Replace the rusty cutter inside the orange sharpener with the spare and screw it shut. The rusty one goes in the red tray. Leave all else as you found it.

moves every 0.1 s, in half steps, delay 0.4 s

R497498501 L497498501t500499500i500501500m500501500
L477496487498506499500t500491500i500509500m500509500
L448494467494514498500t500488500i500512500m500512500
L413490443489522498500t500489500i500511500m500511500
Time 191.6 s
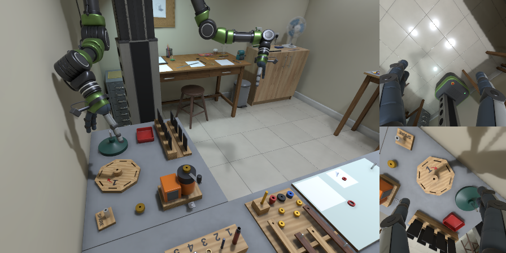C535 R428608385502600494412504547126t500425646i512574647m488574647e395548482 L610609530509600496456500410126t500575645i512426647m488426647e527545559

L390488427486526495500t500489500i500511500m500511500
L377486421485530494500t500489500i500511500m500511500
L372486418486532493500t500489500i500511500m500511500
R499500502 L372486418486532493500t500496500i500499500m500499500
L375486417486532493500t500490500i500507500m500507500
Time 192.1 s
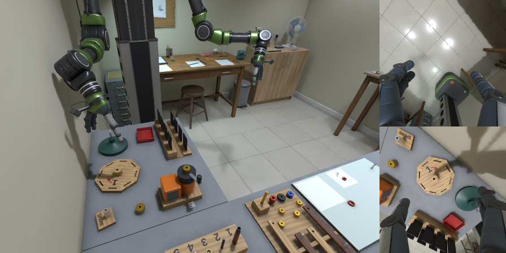C535 R428608385501600494412504547126t500425646i512574647m488574647e395548482 L599608522509599491447497415105t500562646i512440647m488440647e518548559

L375486417486532493500t500497500i500504500m500504500
L375486417484532492500t500496500i500504500m500504500
L375488417484532492500t500497500i500502500m500502500
L375488417484530492500t500484499i500511500m500511500
L375486417485530490500t500500499i500500499m500500499
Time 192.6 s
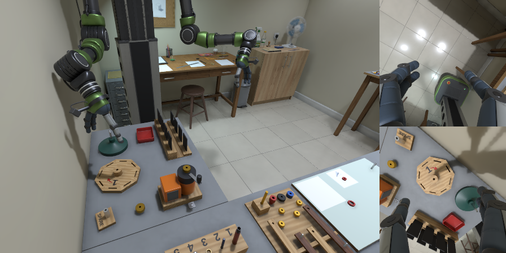C535 R428608385502600494412504547126t500425646i512574647m488574647e396548482 L575605506512597480431494428084t500550646i512449647m488449647e502552559

L375486417485530487500t500504500i500500499m500500499
L375486417485530487500i500496500m500496500
L375488417485530487500t500504500
L378488419485530487500
L385490424485528487500
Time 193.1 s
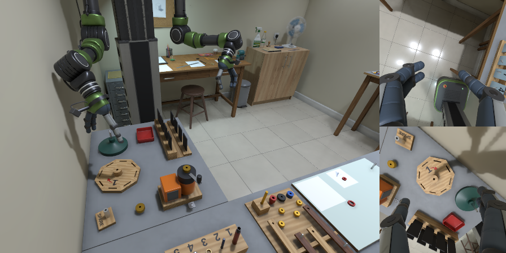C535 R428608385502600494412504547126t500425646i512574647m488574647e396548482 L547602486513593467415493448073t500544645i512454646m488454646e486553566

L401490435488524489500
L423492450490518490500
L449494468
L474498485497506498500
hold
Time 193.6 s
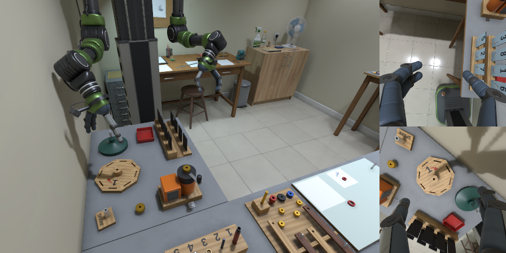C535 R428608385502600494412504547126t500425646i512574647m488574647e396548482 L523600469514588455406498467078t500548646i512453647m488453647e482553571

hold
hold
L501498503
hold
L501496503
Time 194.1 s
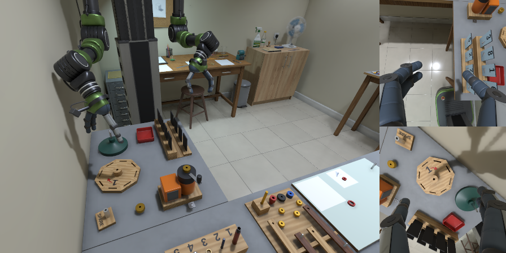C535 R428608385502600494412504547126t500425646i512574647m488574647e396548482 L516599464514587452404500472078t500548645i512453647m488453647e483553572

hold
hold
L499498504
hold
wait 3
B501504497
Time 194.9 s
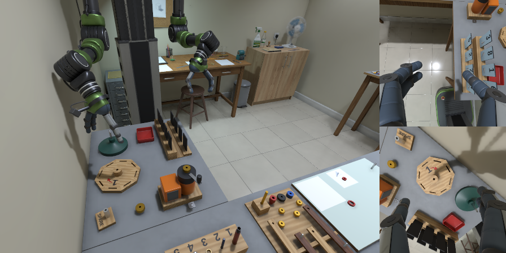C535 R428608385502600494412504547126t500425646i512574647m488574647e396548482 L516599464514587452404500472078t500548645i512453647m488453647e483553572

B502512491
B503521484
B505529478
B507536473
B508543468
B509549463
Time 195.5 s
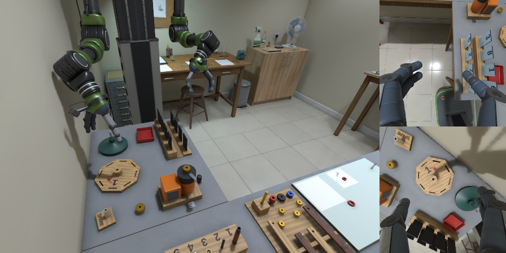C535 R427609386502600495412504548126t500425646i512574647m488574647e397548482 L517599464513587452404500473078t500548645i512453647m488453647e485553572

B510555458
B512560454
B513564450
B514567448
B514570446
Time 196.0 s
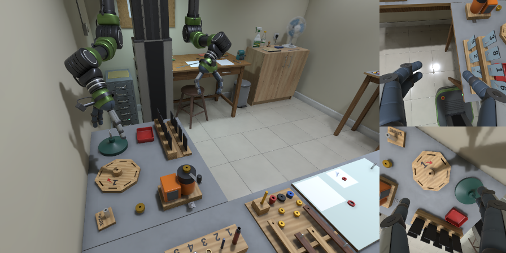C535 R430608394501600494419504559126t500425646i512574647m488574647e412548494 L529599460507587451401500486078t500548645i512453647m488453647e511553571

B515572446
L502500501 B515572445
B515571445
B514570446
B514568448
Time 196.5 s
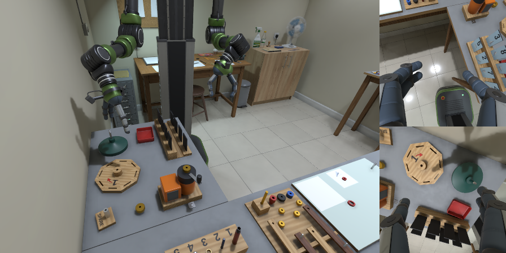C535 R434608406500600494432504573126t500425646i512574647m488574647e435548507 L544599452498587450400500505078t500548645i512453647m488453647e547553564

B513565450
B512561453
B511556457
B510550461
B508544466
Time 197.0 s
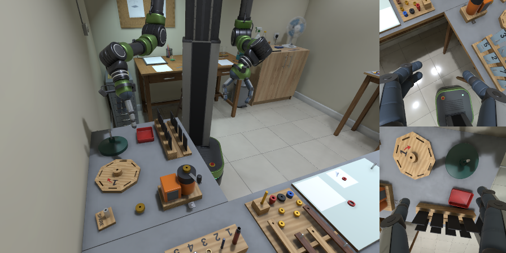C535 R441608416499600494447504584126t500425646i512574647m488574647e461548516 L557599441488587452403500523078t500548645i512453647m488453647e582553550

B506537471
B505530477
B504522483
B503514490
B501506495
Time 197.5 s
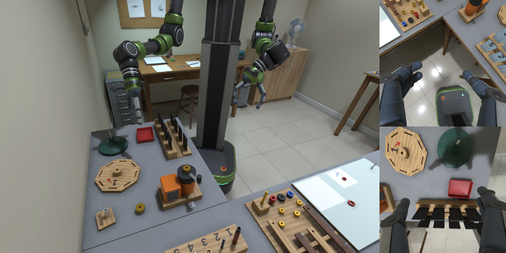C535 R447608422498600495458504590126t500425646i512574647m488574647e477548519 L565599432482587454406500535078t500548645i512453647m488453647e601553539

B504505496
B510509492
B520517486
B528525479
B535532474
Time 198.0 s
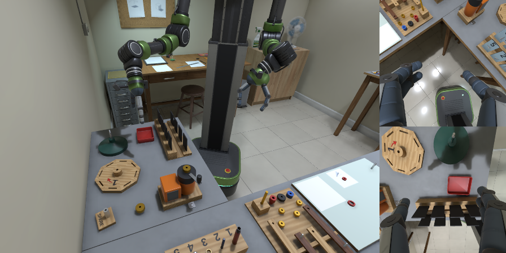C535 R449608424498600495462504592126t500425646i512574647m488574647e485548519 L567599429480587454408500540078t500548645i512453647m488453647e610553532

B541537469
B546540466
B550543463
B552545461
B553546459
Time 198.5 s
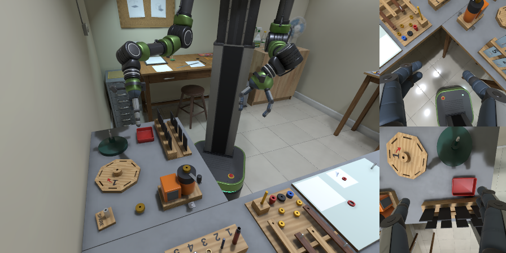C535 R448608416497600495469504595126t500425646i512574647m488574647e492548507 L567599411477587456412500547078t500548645i512453647m488453647e618553511

B553546460
B552545461
B549543464
B545539466
B539534471
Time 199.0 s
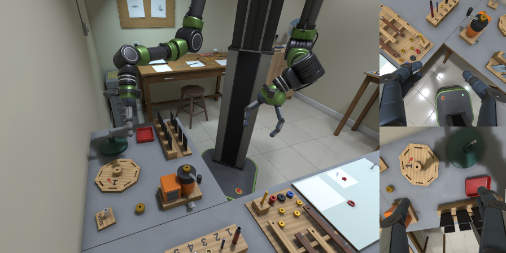C535 R446608403497600495481504598126t500425646i512574647m488574647e501548490 L563599383471587459418500558078t500548645i512453647m488453647e626553480

B532528475
B525522481
B517516487
B509508493
hold
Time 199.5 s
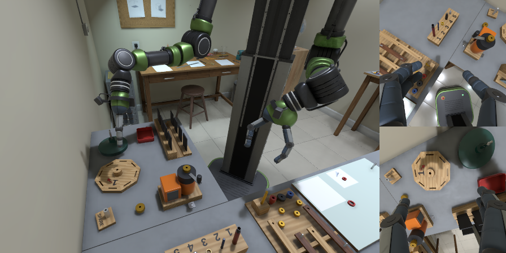C535 R443608388496600496494504600126t500425646i512574647m488574647e509548467 L557599354466587464426499568078t500548645i512453647m488453647e631553439

hold
hold
hold
hold
hold
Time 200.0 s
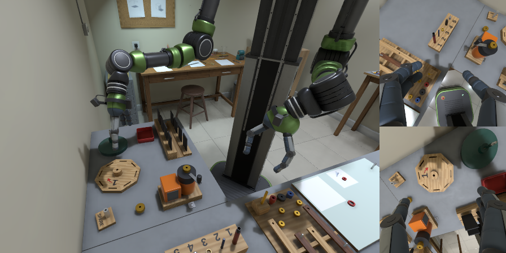C535 R442608387496600496497504600126t500425646i512574647m488574647e510548463 L555599349465587464428500569078t500548645i512453647m488453647e632553432

hold
hold
hold
hold
hold
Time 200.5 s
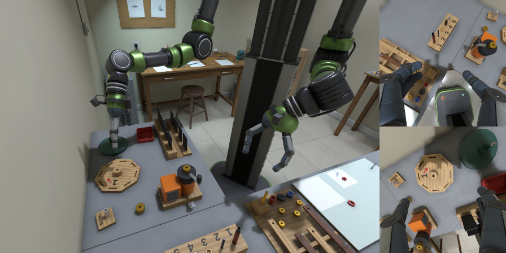C535 R442608387496600496497504600126t500425646i512574647m488574647e510548463 L555599349465587464428500569078t500548645i512453647m488453647e631553431

hold
R507498497500496500500t500501500i500499500m500499500
R535496488499474502500t500509500i500491500m500491500
R567494476497446505500t500512500i500488500m500488500
R598492463496420509500t500511500i500489500m500489500
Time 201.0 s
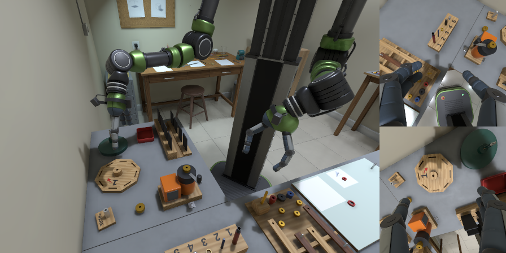C535 R442608387496600496497504600126t500425646i512574647m488574647e510548463 L555599350465587464428500569078t500548645i512453647m488453647e631553432

R615490455495406511500t500510499i500490499m500490499
R623490451497400512500t500511500i500489500m500489500
R626490450497398512500t500511500i500489500m500489500
R624490449498396513500t500512500i500488500m500488500
R624490449497396515500t500511500i500489500m500489500
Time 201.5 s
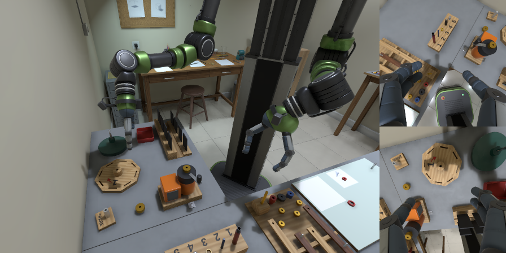C535 R452608383494600493466505594107t500437646i512561647m488561647e512549463 L555599350465587464428500569078t500548645i512453647m488453647e631553432

R624490449499396516500t500511500i500489500m500489500
R625490452498398518500t500511500i500488500m500488500
R622492453499400519500t500512500i500488500m500488500
R615496455499406519500t500512500i500488500m500488500
R590510464500428514500t500512500i500488500m500488500
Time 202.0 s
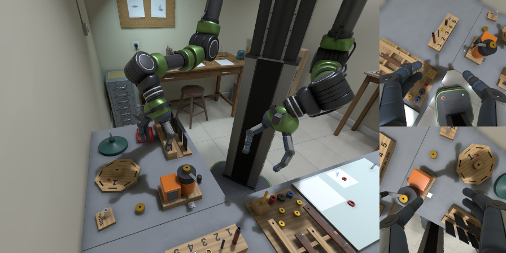C535 R481606371491598485408498540070t500456646i512543647m488543647e517549458 L555599349465587464428500569078t500548645i512453647m488453647e631553432

R561526478500452510500t500504499i500497499m500497499
R530526491t500515496i500488497m500488497
Rt500503499i500498499m500498499
R502504501500498500500t500514496i500489498m500489498
Rt500498502i500500502m500500502
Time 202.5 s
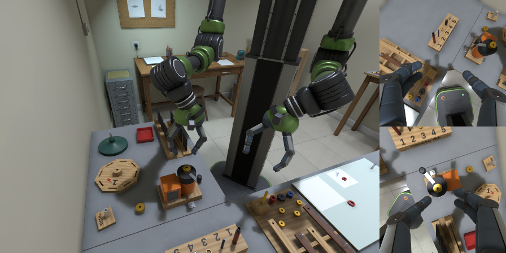C535 R501606362490597479402486484040t500471646i512528647m488528647e521547452 L555599349465587464428500569078t500548645i512453647m488453647e631553432

Rt500506499i500495500m500495500
Rt500494502i500503501m500503501
hold
Rt500495502
R501496503
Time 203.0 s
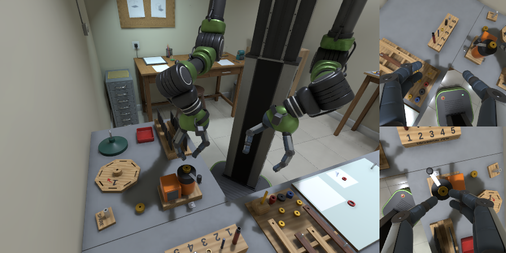C535 R503609361490597479404485477023t500480644i512521646m488521646e522547450 L555599349465587464428500569078t500548645i512453647m488453647e631553432

hold
hold
hold
R498516496512500496500
R494532491526502494500
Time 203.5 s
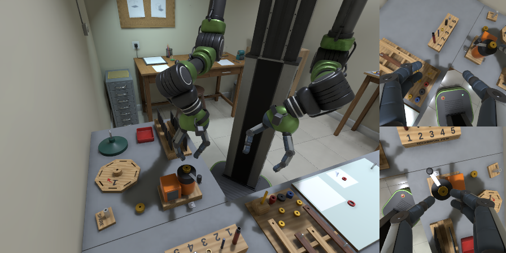C535 R503608361490597479404485477029t500476646i512522646m488522646e522547450 L555599349465587464428500569078t500548645i512453647m488453647e631553432

R492544487533502491500
R493548488532502493500
R497546493521500495500
R500542500t500505500i500497501m500497501
R502528504503498499500t500506500i500491501m500491501
R502514504500496500500i500494500m500494500
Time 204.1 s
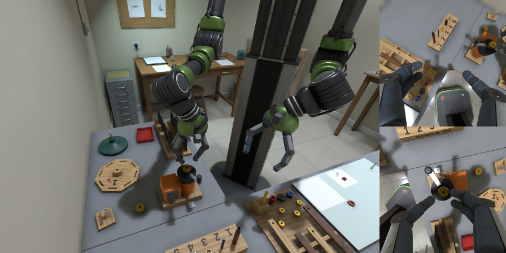C535 R502614360493599492403492476029t500476646i512522646m488522646e517541439 L555599349465587464428500569078t500548645i512453647m488453647e631553432

R501502503t500506500i500494500m500494500
R501500503500494500500t500506498i500494498m500495498
R501500503500482500500t500518492i500485494m500486494
R501500503500468500500t500527485i500477489m500478490
R501498503500454500500m500480491
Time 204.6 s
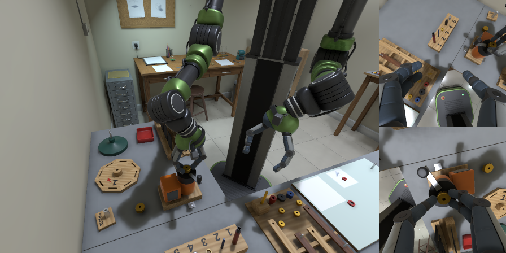C535 R502621360495600499403495475020t500481646i512518647m488517647e516538434 L555599349465587464428500569078t500548645i512453647m488453647e632553432

R501496503500444500500t500520491i500482493m500485494
R499496502500430500500t500521489i500479491m500483492
R499496502500414500500t500517492i500482493m500486494
R500496500500392500500t500506498i500493498m500496499
R500496500500372500500t500501500i500499500m500501501
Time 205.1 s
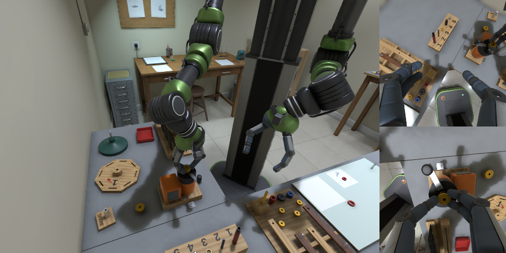C535 R502621360495600498410495457014t500485644i512518647m488515646e516536431 L555599349465587464428500569078t500548645i512453647m488453647e631553432

R500496500500358500500t500501500
R502498501500352500500
R502498501502350501500
R502498501502350501500t500503499
R502498501502352501500i500497499
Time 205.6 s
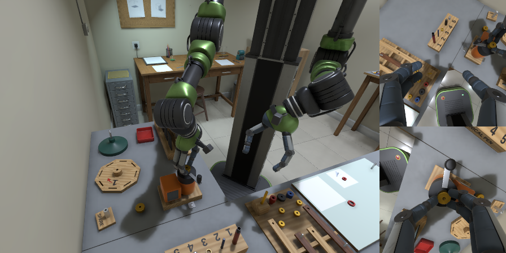C535 R501621360497600495449494414016t500483645i512519647m488514646e517532425 L555599349465587464428500569078t500548645i512453647m488453647e631553432

R503498502502352501500t500504499
R503498502501352503500t500505499i500496499m500499499
R502498504499350502500
R502498504499350502500t500506498i500496499
R502498504499350502500
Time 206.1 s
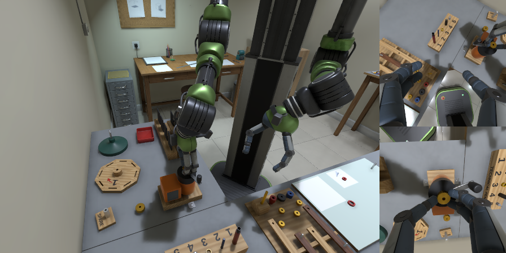C535 R501621360503600495549494413017t500482645i512519647m488515646e523535427 L555599349465587464428500569078t500548645i512453647m488453647e631553432

R502498504499352502500t500507498i500496499m500498499
R502498504499352502500i500496499m500497499
R503498502497356501500t500508497
R503500502497362501500t500506497i500500499m500499499
R502500501497400501500t500498498i500507499m500508499
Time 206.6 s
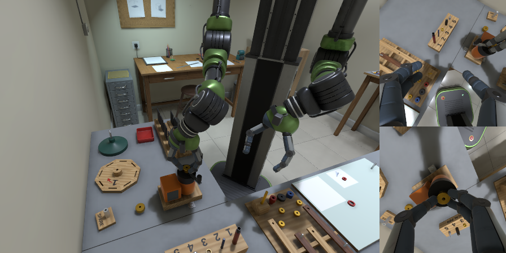C535 R501620359506600501599494511018t500482645i512518647m488516646e528546446 L555599349465587464428500569078t500548645i512453647m488453647e631553432

Rt500496498i500509499m500510499
R501498503497480501500t500495499i500508500m500511500
Rt500494500i500504500m500505501
Rt500495501
Rt500497502i500500501
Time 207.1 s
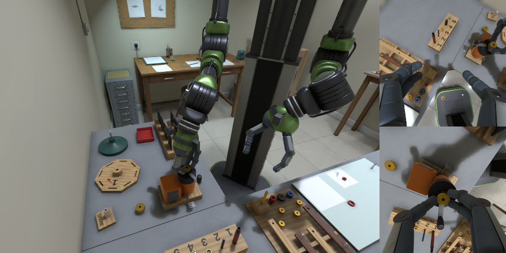C535 R501621359503600506556494583019t500481645i512518646m488517646e527549454 L555599349465587464428500569078t500548645i512453647m488453647e631553432

hold
hold
R501496503500542500500
R499496504500584500500
R498496503500624500500
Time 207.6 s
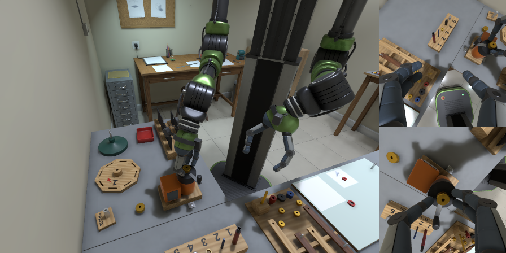C535 R501621359502600505548495588035t500474645i512526647m488526646e527549455 L555599349465587464428500569078t500548645i512453647m488453647e631553432

R498496503499642502500
R499498502499652502500
R499498502501656503500
R499498502501656503500
R501496503502656501500
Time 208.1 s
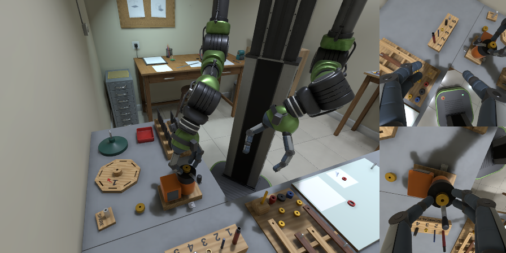C535 R501620360505600504582493557035t500474645i512525647m488526646e528548452 L555599349465587464428500569078t500548645i512453647m488453647e631553432

R501496506502656501500
R501496506502656501500
R501498506502656501500
R502498504500656500500
R502498504501656498500
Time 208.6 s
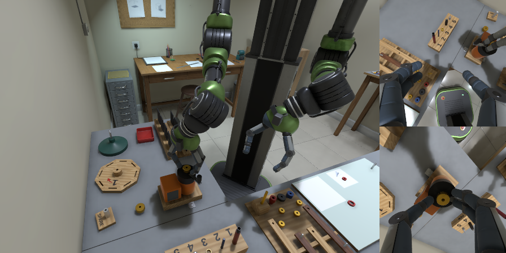C535 R501620359505600496581494442035t500474645i512525647m488526646e526539434 L555599349465587464428500569078t500548645i512453647m488453647e631553432

R502496504501656498500
R501496503501656498500
R502498504501656498500
R503498502501656498500
R503498502501656498500t500502500i500497500m500499501
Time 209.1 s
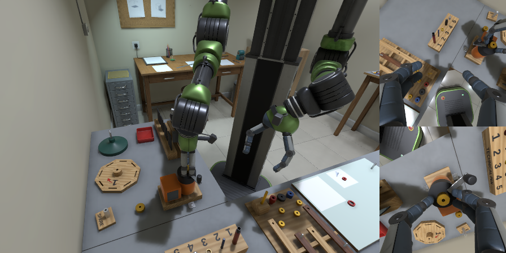C535 R502620360500600494495494400035t500474645i512525647m488526646e520532424 L555599349465587464428500569078t500548645i512453647m488453647e631553432

R502498501498656499500i500498499m500499500
R502498501498656499500t500506498i500494498m500496499
R502498501498656499500t500502500i500498500m500496500
R502498501498656499500t500505498i500496499m500496499
R500498500498656499500t500499501i500501501m500500501
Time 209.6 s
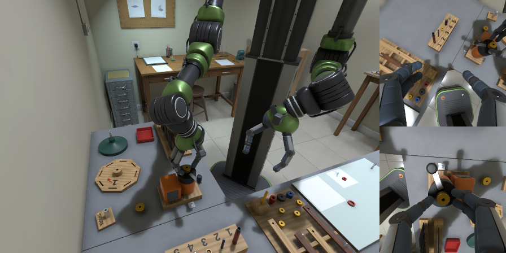C535 R502620359494600498408494461033t500474645i512524647m488526647e516535430 L555599349465587464428500569078t500548645i512453647m488453647e631553432

R500498500498656499500m500500501
R500500500497650501500m500500501
R500500500497642501500
R500500500497618501500t500505500i500495500m500494500
R501500498497576501500
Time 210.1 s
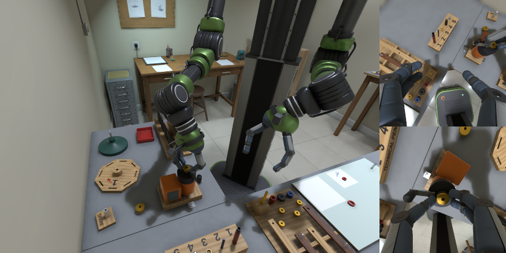C535 R502620359496600505432494573027t500478645i512521646m488523647e521546449 L555599349465587464428500569078t500548645i512453647m488453647e631553432

R503500499497534501500t500505500i500495500m500494500
R502500501499508502500t500499500i500495500m500494500
R501500503500498500500t500502499i500498499m500497499
R501500503500494500500t500509497i500493498m500493497
R502500501500478500500t500515494i500490496m500490495
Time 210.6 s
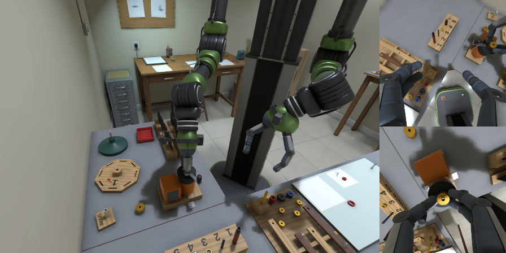C535 R502620359500600505499495600021t500480646i512518647m488518647e525549455 L555599349465587464428500569078t500548645i512453647m488453647e631553432

R502498501500442500500t500513496i500491497m500492497
R502498504502402501500t500511496i500492497m500493497
R502498504500370500500
R504498505500352500500
R504498505499346497500t500513495i500491497m500492497
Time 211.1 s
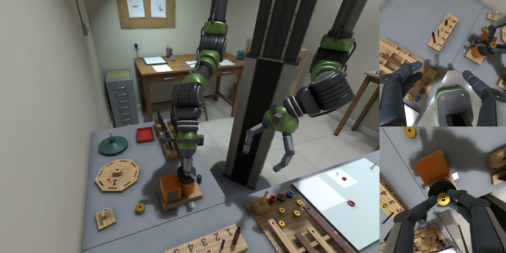C535 R502621359499600505489495599017t500482645i512516646m488515646e525549455 L555599349465587464428500569078t500548645i512453647m488453647e631553432

R502498504499344497500t500514494i500490496m500490496
R501498506499342497500t500515494i500489496
R501498506501342498500m500489496
R501496506501344498500
R499496504503344499500
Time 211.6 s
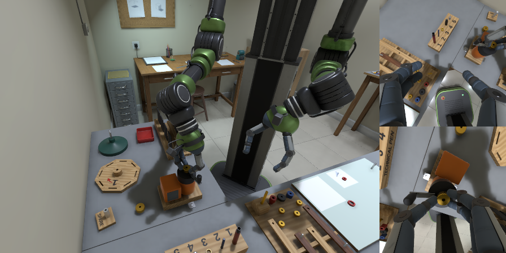C535 R502621359494600502410494544016t500482645i512516646m488515646e519544445 L555599349465587464428500569078t500548645i512453647m488453647e631553432

R499496504503344499500
R498496506503344499500
R498496506502344501500
R498498503502344501500
R498498503502342501500t500514495m500490497
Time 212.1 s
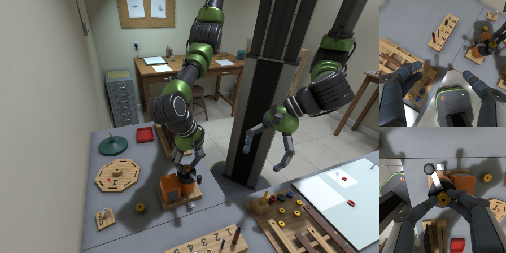C535 R502621360496600496421494439016t500482644i512516646m488515646e516534428 L555599349465587464428500569078t500548645i512453647m488453647e631553432

R498496503502342501500t500513495
R499498502502342501500t500514494m500489496
R499498502502344501500
R499498502500344500500
R500498500499344502500t500514495
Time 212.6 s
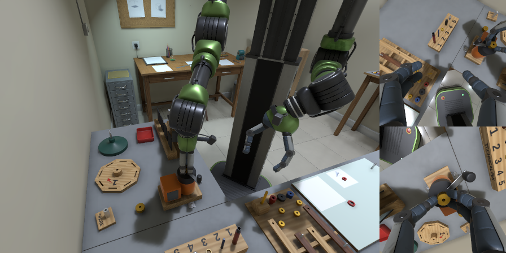C535 R501621360501600494510494401016t500483645i512516646m488516646e520531424 L555599349465587464428500569078t500548645i512453647m488453647e631553432

R500498500499344502500
R500498500499342502500
R502498501497342501500
R503498499497346501500
R503498499497354501500
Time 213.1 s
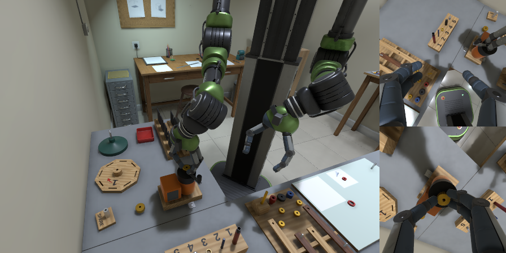C535 R501621359506600499593494465016t500483644i512516646m488516646e526540435 L555599349465587464428500569078t500548645i512453647m488453647e631553432

R503498499497364501500t500512496i500491497m500491497
R502498501496402499500t500505498i500496499m500496499
Rt500499500i500501500m500501500
Rt500498500i500502500m500502500
Rt500497500i500503500m500503500
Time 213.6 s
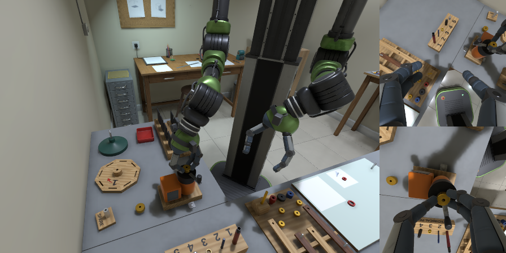C535 R501621359504600506574494567016t500482645i512516646m488515646e528548451 L555599349465587464428500569078t500548645i512453647m488453647e631553432

Rt500497500i500504500m500504500
R502498501t500493500i500507500m500508500
Rt500495500
Ri500505500
Rm500502500
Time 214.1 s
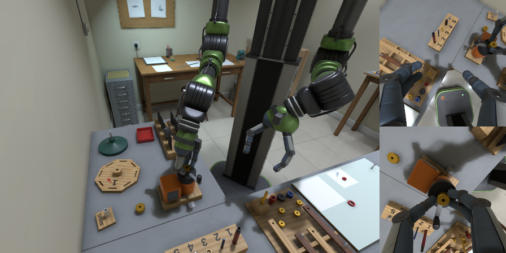C535 R501620359502600505548495587023t500479645i512519646m488519647e527549455 L555599349465587464428500569078t500548645i512453647m488453647e631553432

hold
hold
R502498501
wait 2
R501498503500540500500
R499496504500582500500t500500501
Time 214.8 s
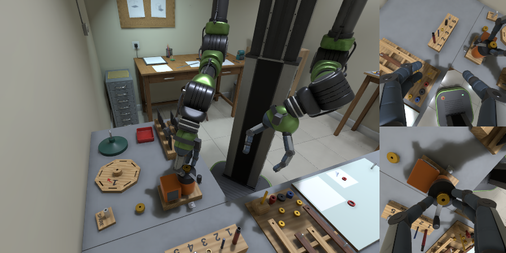C535 R501620359503600505548495587035t500474645i512525647m488525647e527549455 L555599349465587464428500569078t500548645i512453647m488453647e631553432

R499496504500622500500
R498496503499642502500
R499498502499652502500
R499498502501656503500
R499498502502656501500
R499498504502656501500
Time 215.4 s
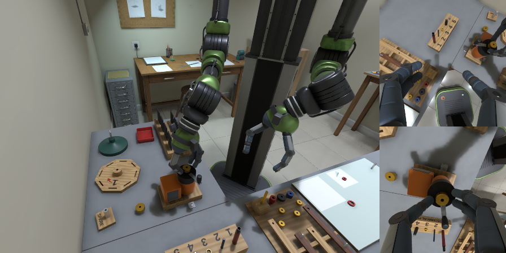C535 R502620360506600503587494548035t500474646i512526647m488525647e528548450 L555599349465587464428500569078t500548645i512453647m488453647e631553432

R499496504502656501500
R501496506502656501500
R502496504502656501500
R504498505503656499500
R502498504501656498500
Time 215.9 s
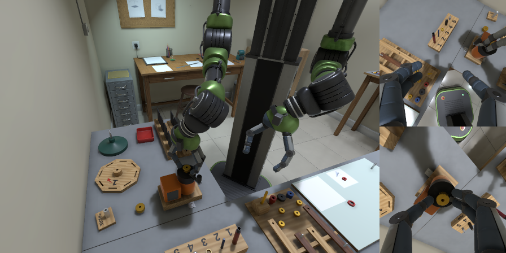C535 R501620360505600496582494443035t500474646i512526647m488525647e526539434 L555599349465587464428500569078t500548645i512453647m488453647e631553432

R502498504501656498500
R501498503500656500500
R502498504500656500500
R503498502500656500500
R503498502499656497500t500503500i500498500m500498500
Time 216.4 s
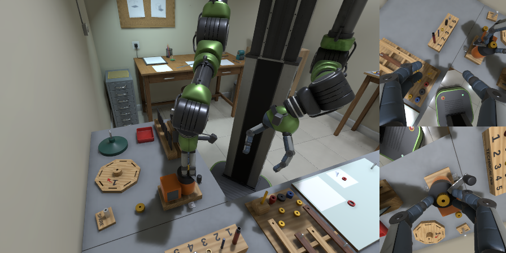C535 R502620360500600494495494400035t500474646i512526647m488525647e520532424 L555599349465587464428500569078t500548645i512453647m488453647e631553432

R502496501499658497500t500503499
R502498501499658497500t500502500i500499500m500499500
R502498501498656499500t500504498i500497499m500497499
R502498501498656499500t500501500i500499500m500499500
R500498500498656499500t500504499i500497499m500497499
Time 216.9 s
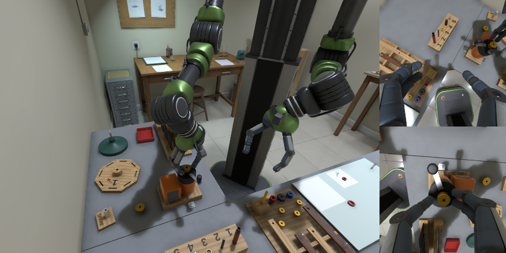C535 R502620359494600498408494460033t500475646i512525647m488525647e516535430 L555599349465587464428500569078t500548645i512453647m488453647e631553432

R500498500498656499500t500508498i500494499m500494499
R500500500497650501500t500499500i500499500m500499500
R500500500497642501500t500497501i500501501m500501501
R498500499497618501500t500497501i500497501m500497501
R500500500497576501500
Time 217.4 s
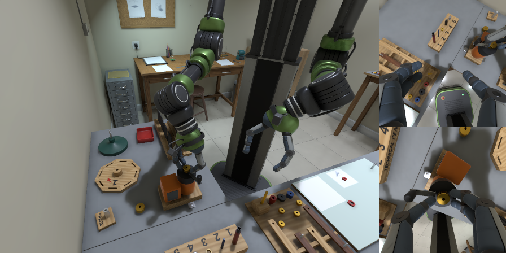C535 R502620359496600505433494574024t500480644i512521646m488521646e521546449 L555599349465587464428500569078t500548645i512453647m488453647e631553432

R500500500497534501500m500495500
R502500501499508502500i500495500m500495500
R502500501500498500500t500503499i500498499m500498499
R502498501500494500500t500508498i500494498m500494498
R502498501500478500500t500513495i500490496m500490496
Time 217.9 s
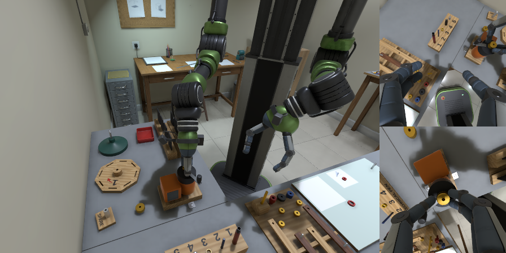C535 R502620359500600505500495600023t500478645i512518647m488517647e525549456 L555599349465587464428500569078t500548645i512453647m488453647e631553432

R503498502500440500500t500514495i500489496m500489496
R503498502502402501500i500488496m500489496
R503498502500370500500t500508497i500491497m500493497
R503498502498354499500t500508498m500494498
R503498502499346497500
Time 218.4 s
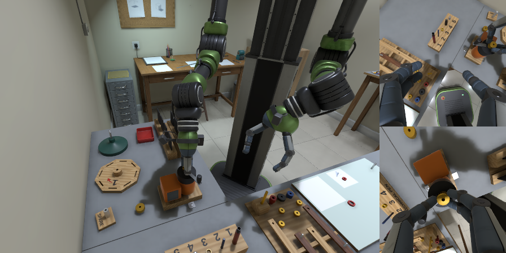C535 R502621359500600505494495600017t500481644i512516646m488515646e525549455 L555599349465587464428500569078t500548645i512453647m488453647e631553432

R503498502499344497500t500510497i500490497m500493497
R502498504499342497500t500511496i500489496m500491497
R502498504499342497500t500513495i500487495m500489496
R502498504501344498500
R502498504500344500500
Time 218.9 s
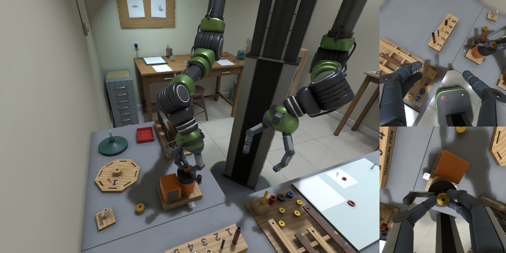C535 R502621359495600503416494554017t500482644i512516646m488514646e520546448 L555599349465587464428500569078t500548645i512453647m488453647e631553432

R502498504502344501500
R502498504502342501500
R501496503502342501500
R501498503502342501500
R501498503502344501500
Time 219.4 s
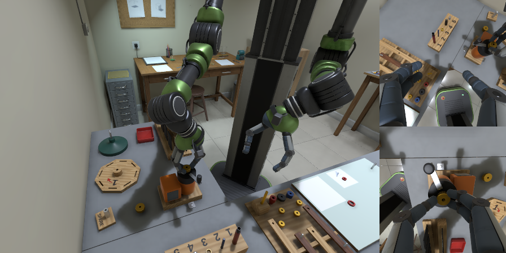C535 R502621360496600496421494439016t500482644i512516646m488514646e516534429 L555599349465587464428500569078t500548645i512453647m488453647e631553432

R501498503501342503500
R501498503501342503500
R501498503501342503500
R502498501501342503500
R502498501499342504500
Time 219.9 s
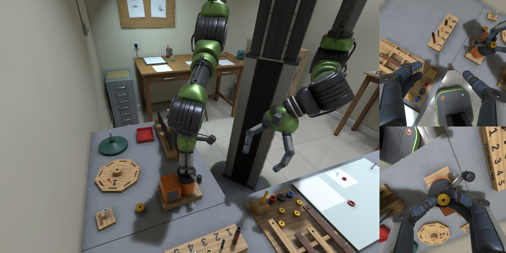C535 R501621360502600494520494402016t500482644i512516646m488514646e521532425 L555599349465587464428500569078t500548645i512453647m488453647e631553432

R502498501498342503500
R502498501498342503500
R502498501496342502500
R502498501496344502500
R502498501496352502500
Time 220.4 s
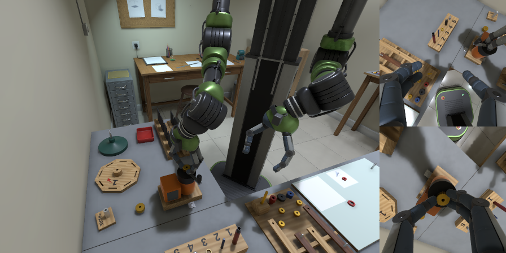C535 R501621359506600499593494464016t500482644i512515646m488514646e526540435 L555599349465587464428500569078t500548645i512453647m488453647e632553432

R502498501496362502500t500512496i500491497m500493497
R500498500496400502500t500505499i500496499m500497499
Rt500499500i500501500m500501500
Rt500498500i500502500m500502500
Rt500497500i500503500m500503500
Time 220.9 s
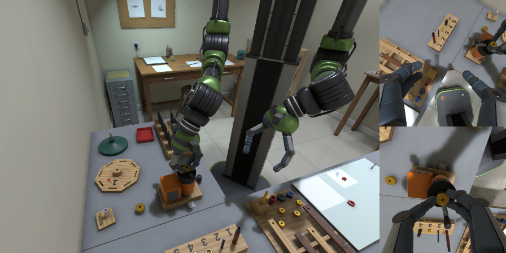C535 R502621359505600505574493567016t500481644i512515646m488513646e528548451 L555599349465587464428500569078t500548645i512453647m488453647e632553432

Rt500496500i500504500m500504500
Rt500494500i500508500m500510500
Rt500496501m500511500
Rm500508500
R501496503498516499500m500503500
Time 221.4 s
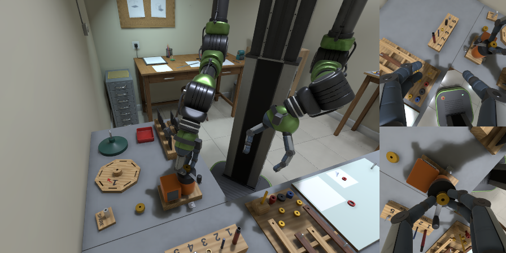C535 R502620359502600505548494588023t500477645i512518646m488517646e527549455 L555599349465587464428500569078t500548645i512453647m488453647e631553432

R501496503500554500500
R499496504500594500500
R501496503500626500500
R498496503499644502500
R499496502499654502500
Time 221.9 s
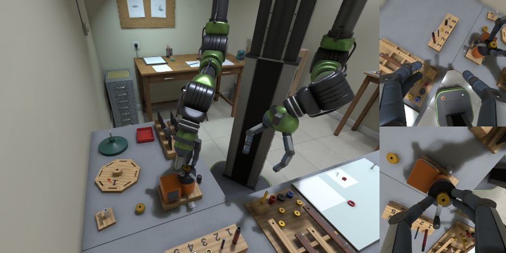C535 R501620359503600505556494583035t500473645i512525646m488526646e527549455 L555599349465587464428500569078t500548645i512453647m488453647e631553432

R498498503501656503500
R501498503501656503500
R499498504502656501500
R501496506502656501500
R501496506502656501500
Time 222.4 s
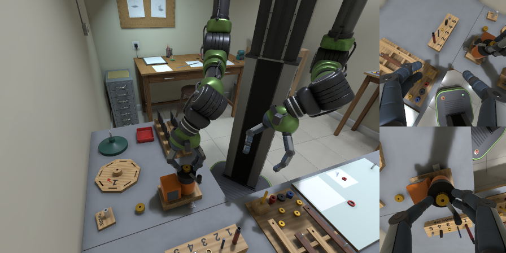C535 R501620360506600500600494499035t500473646i512525646m488526646e528545443 L555599349465587464428500569078t500548645i512453647m488453647e631553432

R502496504503656499500
R502496504501656498500
R502498504501656498500
R502498504500656500500
R502498501500656500500
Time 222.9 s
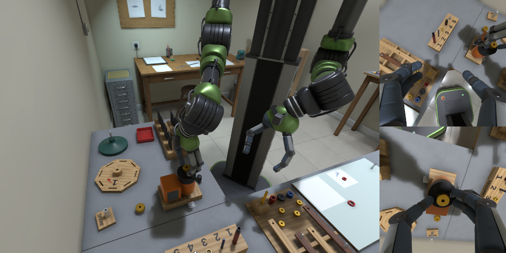C535 R502620360503600495553494415035t500473646i512525646m488526646e525537430 L555599349465587464428500569078t500548645i512453647m488453647e631553432

R502498504501656498500
R502498504501656498500
R502498501499656497500t500503500i500497500m500497500
R502498501499656497500t500503499i500498500m500499500
R502498501498658499500t500508498i500494499m500495499
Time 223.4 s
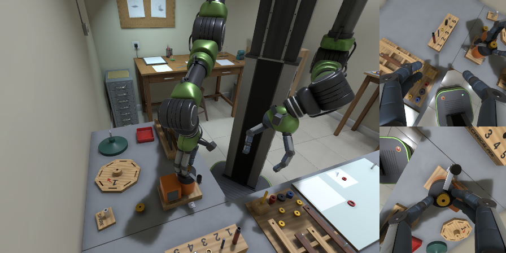C535 R502620359496600495447494415035t500473646i512525646m488526646e518532425 L555599349465587464428500569078t500548645i512453647m488453647e631553432

R502498501498658499500t500502500i500499500m500499500
R502498501498656499500t500506499i500495499m500495499
R500498500498656499500t500498501i500501501m500499501
R500498500498654499500
R500498500497648501500t500497501
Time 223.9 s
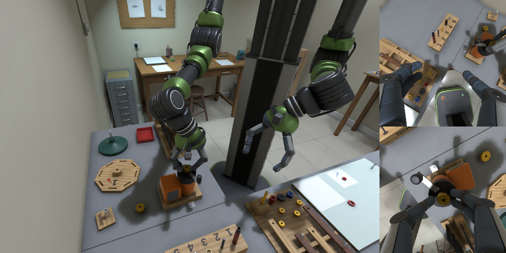C535 R502620359494600502403494522026t500479644i512521646m488523646e518542441 L555599349465587464428500569078t500548645i512453647m488453647e631553432

R500500500497638501500t500499500i500499500
R501500498497606501500t500504500i500495500m500495500
R501500498497562501500
Rt500504500i500495500m500495500
R502500501499504502500t500504500i500494500m500495500
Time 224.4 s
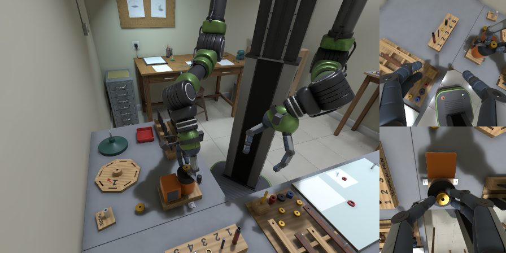C535 R502620359498600506465494593027t500477645i512522647m488522647e523548452 L555599349465587464428500569078t500548645i512453647m488453647e631553432

R501500503500496500500t500503499i500497499m500497499
R501498503500494500500t500509497i500493497m500493497
R501500503500468500500t500514494i500488495m500489496
R503498502500430500500t500513495i500489496m500491497
R502498504500388500500t500510496i500492497m500494498
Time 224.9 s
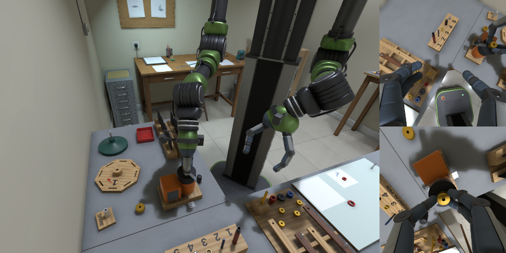C535 R502620359500600505500495600019t500481646i512517647m488517647e526549456 L555599349465587464428500569078t500548645i512453647m488453647e631553432

R502498504500362500500
R502498504500350500500t500510496i500491497
R502498504499346497500t500512495i500490496m500493497
R502498504499344497500t500514495i500489496m500492497
R502498504499342497500i500488496m500491497
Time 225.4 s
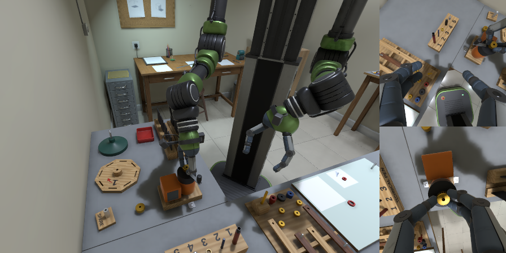C535 R502620359497600505460494591016t500482645i512516646m488515646e524548454 L555599349465587464428500569078t500548645i512453647m488453647e631553432

R502498504501342498500
R502496504501342498500
R499496504503344499500
R499496504503344499500
R499496504503344499500
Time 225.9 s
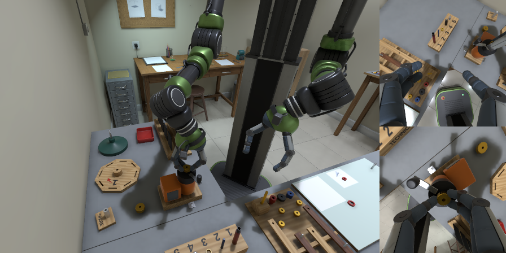C535 R502621360494600499400494494016t500483644i512517646m488515646e517540437 L555599349465587464428500569078t500548645i512453647m488453647e631553432

R501496503502342501500
R501496503502342501500
R501498503501342503500
R501498503501342503500
R501498503501342503500
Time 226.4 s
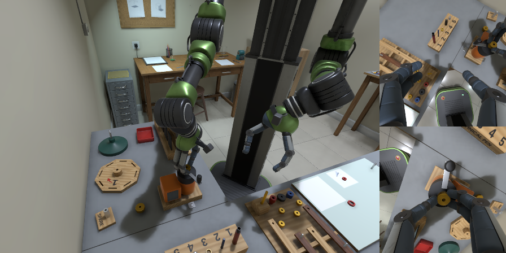C535 R501620360499600494461494408016t500483645i512516646m488515646e517531425 L555599349465587464428500569078t500548645i512453647m488453647e631553432

R502498501502342504500
R502498501501342503500
R502498501499342504500
R502498501498342503500
R503498502498342503500
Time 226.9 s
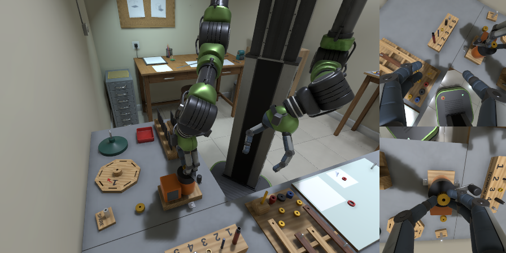C535 R501620360505600495557493418016t500483645i512516646m488515646e523535428 L555599349465587464428500569078t500548645i512453647m488453647e631553432

R503498502499342502500
R503498502498348503500
R503498502496356502500
R502498501496372502500t500510496i500493497m500494498
R502498501497414501500t500503499i500498499m500499499
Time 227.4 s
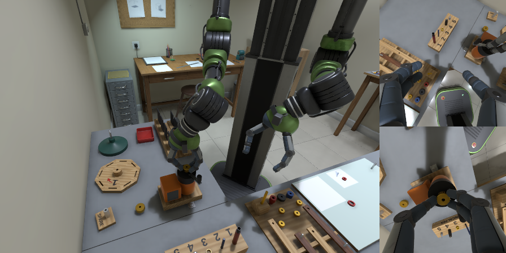C535 R501620359507600502599493516016t500482645i512516646m488515646e528545443 L555599349465587464428500569078t500548645i512453647m488453647e631553432

Rt500499500i500501500m500501500
Rt500498500i500502500m500502500
Rt500497500i500503500m500503500
Rt500496500i500505500m500506500
Rt500493500i500507500m500510500
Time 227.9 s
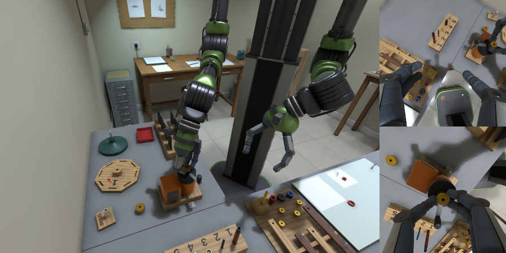C535 R502620359502600506549494587018t500481645i512517646m488515646e527549455 L555599349465587464428500569078t500548645i512453647m488453647e631553432

Rt500496500i500506500m500508500
Rm500505500
R501498503500526500500
R499496504500568500500
R499496504500608500500
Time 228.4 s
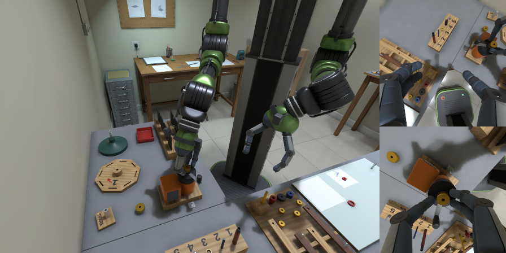C535 R501620359502600505548494588033t500474645i512523647m488524646e527549455 L555599349465587464428500569078t500548645i512453647m488453647e631553432

R498496503499634502500
R499496502499648502500
R499496502499654502500
R499496502501656503500
R499498504501656503500
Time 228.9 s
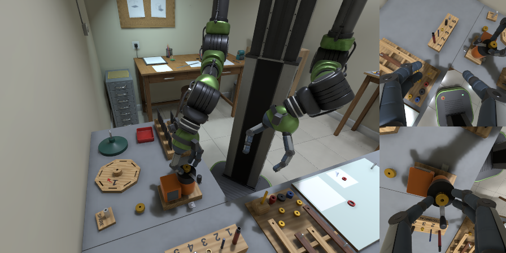C535 R502620360506600504583493555034t500474645i512525647m488526646e528548451 L555599349465587464428500569078t500548645i512453647m488453647e631553432

R499498504502656501500
R501498506502656501500
R502496504503656499500
R502496504503656499500
R502496504501656498500
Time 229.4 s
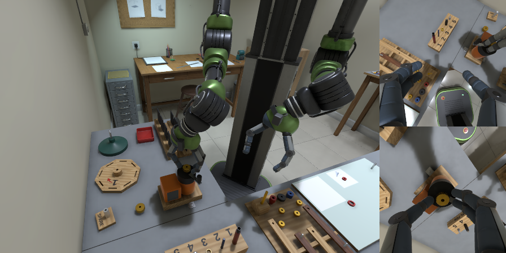C535 R502620360505600497591494460034t500474645i512525647m488526646e527542439 L555599349465587464428500569078t500548645i512453647m488453647e631553432

R502498504500656500500
R502498504500656500500
R502498504501656498500
R502498504501656498500
R502498501501656498500
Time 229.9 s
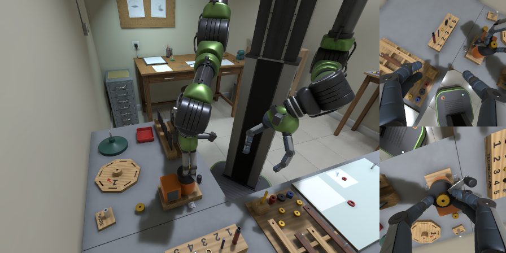C535 R502620360500600494504494400034t500474645i512525647m488526646e521532425 L555599349465587464428500569078t500548645i512453647m488453647e631553432

R502496501501656498500
R502498501499656497500t500503500i500497500m500498500
R502498501498656499500t500501500i500498500m500499500
R502498501498656499500t500502500m500499500
R500498500498656499500t500507498i500494498m500494499
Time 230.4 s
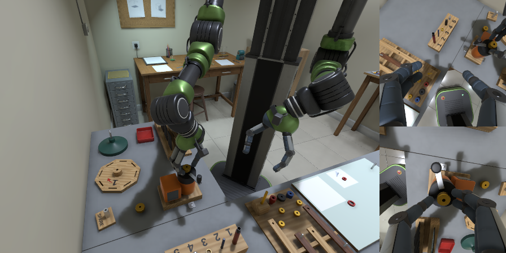C535 R502620359494600498407494463034t500474645i512525647m488526646e516536432 L555599349465587464428500569078t500548645i512453647m488453647e631553432

R500498500498656499500t500499500i500499500m500501500
R500498500497654501500t500504499i500496499m500497499
R500500500497646501500t500498501i500502501m500500501
R500500500497632501500t500502500i500499500m500498500
R500500500497592501500t500505499i500496499m500496499
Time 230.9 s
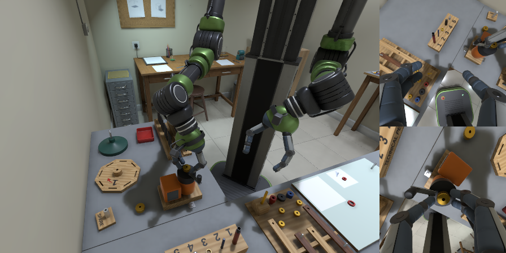C535 R502620359496600505426494567025t500479644i512520646m488522646e521546448 L555599349465587464428500569078t500548645i512453647m488453647e631553432

Rt500511497i500491498m500491498
R502500501t500500501i500499501m500499501
R502500501499500502500t500496501i500503501m500498501
Rt500501500i500499500m500501500
R501500503500490500500t500507498i500495499m500496499
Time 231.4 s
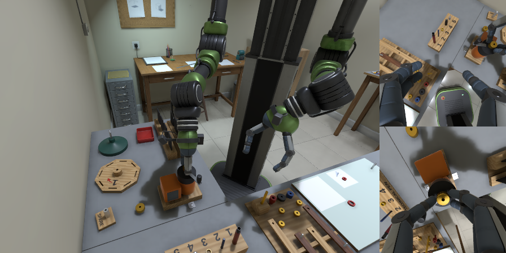C535 R502620359500600505499495600020t500481644i512518645m488519645e525549455 L555599349465587464428500569078t500548645i512453647m488453647e631553432

R502498504500458500500t500513496i500490497m500492497
R502498504502416501500t500512496i500490497
R502498504502380501500t500512496i500490497m500492498
R502498504500358500500
R504498505499348497500
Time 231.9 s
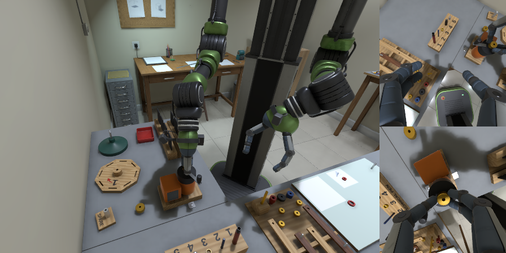C535 R502620359500600505497495600019t500482644i512518646m488518646e526549456 L555599349465587464428500569078t500548645i512453647m488453647e631553432

R504498505499342497500
R502498504499342497500
R502498504499342497500
R501498506502344497500
R501498506501344498500
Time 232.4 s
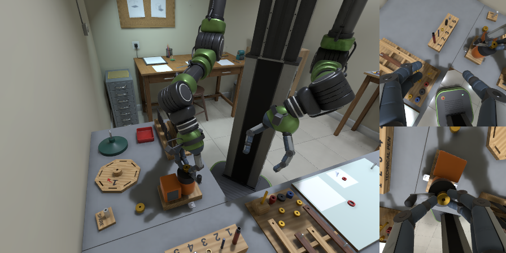C535 R502620359494600504421493561016t500483644i512517646m488516646e521546449 L555599349465587464428500569078t500548645i512453647m488453647e631553432

R499496504503344499500
R501496503503344499500
R501496503503344499500
R501496503502342501500
R501496503502342501500
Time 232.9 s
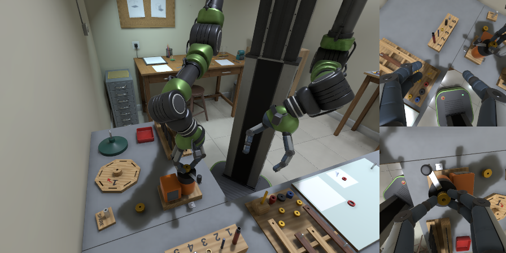C535 R502620360495600497411494456016t500483644i512517646m488516646e516537433 L555599349465587464428500569078t500548645i512453647m488453647e631553432

R501494503502342501500
R501494503501342503500
R500494500501342503500
R500494500499342502500
R500494500499342502500
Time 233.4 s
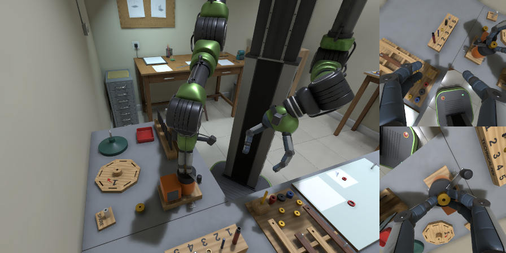C535 R501620360502600494512494401016t500483644i512517646m488516646e520532425 L555599349465587464428500569078t500548645i512453647m488453647e631553432

R502494501499342502500
R503494499498342503500
R503494499498342503500
R503494499496342502500
R503492499496348502500
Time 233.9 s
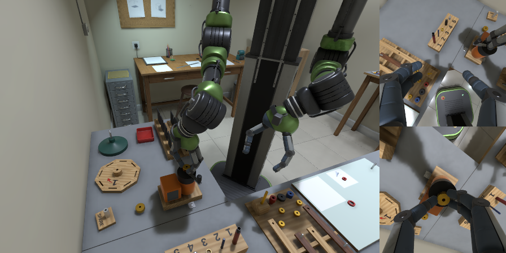C535 R501620359507600499594493467016t500483645i512516646m488516646e527542438 L555599349465587464428500569078t500548645i512453647m488453647e631553432

R503494499496354499500
R501496498494384501500
R501496498494428501500
hold
hold
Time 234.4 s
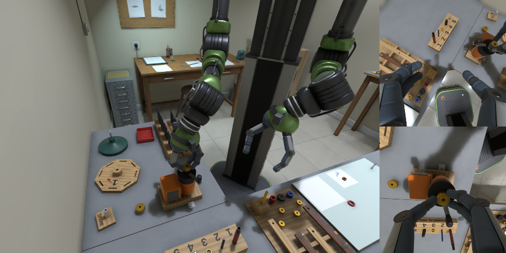C535 R501619359505600505579493561016t500482645i512516646m488516646e528547450 L555599349465587464428500569078t500548645i512453647m488453647e631553432

R500498500498498499500
R500498500
hold
R502492501 L495500504500498500500
R499470504500502500500t500513495m500492497 L463508516501486498500
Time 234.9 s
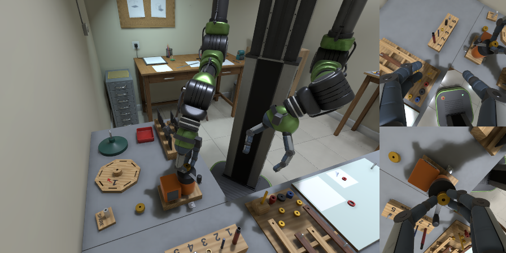C535 R501619359502600505547495588016t500482645i512516646m488516646e527549455 L555599349465587464428500569078t500548645i512453647m488453647e631553432

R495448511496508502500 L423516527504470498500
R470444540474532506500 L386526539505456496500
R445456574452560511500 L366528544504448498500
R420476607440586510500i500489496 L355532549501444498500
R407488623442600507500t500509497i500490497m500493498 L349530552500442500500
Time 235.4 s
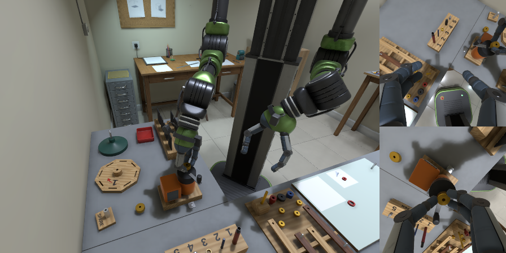C535 R501617359502600505547495588016t500483645i512516646m488516646e527549456 L552600350467587463425500566078t500548645i512453647m488453647e632553431

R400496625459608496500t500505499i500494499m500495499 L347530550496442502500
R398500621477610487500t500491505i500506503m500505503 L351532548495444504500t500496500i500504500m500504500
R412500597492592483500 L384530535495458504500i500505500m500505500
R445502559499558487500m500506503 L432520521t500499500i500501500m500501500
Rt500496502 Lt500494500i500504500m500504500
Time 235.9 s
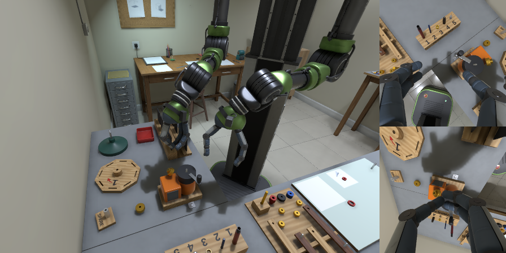C535 R486610378491596472586522545000t500496640i512506643m488507643e533553483 L522607359488588455405502530078t500548645i512453647m488453647e621553421

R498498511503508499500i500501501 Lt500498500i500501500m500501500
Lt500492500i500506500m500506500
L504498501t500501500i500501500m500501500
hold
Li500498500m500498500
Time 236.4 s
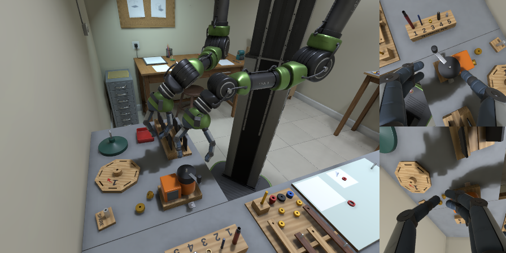C535 R474610390488596473599515506010t500486645i512513646m488513646e534553485 L507611364495587451401501512068t500542646i512457647m488457647e608551418

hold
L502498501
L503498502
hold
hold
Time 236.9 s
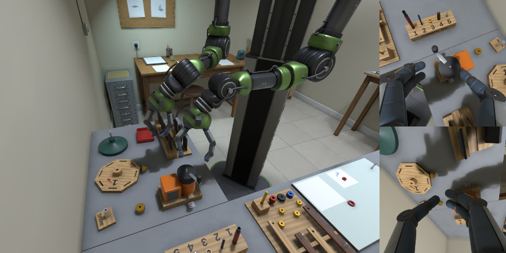C535 R474610390487596474599515506010t500486646i512513647m488513646e534553484 L507611364495587451401501512068t500543646i512458647m488458647e608551418

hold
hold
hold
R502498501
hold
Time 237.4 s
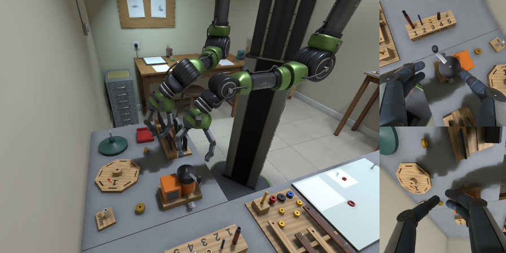C535 R474610390487596474599515506010t500486646i512513647m488513646e534553484 L507611364495587451401501512068t500543646i512458647m488458647e609551418

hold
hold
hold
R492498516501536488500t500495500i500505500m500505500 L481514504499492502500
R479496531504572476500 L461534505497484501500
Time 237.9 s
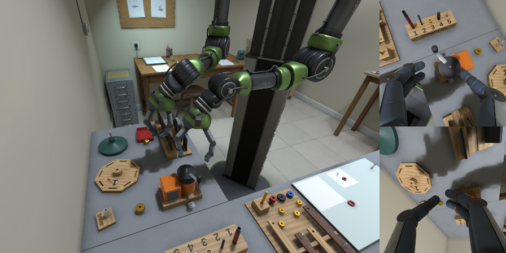C535 R474610390487596474599515506010t500486646i512513647m488513646e534553484 L507611364495587451401501512068t500543646i512458647m488458647e609551418

R468494543507604468500 L459556496
R462494549508618467500 L473572486
R465494551505626472500 L491576477
R469492552497628479500 L500568478t500496500i500504500m500504500
R481492550483630489500 L505544486t500488500i500512500m500512500
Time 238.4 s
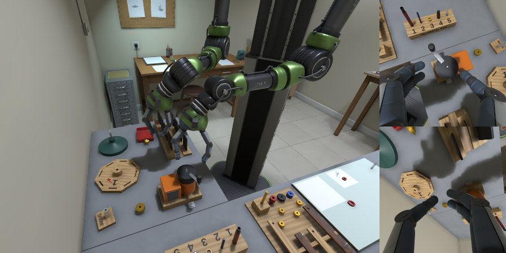C535 R472610394490597479597505476019t500481646i512517647m488517646e532553479 L502616364498587450400501506068t500543646i512458647m488458647e602550416

R490492546469630496500 Lt500496500i500503500m500503500
R502494540455628498500 Li500502500
R510496536446626497500 Lt500495499i500504499m500504499
R517498528447624488500 Lt500488498i500509499m500510499
R522498525450622478500 Lt500483497i500512498m500513498
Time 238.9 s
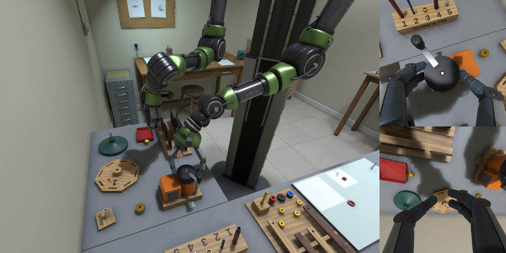C535 R465609404488597481541488409020t500481646i512518647m488518646e526552472 L501628360498587450400501505059t500538646i512463647m488462647e596548414

R528496519455620467500 Li500512498
R532496517458618459500 L502494501t500483497i500513498m500513498
R537496513464618454500 L502466501
R536498510469616450500 L503434499
R540498508474616446500 L503408495499498502500
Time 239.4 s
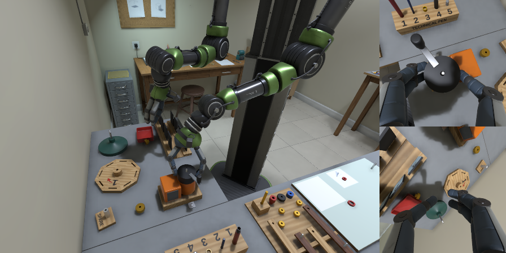C535 R468608409472590466456456422020t500481646i512518647m488518646e532553481 L501628360498587450400501505057t500537645i512463647m488463647e596548413

R540496508476616447500 L508396484
R542498509471616451500 L519388457500494500500
R539498510464610461500 L530378431500492500500
R536498510464594471500 L538372409500488500500
R529498508467574480500 L542370403500488500500
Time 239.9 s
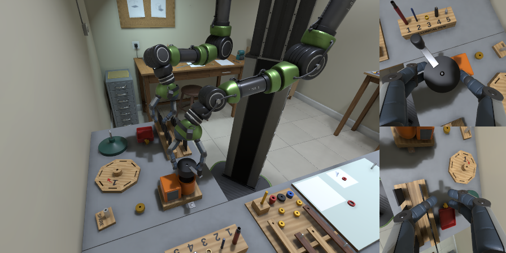C535 R474608411474591468406469486020t500481646i512518647m488518646e536553485 L501618360498587450400500504056t500537645i512463647m488463647e599549414

R518498505479546488500 L543370398500488500500
L541372397500488500500
L539372396500486500500
L539372396498486499500
L539376401498488499500
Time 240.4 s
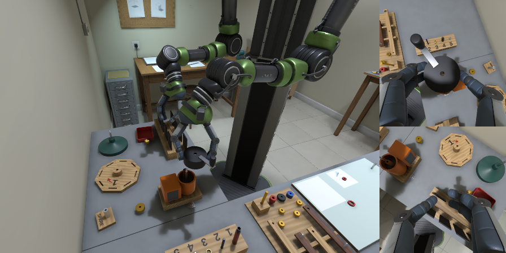C535 R481608413474590465416497555020t500481646i512518647m488518646e548552494 L507593344501587450400500498056t500537645i512463647m488463647e602549412

L538384409498490499500
L532404428498490499500
L527426446
L517454468
L508476484500498500500
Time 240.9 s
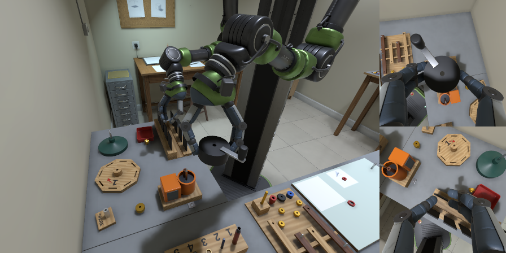C535 R482608413473589464420500560020t500481646i512518647m488518646e551551496 L515567323505587451401500489056t500537645i512463647m488463647e597546403

hold
hold
hold
R517500461512488501500
R534502419522478500500
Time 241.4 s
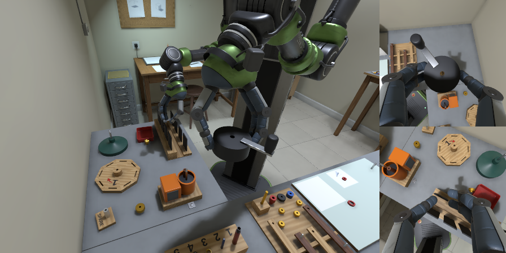C535 R482608413473589464420500559020t500481646i512518647m488518646e551551496 L519555313507587451401500485056t500537645i512463647m488463647e593542395

R547502377526466501500
R554504357525462502500 L502500501
R557504350524458500500
R560506348529456496500
R557506353540456488500 L503498502
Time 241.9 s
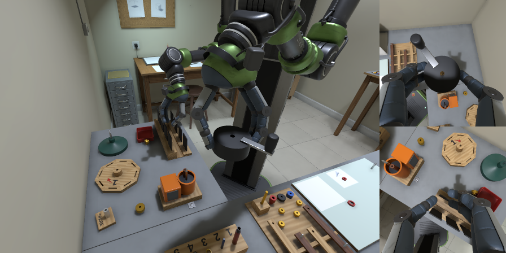C535 R485608406475592468415496553020t500481646i512518647m488518646e546552495 L519555314507587451401500485056t500537645i512463647m488463647e593542395

R552508364551460482500
R542520393546468483500
R528538427532478488500
R518560464514488493500
R508570488
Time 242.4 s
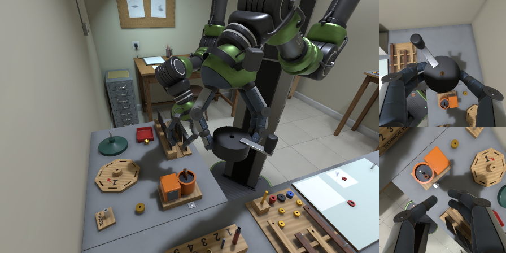C535 R497611372487598488403490521020t500481646i512518647m488518646e524551462 L519555314507587451401500485056t500537645i512463647m488463647e593542395

R504572501
R502566504t500504500i500496500m500497500
R501548503t500505500i500495500m500495500
Rt500505500i500495500
Rt500505500i500495500m500495500
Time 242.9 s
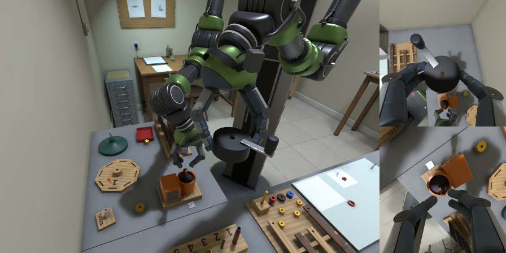C535 R501622363493600501401493510020t500481646i512518647m488518646e518543442 L519555313507587451401500485056t500537645i512463647m488463647e593542395

Rt500505500i500495500m500495500
Rt500505500i500495500m500495500
Rt500506500i500494500m500495500
Rt500501500i500499500m500499500
Rt500504497i500497498m500497498
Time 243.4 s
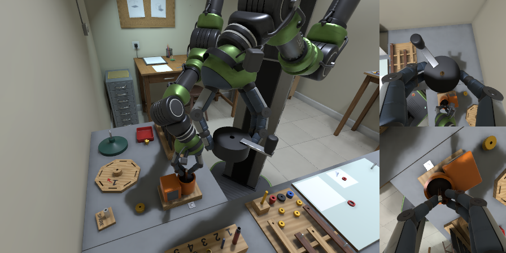C535 R501629363493600501401493510008t500487646i512512647m488513647e517542440 L519555313507587451401500485056t500537645i512463647m488463647e593542395

Rt500506496i500496497m500495497
R502496501t500505498i500497498m500496498
R502472501t500504499m500497499
R501444503
R498422506
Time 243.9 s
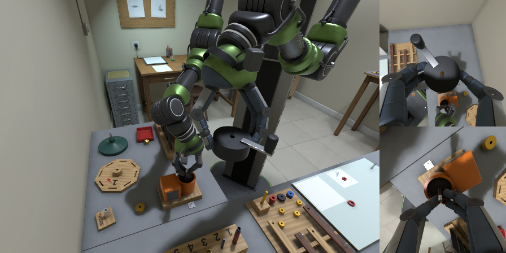C535 R501628363493600500401493510004t500489646i512509647m488511647e517542440 L519555314507587451401500485056t500537645i512463647m488463647e593542395

R495416514496504502500
R475434544483516508500t500504498m500496498
R452454581468530515500t500505498i500497499
R432478618457542521500m500495498
R421488637451548525500
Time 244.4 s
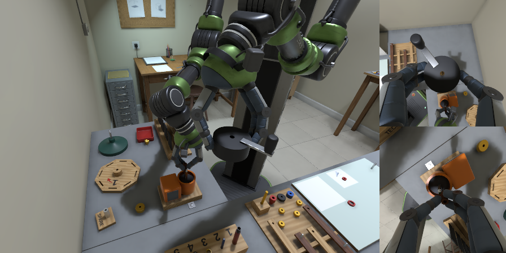C535 R501618363493600500401493510003t500490646i512509646m488511647e518544445 L519555314507587451401500485056t500537645i512463647m488463647e593542395

R416496644455552527500i500496499
R412498643461552525500
R411500640472552520500
R411500638485552511500
R409500637496552502500
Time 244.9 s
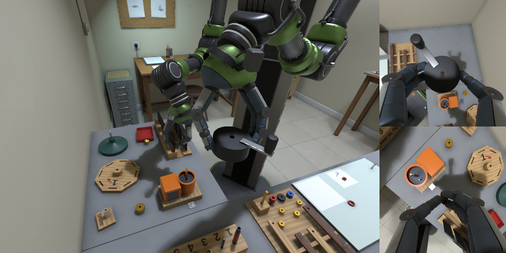C535 R489613381480596479407488535003t500490645i512509646m488510646e526552470 L519555314507587451401500485056t500537645i512463647m488463647e593542395

R408500635507552493500
R408500638510552485500
R406500637511550481500
R411512633504548483500
R419530622501544488500
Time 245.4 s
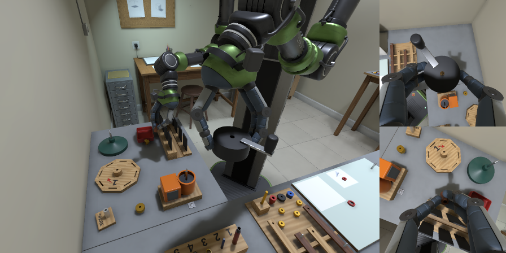C535 R470612410463590476428488568002t500490645i512508646m488510646e542553491 L519555314507587451401500485056t500537645i512463647m488463647e593542395

R441562593496534495500
R463584562498522499500
R480592533499512502500
R493582514
R499554504
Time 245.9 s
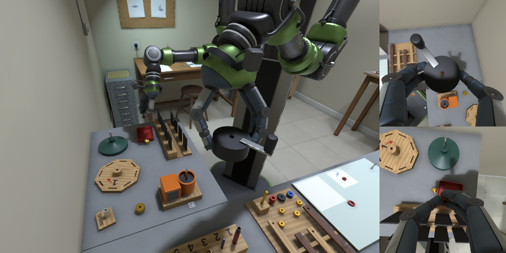C535 R451616438468594491455493589002t500490645i512508646m488510646e542553486 L519555314507587451401500485056t500537645i512463647m488463647e593542395

R502528501
hold
R503500502
hold
hold
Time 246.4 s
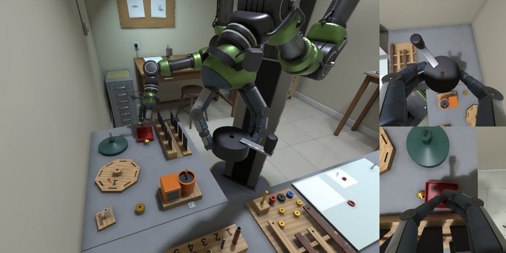C535 R448631442467594492459493591002t500490645i512508646m488510646e540553484 L519555314507587451401500485056t500537645i512463647m488463647e593542395

R503518499
R503540499
R504556498
R504560498
R503552499
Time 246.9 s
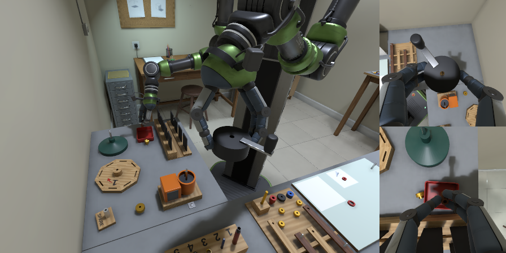C535 R448632442467594492460493591002t500490645i512508646m488510646e539553484 L519555314507587451401500485056t500537645i512463647m488463647e593542395

R503542499500498500500t500504499i500498499m500496499
R503526499t500501500i500499500m500499500
Rt500499500i500501500m500501500
Rt500498500i500502500m500502500
Rt500497500i500504500m500504500
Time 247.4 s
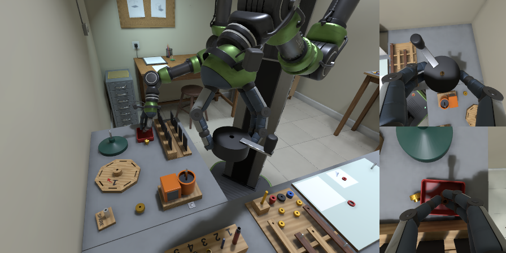C535 R448643442467594492459493591002t500490645i512508646m488510646e535553483 L519555314507587451401500485056t500537645i512463647m488463647e593542395

Rt500496500i500505500m500505500
Rt500492500i500510500m500508500
Ri500507500m500505500
hold
hold
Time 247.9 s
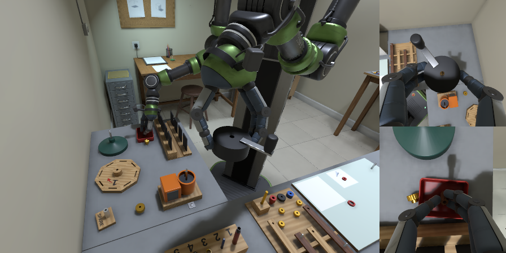C535 R448645441467594492459493591008t500487646i512511647m488513647e534553483 L519555314507587451401500485056t500537645i512463647m488463647e593542395

hold
R502500501
hold
R502502501
R502502501
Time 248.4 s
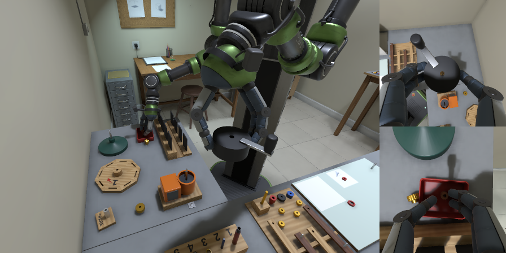C535 R448645441467594492459493591022t500480646i512519647m488519647e534553483 L519555314507587451401500485056t500537645i512463647m488463647e593542395

R502502501
R502498501
R502478501
R502454501
R502436501
R503434502
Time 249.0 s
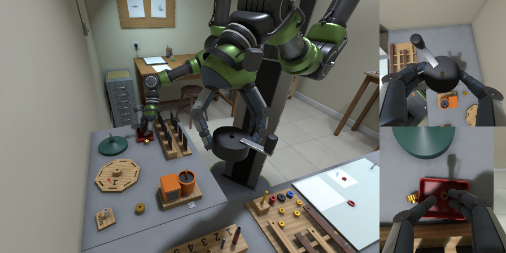C535 R448646441467594492459493591022t500480646i512519647m488519647e534553483 L519555314507587451401500485056t500537645i512463647m488463647e593542395

R503452502
hold
hold
hold
hold
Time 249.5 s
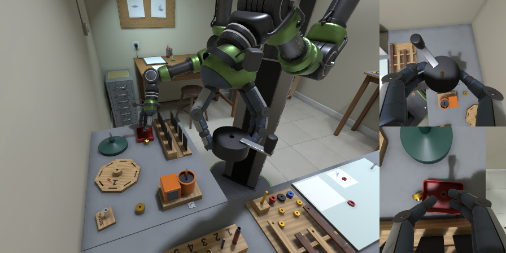C535 R448636442467594492459493591022t500480646i512519647m488519647e538553484 L519555314507587451401500485056t500537645i512463647m488463647e593542395

R499502494511496502500t500492500i500508500m500508500
R498504489521494502500t500484500i500517500m500516500
R495506482531490504500t500477500i500523500m500523500
R495506479535488502500
R493508478537488503500
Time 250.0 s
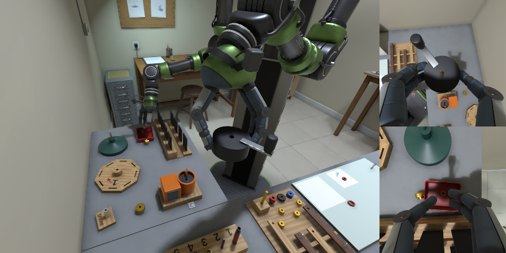C535 R448635441467594492459493591022t500480646i512519647m488519647e538553484 L519555314507587451401500485056t500537645i512463647m488463647e593542395

R494506481533488501500
R496504485528490502500
R498502489519492501500
R500500493512496501500
R501500498
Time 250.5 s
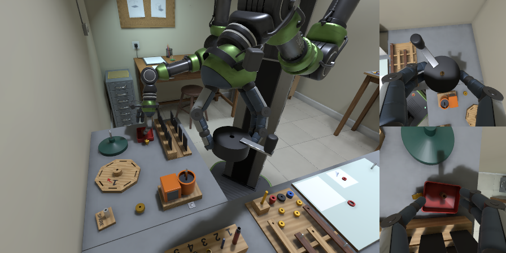C535 R447636438465593511453473584068t500456646i512542647m488542647e532553482 L519555314507587451401500485056t500537645i512463647m488463647e593542395

hold
hold
hold
R502506501
R502516501
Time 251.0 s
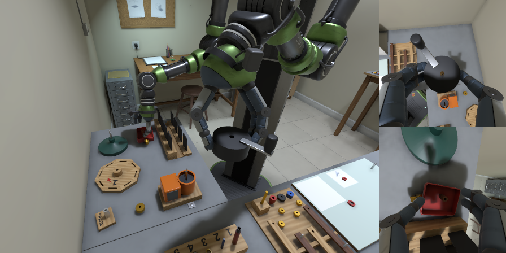C535 R446637436464591520449463578070t500456646i512542647m488543647e529553480 L519555314507587451401500485056t500537645i512463647m488463647e593542395

R502522501
R503522499
R505514496
R510504490
R515500486
R518498481
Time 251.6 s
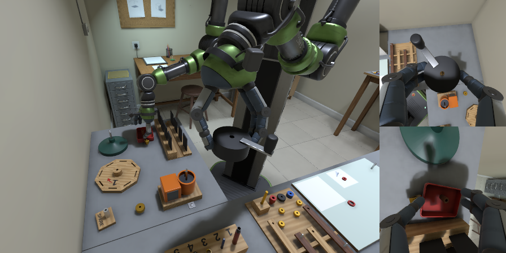C535 R446640436464591520449463578070t500456646i512542647m488543647e528553480 L519555314507587451401500485056t500537645i512463647m488463647e593542395

R520500477t500497500
R522500474
R524502473t500496500
R524504473
R524508475
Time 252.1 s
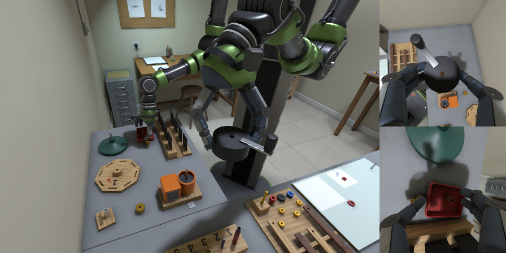C535 R448641433464591520449463578068t500458646i512542647m488543647e528553479 L519555314507587451401500485056t500537645i512463647m488463647e593542395

R523510477t500495500
R519512479t500493500
R517512482t500491500
R512512489t500488500
R509508497t500486501
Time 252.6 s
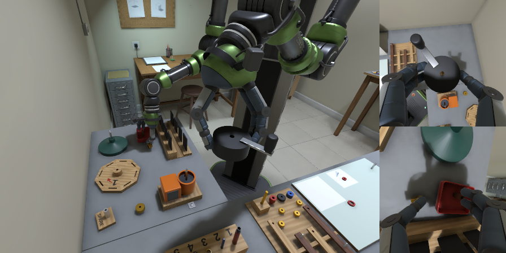C535 R452641428464591520450463578065t500460645i512542647m488543647e528553479 L519555314507587451401500485056t500537645i512463647m488463647e593542395

R507498500t500484501
R506484502t500482501
R504476501t500483500
R503470502t500487499
R502476501
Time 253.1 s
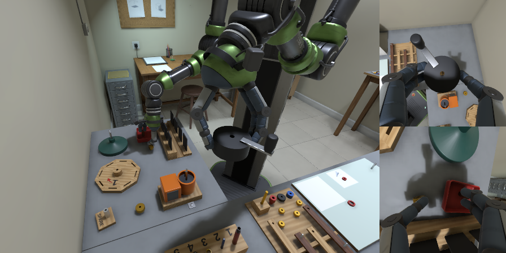C535 R454642425464591519449464578062t500463645i512543647m488543647e528553478 L519555314507587451401500485056t500537645i512463647m488463647e593542395

Rt500505500
Rt500510501
Rt500510501
hold
hold
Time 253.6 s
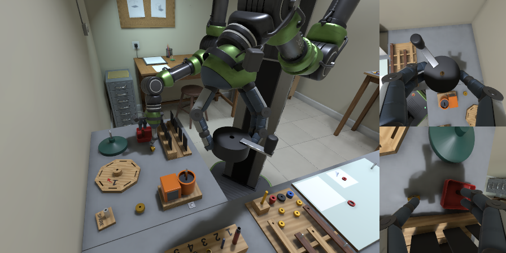C535 R454637425464591520449463578080t500446645i512543647m488543647e530553480 L519555313507587451401500485056t500537645i512463647m488463647e593542395

R502498501
R500498500501500498500
R495502489502502489500
R487508477501504481500
R484514470501506477500
R486518474502506479500
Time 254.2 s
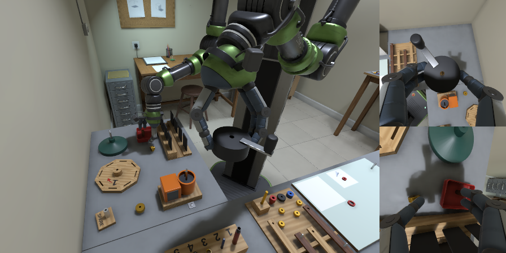C535 R454637425464591520449463578070t500455646i512543647m488543647e530553480 L519555314507587451401500485056t500537645i512463647m488463647e593542395

R494522484502504487500
R501524496
R508518503499500497500
R513508509
R515500510
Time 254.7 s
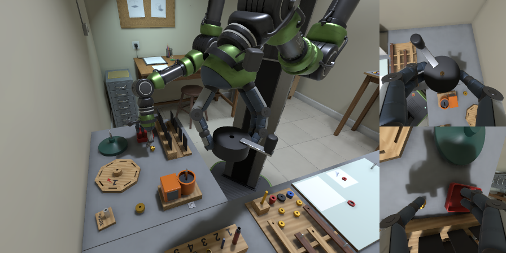C535 R452640421477595523447468579070t500455646i512543647m488543647e520552472 L519555313507587451401500485056t500537645i512463647m488463647e593542395

R517496511
R517498511
R519498511
R517498511
R518498512
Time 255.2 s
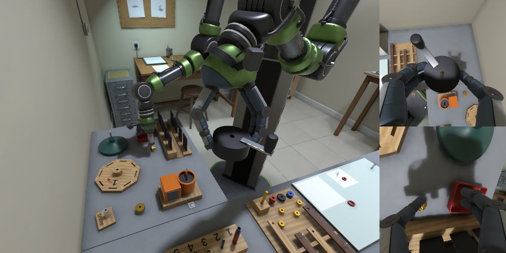C535 R453643422478595522447469579070t500455646i512543647m488543647e519552472 L519555314507587451401500485056t500537645i512463647m488463647e593542395

R517498511
R515498510
R513498509
R512496508
R505484506
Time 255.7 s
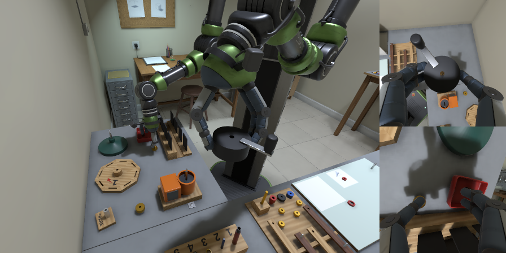C535 R457642424478595522447469579070t500455646i512543647m488543647e523553475 L519555314507587451401500485056t500537645i512463647m488463647e593542395

R497468505
R483454508
R474450509
R479462510
hold
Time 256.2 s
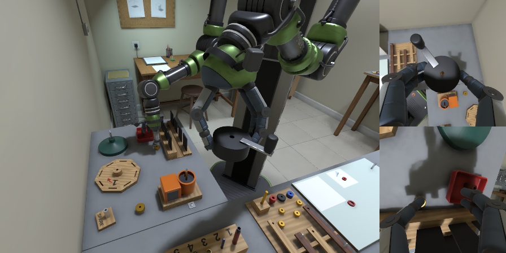C535 R458641425479595522447469579070t500456646i512543647m488543647e525553476 L519555314507587451401500485056t500537645i512463647m488463647e593542395

hold
hold
hold
R501466496501492498500
R499434487503480495500t500504500i500496500m500496500
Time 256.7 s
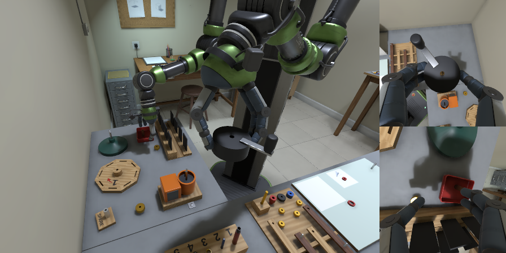C535 R455634426479595522447469579070t500456646i512543647m488543647e525553477 L519555314507587451401500485056t500537645i512463647m488463647e593542395

R496416473503462495500t500512500i500488500m500488500
R495420461503442495500i500488500
R492428444503418499500t500512500i500488500m500488500
R491436431505398503500t500512500i500488500m500488500
R491442421506384509500t500513500i500488500m500487500
R490450418508378513500t500503499i500498499m500498499
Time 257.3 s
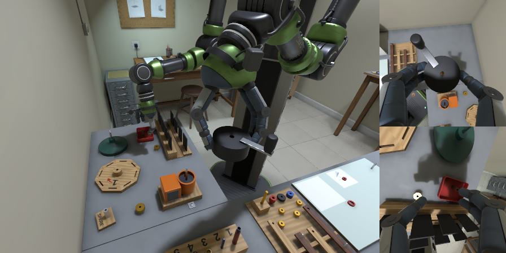C535 R454623423477595520433470568053t500464646i512534647m488534647e524553475 L519555314507587451401500485056t500537645i512463647m488463647e593542395

R491452417510378517500t500506498i500495499m500495499
R491456417514378522500t500501500i500499500m500499500
R491456417517380528500t500505499i500496499m500495499
R490456418519380532500t500505499i500496499m500496499
R489454417527382531500t500502500i500498500m500497500
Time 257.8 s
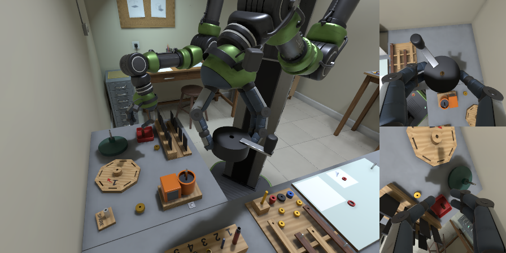C535 R451611407462593499407462499029t500477645i512523646m488523646e518551468 L519555314507587451401500485056t500537645i512463647m488463647e593542395

R489454417536382525500m500500501
R488454414549382517500t500503500i500498500m500498500
R487454413558380508500t500499500i500501500m500500501
R485452412562378501500t500503499i500498499m500497499
R487452413562378498500t500498501i500500501m500500501
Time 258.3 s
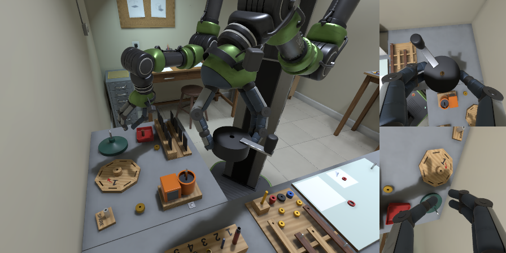C535 R448602389455586477451454426021t500481645i512519646m488519646e516549459 L519555314507587451401500485056t500537645i512463647m488463647e593542395

R488452414556376499500
R487452416547376503500i500500501m500501500
R486452418539374503500
R486452418536372500500
R487452416537370496500
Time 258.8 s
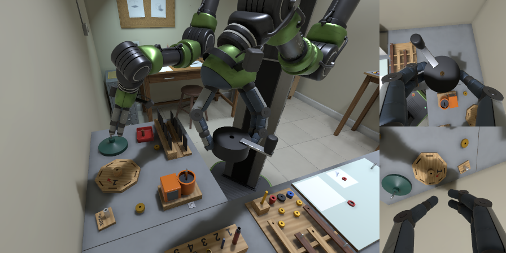C535 R445593370472594481532491406019t500482645i512519646m488518647e509539440 L519555313507587451401500485056t500537645i512463647m488463647e593542395

R485454415534370492500
R485454412533370486500
R484454414530372481500
R485456419524380480500
R487460431516392480500
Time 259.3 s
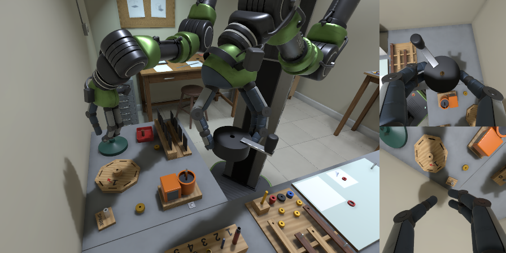C535 R442584352488599490595508469020t500481646i512518647m488518646e506532430 L519555314507587451401500485056t500537645i512463647m488463647e593542395

R490468447508416484500
R493476464501440491500
R498484482498466496500
R502492494497484498500
hold
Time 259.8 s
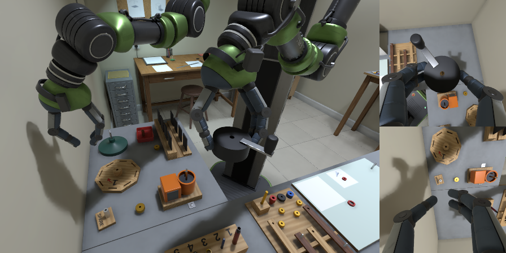C535 R440576336504600505587494549020t500481646i512518647m488518646e496516418 L519555313507587451401500485056t500537645i512463647m488463647e593542395

R503498502
hold
hold
R503500502 L502500501
R503506502e496500495 L502506501e497506498
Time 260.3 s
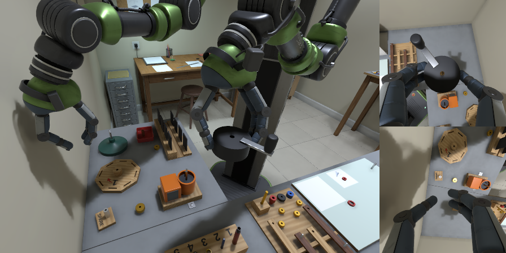C535 R439574333505600504579493561020t500481646i512518647m488518646e494514417 L519555314507587451401500485056t500537645i512463647m488463647e593542395

R502516504e496510495 L503516502e497516498
R502528504e496524495 L503530502e497530498
R502540504e496534495 L503540502e497540498
R503552502e496540495 L502552501e497548498
R503562502e496544495 L502562501e500552500
R503558502e496544495 L502560501e498552499
R503554502e496544495 L503556502e498552499
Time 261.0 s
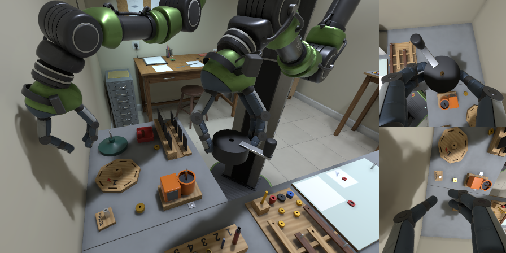C535 R439577333505600504579493561020t500481646i512518647m488518646e494516417 L519558314507587451401500485056t500537645i512463647m488463647e593545395

R503548502e496544495 L502550504e497550498
R503550502e496544495 L502550504e497550498
R502548504e496544495 L501548503e495550497
R501550503e496544495 L502550501e498550496
R501548503e496544495 L502550501e496550495
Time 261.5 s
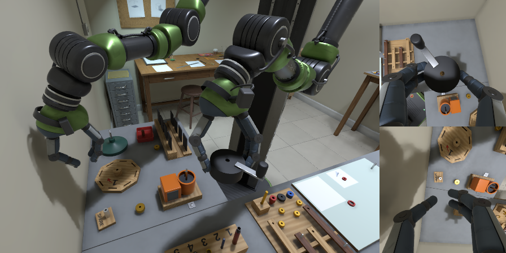C535 R439589333505600504579493561020t500481646i512518647m488518646e494527417 L519570313507587451401500485056t500537645i512463647m488463647e594555396

R502552501e496544495 L502552501e498552496
R503550502e498546496 L502552501e498552496
R503552502e498546496 L503552502e497552498
R503550502e498546496 L503550502e497552498
R502552504e498546496 L503552502e497552498
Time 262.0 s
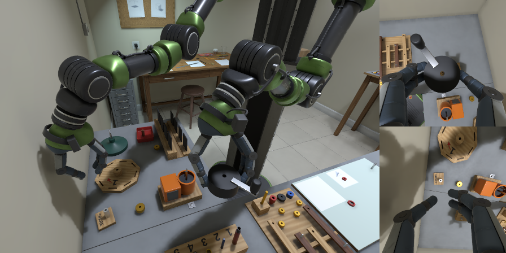C535 R439601333505600504579493561020t500481646i512518647m488518646e494540417 L519582314507587451401500485056t500537645i512463647m488463647e594569396

R502550504e498546496 L502550501e497552498
R502550504e498546496 L502552501e497550498
R503548502e498544496 L502548501e495550497
R503548502e498544496 L502548501e495550497
R502550501e496544495 L502550501e497550498
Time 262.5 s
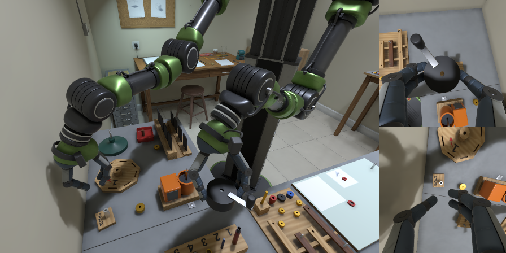C535 R439612333505600504579493561020t500481646i512518647m488518646e494551417 L519593314507587451401500485056t500537645i512463647m488463647e594580396

R502550501e496546495 L502552501e497552498
R502552501e496548495 L502554501e497554498
R502552504e498550496 L503554502e497554498
R502550504e498548496 L503550502e497552498
R502546504e498546496 L501546503e495550497
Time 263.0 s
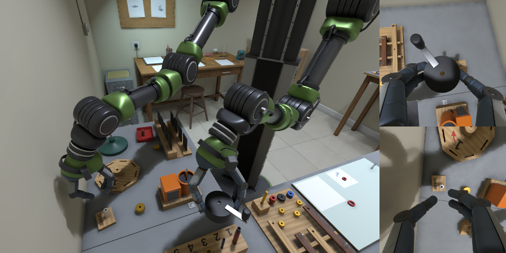C535 R439622333505600504579493561020t500481646i512518647m488518646e494559417 L519603314507587451401500485056t500537645i512463647m488463647e594588396

R503538502e498546496 L501538503e495548494
R503528502e498536496 L501528503e495538494
R503516502e498520496 L502516501e496522495
hold
hold
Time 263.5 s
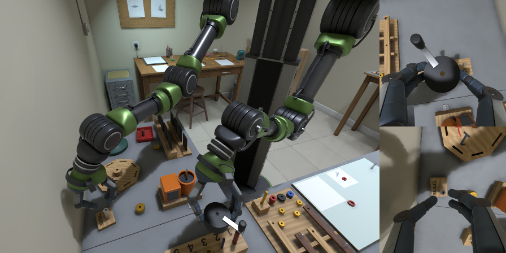C535 R439634334505600504579493561020t500481646i512518647m488518646e494573417 L519615314507587451401500485056t500537645i512463647m488463647e593602396

hold
R503512499
R504524498
R504534498 L502498501
R503534499
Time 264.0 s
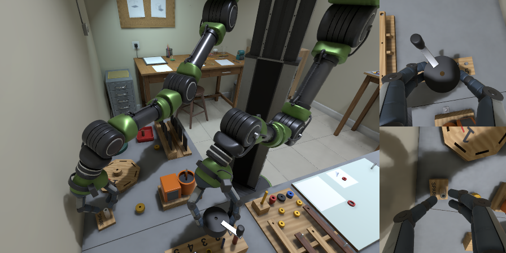C535 R439637333505600504579493561020t500481646i512518647m488518646e494576417 L519618314507587451401500485056t500537645i512463647m488463647e593605395

R502522501
hold
R502502504
R502500504t500504500i500496500m500497500
Rt500505500i500495500m500496500
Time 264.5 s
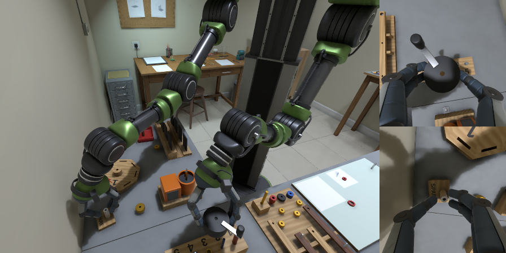C535 R439642333506600504579493561020t500481646i512518647m488518646e494575416 L519618314507587451401500485056t500537645i512463647m488463647e593605395

Rt500505500i500495500m500496500
Rt500505500i500495500m500496500
Rt500505500i500495500m500496500
Rt500505500i500495500m500496500
Rt500505500i500495500m500496500
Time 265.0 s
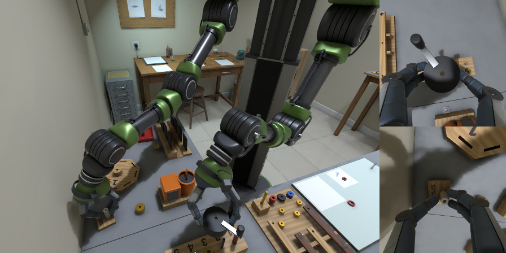C535 R439643333505600504579493561014t500484646i512515647m488516646e494575416 L519618314507587451401500485056t500537645i512463647m488463647e593605395

Rt500500499i500497500m500501500
Rt500503498i500497498m500498499
Rt500506497i500496497m500496498
Ri500497498
Rt500505499
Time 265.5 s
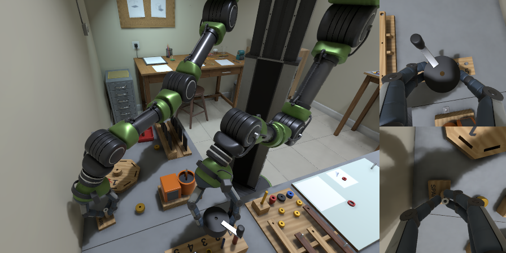C535 R439643333505600504579493561004t500489646i512510647m488512647e494574416 L519618314507587451401500485056t500537645i512463647m488463647e593605395

Rm500497499
Rt500504498
hold
hold
Ri500496499
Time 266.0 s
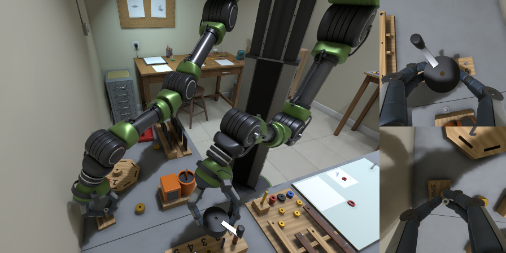C535 R439643333505600504579493561003t500490645i512509646m488512646e494574416 L519618314507587451401500485056t500537645i512463647m488463647e593605395

hold
R502496504
Rm500496499
hold
hold
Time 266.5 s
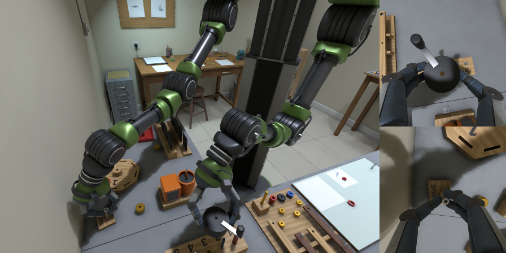C535 R439643333505600504579493561003t500491645i512510647m488512646e494575416 L519618314507587451401500485056t500537645i512463647m488463647e593605395

hold
R503492502 L502494501
R503484502e498482496 L502486501e497486498
R503472502e498468496 L502472501e497472498
R502458501e498452496 L502460501e498458499
R502448504e498446496 L503448502e497450498
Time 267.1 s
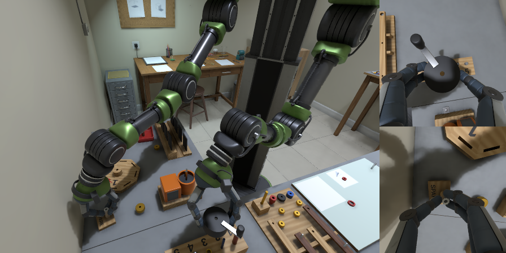C535 R439643333505600504579493561003t500491645i512509647m488511646e494575416 L519618314507587451401500485056t500537645i512463647m488463647e593605395

R502438504e497442498 L503440502e495446497
R502434504e497442498 L503436502e496442495
R502434504e498440496 L502436501e493442495
R503440502e498438496 L502440501e495442497
R503442502e498438496 L501442503e497442498
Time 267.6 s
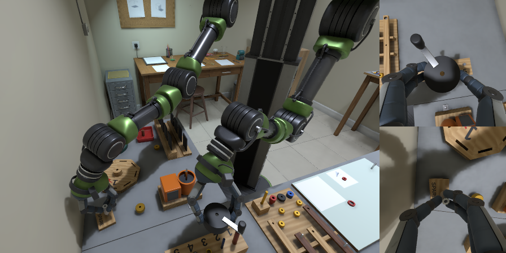C535 R439637333505600504579493561003t500491645i512509647m488511646e494570416 L519612313507587451401500485056t500537645i512463647m488463647e593599395

R502442501e496436495 L501444503e497442498
R502440501e496438495 L501442503e497444498
R502444504e496440495 L502444501e498446496
R502446504e498440496 L502446501e498446496
R502448504e498440496 L502448501e498446499
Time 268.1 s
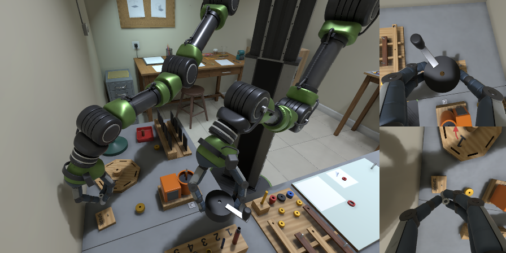C535 R439624333505600504579493561003t500491645i512509647m488511646e494557416 L519598314507587451401500485056t500537645i512463647m488463647e593586395

R503444502e496438495 L503446502e498444499
R503442502e496438495 L503444502e497444498
R503444502e496438495 L503444502e497444498
R503446502e496438495 L502448501e497444498
R502446504e496438495 L502448501e497444498
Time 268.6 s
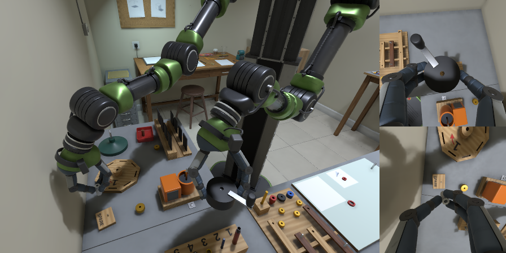C535 R439614333505600504579493561003t500491645i512509647m488511646e494548416 L519588314507587451401500485056t500537645i512463647m488463647e593577395

R501444503e496438495 L502446501e497444498
R502444504e496438495 L502446501e497444498
R503444502e496438495 L503444502e497444498
R503444502e496438495 L503444502e497444498
R503444502e496438495 L503444502e497444498
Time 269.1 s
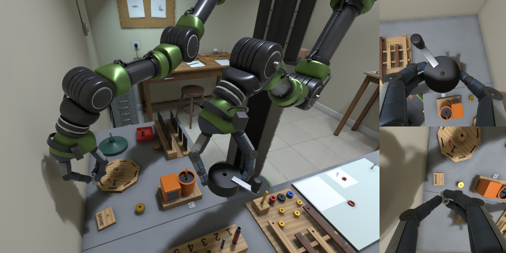C535 R439603333505600504579493561003t500491645i512509647m488511646e494537416 L519578314507587451401500485056t500537645i512463647m488463647e593566395

R502444504e496438495 L502446501e497444498
R502444504e496438495 L502446501e497444498
R502450504e496438495 L502450501e498444499
R503458502e495436494 L501458503e500448500
R503470502e496450492 L502470504e500460500
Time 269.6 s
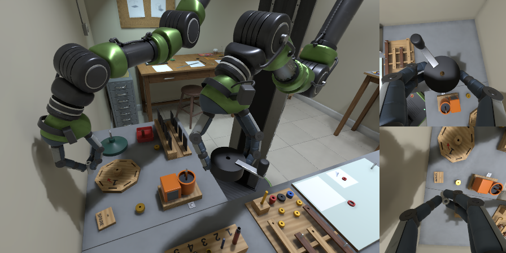C535 R439592333505600504579493561003t500491645i512509647m488511646e494526416 L519566314507587451401500485056t500537645i512463647m488463647e593555395

R503482502e496468495
Re496484495
hold
hold
R523506513490536508500 L502496501
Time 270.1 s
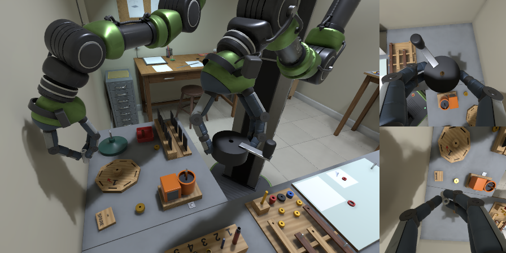C535 R439582333505600504579493561003t500491645i512509647m488511646e494515416 L519557314507587451401500485056t500537645i512463647m488463647e593544395

R545516526478572514500
R569528537467608516500
R576530542461624515500
R578532541455632506500
R577536540452634499500
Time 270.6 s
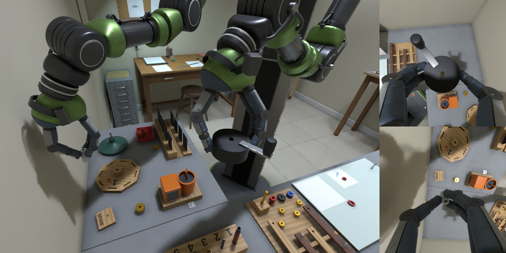C535 R440582333504600502584496554003t500490645i512509647m488511646e495515416 L519557314507587451401500485056t500537645i512463647m488463647e593544395

R575538539449632489500
R575538539450630481500
R574536541453628470500
R574536541458626462500
R577536540464626454500
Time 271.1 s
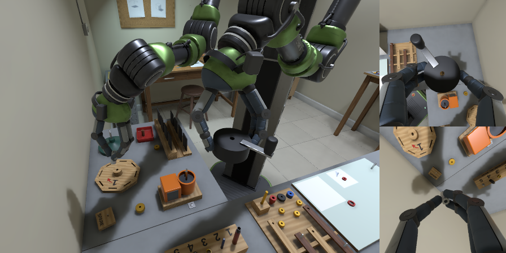C535 R455589341488596475595504469003t500491645i512509647m488511646e511534429 L519556314507587451401500485056t500537645i512463647m488463647e593544395

R576536537470624448500
R576536537481624443500
R574534536487624441500
R576534535492624441500
R576534535494626445500
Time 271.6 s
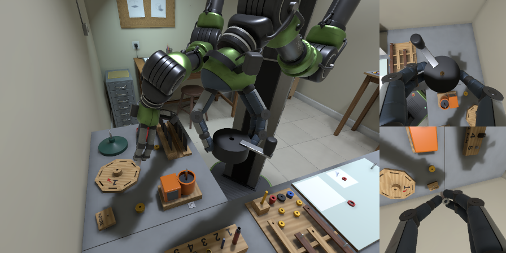C535 R472598349478589461522465409003t500491645i512509647m488511646e517541437 L519556314507587451401500485056t500537645i512463647m488463647e593544395

R576534535501628450500
R576534535508630452500
R572532532517626458500
R567530529521618466500
R555524523524596475500
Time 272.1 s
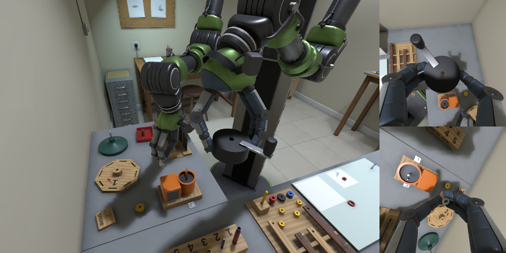C535 R485605356482594470439466429003t500491645i512509647m488511646e517543440 L519557313507587451401500485056t500537645i512463647m488463647e593544395

R540518515523572484500
R525508510516542491500 L502498501
hold
hold
hold
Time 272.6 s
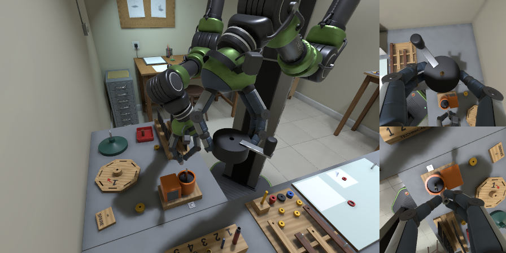C535 R499612362491599495400491497003t500491645i512509647m488511646e518545445 L519556314507587451401500485056t500537645i512463647m488463647e593544395

hold
hold
hold
R499500502
hold
hold
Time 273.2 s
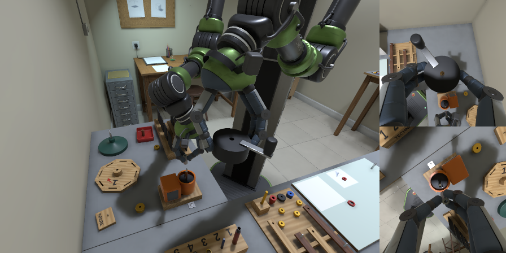C535 R501613363493600501401493510003t500491645i512509647m488511646e519545445 L519556314507587451401500485056t500537645i512463647m488463647e593544395

hold
R502518501
R500536500
R500546500
R500544500500500500500
R502534501
R502526501
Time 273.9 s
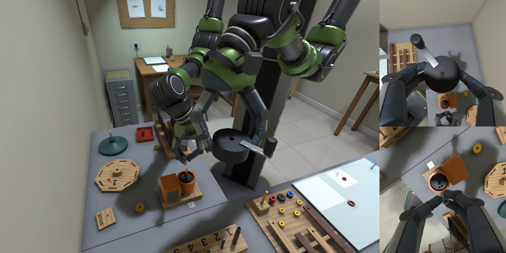C535 R501614363493600501401493510003t500491645i512509647m488511646e519545444 L519556314507587451401500485056t500537645i512463647m488463647e593544395

hold
hold
hold
hold
R502510501t500508497i500493497m500494498
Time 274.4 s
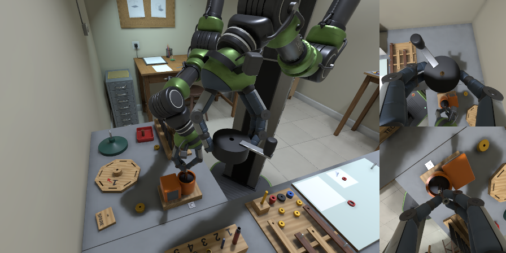C535 R501623363493600501401493510003t500491645i512509647m488511646e518544442 L519556313507587451401500485056t500537645i512463647m488463647e593544395

R502522501t500513494i500489495m500490496
R501530503t500513494
R501528503t500513494i500489495m500490496
R501520503
R499512502t500512494m500491496
Rt500507496i500495497m500495497
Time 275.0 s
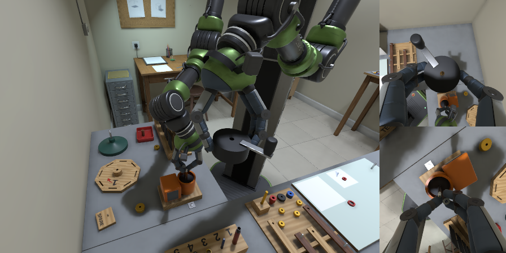C535 R501625363493600501401493510000t500492644i512509646m488510646e517544441 L519556314507587451401500485056t500537645i512463647m488463647e593544395

Rt500497500i500503500m500503500
Rt500490501i500509501m500508501
Rt500489501i500510501m500509501
Rt500490501i500510501m500509501
Rt500496500i500504500m500504500
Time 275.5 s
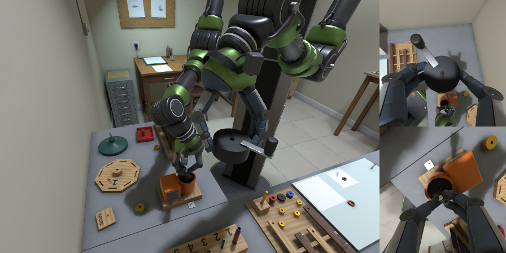C535 R501628363493600501401493510000t500491644i512508646m488509645e517543440 L519557313507587451401500485056t500537645i512463647m488463647e593544395

Rm500501500
Rt500501500m500499500
hold
L501502506
L492528526500502500500
R502494501 L481558552500506500500
R502466501 L473588578500510500500
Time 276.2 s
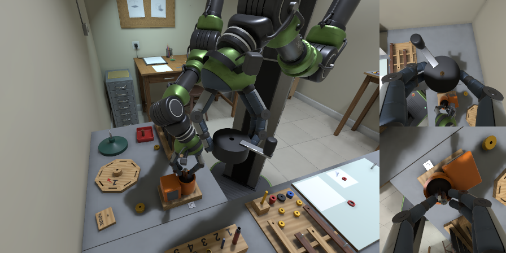C535 R501629363493600501401493510021t500480645i512519646m488518646e517543440 L519556314507587451401500485056t500537645i512463647m488463647e593544395

R499438504497502501500t500495500i500505500m500505500 L470602591500510500500
R489430524479510505500 L469604595500510500500
R478438546460520509500 L470600591500510500500
R460458579449536511500 L470602591500512500500
R440474609450552509500 L467604594500512500500
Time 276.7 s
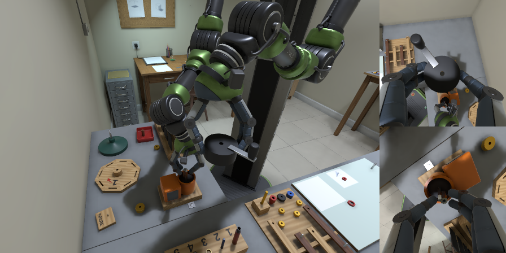C535 R501626362493600501401493510021t500480645i512519646m488518646e517543441 L516566322506587451401500489056t500537645i512463647m488463647e595546400

R424488632455564506500 L465610597499512502500
R417496642463570501500 L464614599499512502500
R415498643479572495500 L466612593499512502500
R414498640502574487500 L470608586502510501500
R413508634517572478500 L478598567502508501500
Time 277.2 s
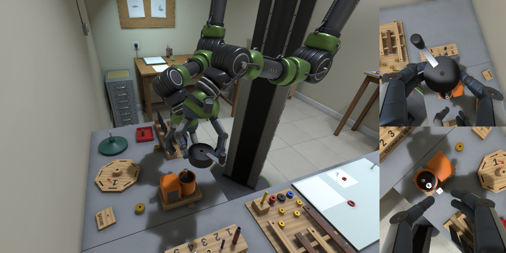C535 R493616375486596477406494533031t500475645i512523647m488523646e525553466 L509588341502587450400501496056t500537645i512463647m488463647e601550409

R418522628528570473500 L486588546502506501500
R430546607534560468500 L493578524
R448572580538544465500 L498568511
R466592550533528469500 L501550503
R485606526522514481500 L502528501
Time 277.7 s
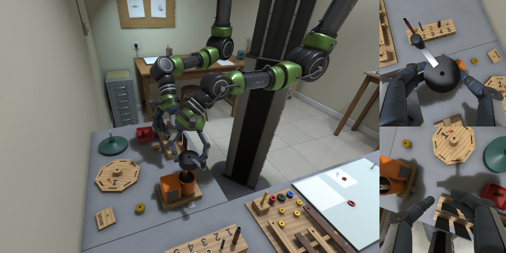C535 R474617406482597482437502578031t500475645i512524647m488523646e537555486 L502613359498586450400500504056t500537645i512463647m488463647e601551415

R495602511
R502590504
R503562502
hold
hold
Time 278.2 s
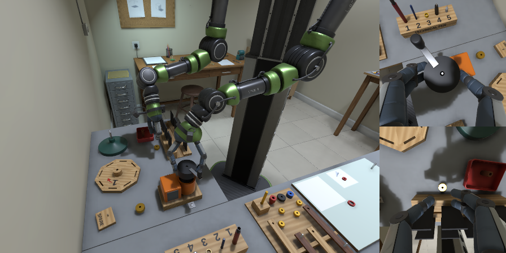C535 R466633417498600504455496589031t500475645i512524647m488523646e529555480 L501623360498587450400500504056t500537645i512463647m488463647e599550414

R502502501
hold
hold
hold
hold
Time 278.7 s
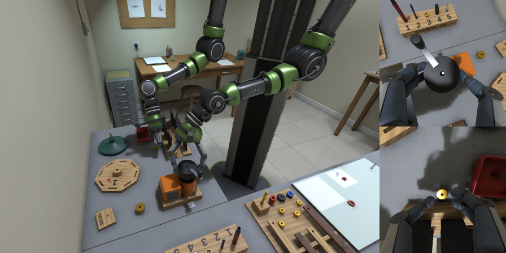C535 R466643417498600505455495589031t500475645i512524647m488523646e525554477 L501623360498587450400500504056t500537645i512463647m488463647e599550414

R503496499
R504496498
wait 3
R502512501 L500500500t500485498m500514498
R503526499 L500502500
R503534499 L500512500
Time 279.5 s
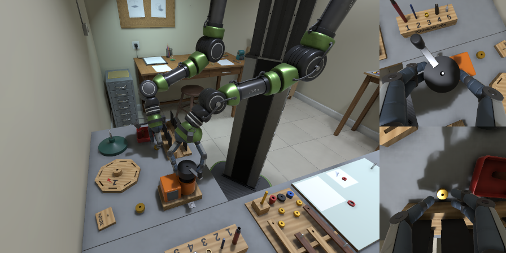C535 R466643417498600505455495589031t500475645i512524647m488523646e525554477 L501623360498587450400500504056t500537645i512463647m488463647e599550414

R503530499t500504500i500496500m500496500 L500520500
Rt500508500i500492500m500493500 L502528501
R504508501t500504499i500497499m500497499 L502526501
Rt500502500i500498500m500498500 L503518502
Ri500495500m500496500 L502508501t500489498i500509498m500510498
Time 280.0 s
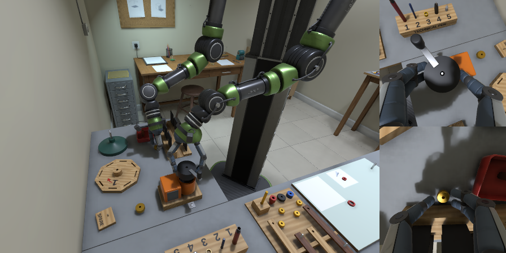C535 R466648417498600505455495589030t500476645i512523647m488523646e523554475 L501624360498587450400500504056t500537645i512464647m488463647e598550414

Rt500499501i500496501 Lt500496500i500503500m500503500
R502498501i500495500 Lt500501500i500499500m500499500
Rt500503499i500499499m500499499 Lt500502500i500498500m500498500
Rt500509497i500496498m500496498 Lt500503500i500497500m500497500
Rt500514495i500492497m500492497 Lt500504500i500496500m500496500
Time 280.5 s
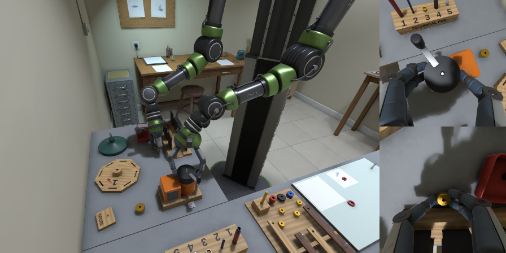C535 R467649417498600505455495589020t500480645i512517647m488518646e523554475 L501628360498587450400500504057t500537645i512463646m488463646e597549414

Rt500514495i500490497m500491497 Lt500508500i500493500m500492500
Ri500489496m500490497 Lm500495500
hold
Lm500499500
R502492501
R503460499
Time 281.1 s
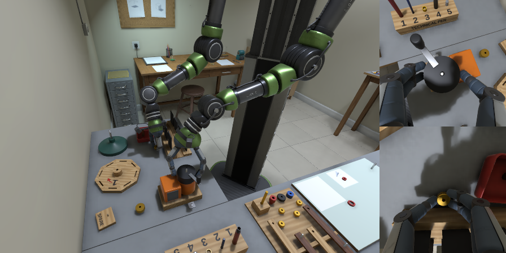C535 R467649417498600505455495589016t500483645i512516647m488516646e523554475 L501628360498587450400500504067t500542646i512458647m488457647e596549414

R503420499
R503386499
R504370501500498500500 L503492502
R506372499501488498500 L504466512
R507384493501476498500 L505436521
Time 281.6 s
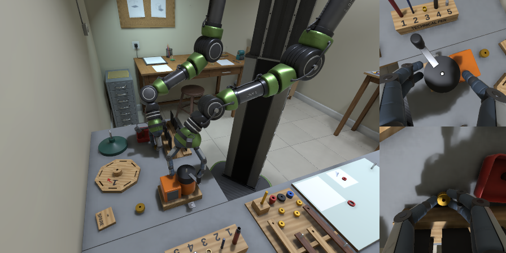C535 R466648417498600505455495589016t500483645i512516646m488516646e523554476 L501628360498587450400500504075t500547646i512455647m488454647e596549414

R511410488500464500500 L509412526500502500500
R511436483499456502500 L520404521501508498500
R515454481494448505500 L552412499503520499500
R517464478490436510500 L587426472504536498500
R523468470488414518500 L617438449506548499500
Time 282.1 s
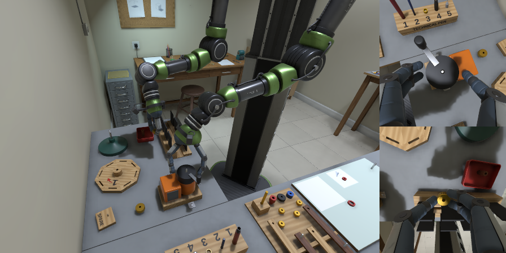C535 R467622416498600504448495585016t500483645i512516646m488516646e528555479 L501622362498587450400500504075t500547646i512454647m488454647e600550415

R531470461485394526500 L628444440504556501500
R533474455485380533500 L630446437502560501500
R535482456487374537500 L628448437499560502500
R533490455490374544500 L621452440496558502500
R532496457494374547500 L612456443495552504500
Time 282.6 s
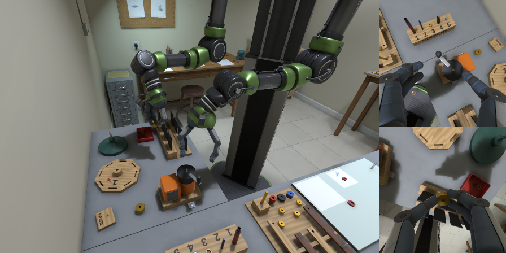C535 R469613412492600498420495560016t500483645i512516646m488516646e528554478 L512607360491588453402501521076t500547646i512454647m488454647e614554418

R533498455501376549500 L593464452495542504500
R533498455507378546500 L572472465496532502500
R533498452517380543500 L543484479497520501500
R530498453526380540500
R528498451533380537500 L507498497
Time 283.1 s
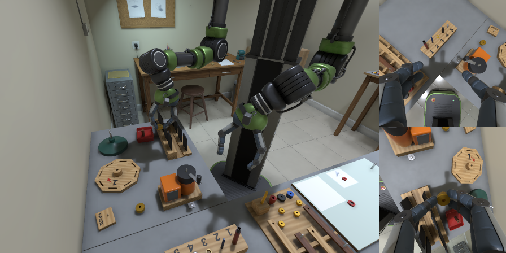C535 R476610401475593472410467471016t500483645i512516646m488516646e530555478 L540596346470587462421499561076t500547646i512454647m488454647e626555423

R528498451537380535500
R530498453534380535500
R530496453531380536500
R532496454530378535500
R530496453530378535500
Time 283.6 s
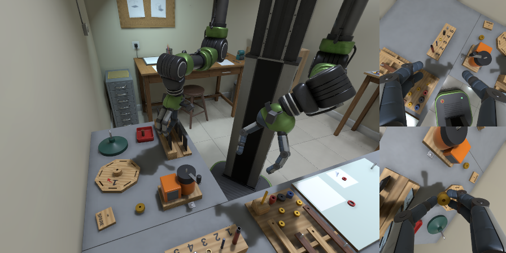C535 R482610391477590464477459412016t500483645i512516646m488516646e529554472 L547594342465586464428499570076t500547646i512454647m488454647e626555422

R530498453530376530500
R530498453532376527500
R530498453535374524500
R528498451534374521500
R528498451534372514500
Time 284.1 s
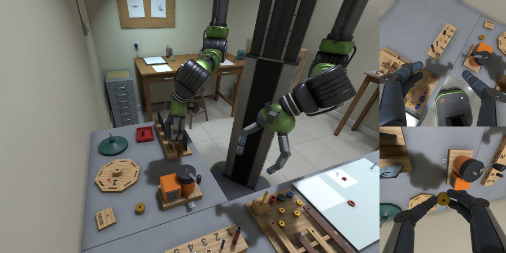C535 R488609381484593467555481419016t500483645i512516646m488516646e530554469 L547594342465587464428500570076t500547646i512454647m488454647e626555423

R528498451535372509500
R527496450534370504500
R525498452533372501500
R524496454527380496500
R521496459521392495500
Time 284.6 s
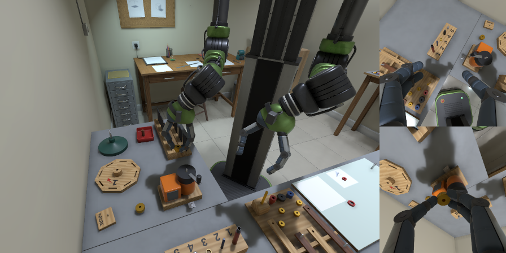C535 R495610370494598482600506502016t500483645i512516646m488516646e530553465 L547594342465587464428500570076t500547646i512454647m488454647e626555422

R516496470512416493500
R511498481505442496500
R506496492501468498500
hold
hold
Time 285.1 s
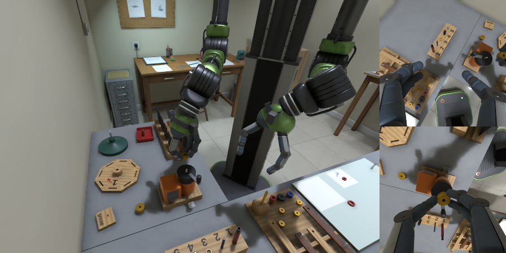C535 R500610361502600501568498573016t500483645i512516646m488516646e528551458 L547594342465587464428500570076t500547646i512454647m488454647e626555423

hold
hold
R502500501
hold
L499500502
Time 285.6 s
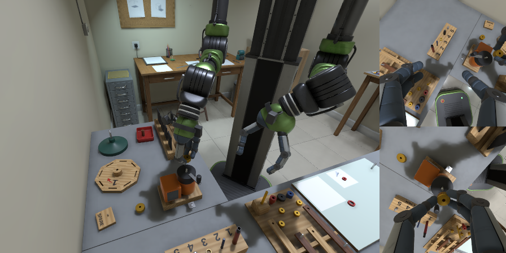C535 R501609359503600505547495588016t500483645i512516646m488516646e527551456 L547594342465587464428500570076t500547646i512454647m488454647e626555423

R501498503
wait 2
R501518503
R501534503
R502546504
R502542501t500511496i500488496m500489496
R502534501
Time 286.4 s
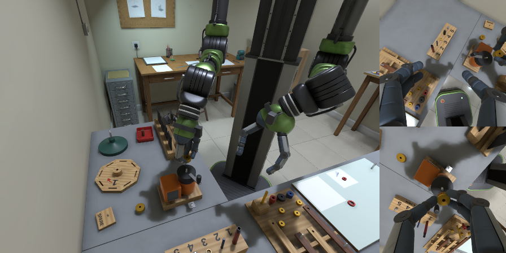C535 R501609359503600505547495588016t500483645i512516646m488516646e527551456 L547594342465587464428500570076t500547646i512454647m488454647e626555422

R502524501
R501514503
hold
R501500503
hold
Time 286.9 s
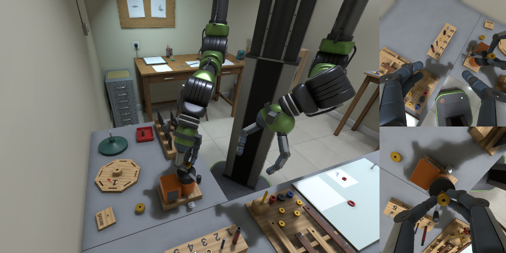C535 R501618359503600505547494588016t500483645i512516646m488516646e527550455 L547594342465587464428500570076t500547646i512454647m488454647e626555422

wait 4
R498498503
hold
hold
hold
R501504503
R501508503500506500500
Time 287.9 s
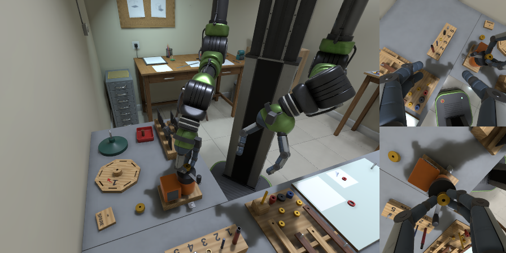C535 R501619359503600505547495588016t500483645i512516646m488516646e527551456 L547594342465587464428500570076t500547646i512454647m488454647e626555422

R499508504500540500500
R499504504500582500500
R498502506500618500500t500513495i500489495m500489496
R497502505499640502500
R498502506501650503500
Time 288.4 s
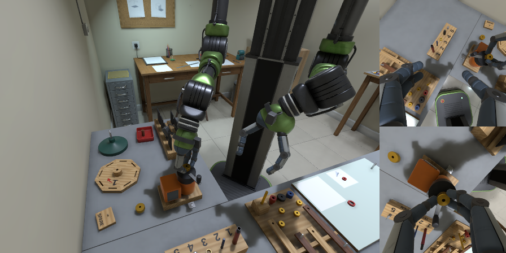C535 R501620359503600504549495587016t500482645i512515646m488516646e527550455 L547594342465587464428500570076t500547646i512454647m488454647e626555422

R498500506501656503500
R498500506502656501500
R498500506502656501500
R500500507502656501500
R501500506502658501500
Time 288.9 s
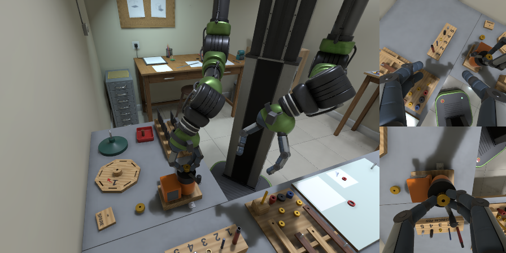C535 R501620359506600501595494530016t500482645i512515646m488515646e528548448 L547594342465587464428500570076t500547646i512454647m488454647e626555422

R501500506503658499500
R501500506501656498500
R501500506501656498500
R502500504501656498500
R502500504501658498500
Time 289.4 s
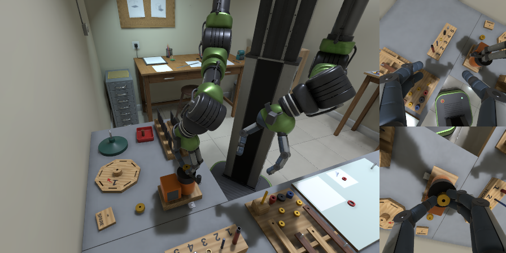C535 R501620360503600495569494427016t500482645i512515646m488516646e525539432 L547594342465587464428500570076t500547646i512454647m488454647e626555422

R502500504499658497500
R503500502499658497500
R502500501497658498500
R502500501497658498500
R502500501497658498500
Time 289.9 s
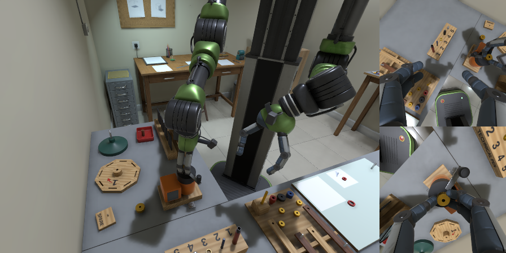C535 R502620360496600496455494411016t500482645i512515646m488516646e517533425 L547594342465587464428500570076t500547646i512454647m488454647e626555423

R500500500497658498500
R500500500497658498500
R499498502497658498500
R497498501496658499500
R497500501496652499500
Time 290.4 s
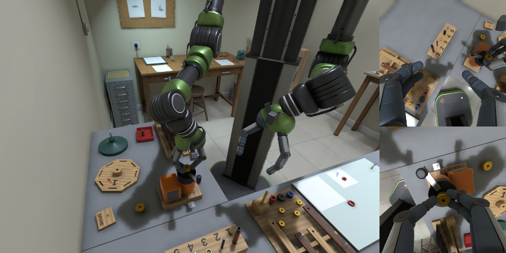C535 R502621359494600501400494501016t500482645i512515646m488515646e517542439 L547594342465587464428500570076t500547646i512454647m488454647e626555423

R497500501496644502500
R497498501496624502500t500509497i500494498m500494498
R499498502494582501500t500502500i500499500m500498500
Rt500499500i500501500m500501500
Rt500498500i500503500m500502500
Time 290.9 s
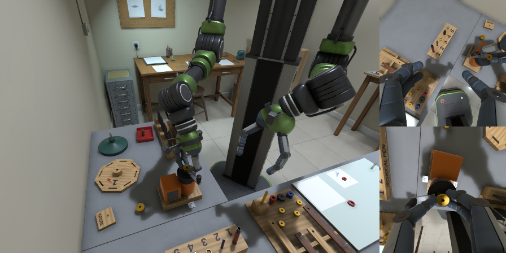C535 R502621359498600507456493590016t500481645i512514645m488515646e523549453 L547594342465587464428500570076t500547646i512454647m488454647e626555422

R500500500499502502500t500497500i500504500m500504500
Rt500495500i500507500m500507500
R500498500t500493500i500507500m500508500
Rt500496500i500506500
Rt500499500
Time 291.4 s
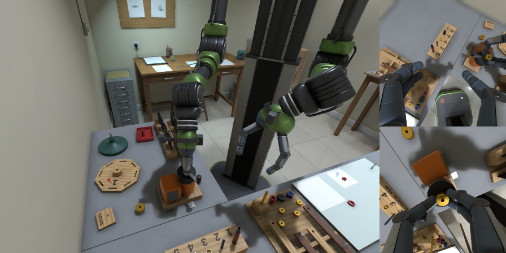C535 R501620359501600505501495600020t500479645i512516646m488516646e525551456 L547594342465587464428500570076t500547646i512454647m488454647e626555422

hold
R502498501500488500500
R502496501500450500500
R502494501500410500500
R502494504500376500500i500501500
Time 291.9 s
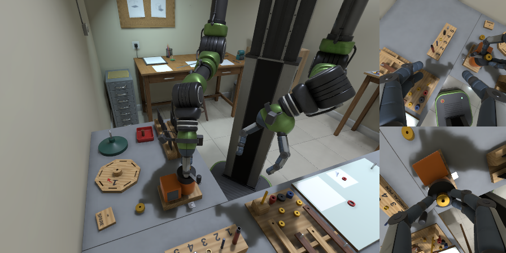C535 R501621359500600505501495600034t500473645i512524646m488524646e525551456 L547594342465587464428500570076t500547646i512454647m488454647e626555422

R503496502498356499500
R503498502498348499500
R502498501499344497500
R503498502499344497500
R502496504501344498500
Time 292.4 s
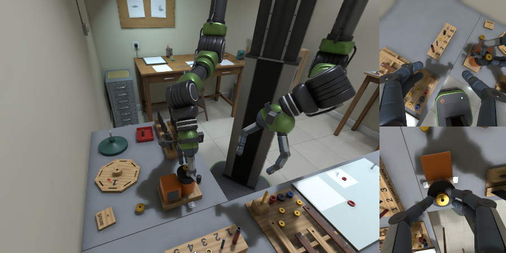C535 R502620359498600506462494592034t500474645i512525646m488525646e523549453 L547594342465587464428500570076t500547646i512454647m488454647e626555422

R502496504501344498500
R501496506501344498500
R501496506501344498500
R501498506501344498500
R499496504502344501500
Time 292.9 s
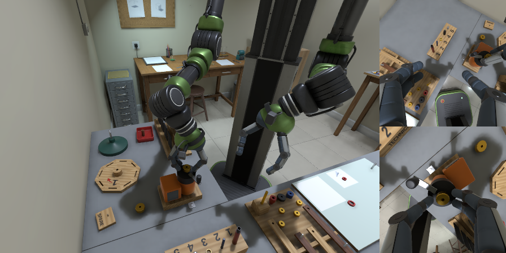C535 R502620360494600501400494507034t500474645i512525646m488525646e517543439 L547594342465587464428500570076t500547646i512454647m488454647e626555422

R499496504502344501500
R501496503502344501500
R498498503502344501500
R499498502502344501500
R498498503502344501500t500503500i500498500m500498500
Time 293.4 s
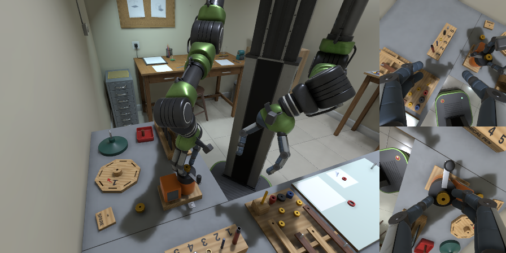C535 R501620360497600495450494414034t500474645i512525646m488525646e517534426 L547594342465587464428500570076t500547646i512454647m488454647e626555423

R499498502502344501500t500502500i500499500m500499500
R498498503502342501500t500507498i500495499m500495499
R499498502499342502500t500501500i500501500m500500501
R499498502499344502500t500506498i500496499m500496499
R500500500499344502500t500498501i500500501m500500501
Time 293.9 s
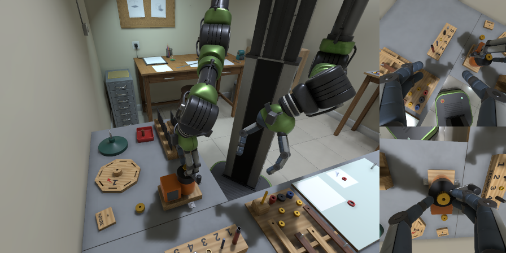C535 R501620360503600495555494417034t500474645i512525646m488525646e524538429 L547594342465587464428500570076t500547646i512454647m488454647e626555423

R500498500499346502500t500502499i500498500m500497499
R500500500497352501500t500497501i500500501m500501500
R500500500497360501500t500498501m500501500
R500500500497390501500t500502502i500493501m500497501
R500500500496434502500t500503501i500496501
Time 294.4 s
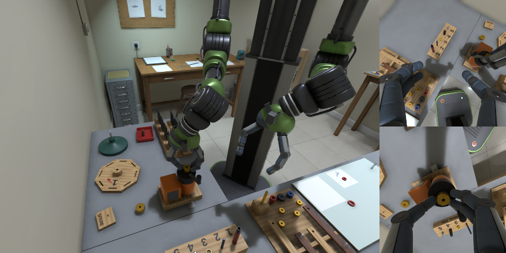C535 R501620359506600502597494525026t500479644i512522646m488521646e528548448 L547594342465587464428500570076t500547646i512454647m488454647e626555422

R499500502t500505500i500495500m500496500
R499498502498496499500t500506500i500495500m500495500
R501498503t500501500m500495500
R501498503500506500500t500504499i500497499m500497499
R501500503500528500500t500510496i500493497m500492497
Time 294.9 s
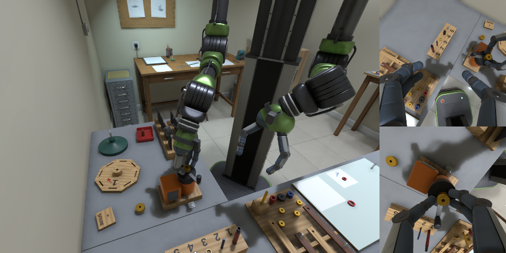C535 R501620359503600505551495586023t500479646i512518647m488520647e527550455 L547594342465587464428500570076t500547646i512454647m488454647e626555422

R501500503500566500500t500516493i500489495m500489495
R499500504500606500500t500517492i500489495m500488495
R499498504502634501500t500517493i500488496m500487496
R499498504502650501500
R501498506501656503500
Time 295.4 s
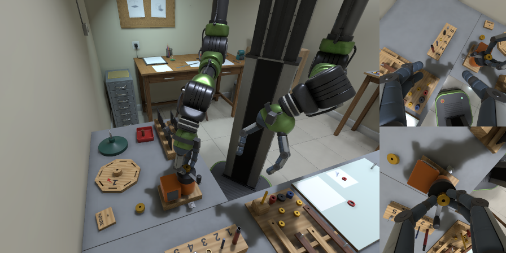C535 R501620359503600504555495583017t500482646i512515647m488517647e527550455 L547594342465587464428500570076t500547646i512454647m488454647e626555422

R501498506501658503500m500487495
R501498506501658503500
R499498504502658501500
R501498506503658499500
R502498504503656499500
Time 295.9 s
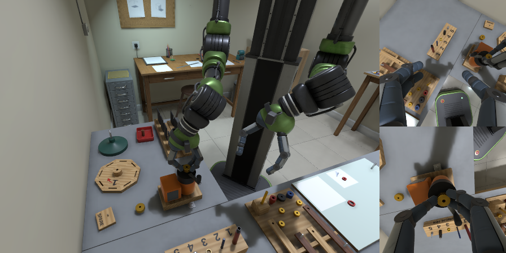C535 R501621360506600500599494513016t500483645i512515647m488517647e528547446 L547594342465587464428500570076t500547646i512454647m488454647e626555422

R502498504503656499500
R501498503503656499500
R501498503501658498500
R501498503501658498500
R501498503501658498500
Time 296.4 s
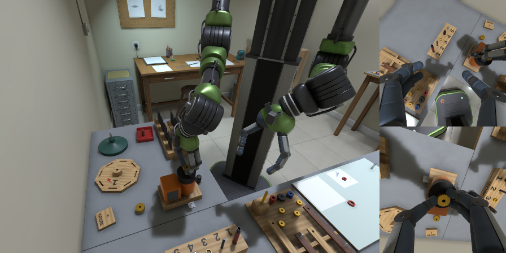C535 R502621360502600494545494411016t500483645i512515647m488516646e523536427 L547594342465587464428500570076t500547646i512454647m488454647e626555422

R501498503499658497500
R501498503499658497500
R499498502499658497500
R499498502499658497500
R499498502498658496500
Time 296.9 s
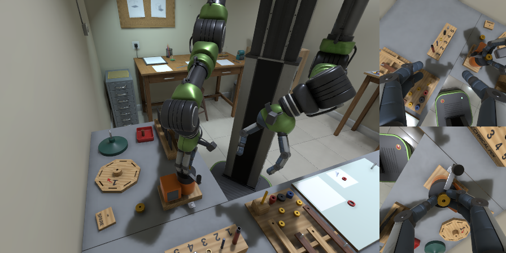C535 R502621360496600495449494414016t500483645i512515647m488516646e517533425 L547594342465587464428500570076t500547646i512454647m488454647e626555422

R499498502497658498500
R498498503497658498500
R498498503498658499500
R498498503497656501500
R498498503497648501500
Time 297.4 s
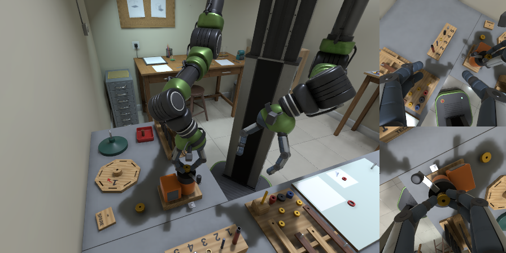C535 R502621359494600502402494519016t500483645i512515647m488516646e518544442 L547594342465587464428500570076t500547646i512454647m488454647e626555422

R499498504497632501500t500512496i500492497m500492497
R501498503496588499500t500503499i500498499m500497499
Rt500499500i500501500m500501500
Rt500498500i500502500m500502500
R501498503499504502500t500497500i500504500m500503500
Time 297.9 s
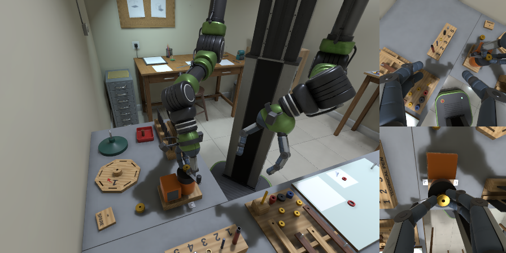C535 R501621359498600507463493593016t500482645i512514647m488516646e523549453 L547594342465587464428500570076t500547646i512454647m488454647e626555422

Rt500496500i500506500m500505500
Rt500493500i500509500m500507500
Rt500495500
Rm500504500
hold
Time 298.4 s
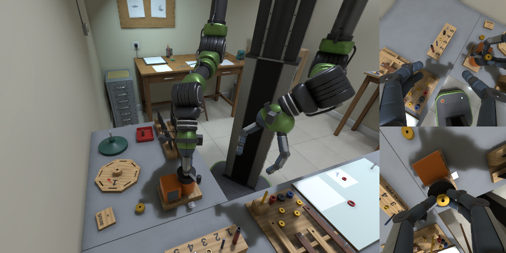C535 R501621359501600505500495600021t500479646i512517647m488518646e525550456 L547594342465587464428500570076t500547646i512454647m488454647e626555422

R502498501500474500500
R502496501500432500500
R502496501500392500500
R502496501500366500500
R503498502498352499500
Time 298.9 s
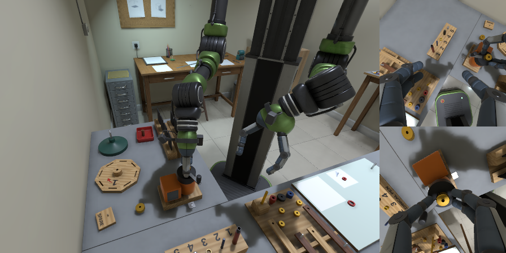C535 R501621359500600505500495600035t500473646i512525647m488525647e525551456 L547594342465587464428500570076t500547646i512454647m488454647e626555422

R503496502498346499500
R503498502499344497500
R502496504499344497500
R501496503501344498500
R502496504501344498500
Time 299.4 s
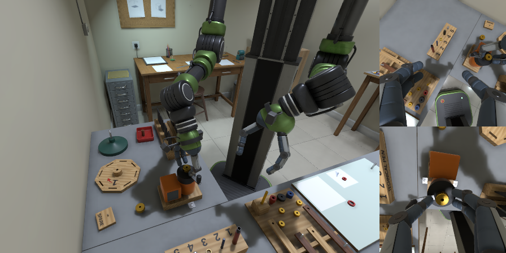C535 R502620359496600504428494569035t500473646i512525647m488525647e520547448 L547594342465587464428500570076t500547646i512454647m488454647e626555422

R501498506501344498500
R501498506501344498500
R501498506503344499500
R499496504502344501500
R499496504502344501500
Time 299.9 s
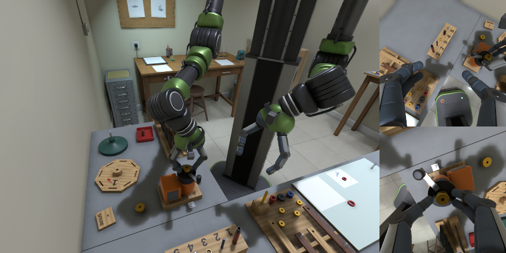C535 R501620360494600498406494466035t500473646i512525647m488525647e516537431 L547594342465587464428500570076t500547646i512454647m488454647e626555422

R499496504500344500500
R499498504502344501500
R498498503502344501500
R499498502502344501500t500502500i500499500m500499500
R499498502502344501500t500506498i500495499m500496499
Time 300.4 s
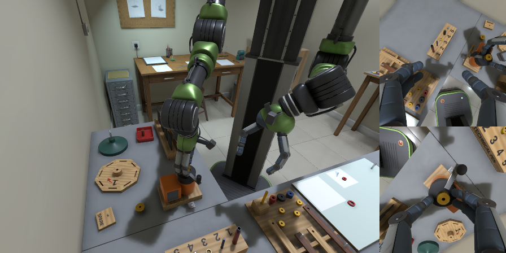C535 R501620360499600494490494401035t500473646i512525647m488525647e520534425 L547594342465587464428500570076t500547646i512454647m488454647e626555423

R499498502499344502500t500502500i500499500m500499500
R499498502499344502500t500507498i500494499m500494499
R499498502499344502500t500500501i500499500m500499500
R500498500499344502500t500507498i500494499m500495499
R500500500499346502500t500498501i500501501m500501501
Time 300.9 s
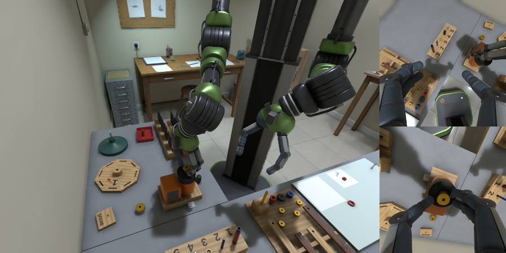C535 R501620360505600497585494447030t500476645i512523646m488524646e526542436 L547594342465587464428500570076t500547646i512454647m488454647e626555423

R500500500497354501500
R500500500497368501500i500498501m500498501
R500500500496408502500i500495500m500495500
Ri500494500
Ri500494500m500494500
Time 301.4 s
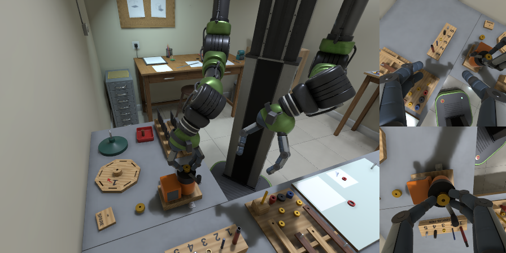C535 R501620359506600503590494543023t500480644i512519646m488520646e528549450 L547594342465587464428500570076t500547646i512454647m488454647e626555422

R499498502500500500500t500502499i500499499m500499499
Rt500507498i500495498m500495498
R499498502500510500500t500512496i500492496m500491496
R499500502500542500500t500515495i500489496m500488496
R501498503500584500500i500489496m500488496
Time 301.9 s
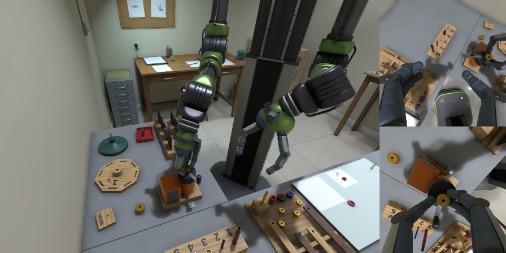C535 R501620359502600504548495587023t500477645i512516647m488517647e527551456 L547594342465587464428500570076t500547646i512454647m488454647e626555422

R499498504500622500500i500489496m500487496
R499498504500642500500
R499498504499652502500
R499498504499656502500
R499498504501656503500
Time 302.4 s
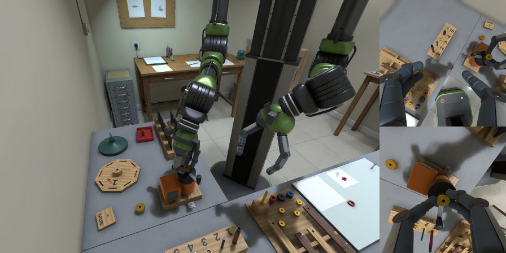C535 R501621359504600504565494576016t500482644i512514646m488516646e528550454 L547594342465587464428500570076t500547646i512454647m488454647e626555422

R499498504502656501500
R499498504502656501500
R499498504502656501500
R499498504502656501500
R499498504501658498500
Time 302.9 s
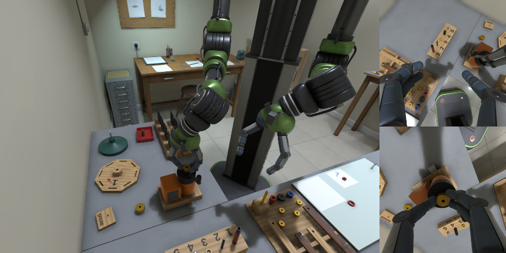C535 R501621360505600498595494471016t500482644i512514646m488516646e527543438 L547594342465587464428500570076t500547646i512454647m488454647e626555422

R499498504501658498500
R501498506499658497500
R501498506501656498500
R501498506499658497500
R501498503499658497500
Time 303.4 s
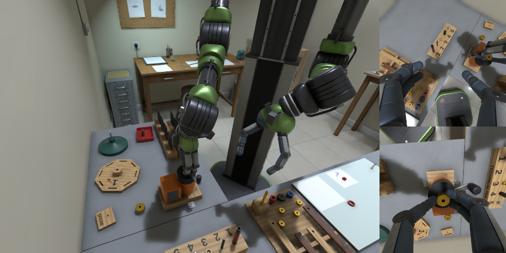C535 R502621360500600494527495404016t500482644i512514646m488516646e522535426 L547594342465587464428500570076t500547646i512454647m488454647e626555422

R501498503499658497500
R501498503498658499500
R501498503497658498500
R501498503497658498500
R501498503497658498500
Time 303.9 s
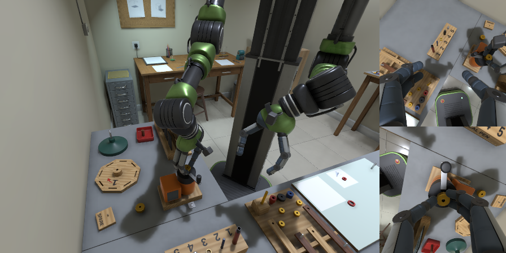C535 R502621359495600497425494434016t500482644i512514646m488516646e516535428 L547594342465587464428500570076t500547646i512454647m488454647e626555423

R499498502496658499500
R499498502497658501500
R501498503496652499500
R499498502494644501500
R500498500494616501500t500508497i500495498m500494497
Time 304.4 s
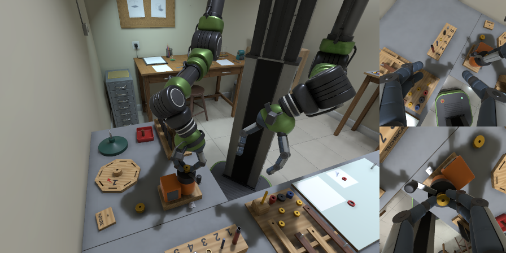C535 R502621359495600504408494538016t500481644i512514646m488515646e518545443 L547594342465587464428500570076t500547646i512454647m488454647e626555423

R500498500494572501500t500501500i500499500m500499500
Rt500499500i500502500m500501500
Rt500497500i500503500m500502500
R500498500499502502500t500497500i500504500m500504500
Rt500494500i500510500m500509500
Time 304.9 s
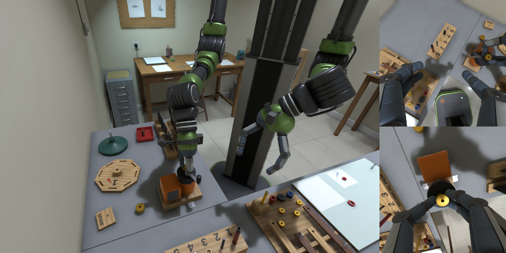C535 R501621359500600507487493599016t500481644i512513646m488515646e525550455 L547594342465587464428500570076t500547646i512454647m488454647e626555423

hold
R502498501t500497501
R502498501500494500500
R502498504500462500500
R502496504500422500500
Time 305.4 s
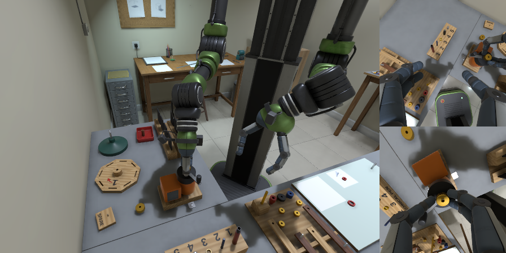C535 R501621359501600505501495600026t500476645i512518646m488520647e525550456 L547594342465587464428500570076t500547646i512454647m488454647e626555422

R501496503500384500500
R502496501498362499500
R503498499498350499500
R504498501498344499500
R503496502498342499500
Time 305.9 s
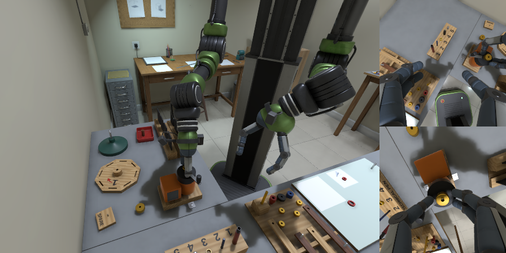C535 R501621359499600506476494597035t500473646i512525646m488526647e524550454 L547594342465587464428500570076t500547646i512454647m488454647e626555422

R502496504499342497500
R501496506501344498500
R501496506501344498500
R501496506503344499500
R501496506503344499500
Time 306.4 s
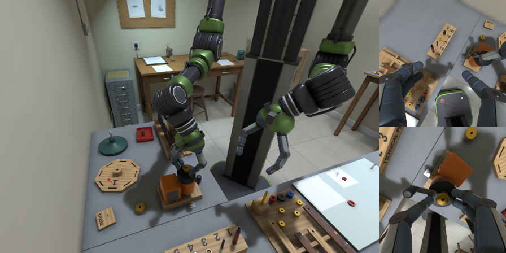C535 R502621359494600501403494525035t500473646i512525646m488526647e517543440 L547594342465587464428500570076t500547646i512454647m488454647e626555422

R499498504503344499500
R499498504503344499500
R499498504502344501500
R501496503500344500500
R499498504500344500500
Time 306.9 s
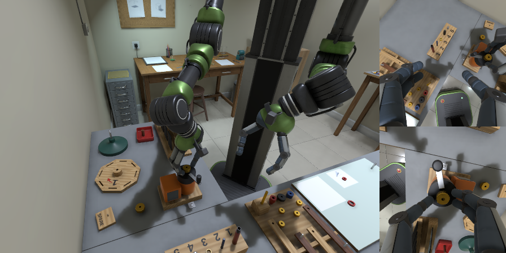C535 R501620360496600496427494431035t500473646i512525646m488526647e516535428 L547594342465587464428500570076t500547646i512454647m488454647e626555423

R498498503502344501500t500501500m500499500
R498498503501344503500t500502499i500499500m500498499
R499498502501344503500t500507498i500495499m500494498
R499498502501344503500t500502500i500499500m500498500
R499498502501344503500t500507498i500495499m500495499
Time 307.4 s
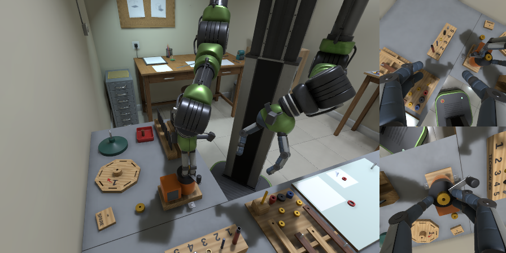C535 R501620360503600494540494409035t500473646i512525646m488526647e523537429 L547594342465587464428500570076t500547646i512454647m488454647e626555423

R499498502499344502500t500498501i500501501m500502501
R499498502499344502500t500505499i500496499m500497499
R500498500497350501500t500498501i500501501m500501501
R500500500497358501500t500498501
R501500498497378501500t500498501i500497501m500497501
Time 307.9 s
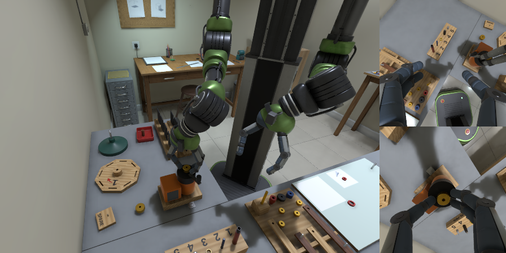C535 R501620359506600500600494496025t500479644i512522646m488521646e528546445 L547594342465587464428500570076t500547646i512454647m488454647e626555422

R498500499497420501500m500496500
Ri500495500m500495500
R499498502499490502500i500495500m500495500
R501498503500502500500i500495500m500499500
Rt500504499i500498499m500498499
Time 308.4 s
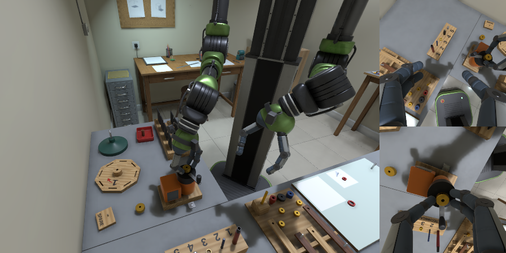C535 R501621359504600505557494582026t500477645i512521647m488520647e527550455 L547594342465587464428500570076t500547646i512454647m488454647e626555422

R501498503500518500500t500509497i500495497m500494497
R499500502500554500500t500514495i500491496m500490496
R501500503500596500500t500514495i500490496m500488496
R499498504500628500500m500488496
R499498504499646502500i500490497
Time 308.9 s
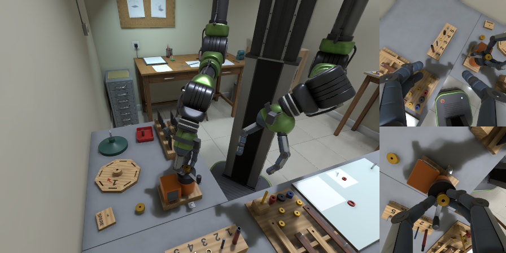C535 R501621359503600504550495587020t500479645i512516647m488517647e527550455 L547594342465587464428500570076t500547646i512454647m488454647e626555422

R499498504501654503500
R499498504501656503500i500491497m500488496
R499498504501656503500
R499498504502656501500
R499498504502658501500
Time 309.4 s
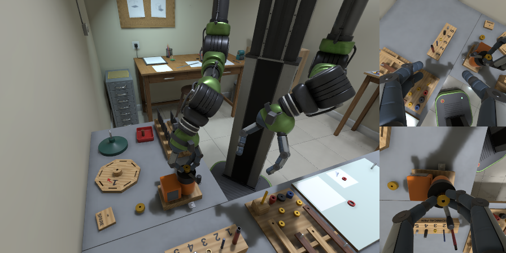C535 R501621360506600501595494530016t500482644i512514646m488516646e528547447 L547594342465587464428500570076t500547646i512454647m488454647e626555422

R499498504500658500500
R499498504500658500500
R499498504501656498500
R499498504501656498500
R499498504501656498500
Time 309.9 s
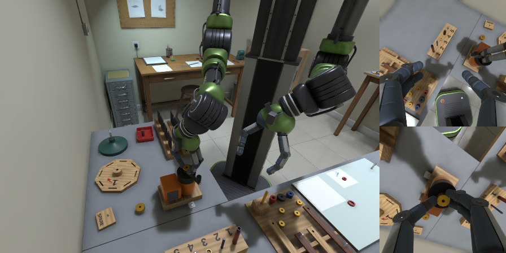C535 R501621360504600496576494436016t500482644i512514646m488516646e526540433 L547594342465587464428500570076t500547646i512454647m488454647e626555422

R501498503501658498500
R501498503499658497500
R501498503498658496500
R501498503497658498500
R501498503497658498500
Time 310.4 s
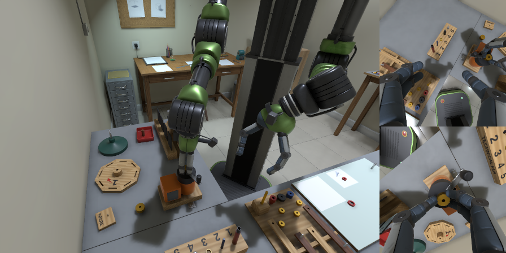C535 R502621360497600495476494403016t500482644i512514646m488516646e519533424 L547594342465587464428500570076t500547646i512454647m488454647e626555422

R501498503497658498500
R501498503497658498500
R499498502497660498500
R499498502497660498500
R499498502496658499500
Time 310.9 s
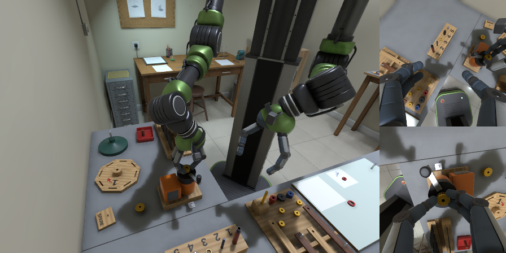C535 R502621359493600500402494479016t500482644i512514646m488516646e516539434 L547594342465587464428500570076t500547646i512454647m488454647e626555423

R501498503496648499500
R501498503494638501500t500512496i500492497m500490496
R499498502494602501500t500506499i500496499m500496499
R500498500496560502500t500500499i500501500m500501500
Rt500499500i500502500m500502500
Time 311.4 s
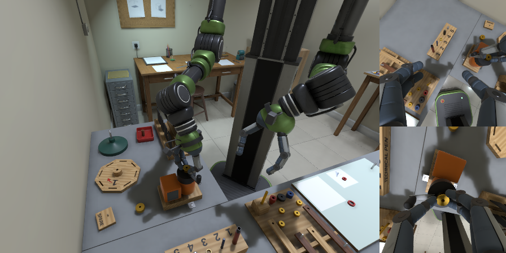C535 R501621359497600507448493585016t500481644i512513646m488515646e523549452 L547594342465587464428500570076t500547646i512454647m488454647e626555423

R502498501497506501500t500497500i500503500m500503500
Rt500497500i500504500m500504500
Rt500493500i500510500m500507500
Rt500495500
Rt500498500m500505500
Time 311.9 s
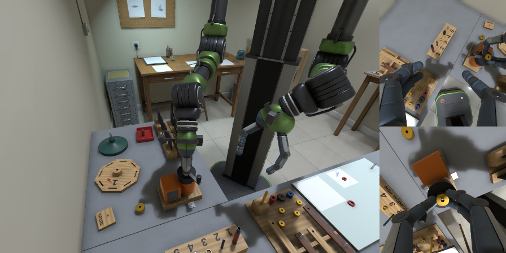C535 R501621359500600506500494600019t500479645i512515646m488517646e525550456 L547594342465587464428500570076t500547646i512454647m488454647e626555422

R502498501500488500500
R502496501500450500500t500500501
R502496501502410501500
R502496501500376500500
R503498502500360500500
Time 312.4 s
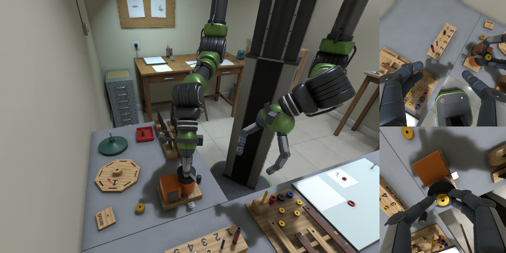C535 R501621359501600505500495600034t500473645i512525646m488524646e526551456 L547594342465587464428500570076t500547646i512454647m488454647e626555422

R502496501498352499500i500500501
R503496502498350499500
R503496502499350497500
R502498504499352497500
R501498506501352498500
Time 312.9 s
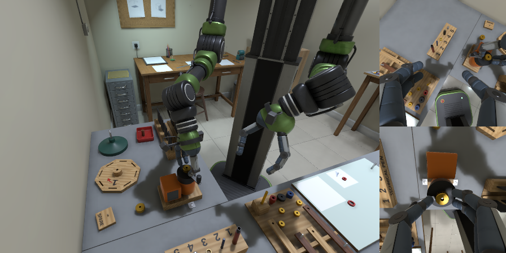C535 R502621359497600505444494582035t500473646i512525646m488525646e522549451 L547594342465587464428500570076t500547646i512454647m488454647e626555422

R501498506501352498500t500504500i500496500m500497500
R501496506503350499500t500505499i500496499
R501496506503350499500t500503500i500497500
R499496504503350499500t500506498i500494498m500495499
R501496503501352498500t500500501i500499500m500499500
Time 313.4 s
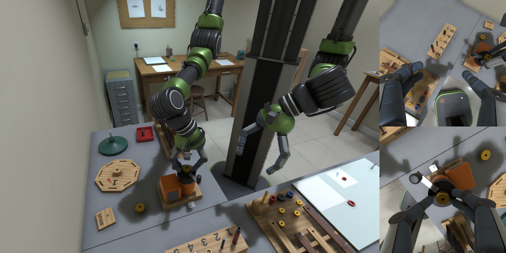C535 R502621360494600499401494490035t500473646i512525647m488525646e516541437 L547594342465587464428500570076t500547646i512454647m488454647e626555422

R501496503501352498500t500499500i500501500
R501498503500352500500
R499500504502350501500t500499500
R497500505501358503500t500504500i500496500m500496500
R498498503502398501500
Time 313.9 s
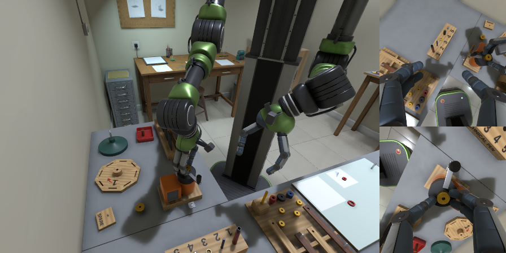C535 R501620360498600495461495408024t500479645i512520646m488521646e517533425 L547594342465587464428500570076t500547646i512454647m488454647e626555423

Rt500505500m500496500
R501498503500484500500t500505500i500495500m500501500
R501500503499500502500t500505500i500501500m500501500
R501500503499506502500t500503499i500497499m500497499
R501500503500514500500t500509496i500491497m500491497
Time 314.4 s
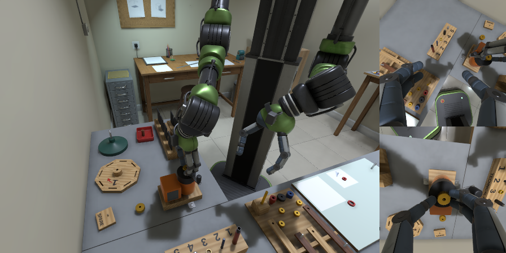C535 R501620360503600496560495420022t500480645i512519646m488519646e524538430 L547594342465587464428500570076t500547646i512454647m488454647e626555423

R502500504500548500500t500516492i500485494m500485495
R502500504500588500500t500517492i500485494m500485495
R503498502500622500500i500485495m500485495
R503498502500640500500t500511496i500490497m500490497
R503498502500648500500t500513495i500489497m500489497
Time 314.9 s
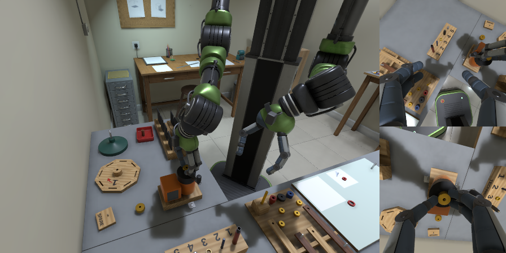C535 R501621360503600496560495420018t500483645i512518646m488518646e524538430 L547594342465587464428500570076t500547646i512454647m488454647e626555422

R502498501501652498500t500515494i500488496m500488496
R502498501501652498500t500517492i500486495m500486495
R502498501499652497500
R500498500498652499500
R500498500498652499500t500517493
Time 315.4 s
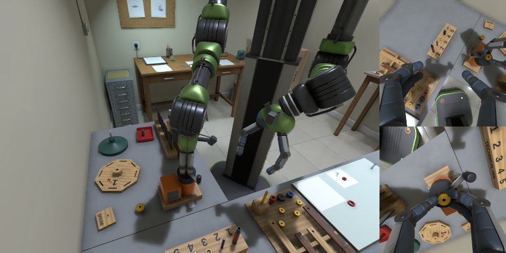C535 R502621360497600495475494403016t500484645i512517646m488517646e518533424 L547594342465587464428500570076t500547646i512454647m488454647e626555422

R500498500498652499500
R498498499498652499500
R497498501498652499500
R497498501498652499500
R496498502497654501500
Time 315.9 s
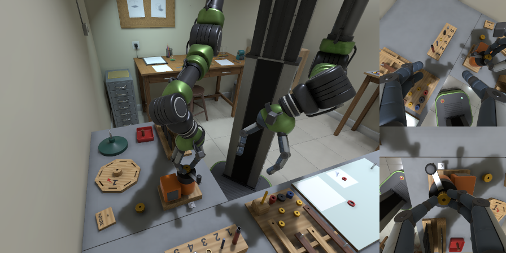C535 R502621360494600499406494466016t500484644i512516646m488516646e516538432 L547594342465587464428500570076t500547646i512454647m488454647e626555422

R498500506497646501500i500491496
R502498508497606501500i500494498m500483494
R506498509i500497498m500482493
R507498507497522501500
Ri500499500
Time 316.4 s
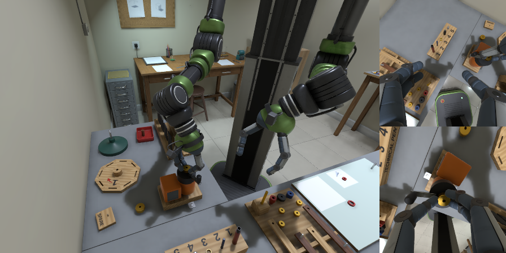C535 R501621358496600505426494566014t500484644i512512645m488518647e520547447 L547594342465587464428500570076t500547646i512454647m488454647e626555422

hold
hold
R506500509500522500500t500521490i500496498m500477491
R506500509500540500500t500522489i500495497m500477490
R507498507500538500500t500523488i500494497m500475489
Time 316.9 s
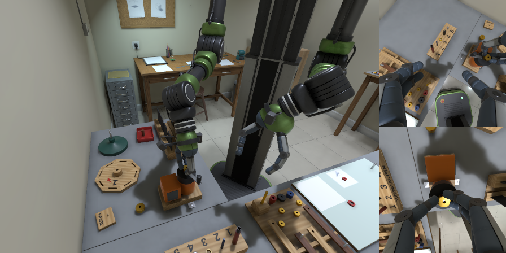C535 R501621358499600504464495593013t500484644i512509644m488519647e523549453 L547594342465587464428500570076t500547646i512454647m488454647e626555423

R509498508500524500500t500523489i500496498
hold
Ri500499500m500473488
hold
hold
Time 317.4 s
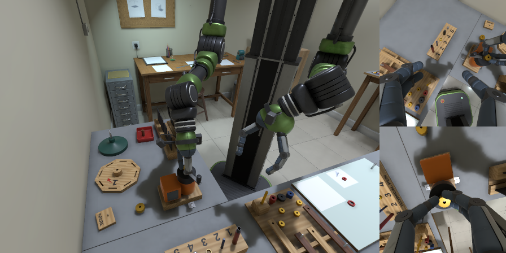C535 R500621358500600504480496598011t500485644i512506643m488520647e524550455 L547594342465587464428500570076t500547646i512454647m488454647e626555423

Rt500512495m500486495
Rt500501500i500500499m500499500
Rt500499500i500502500m500501500
Rt500498500i500503500m500502500
Rt500497500i500506501m500503500
Rt500492500i500516503m500507500
Rt500490501i500522504m500505500
Rt500493501i500526505m500502500
Ri500525504m500500499
Ri500508501
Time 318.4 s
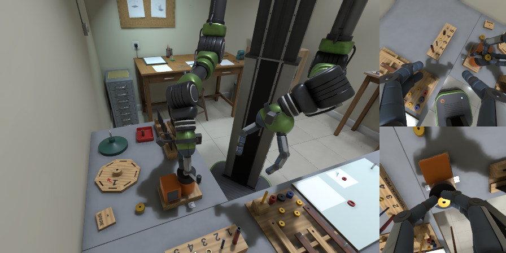C535 R500620358500600504482496598016t500481645i512506642m488523647e524550455 L547594342465587464428500570076t500547646i512454647m488454647e626555423

R498484499i500498500
R497454501i500494500
R499428512496494502500t500495500i500499500m500505500
R500416532488482507500
R503420560479468513500t500496500m500504500
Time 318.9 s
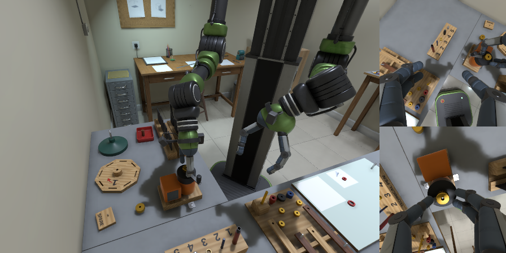C535 R502621359500600505482495598039t500473645i512533647m488526647e525550455 L547594342465586464428500570076t500547646i512454647m488454647e626555423

R501430583472454517500
R501440598466446521500
R502446603463442526500
R501450605465442530500
R501452602467444533500
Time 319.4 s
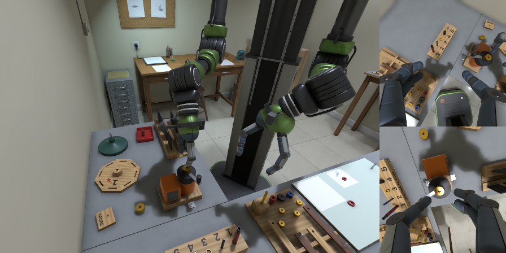C535 R501607364496600497472502596044t500469646i512530647m488530646e528553467 L547594342465587464428500570076t500547646i512454647m488454647e626555422

R501456590472450534500
R503462574477460530500
R503472553484472520500
R501484530492484512500
hold
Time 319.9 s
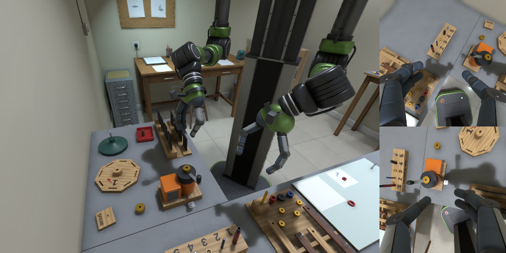C535 R501597382485595471438513577045t500468646i512530647m488531646e537554489 L547594342465587464428500570076t500547646i512454647m488454647e626555422

hold
hold
hold
hold
hold
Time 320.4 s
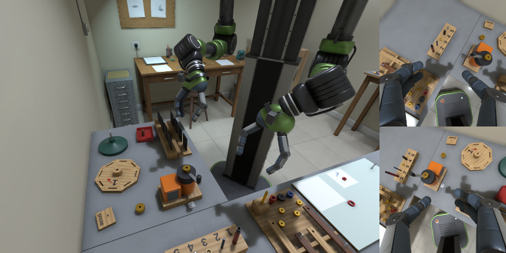C535 R501591392478588457422511562045t500468646i512530647m488531646e544552500 L547594342465587464428500570076t500547646i512454647m488454647e626555422

hold
hold
hold
hold
hold
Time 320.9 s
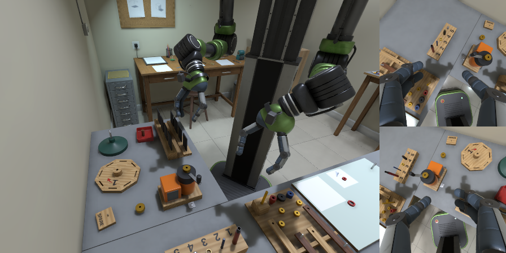C535 R501591392478588457422511562045t500468646i512530647m488531646e544552500 L547594342465587464428500570076t500547646i512454647m488454647e626555422

hold
hold
hold
hold
hold
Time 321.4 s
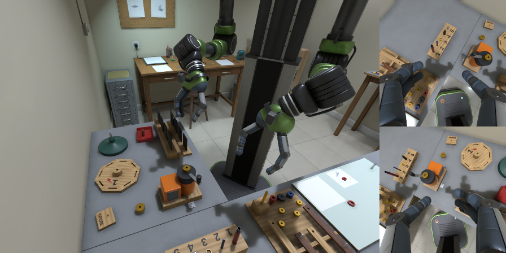C535 R501591392478588457422511562045t500468646i512530647m488531646e544552500 L547594342465587464428500570076t500547646i512454647m488454647e626555422

hold
hold
hold
hold
hold
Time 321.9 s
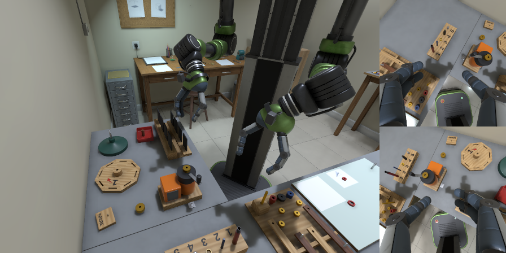C535 R501591392478588457422511562045t500468646i512530647m488531646e544552500 L547594342465587464428500570076t500547646i512454647m488454647e626555422

done
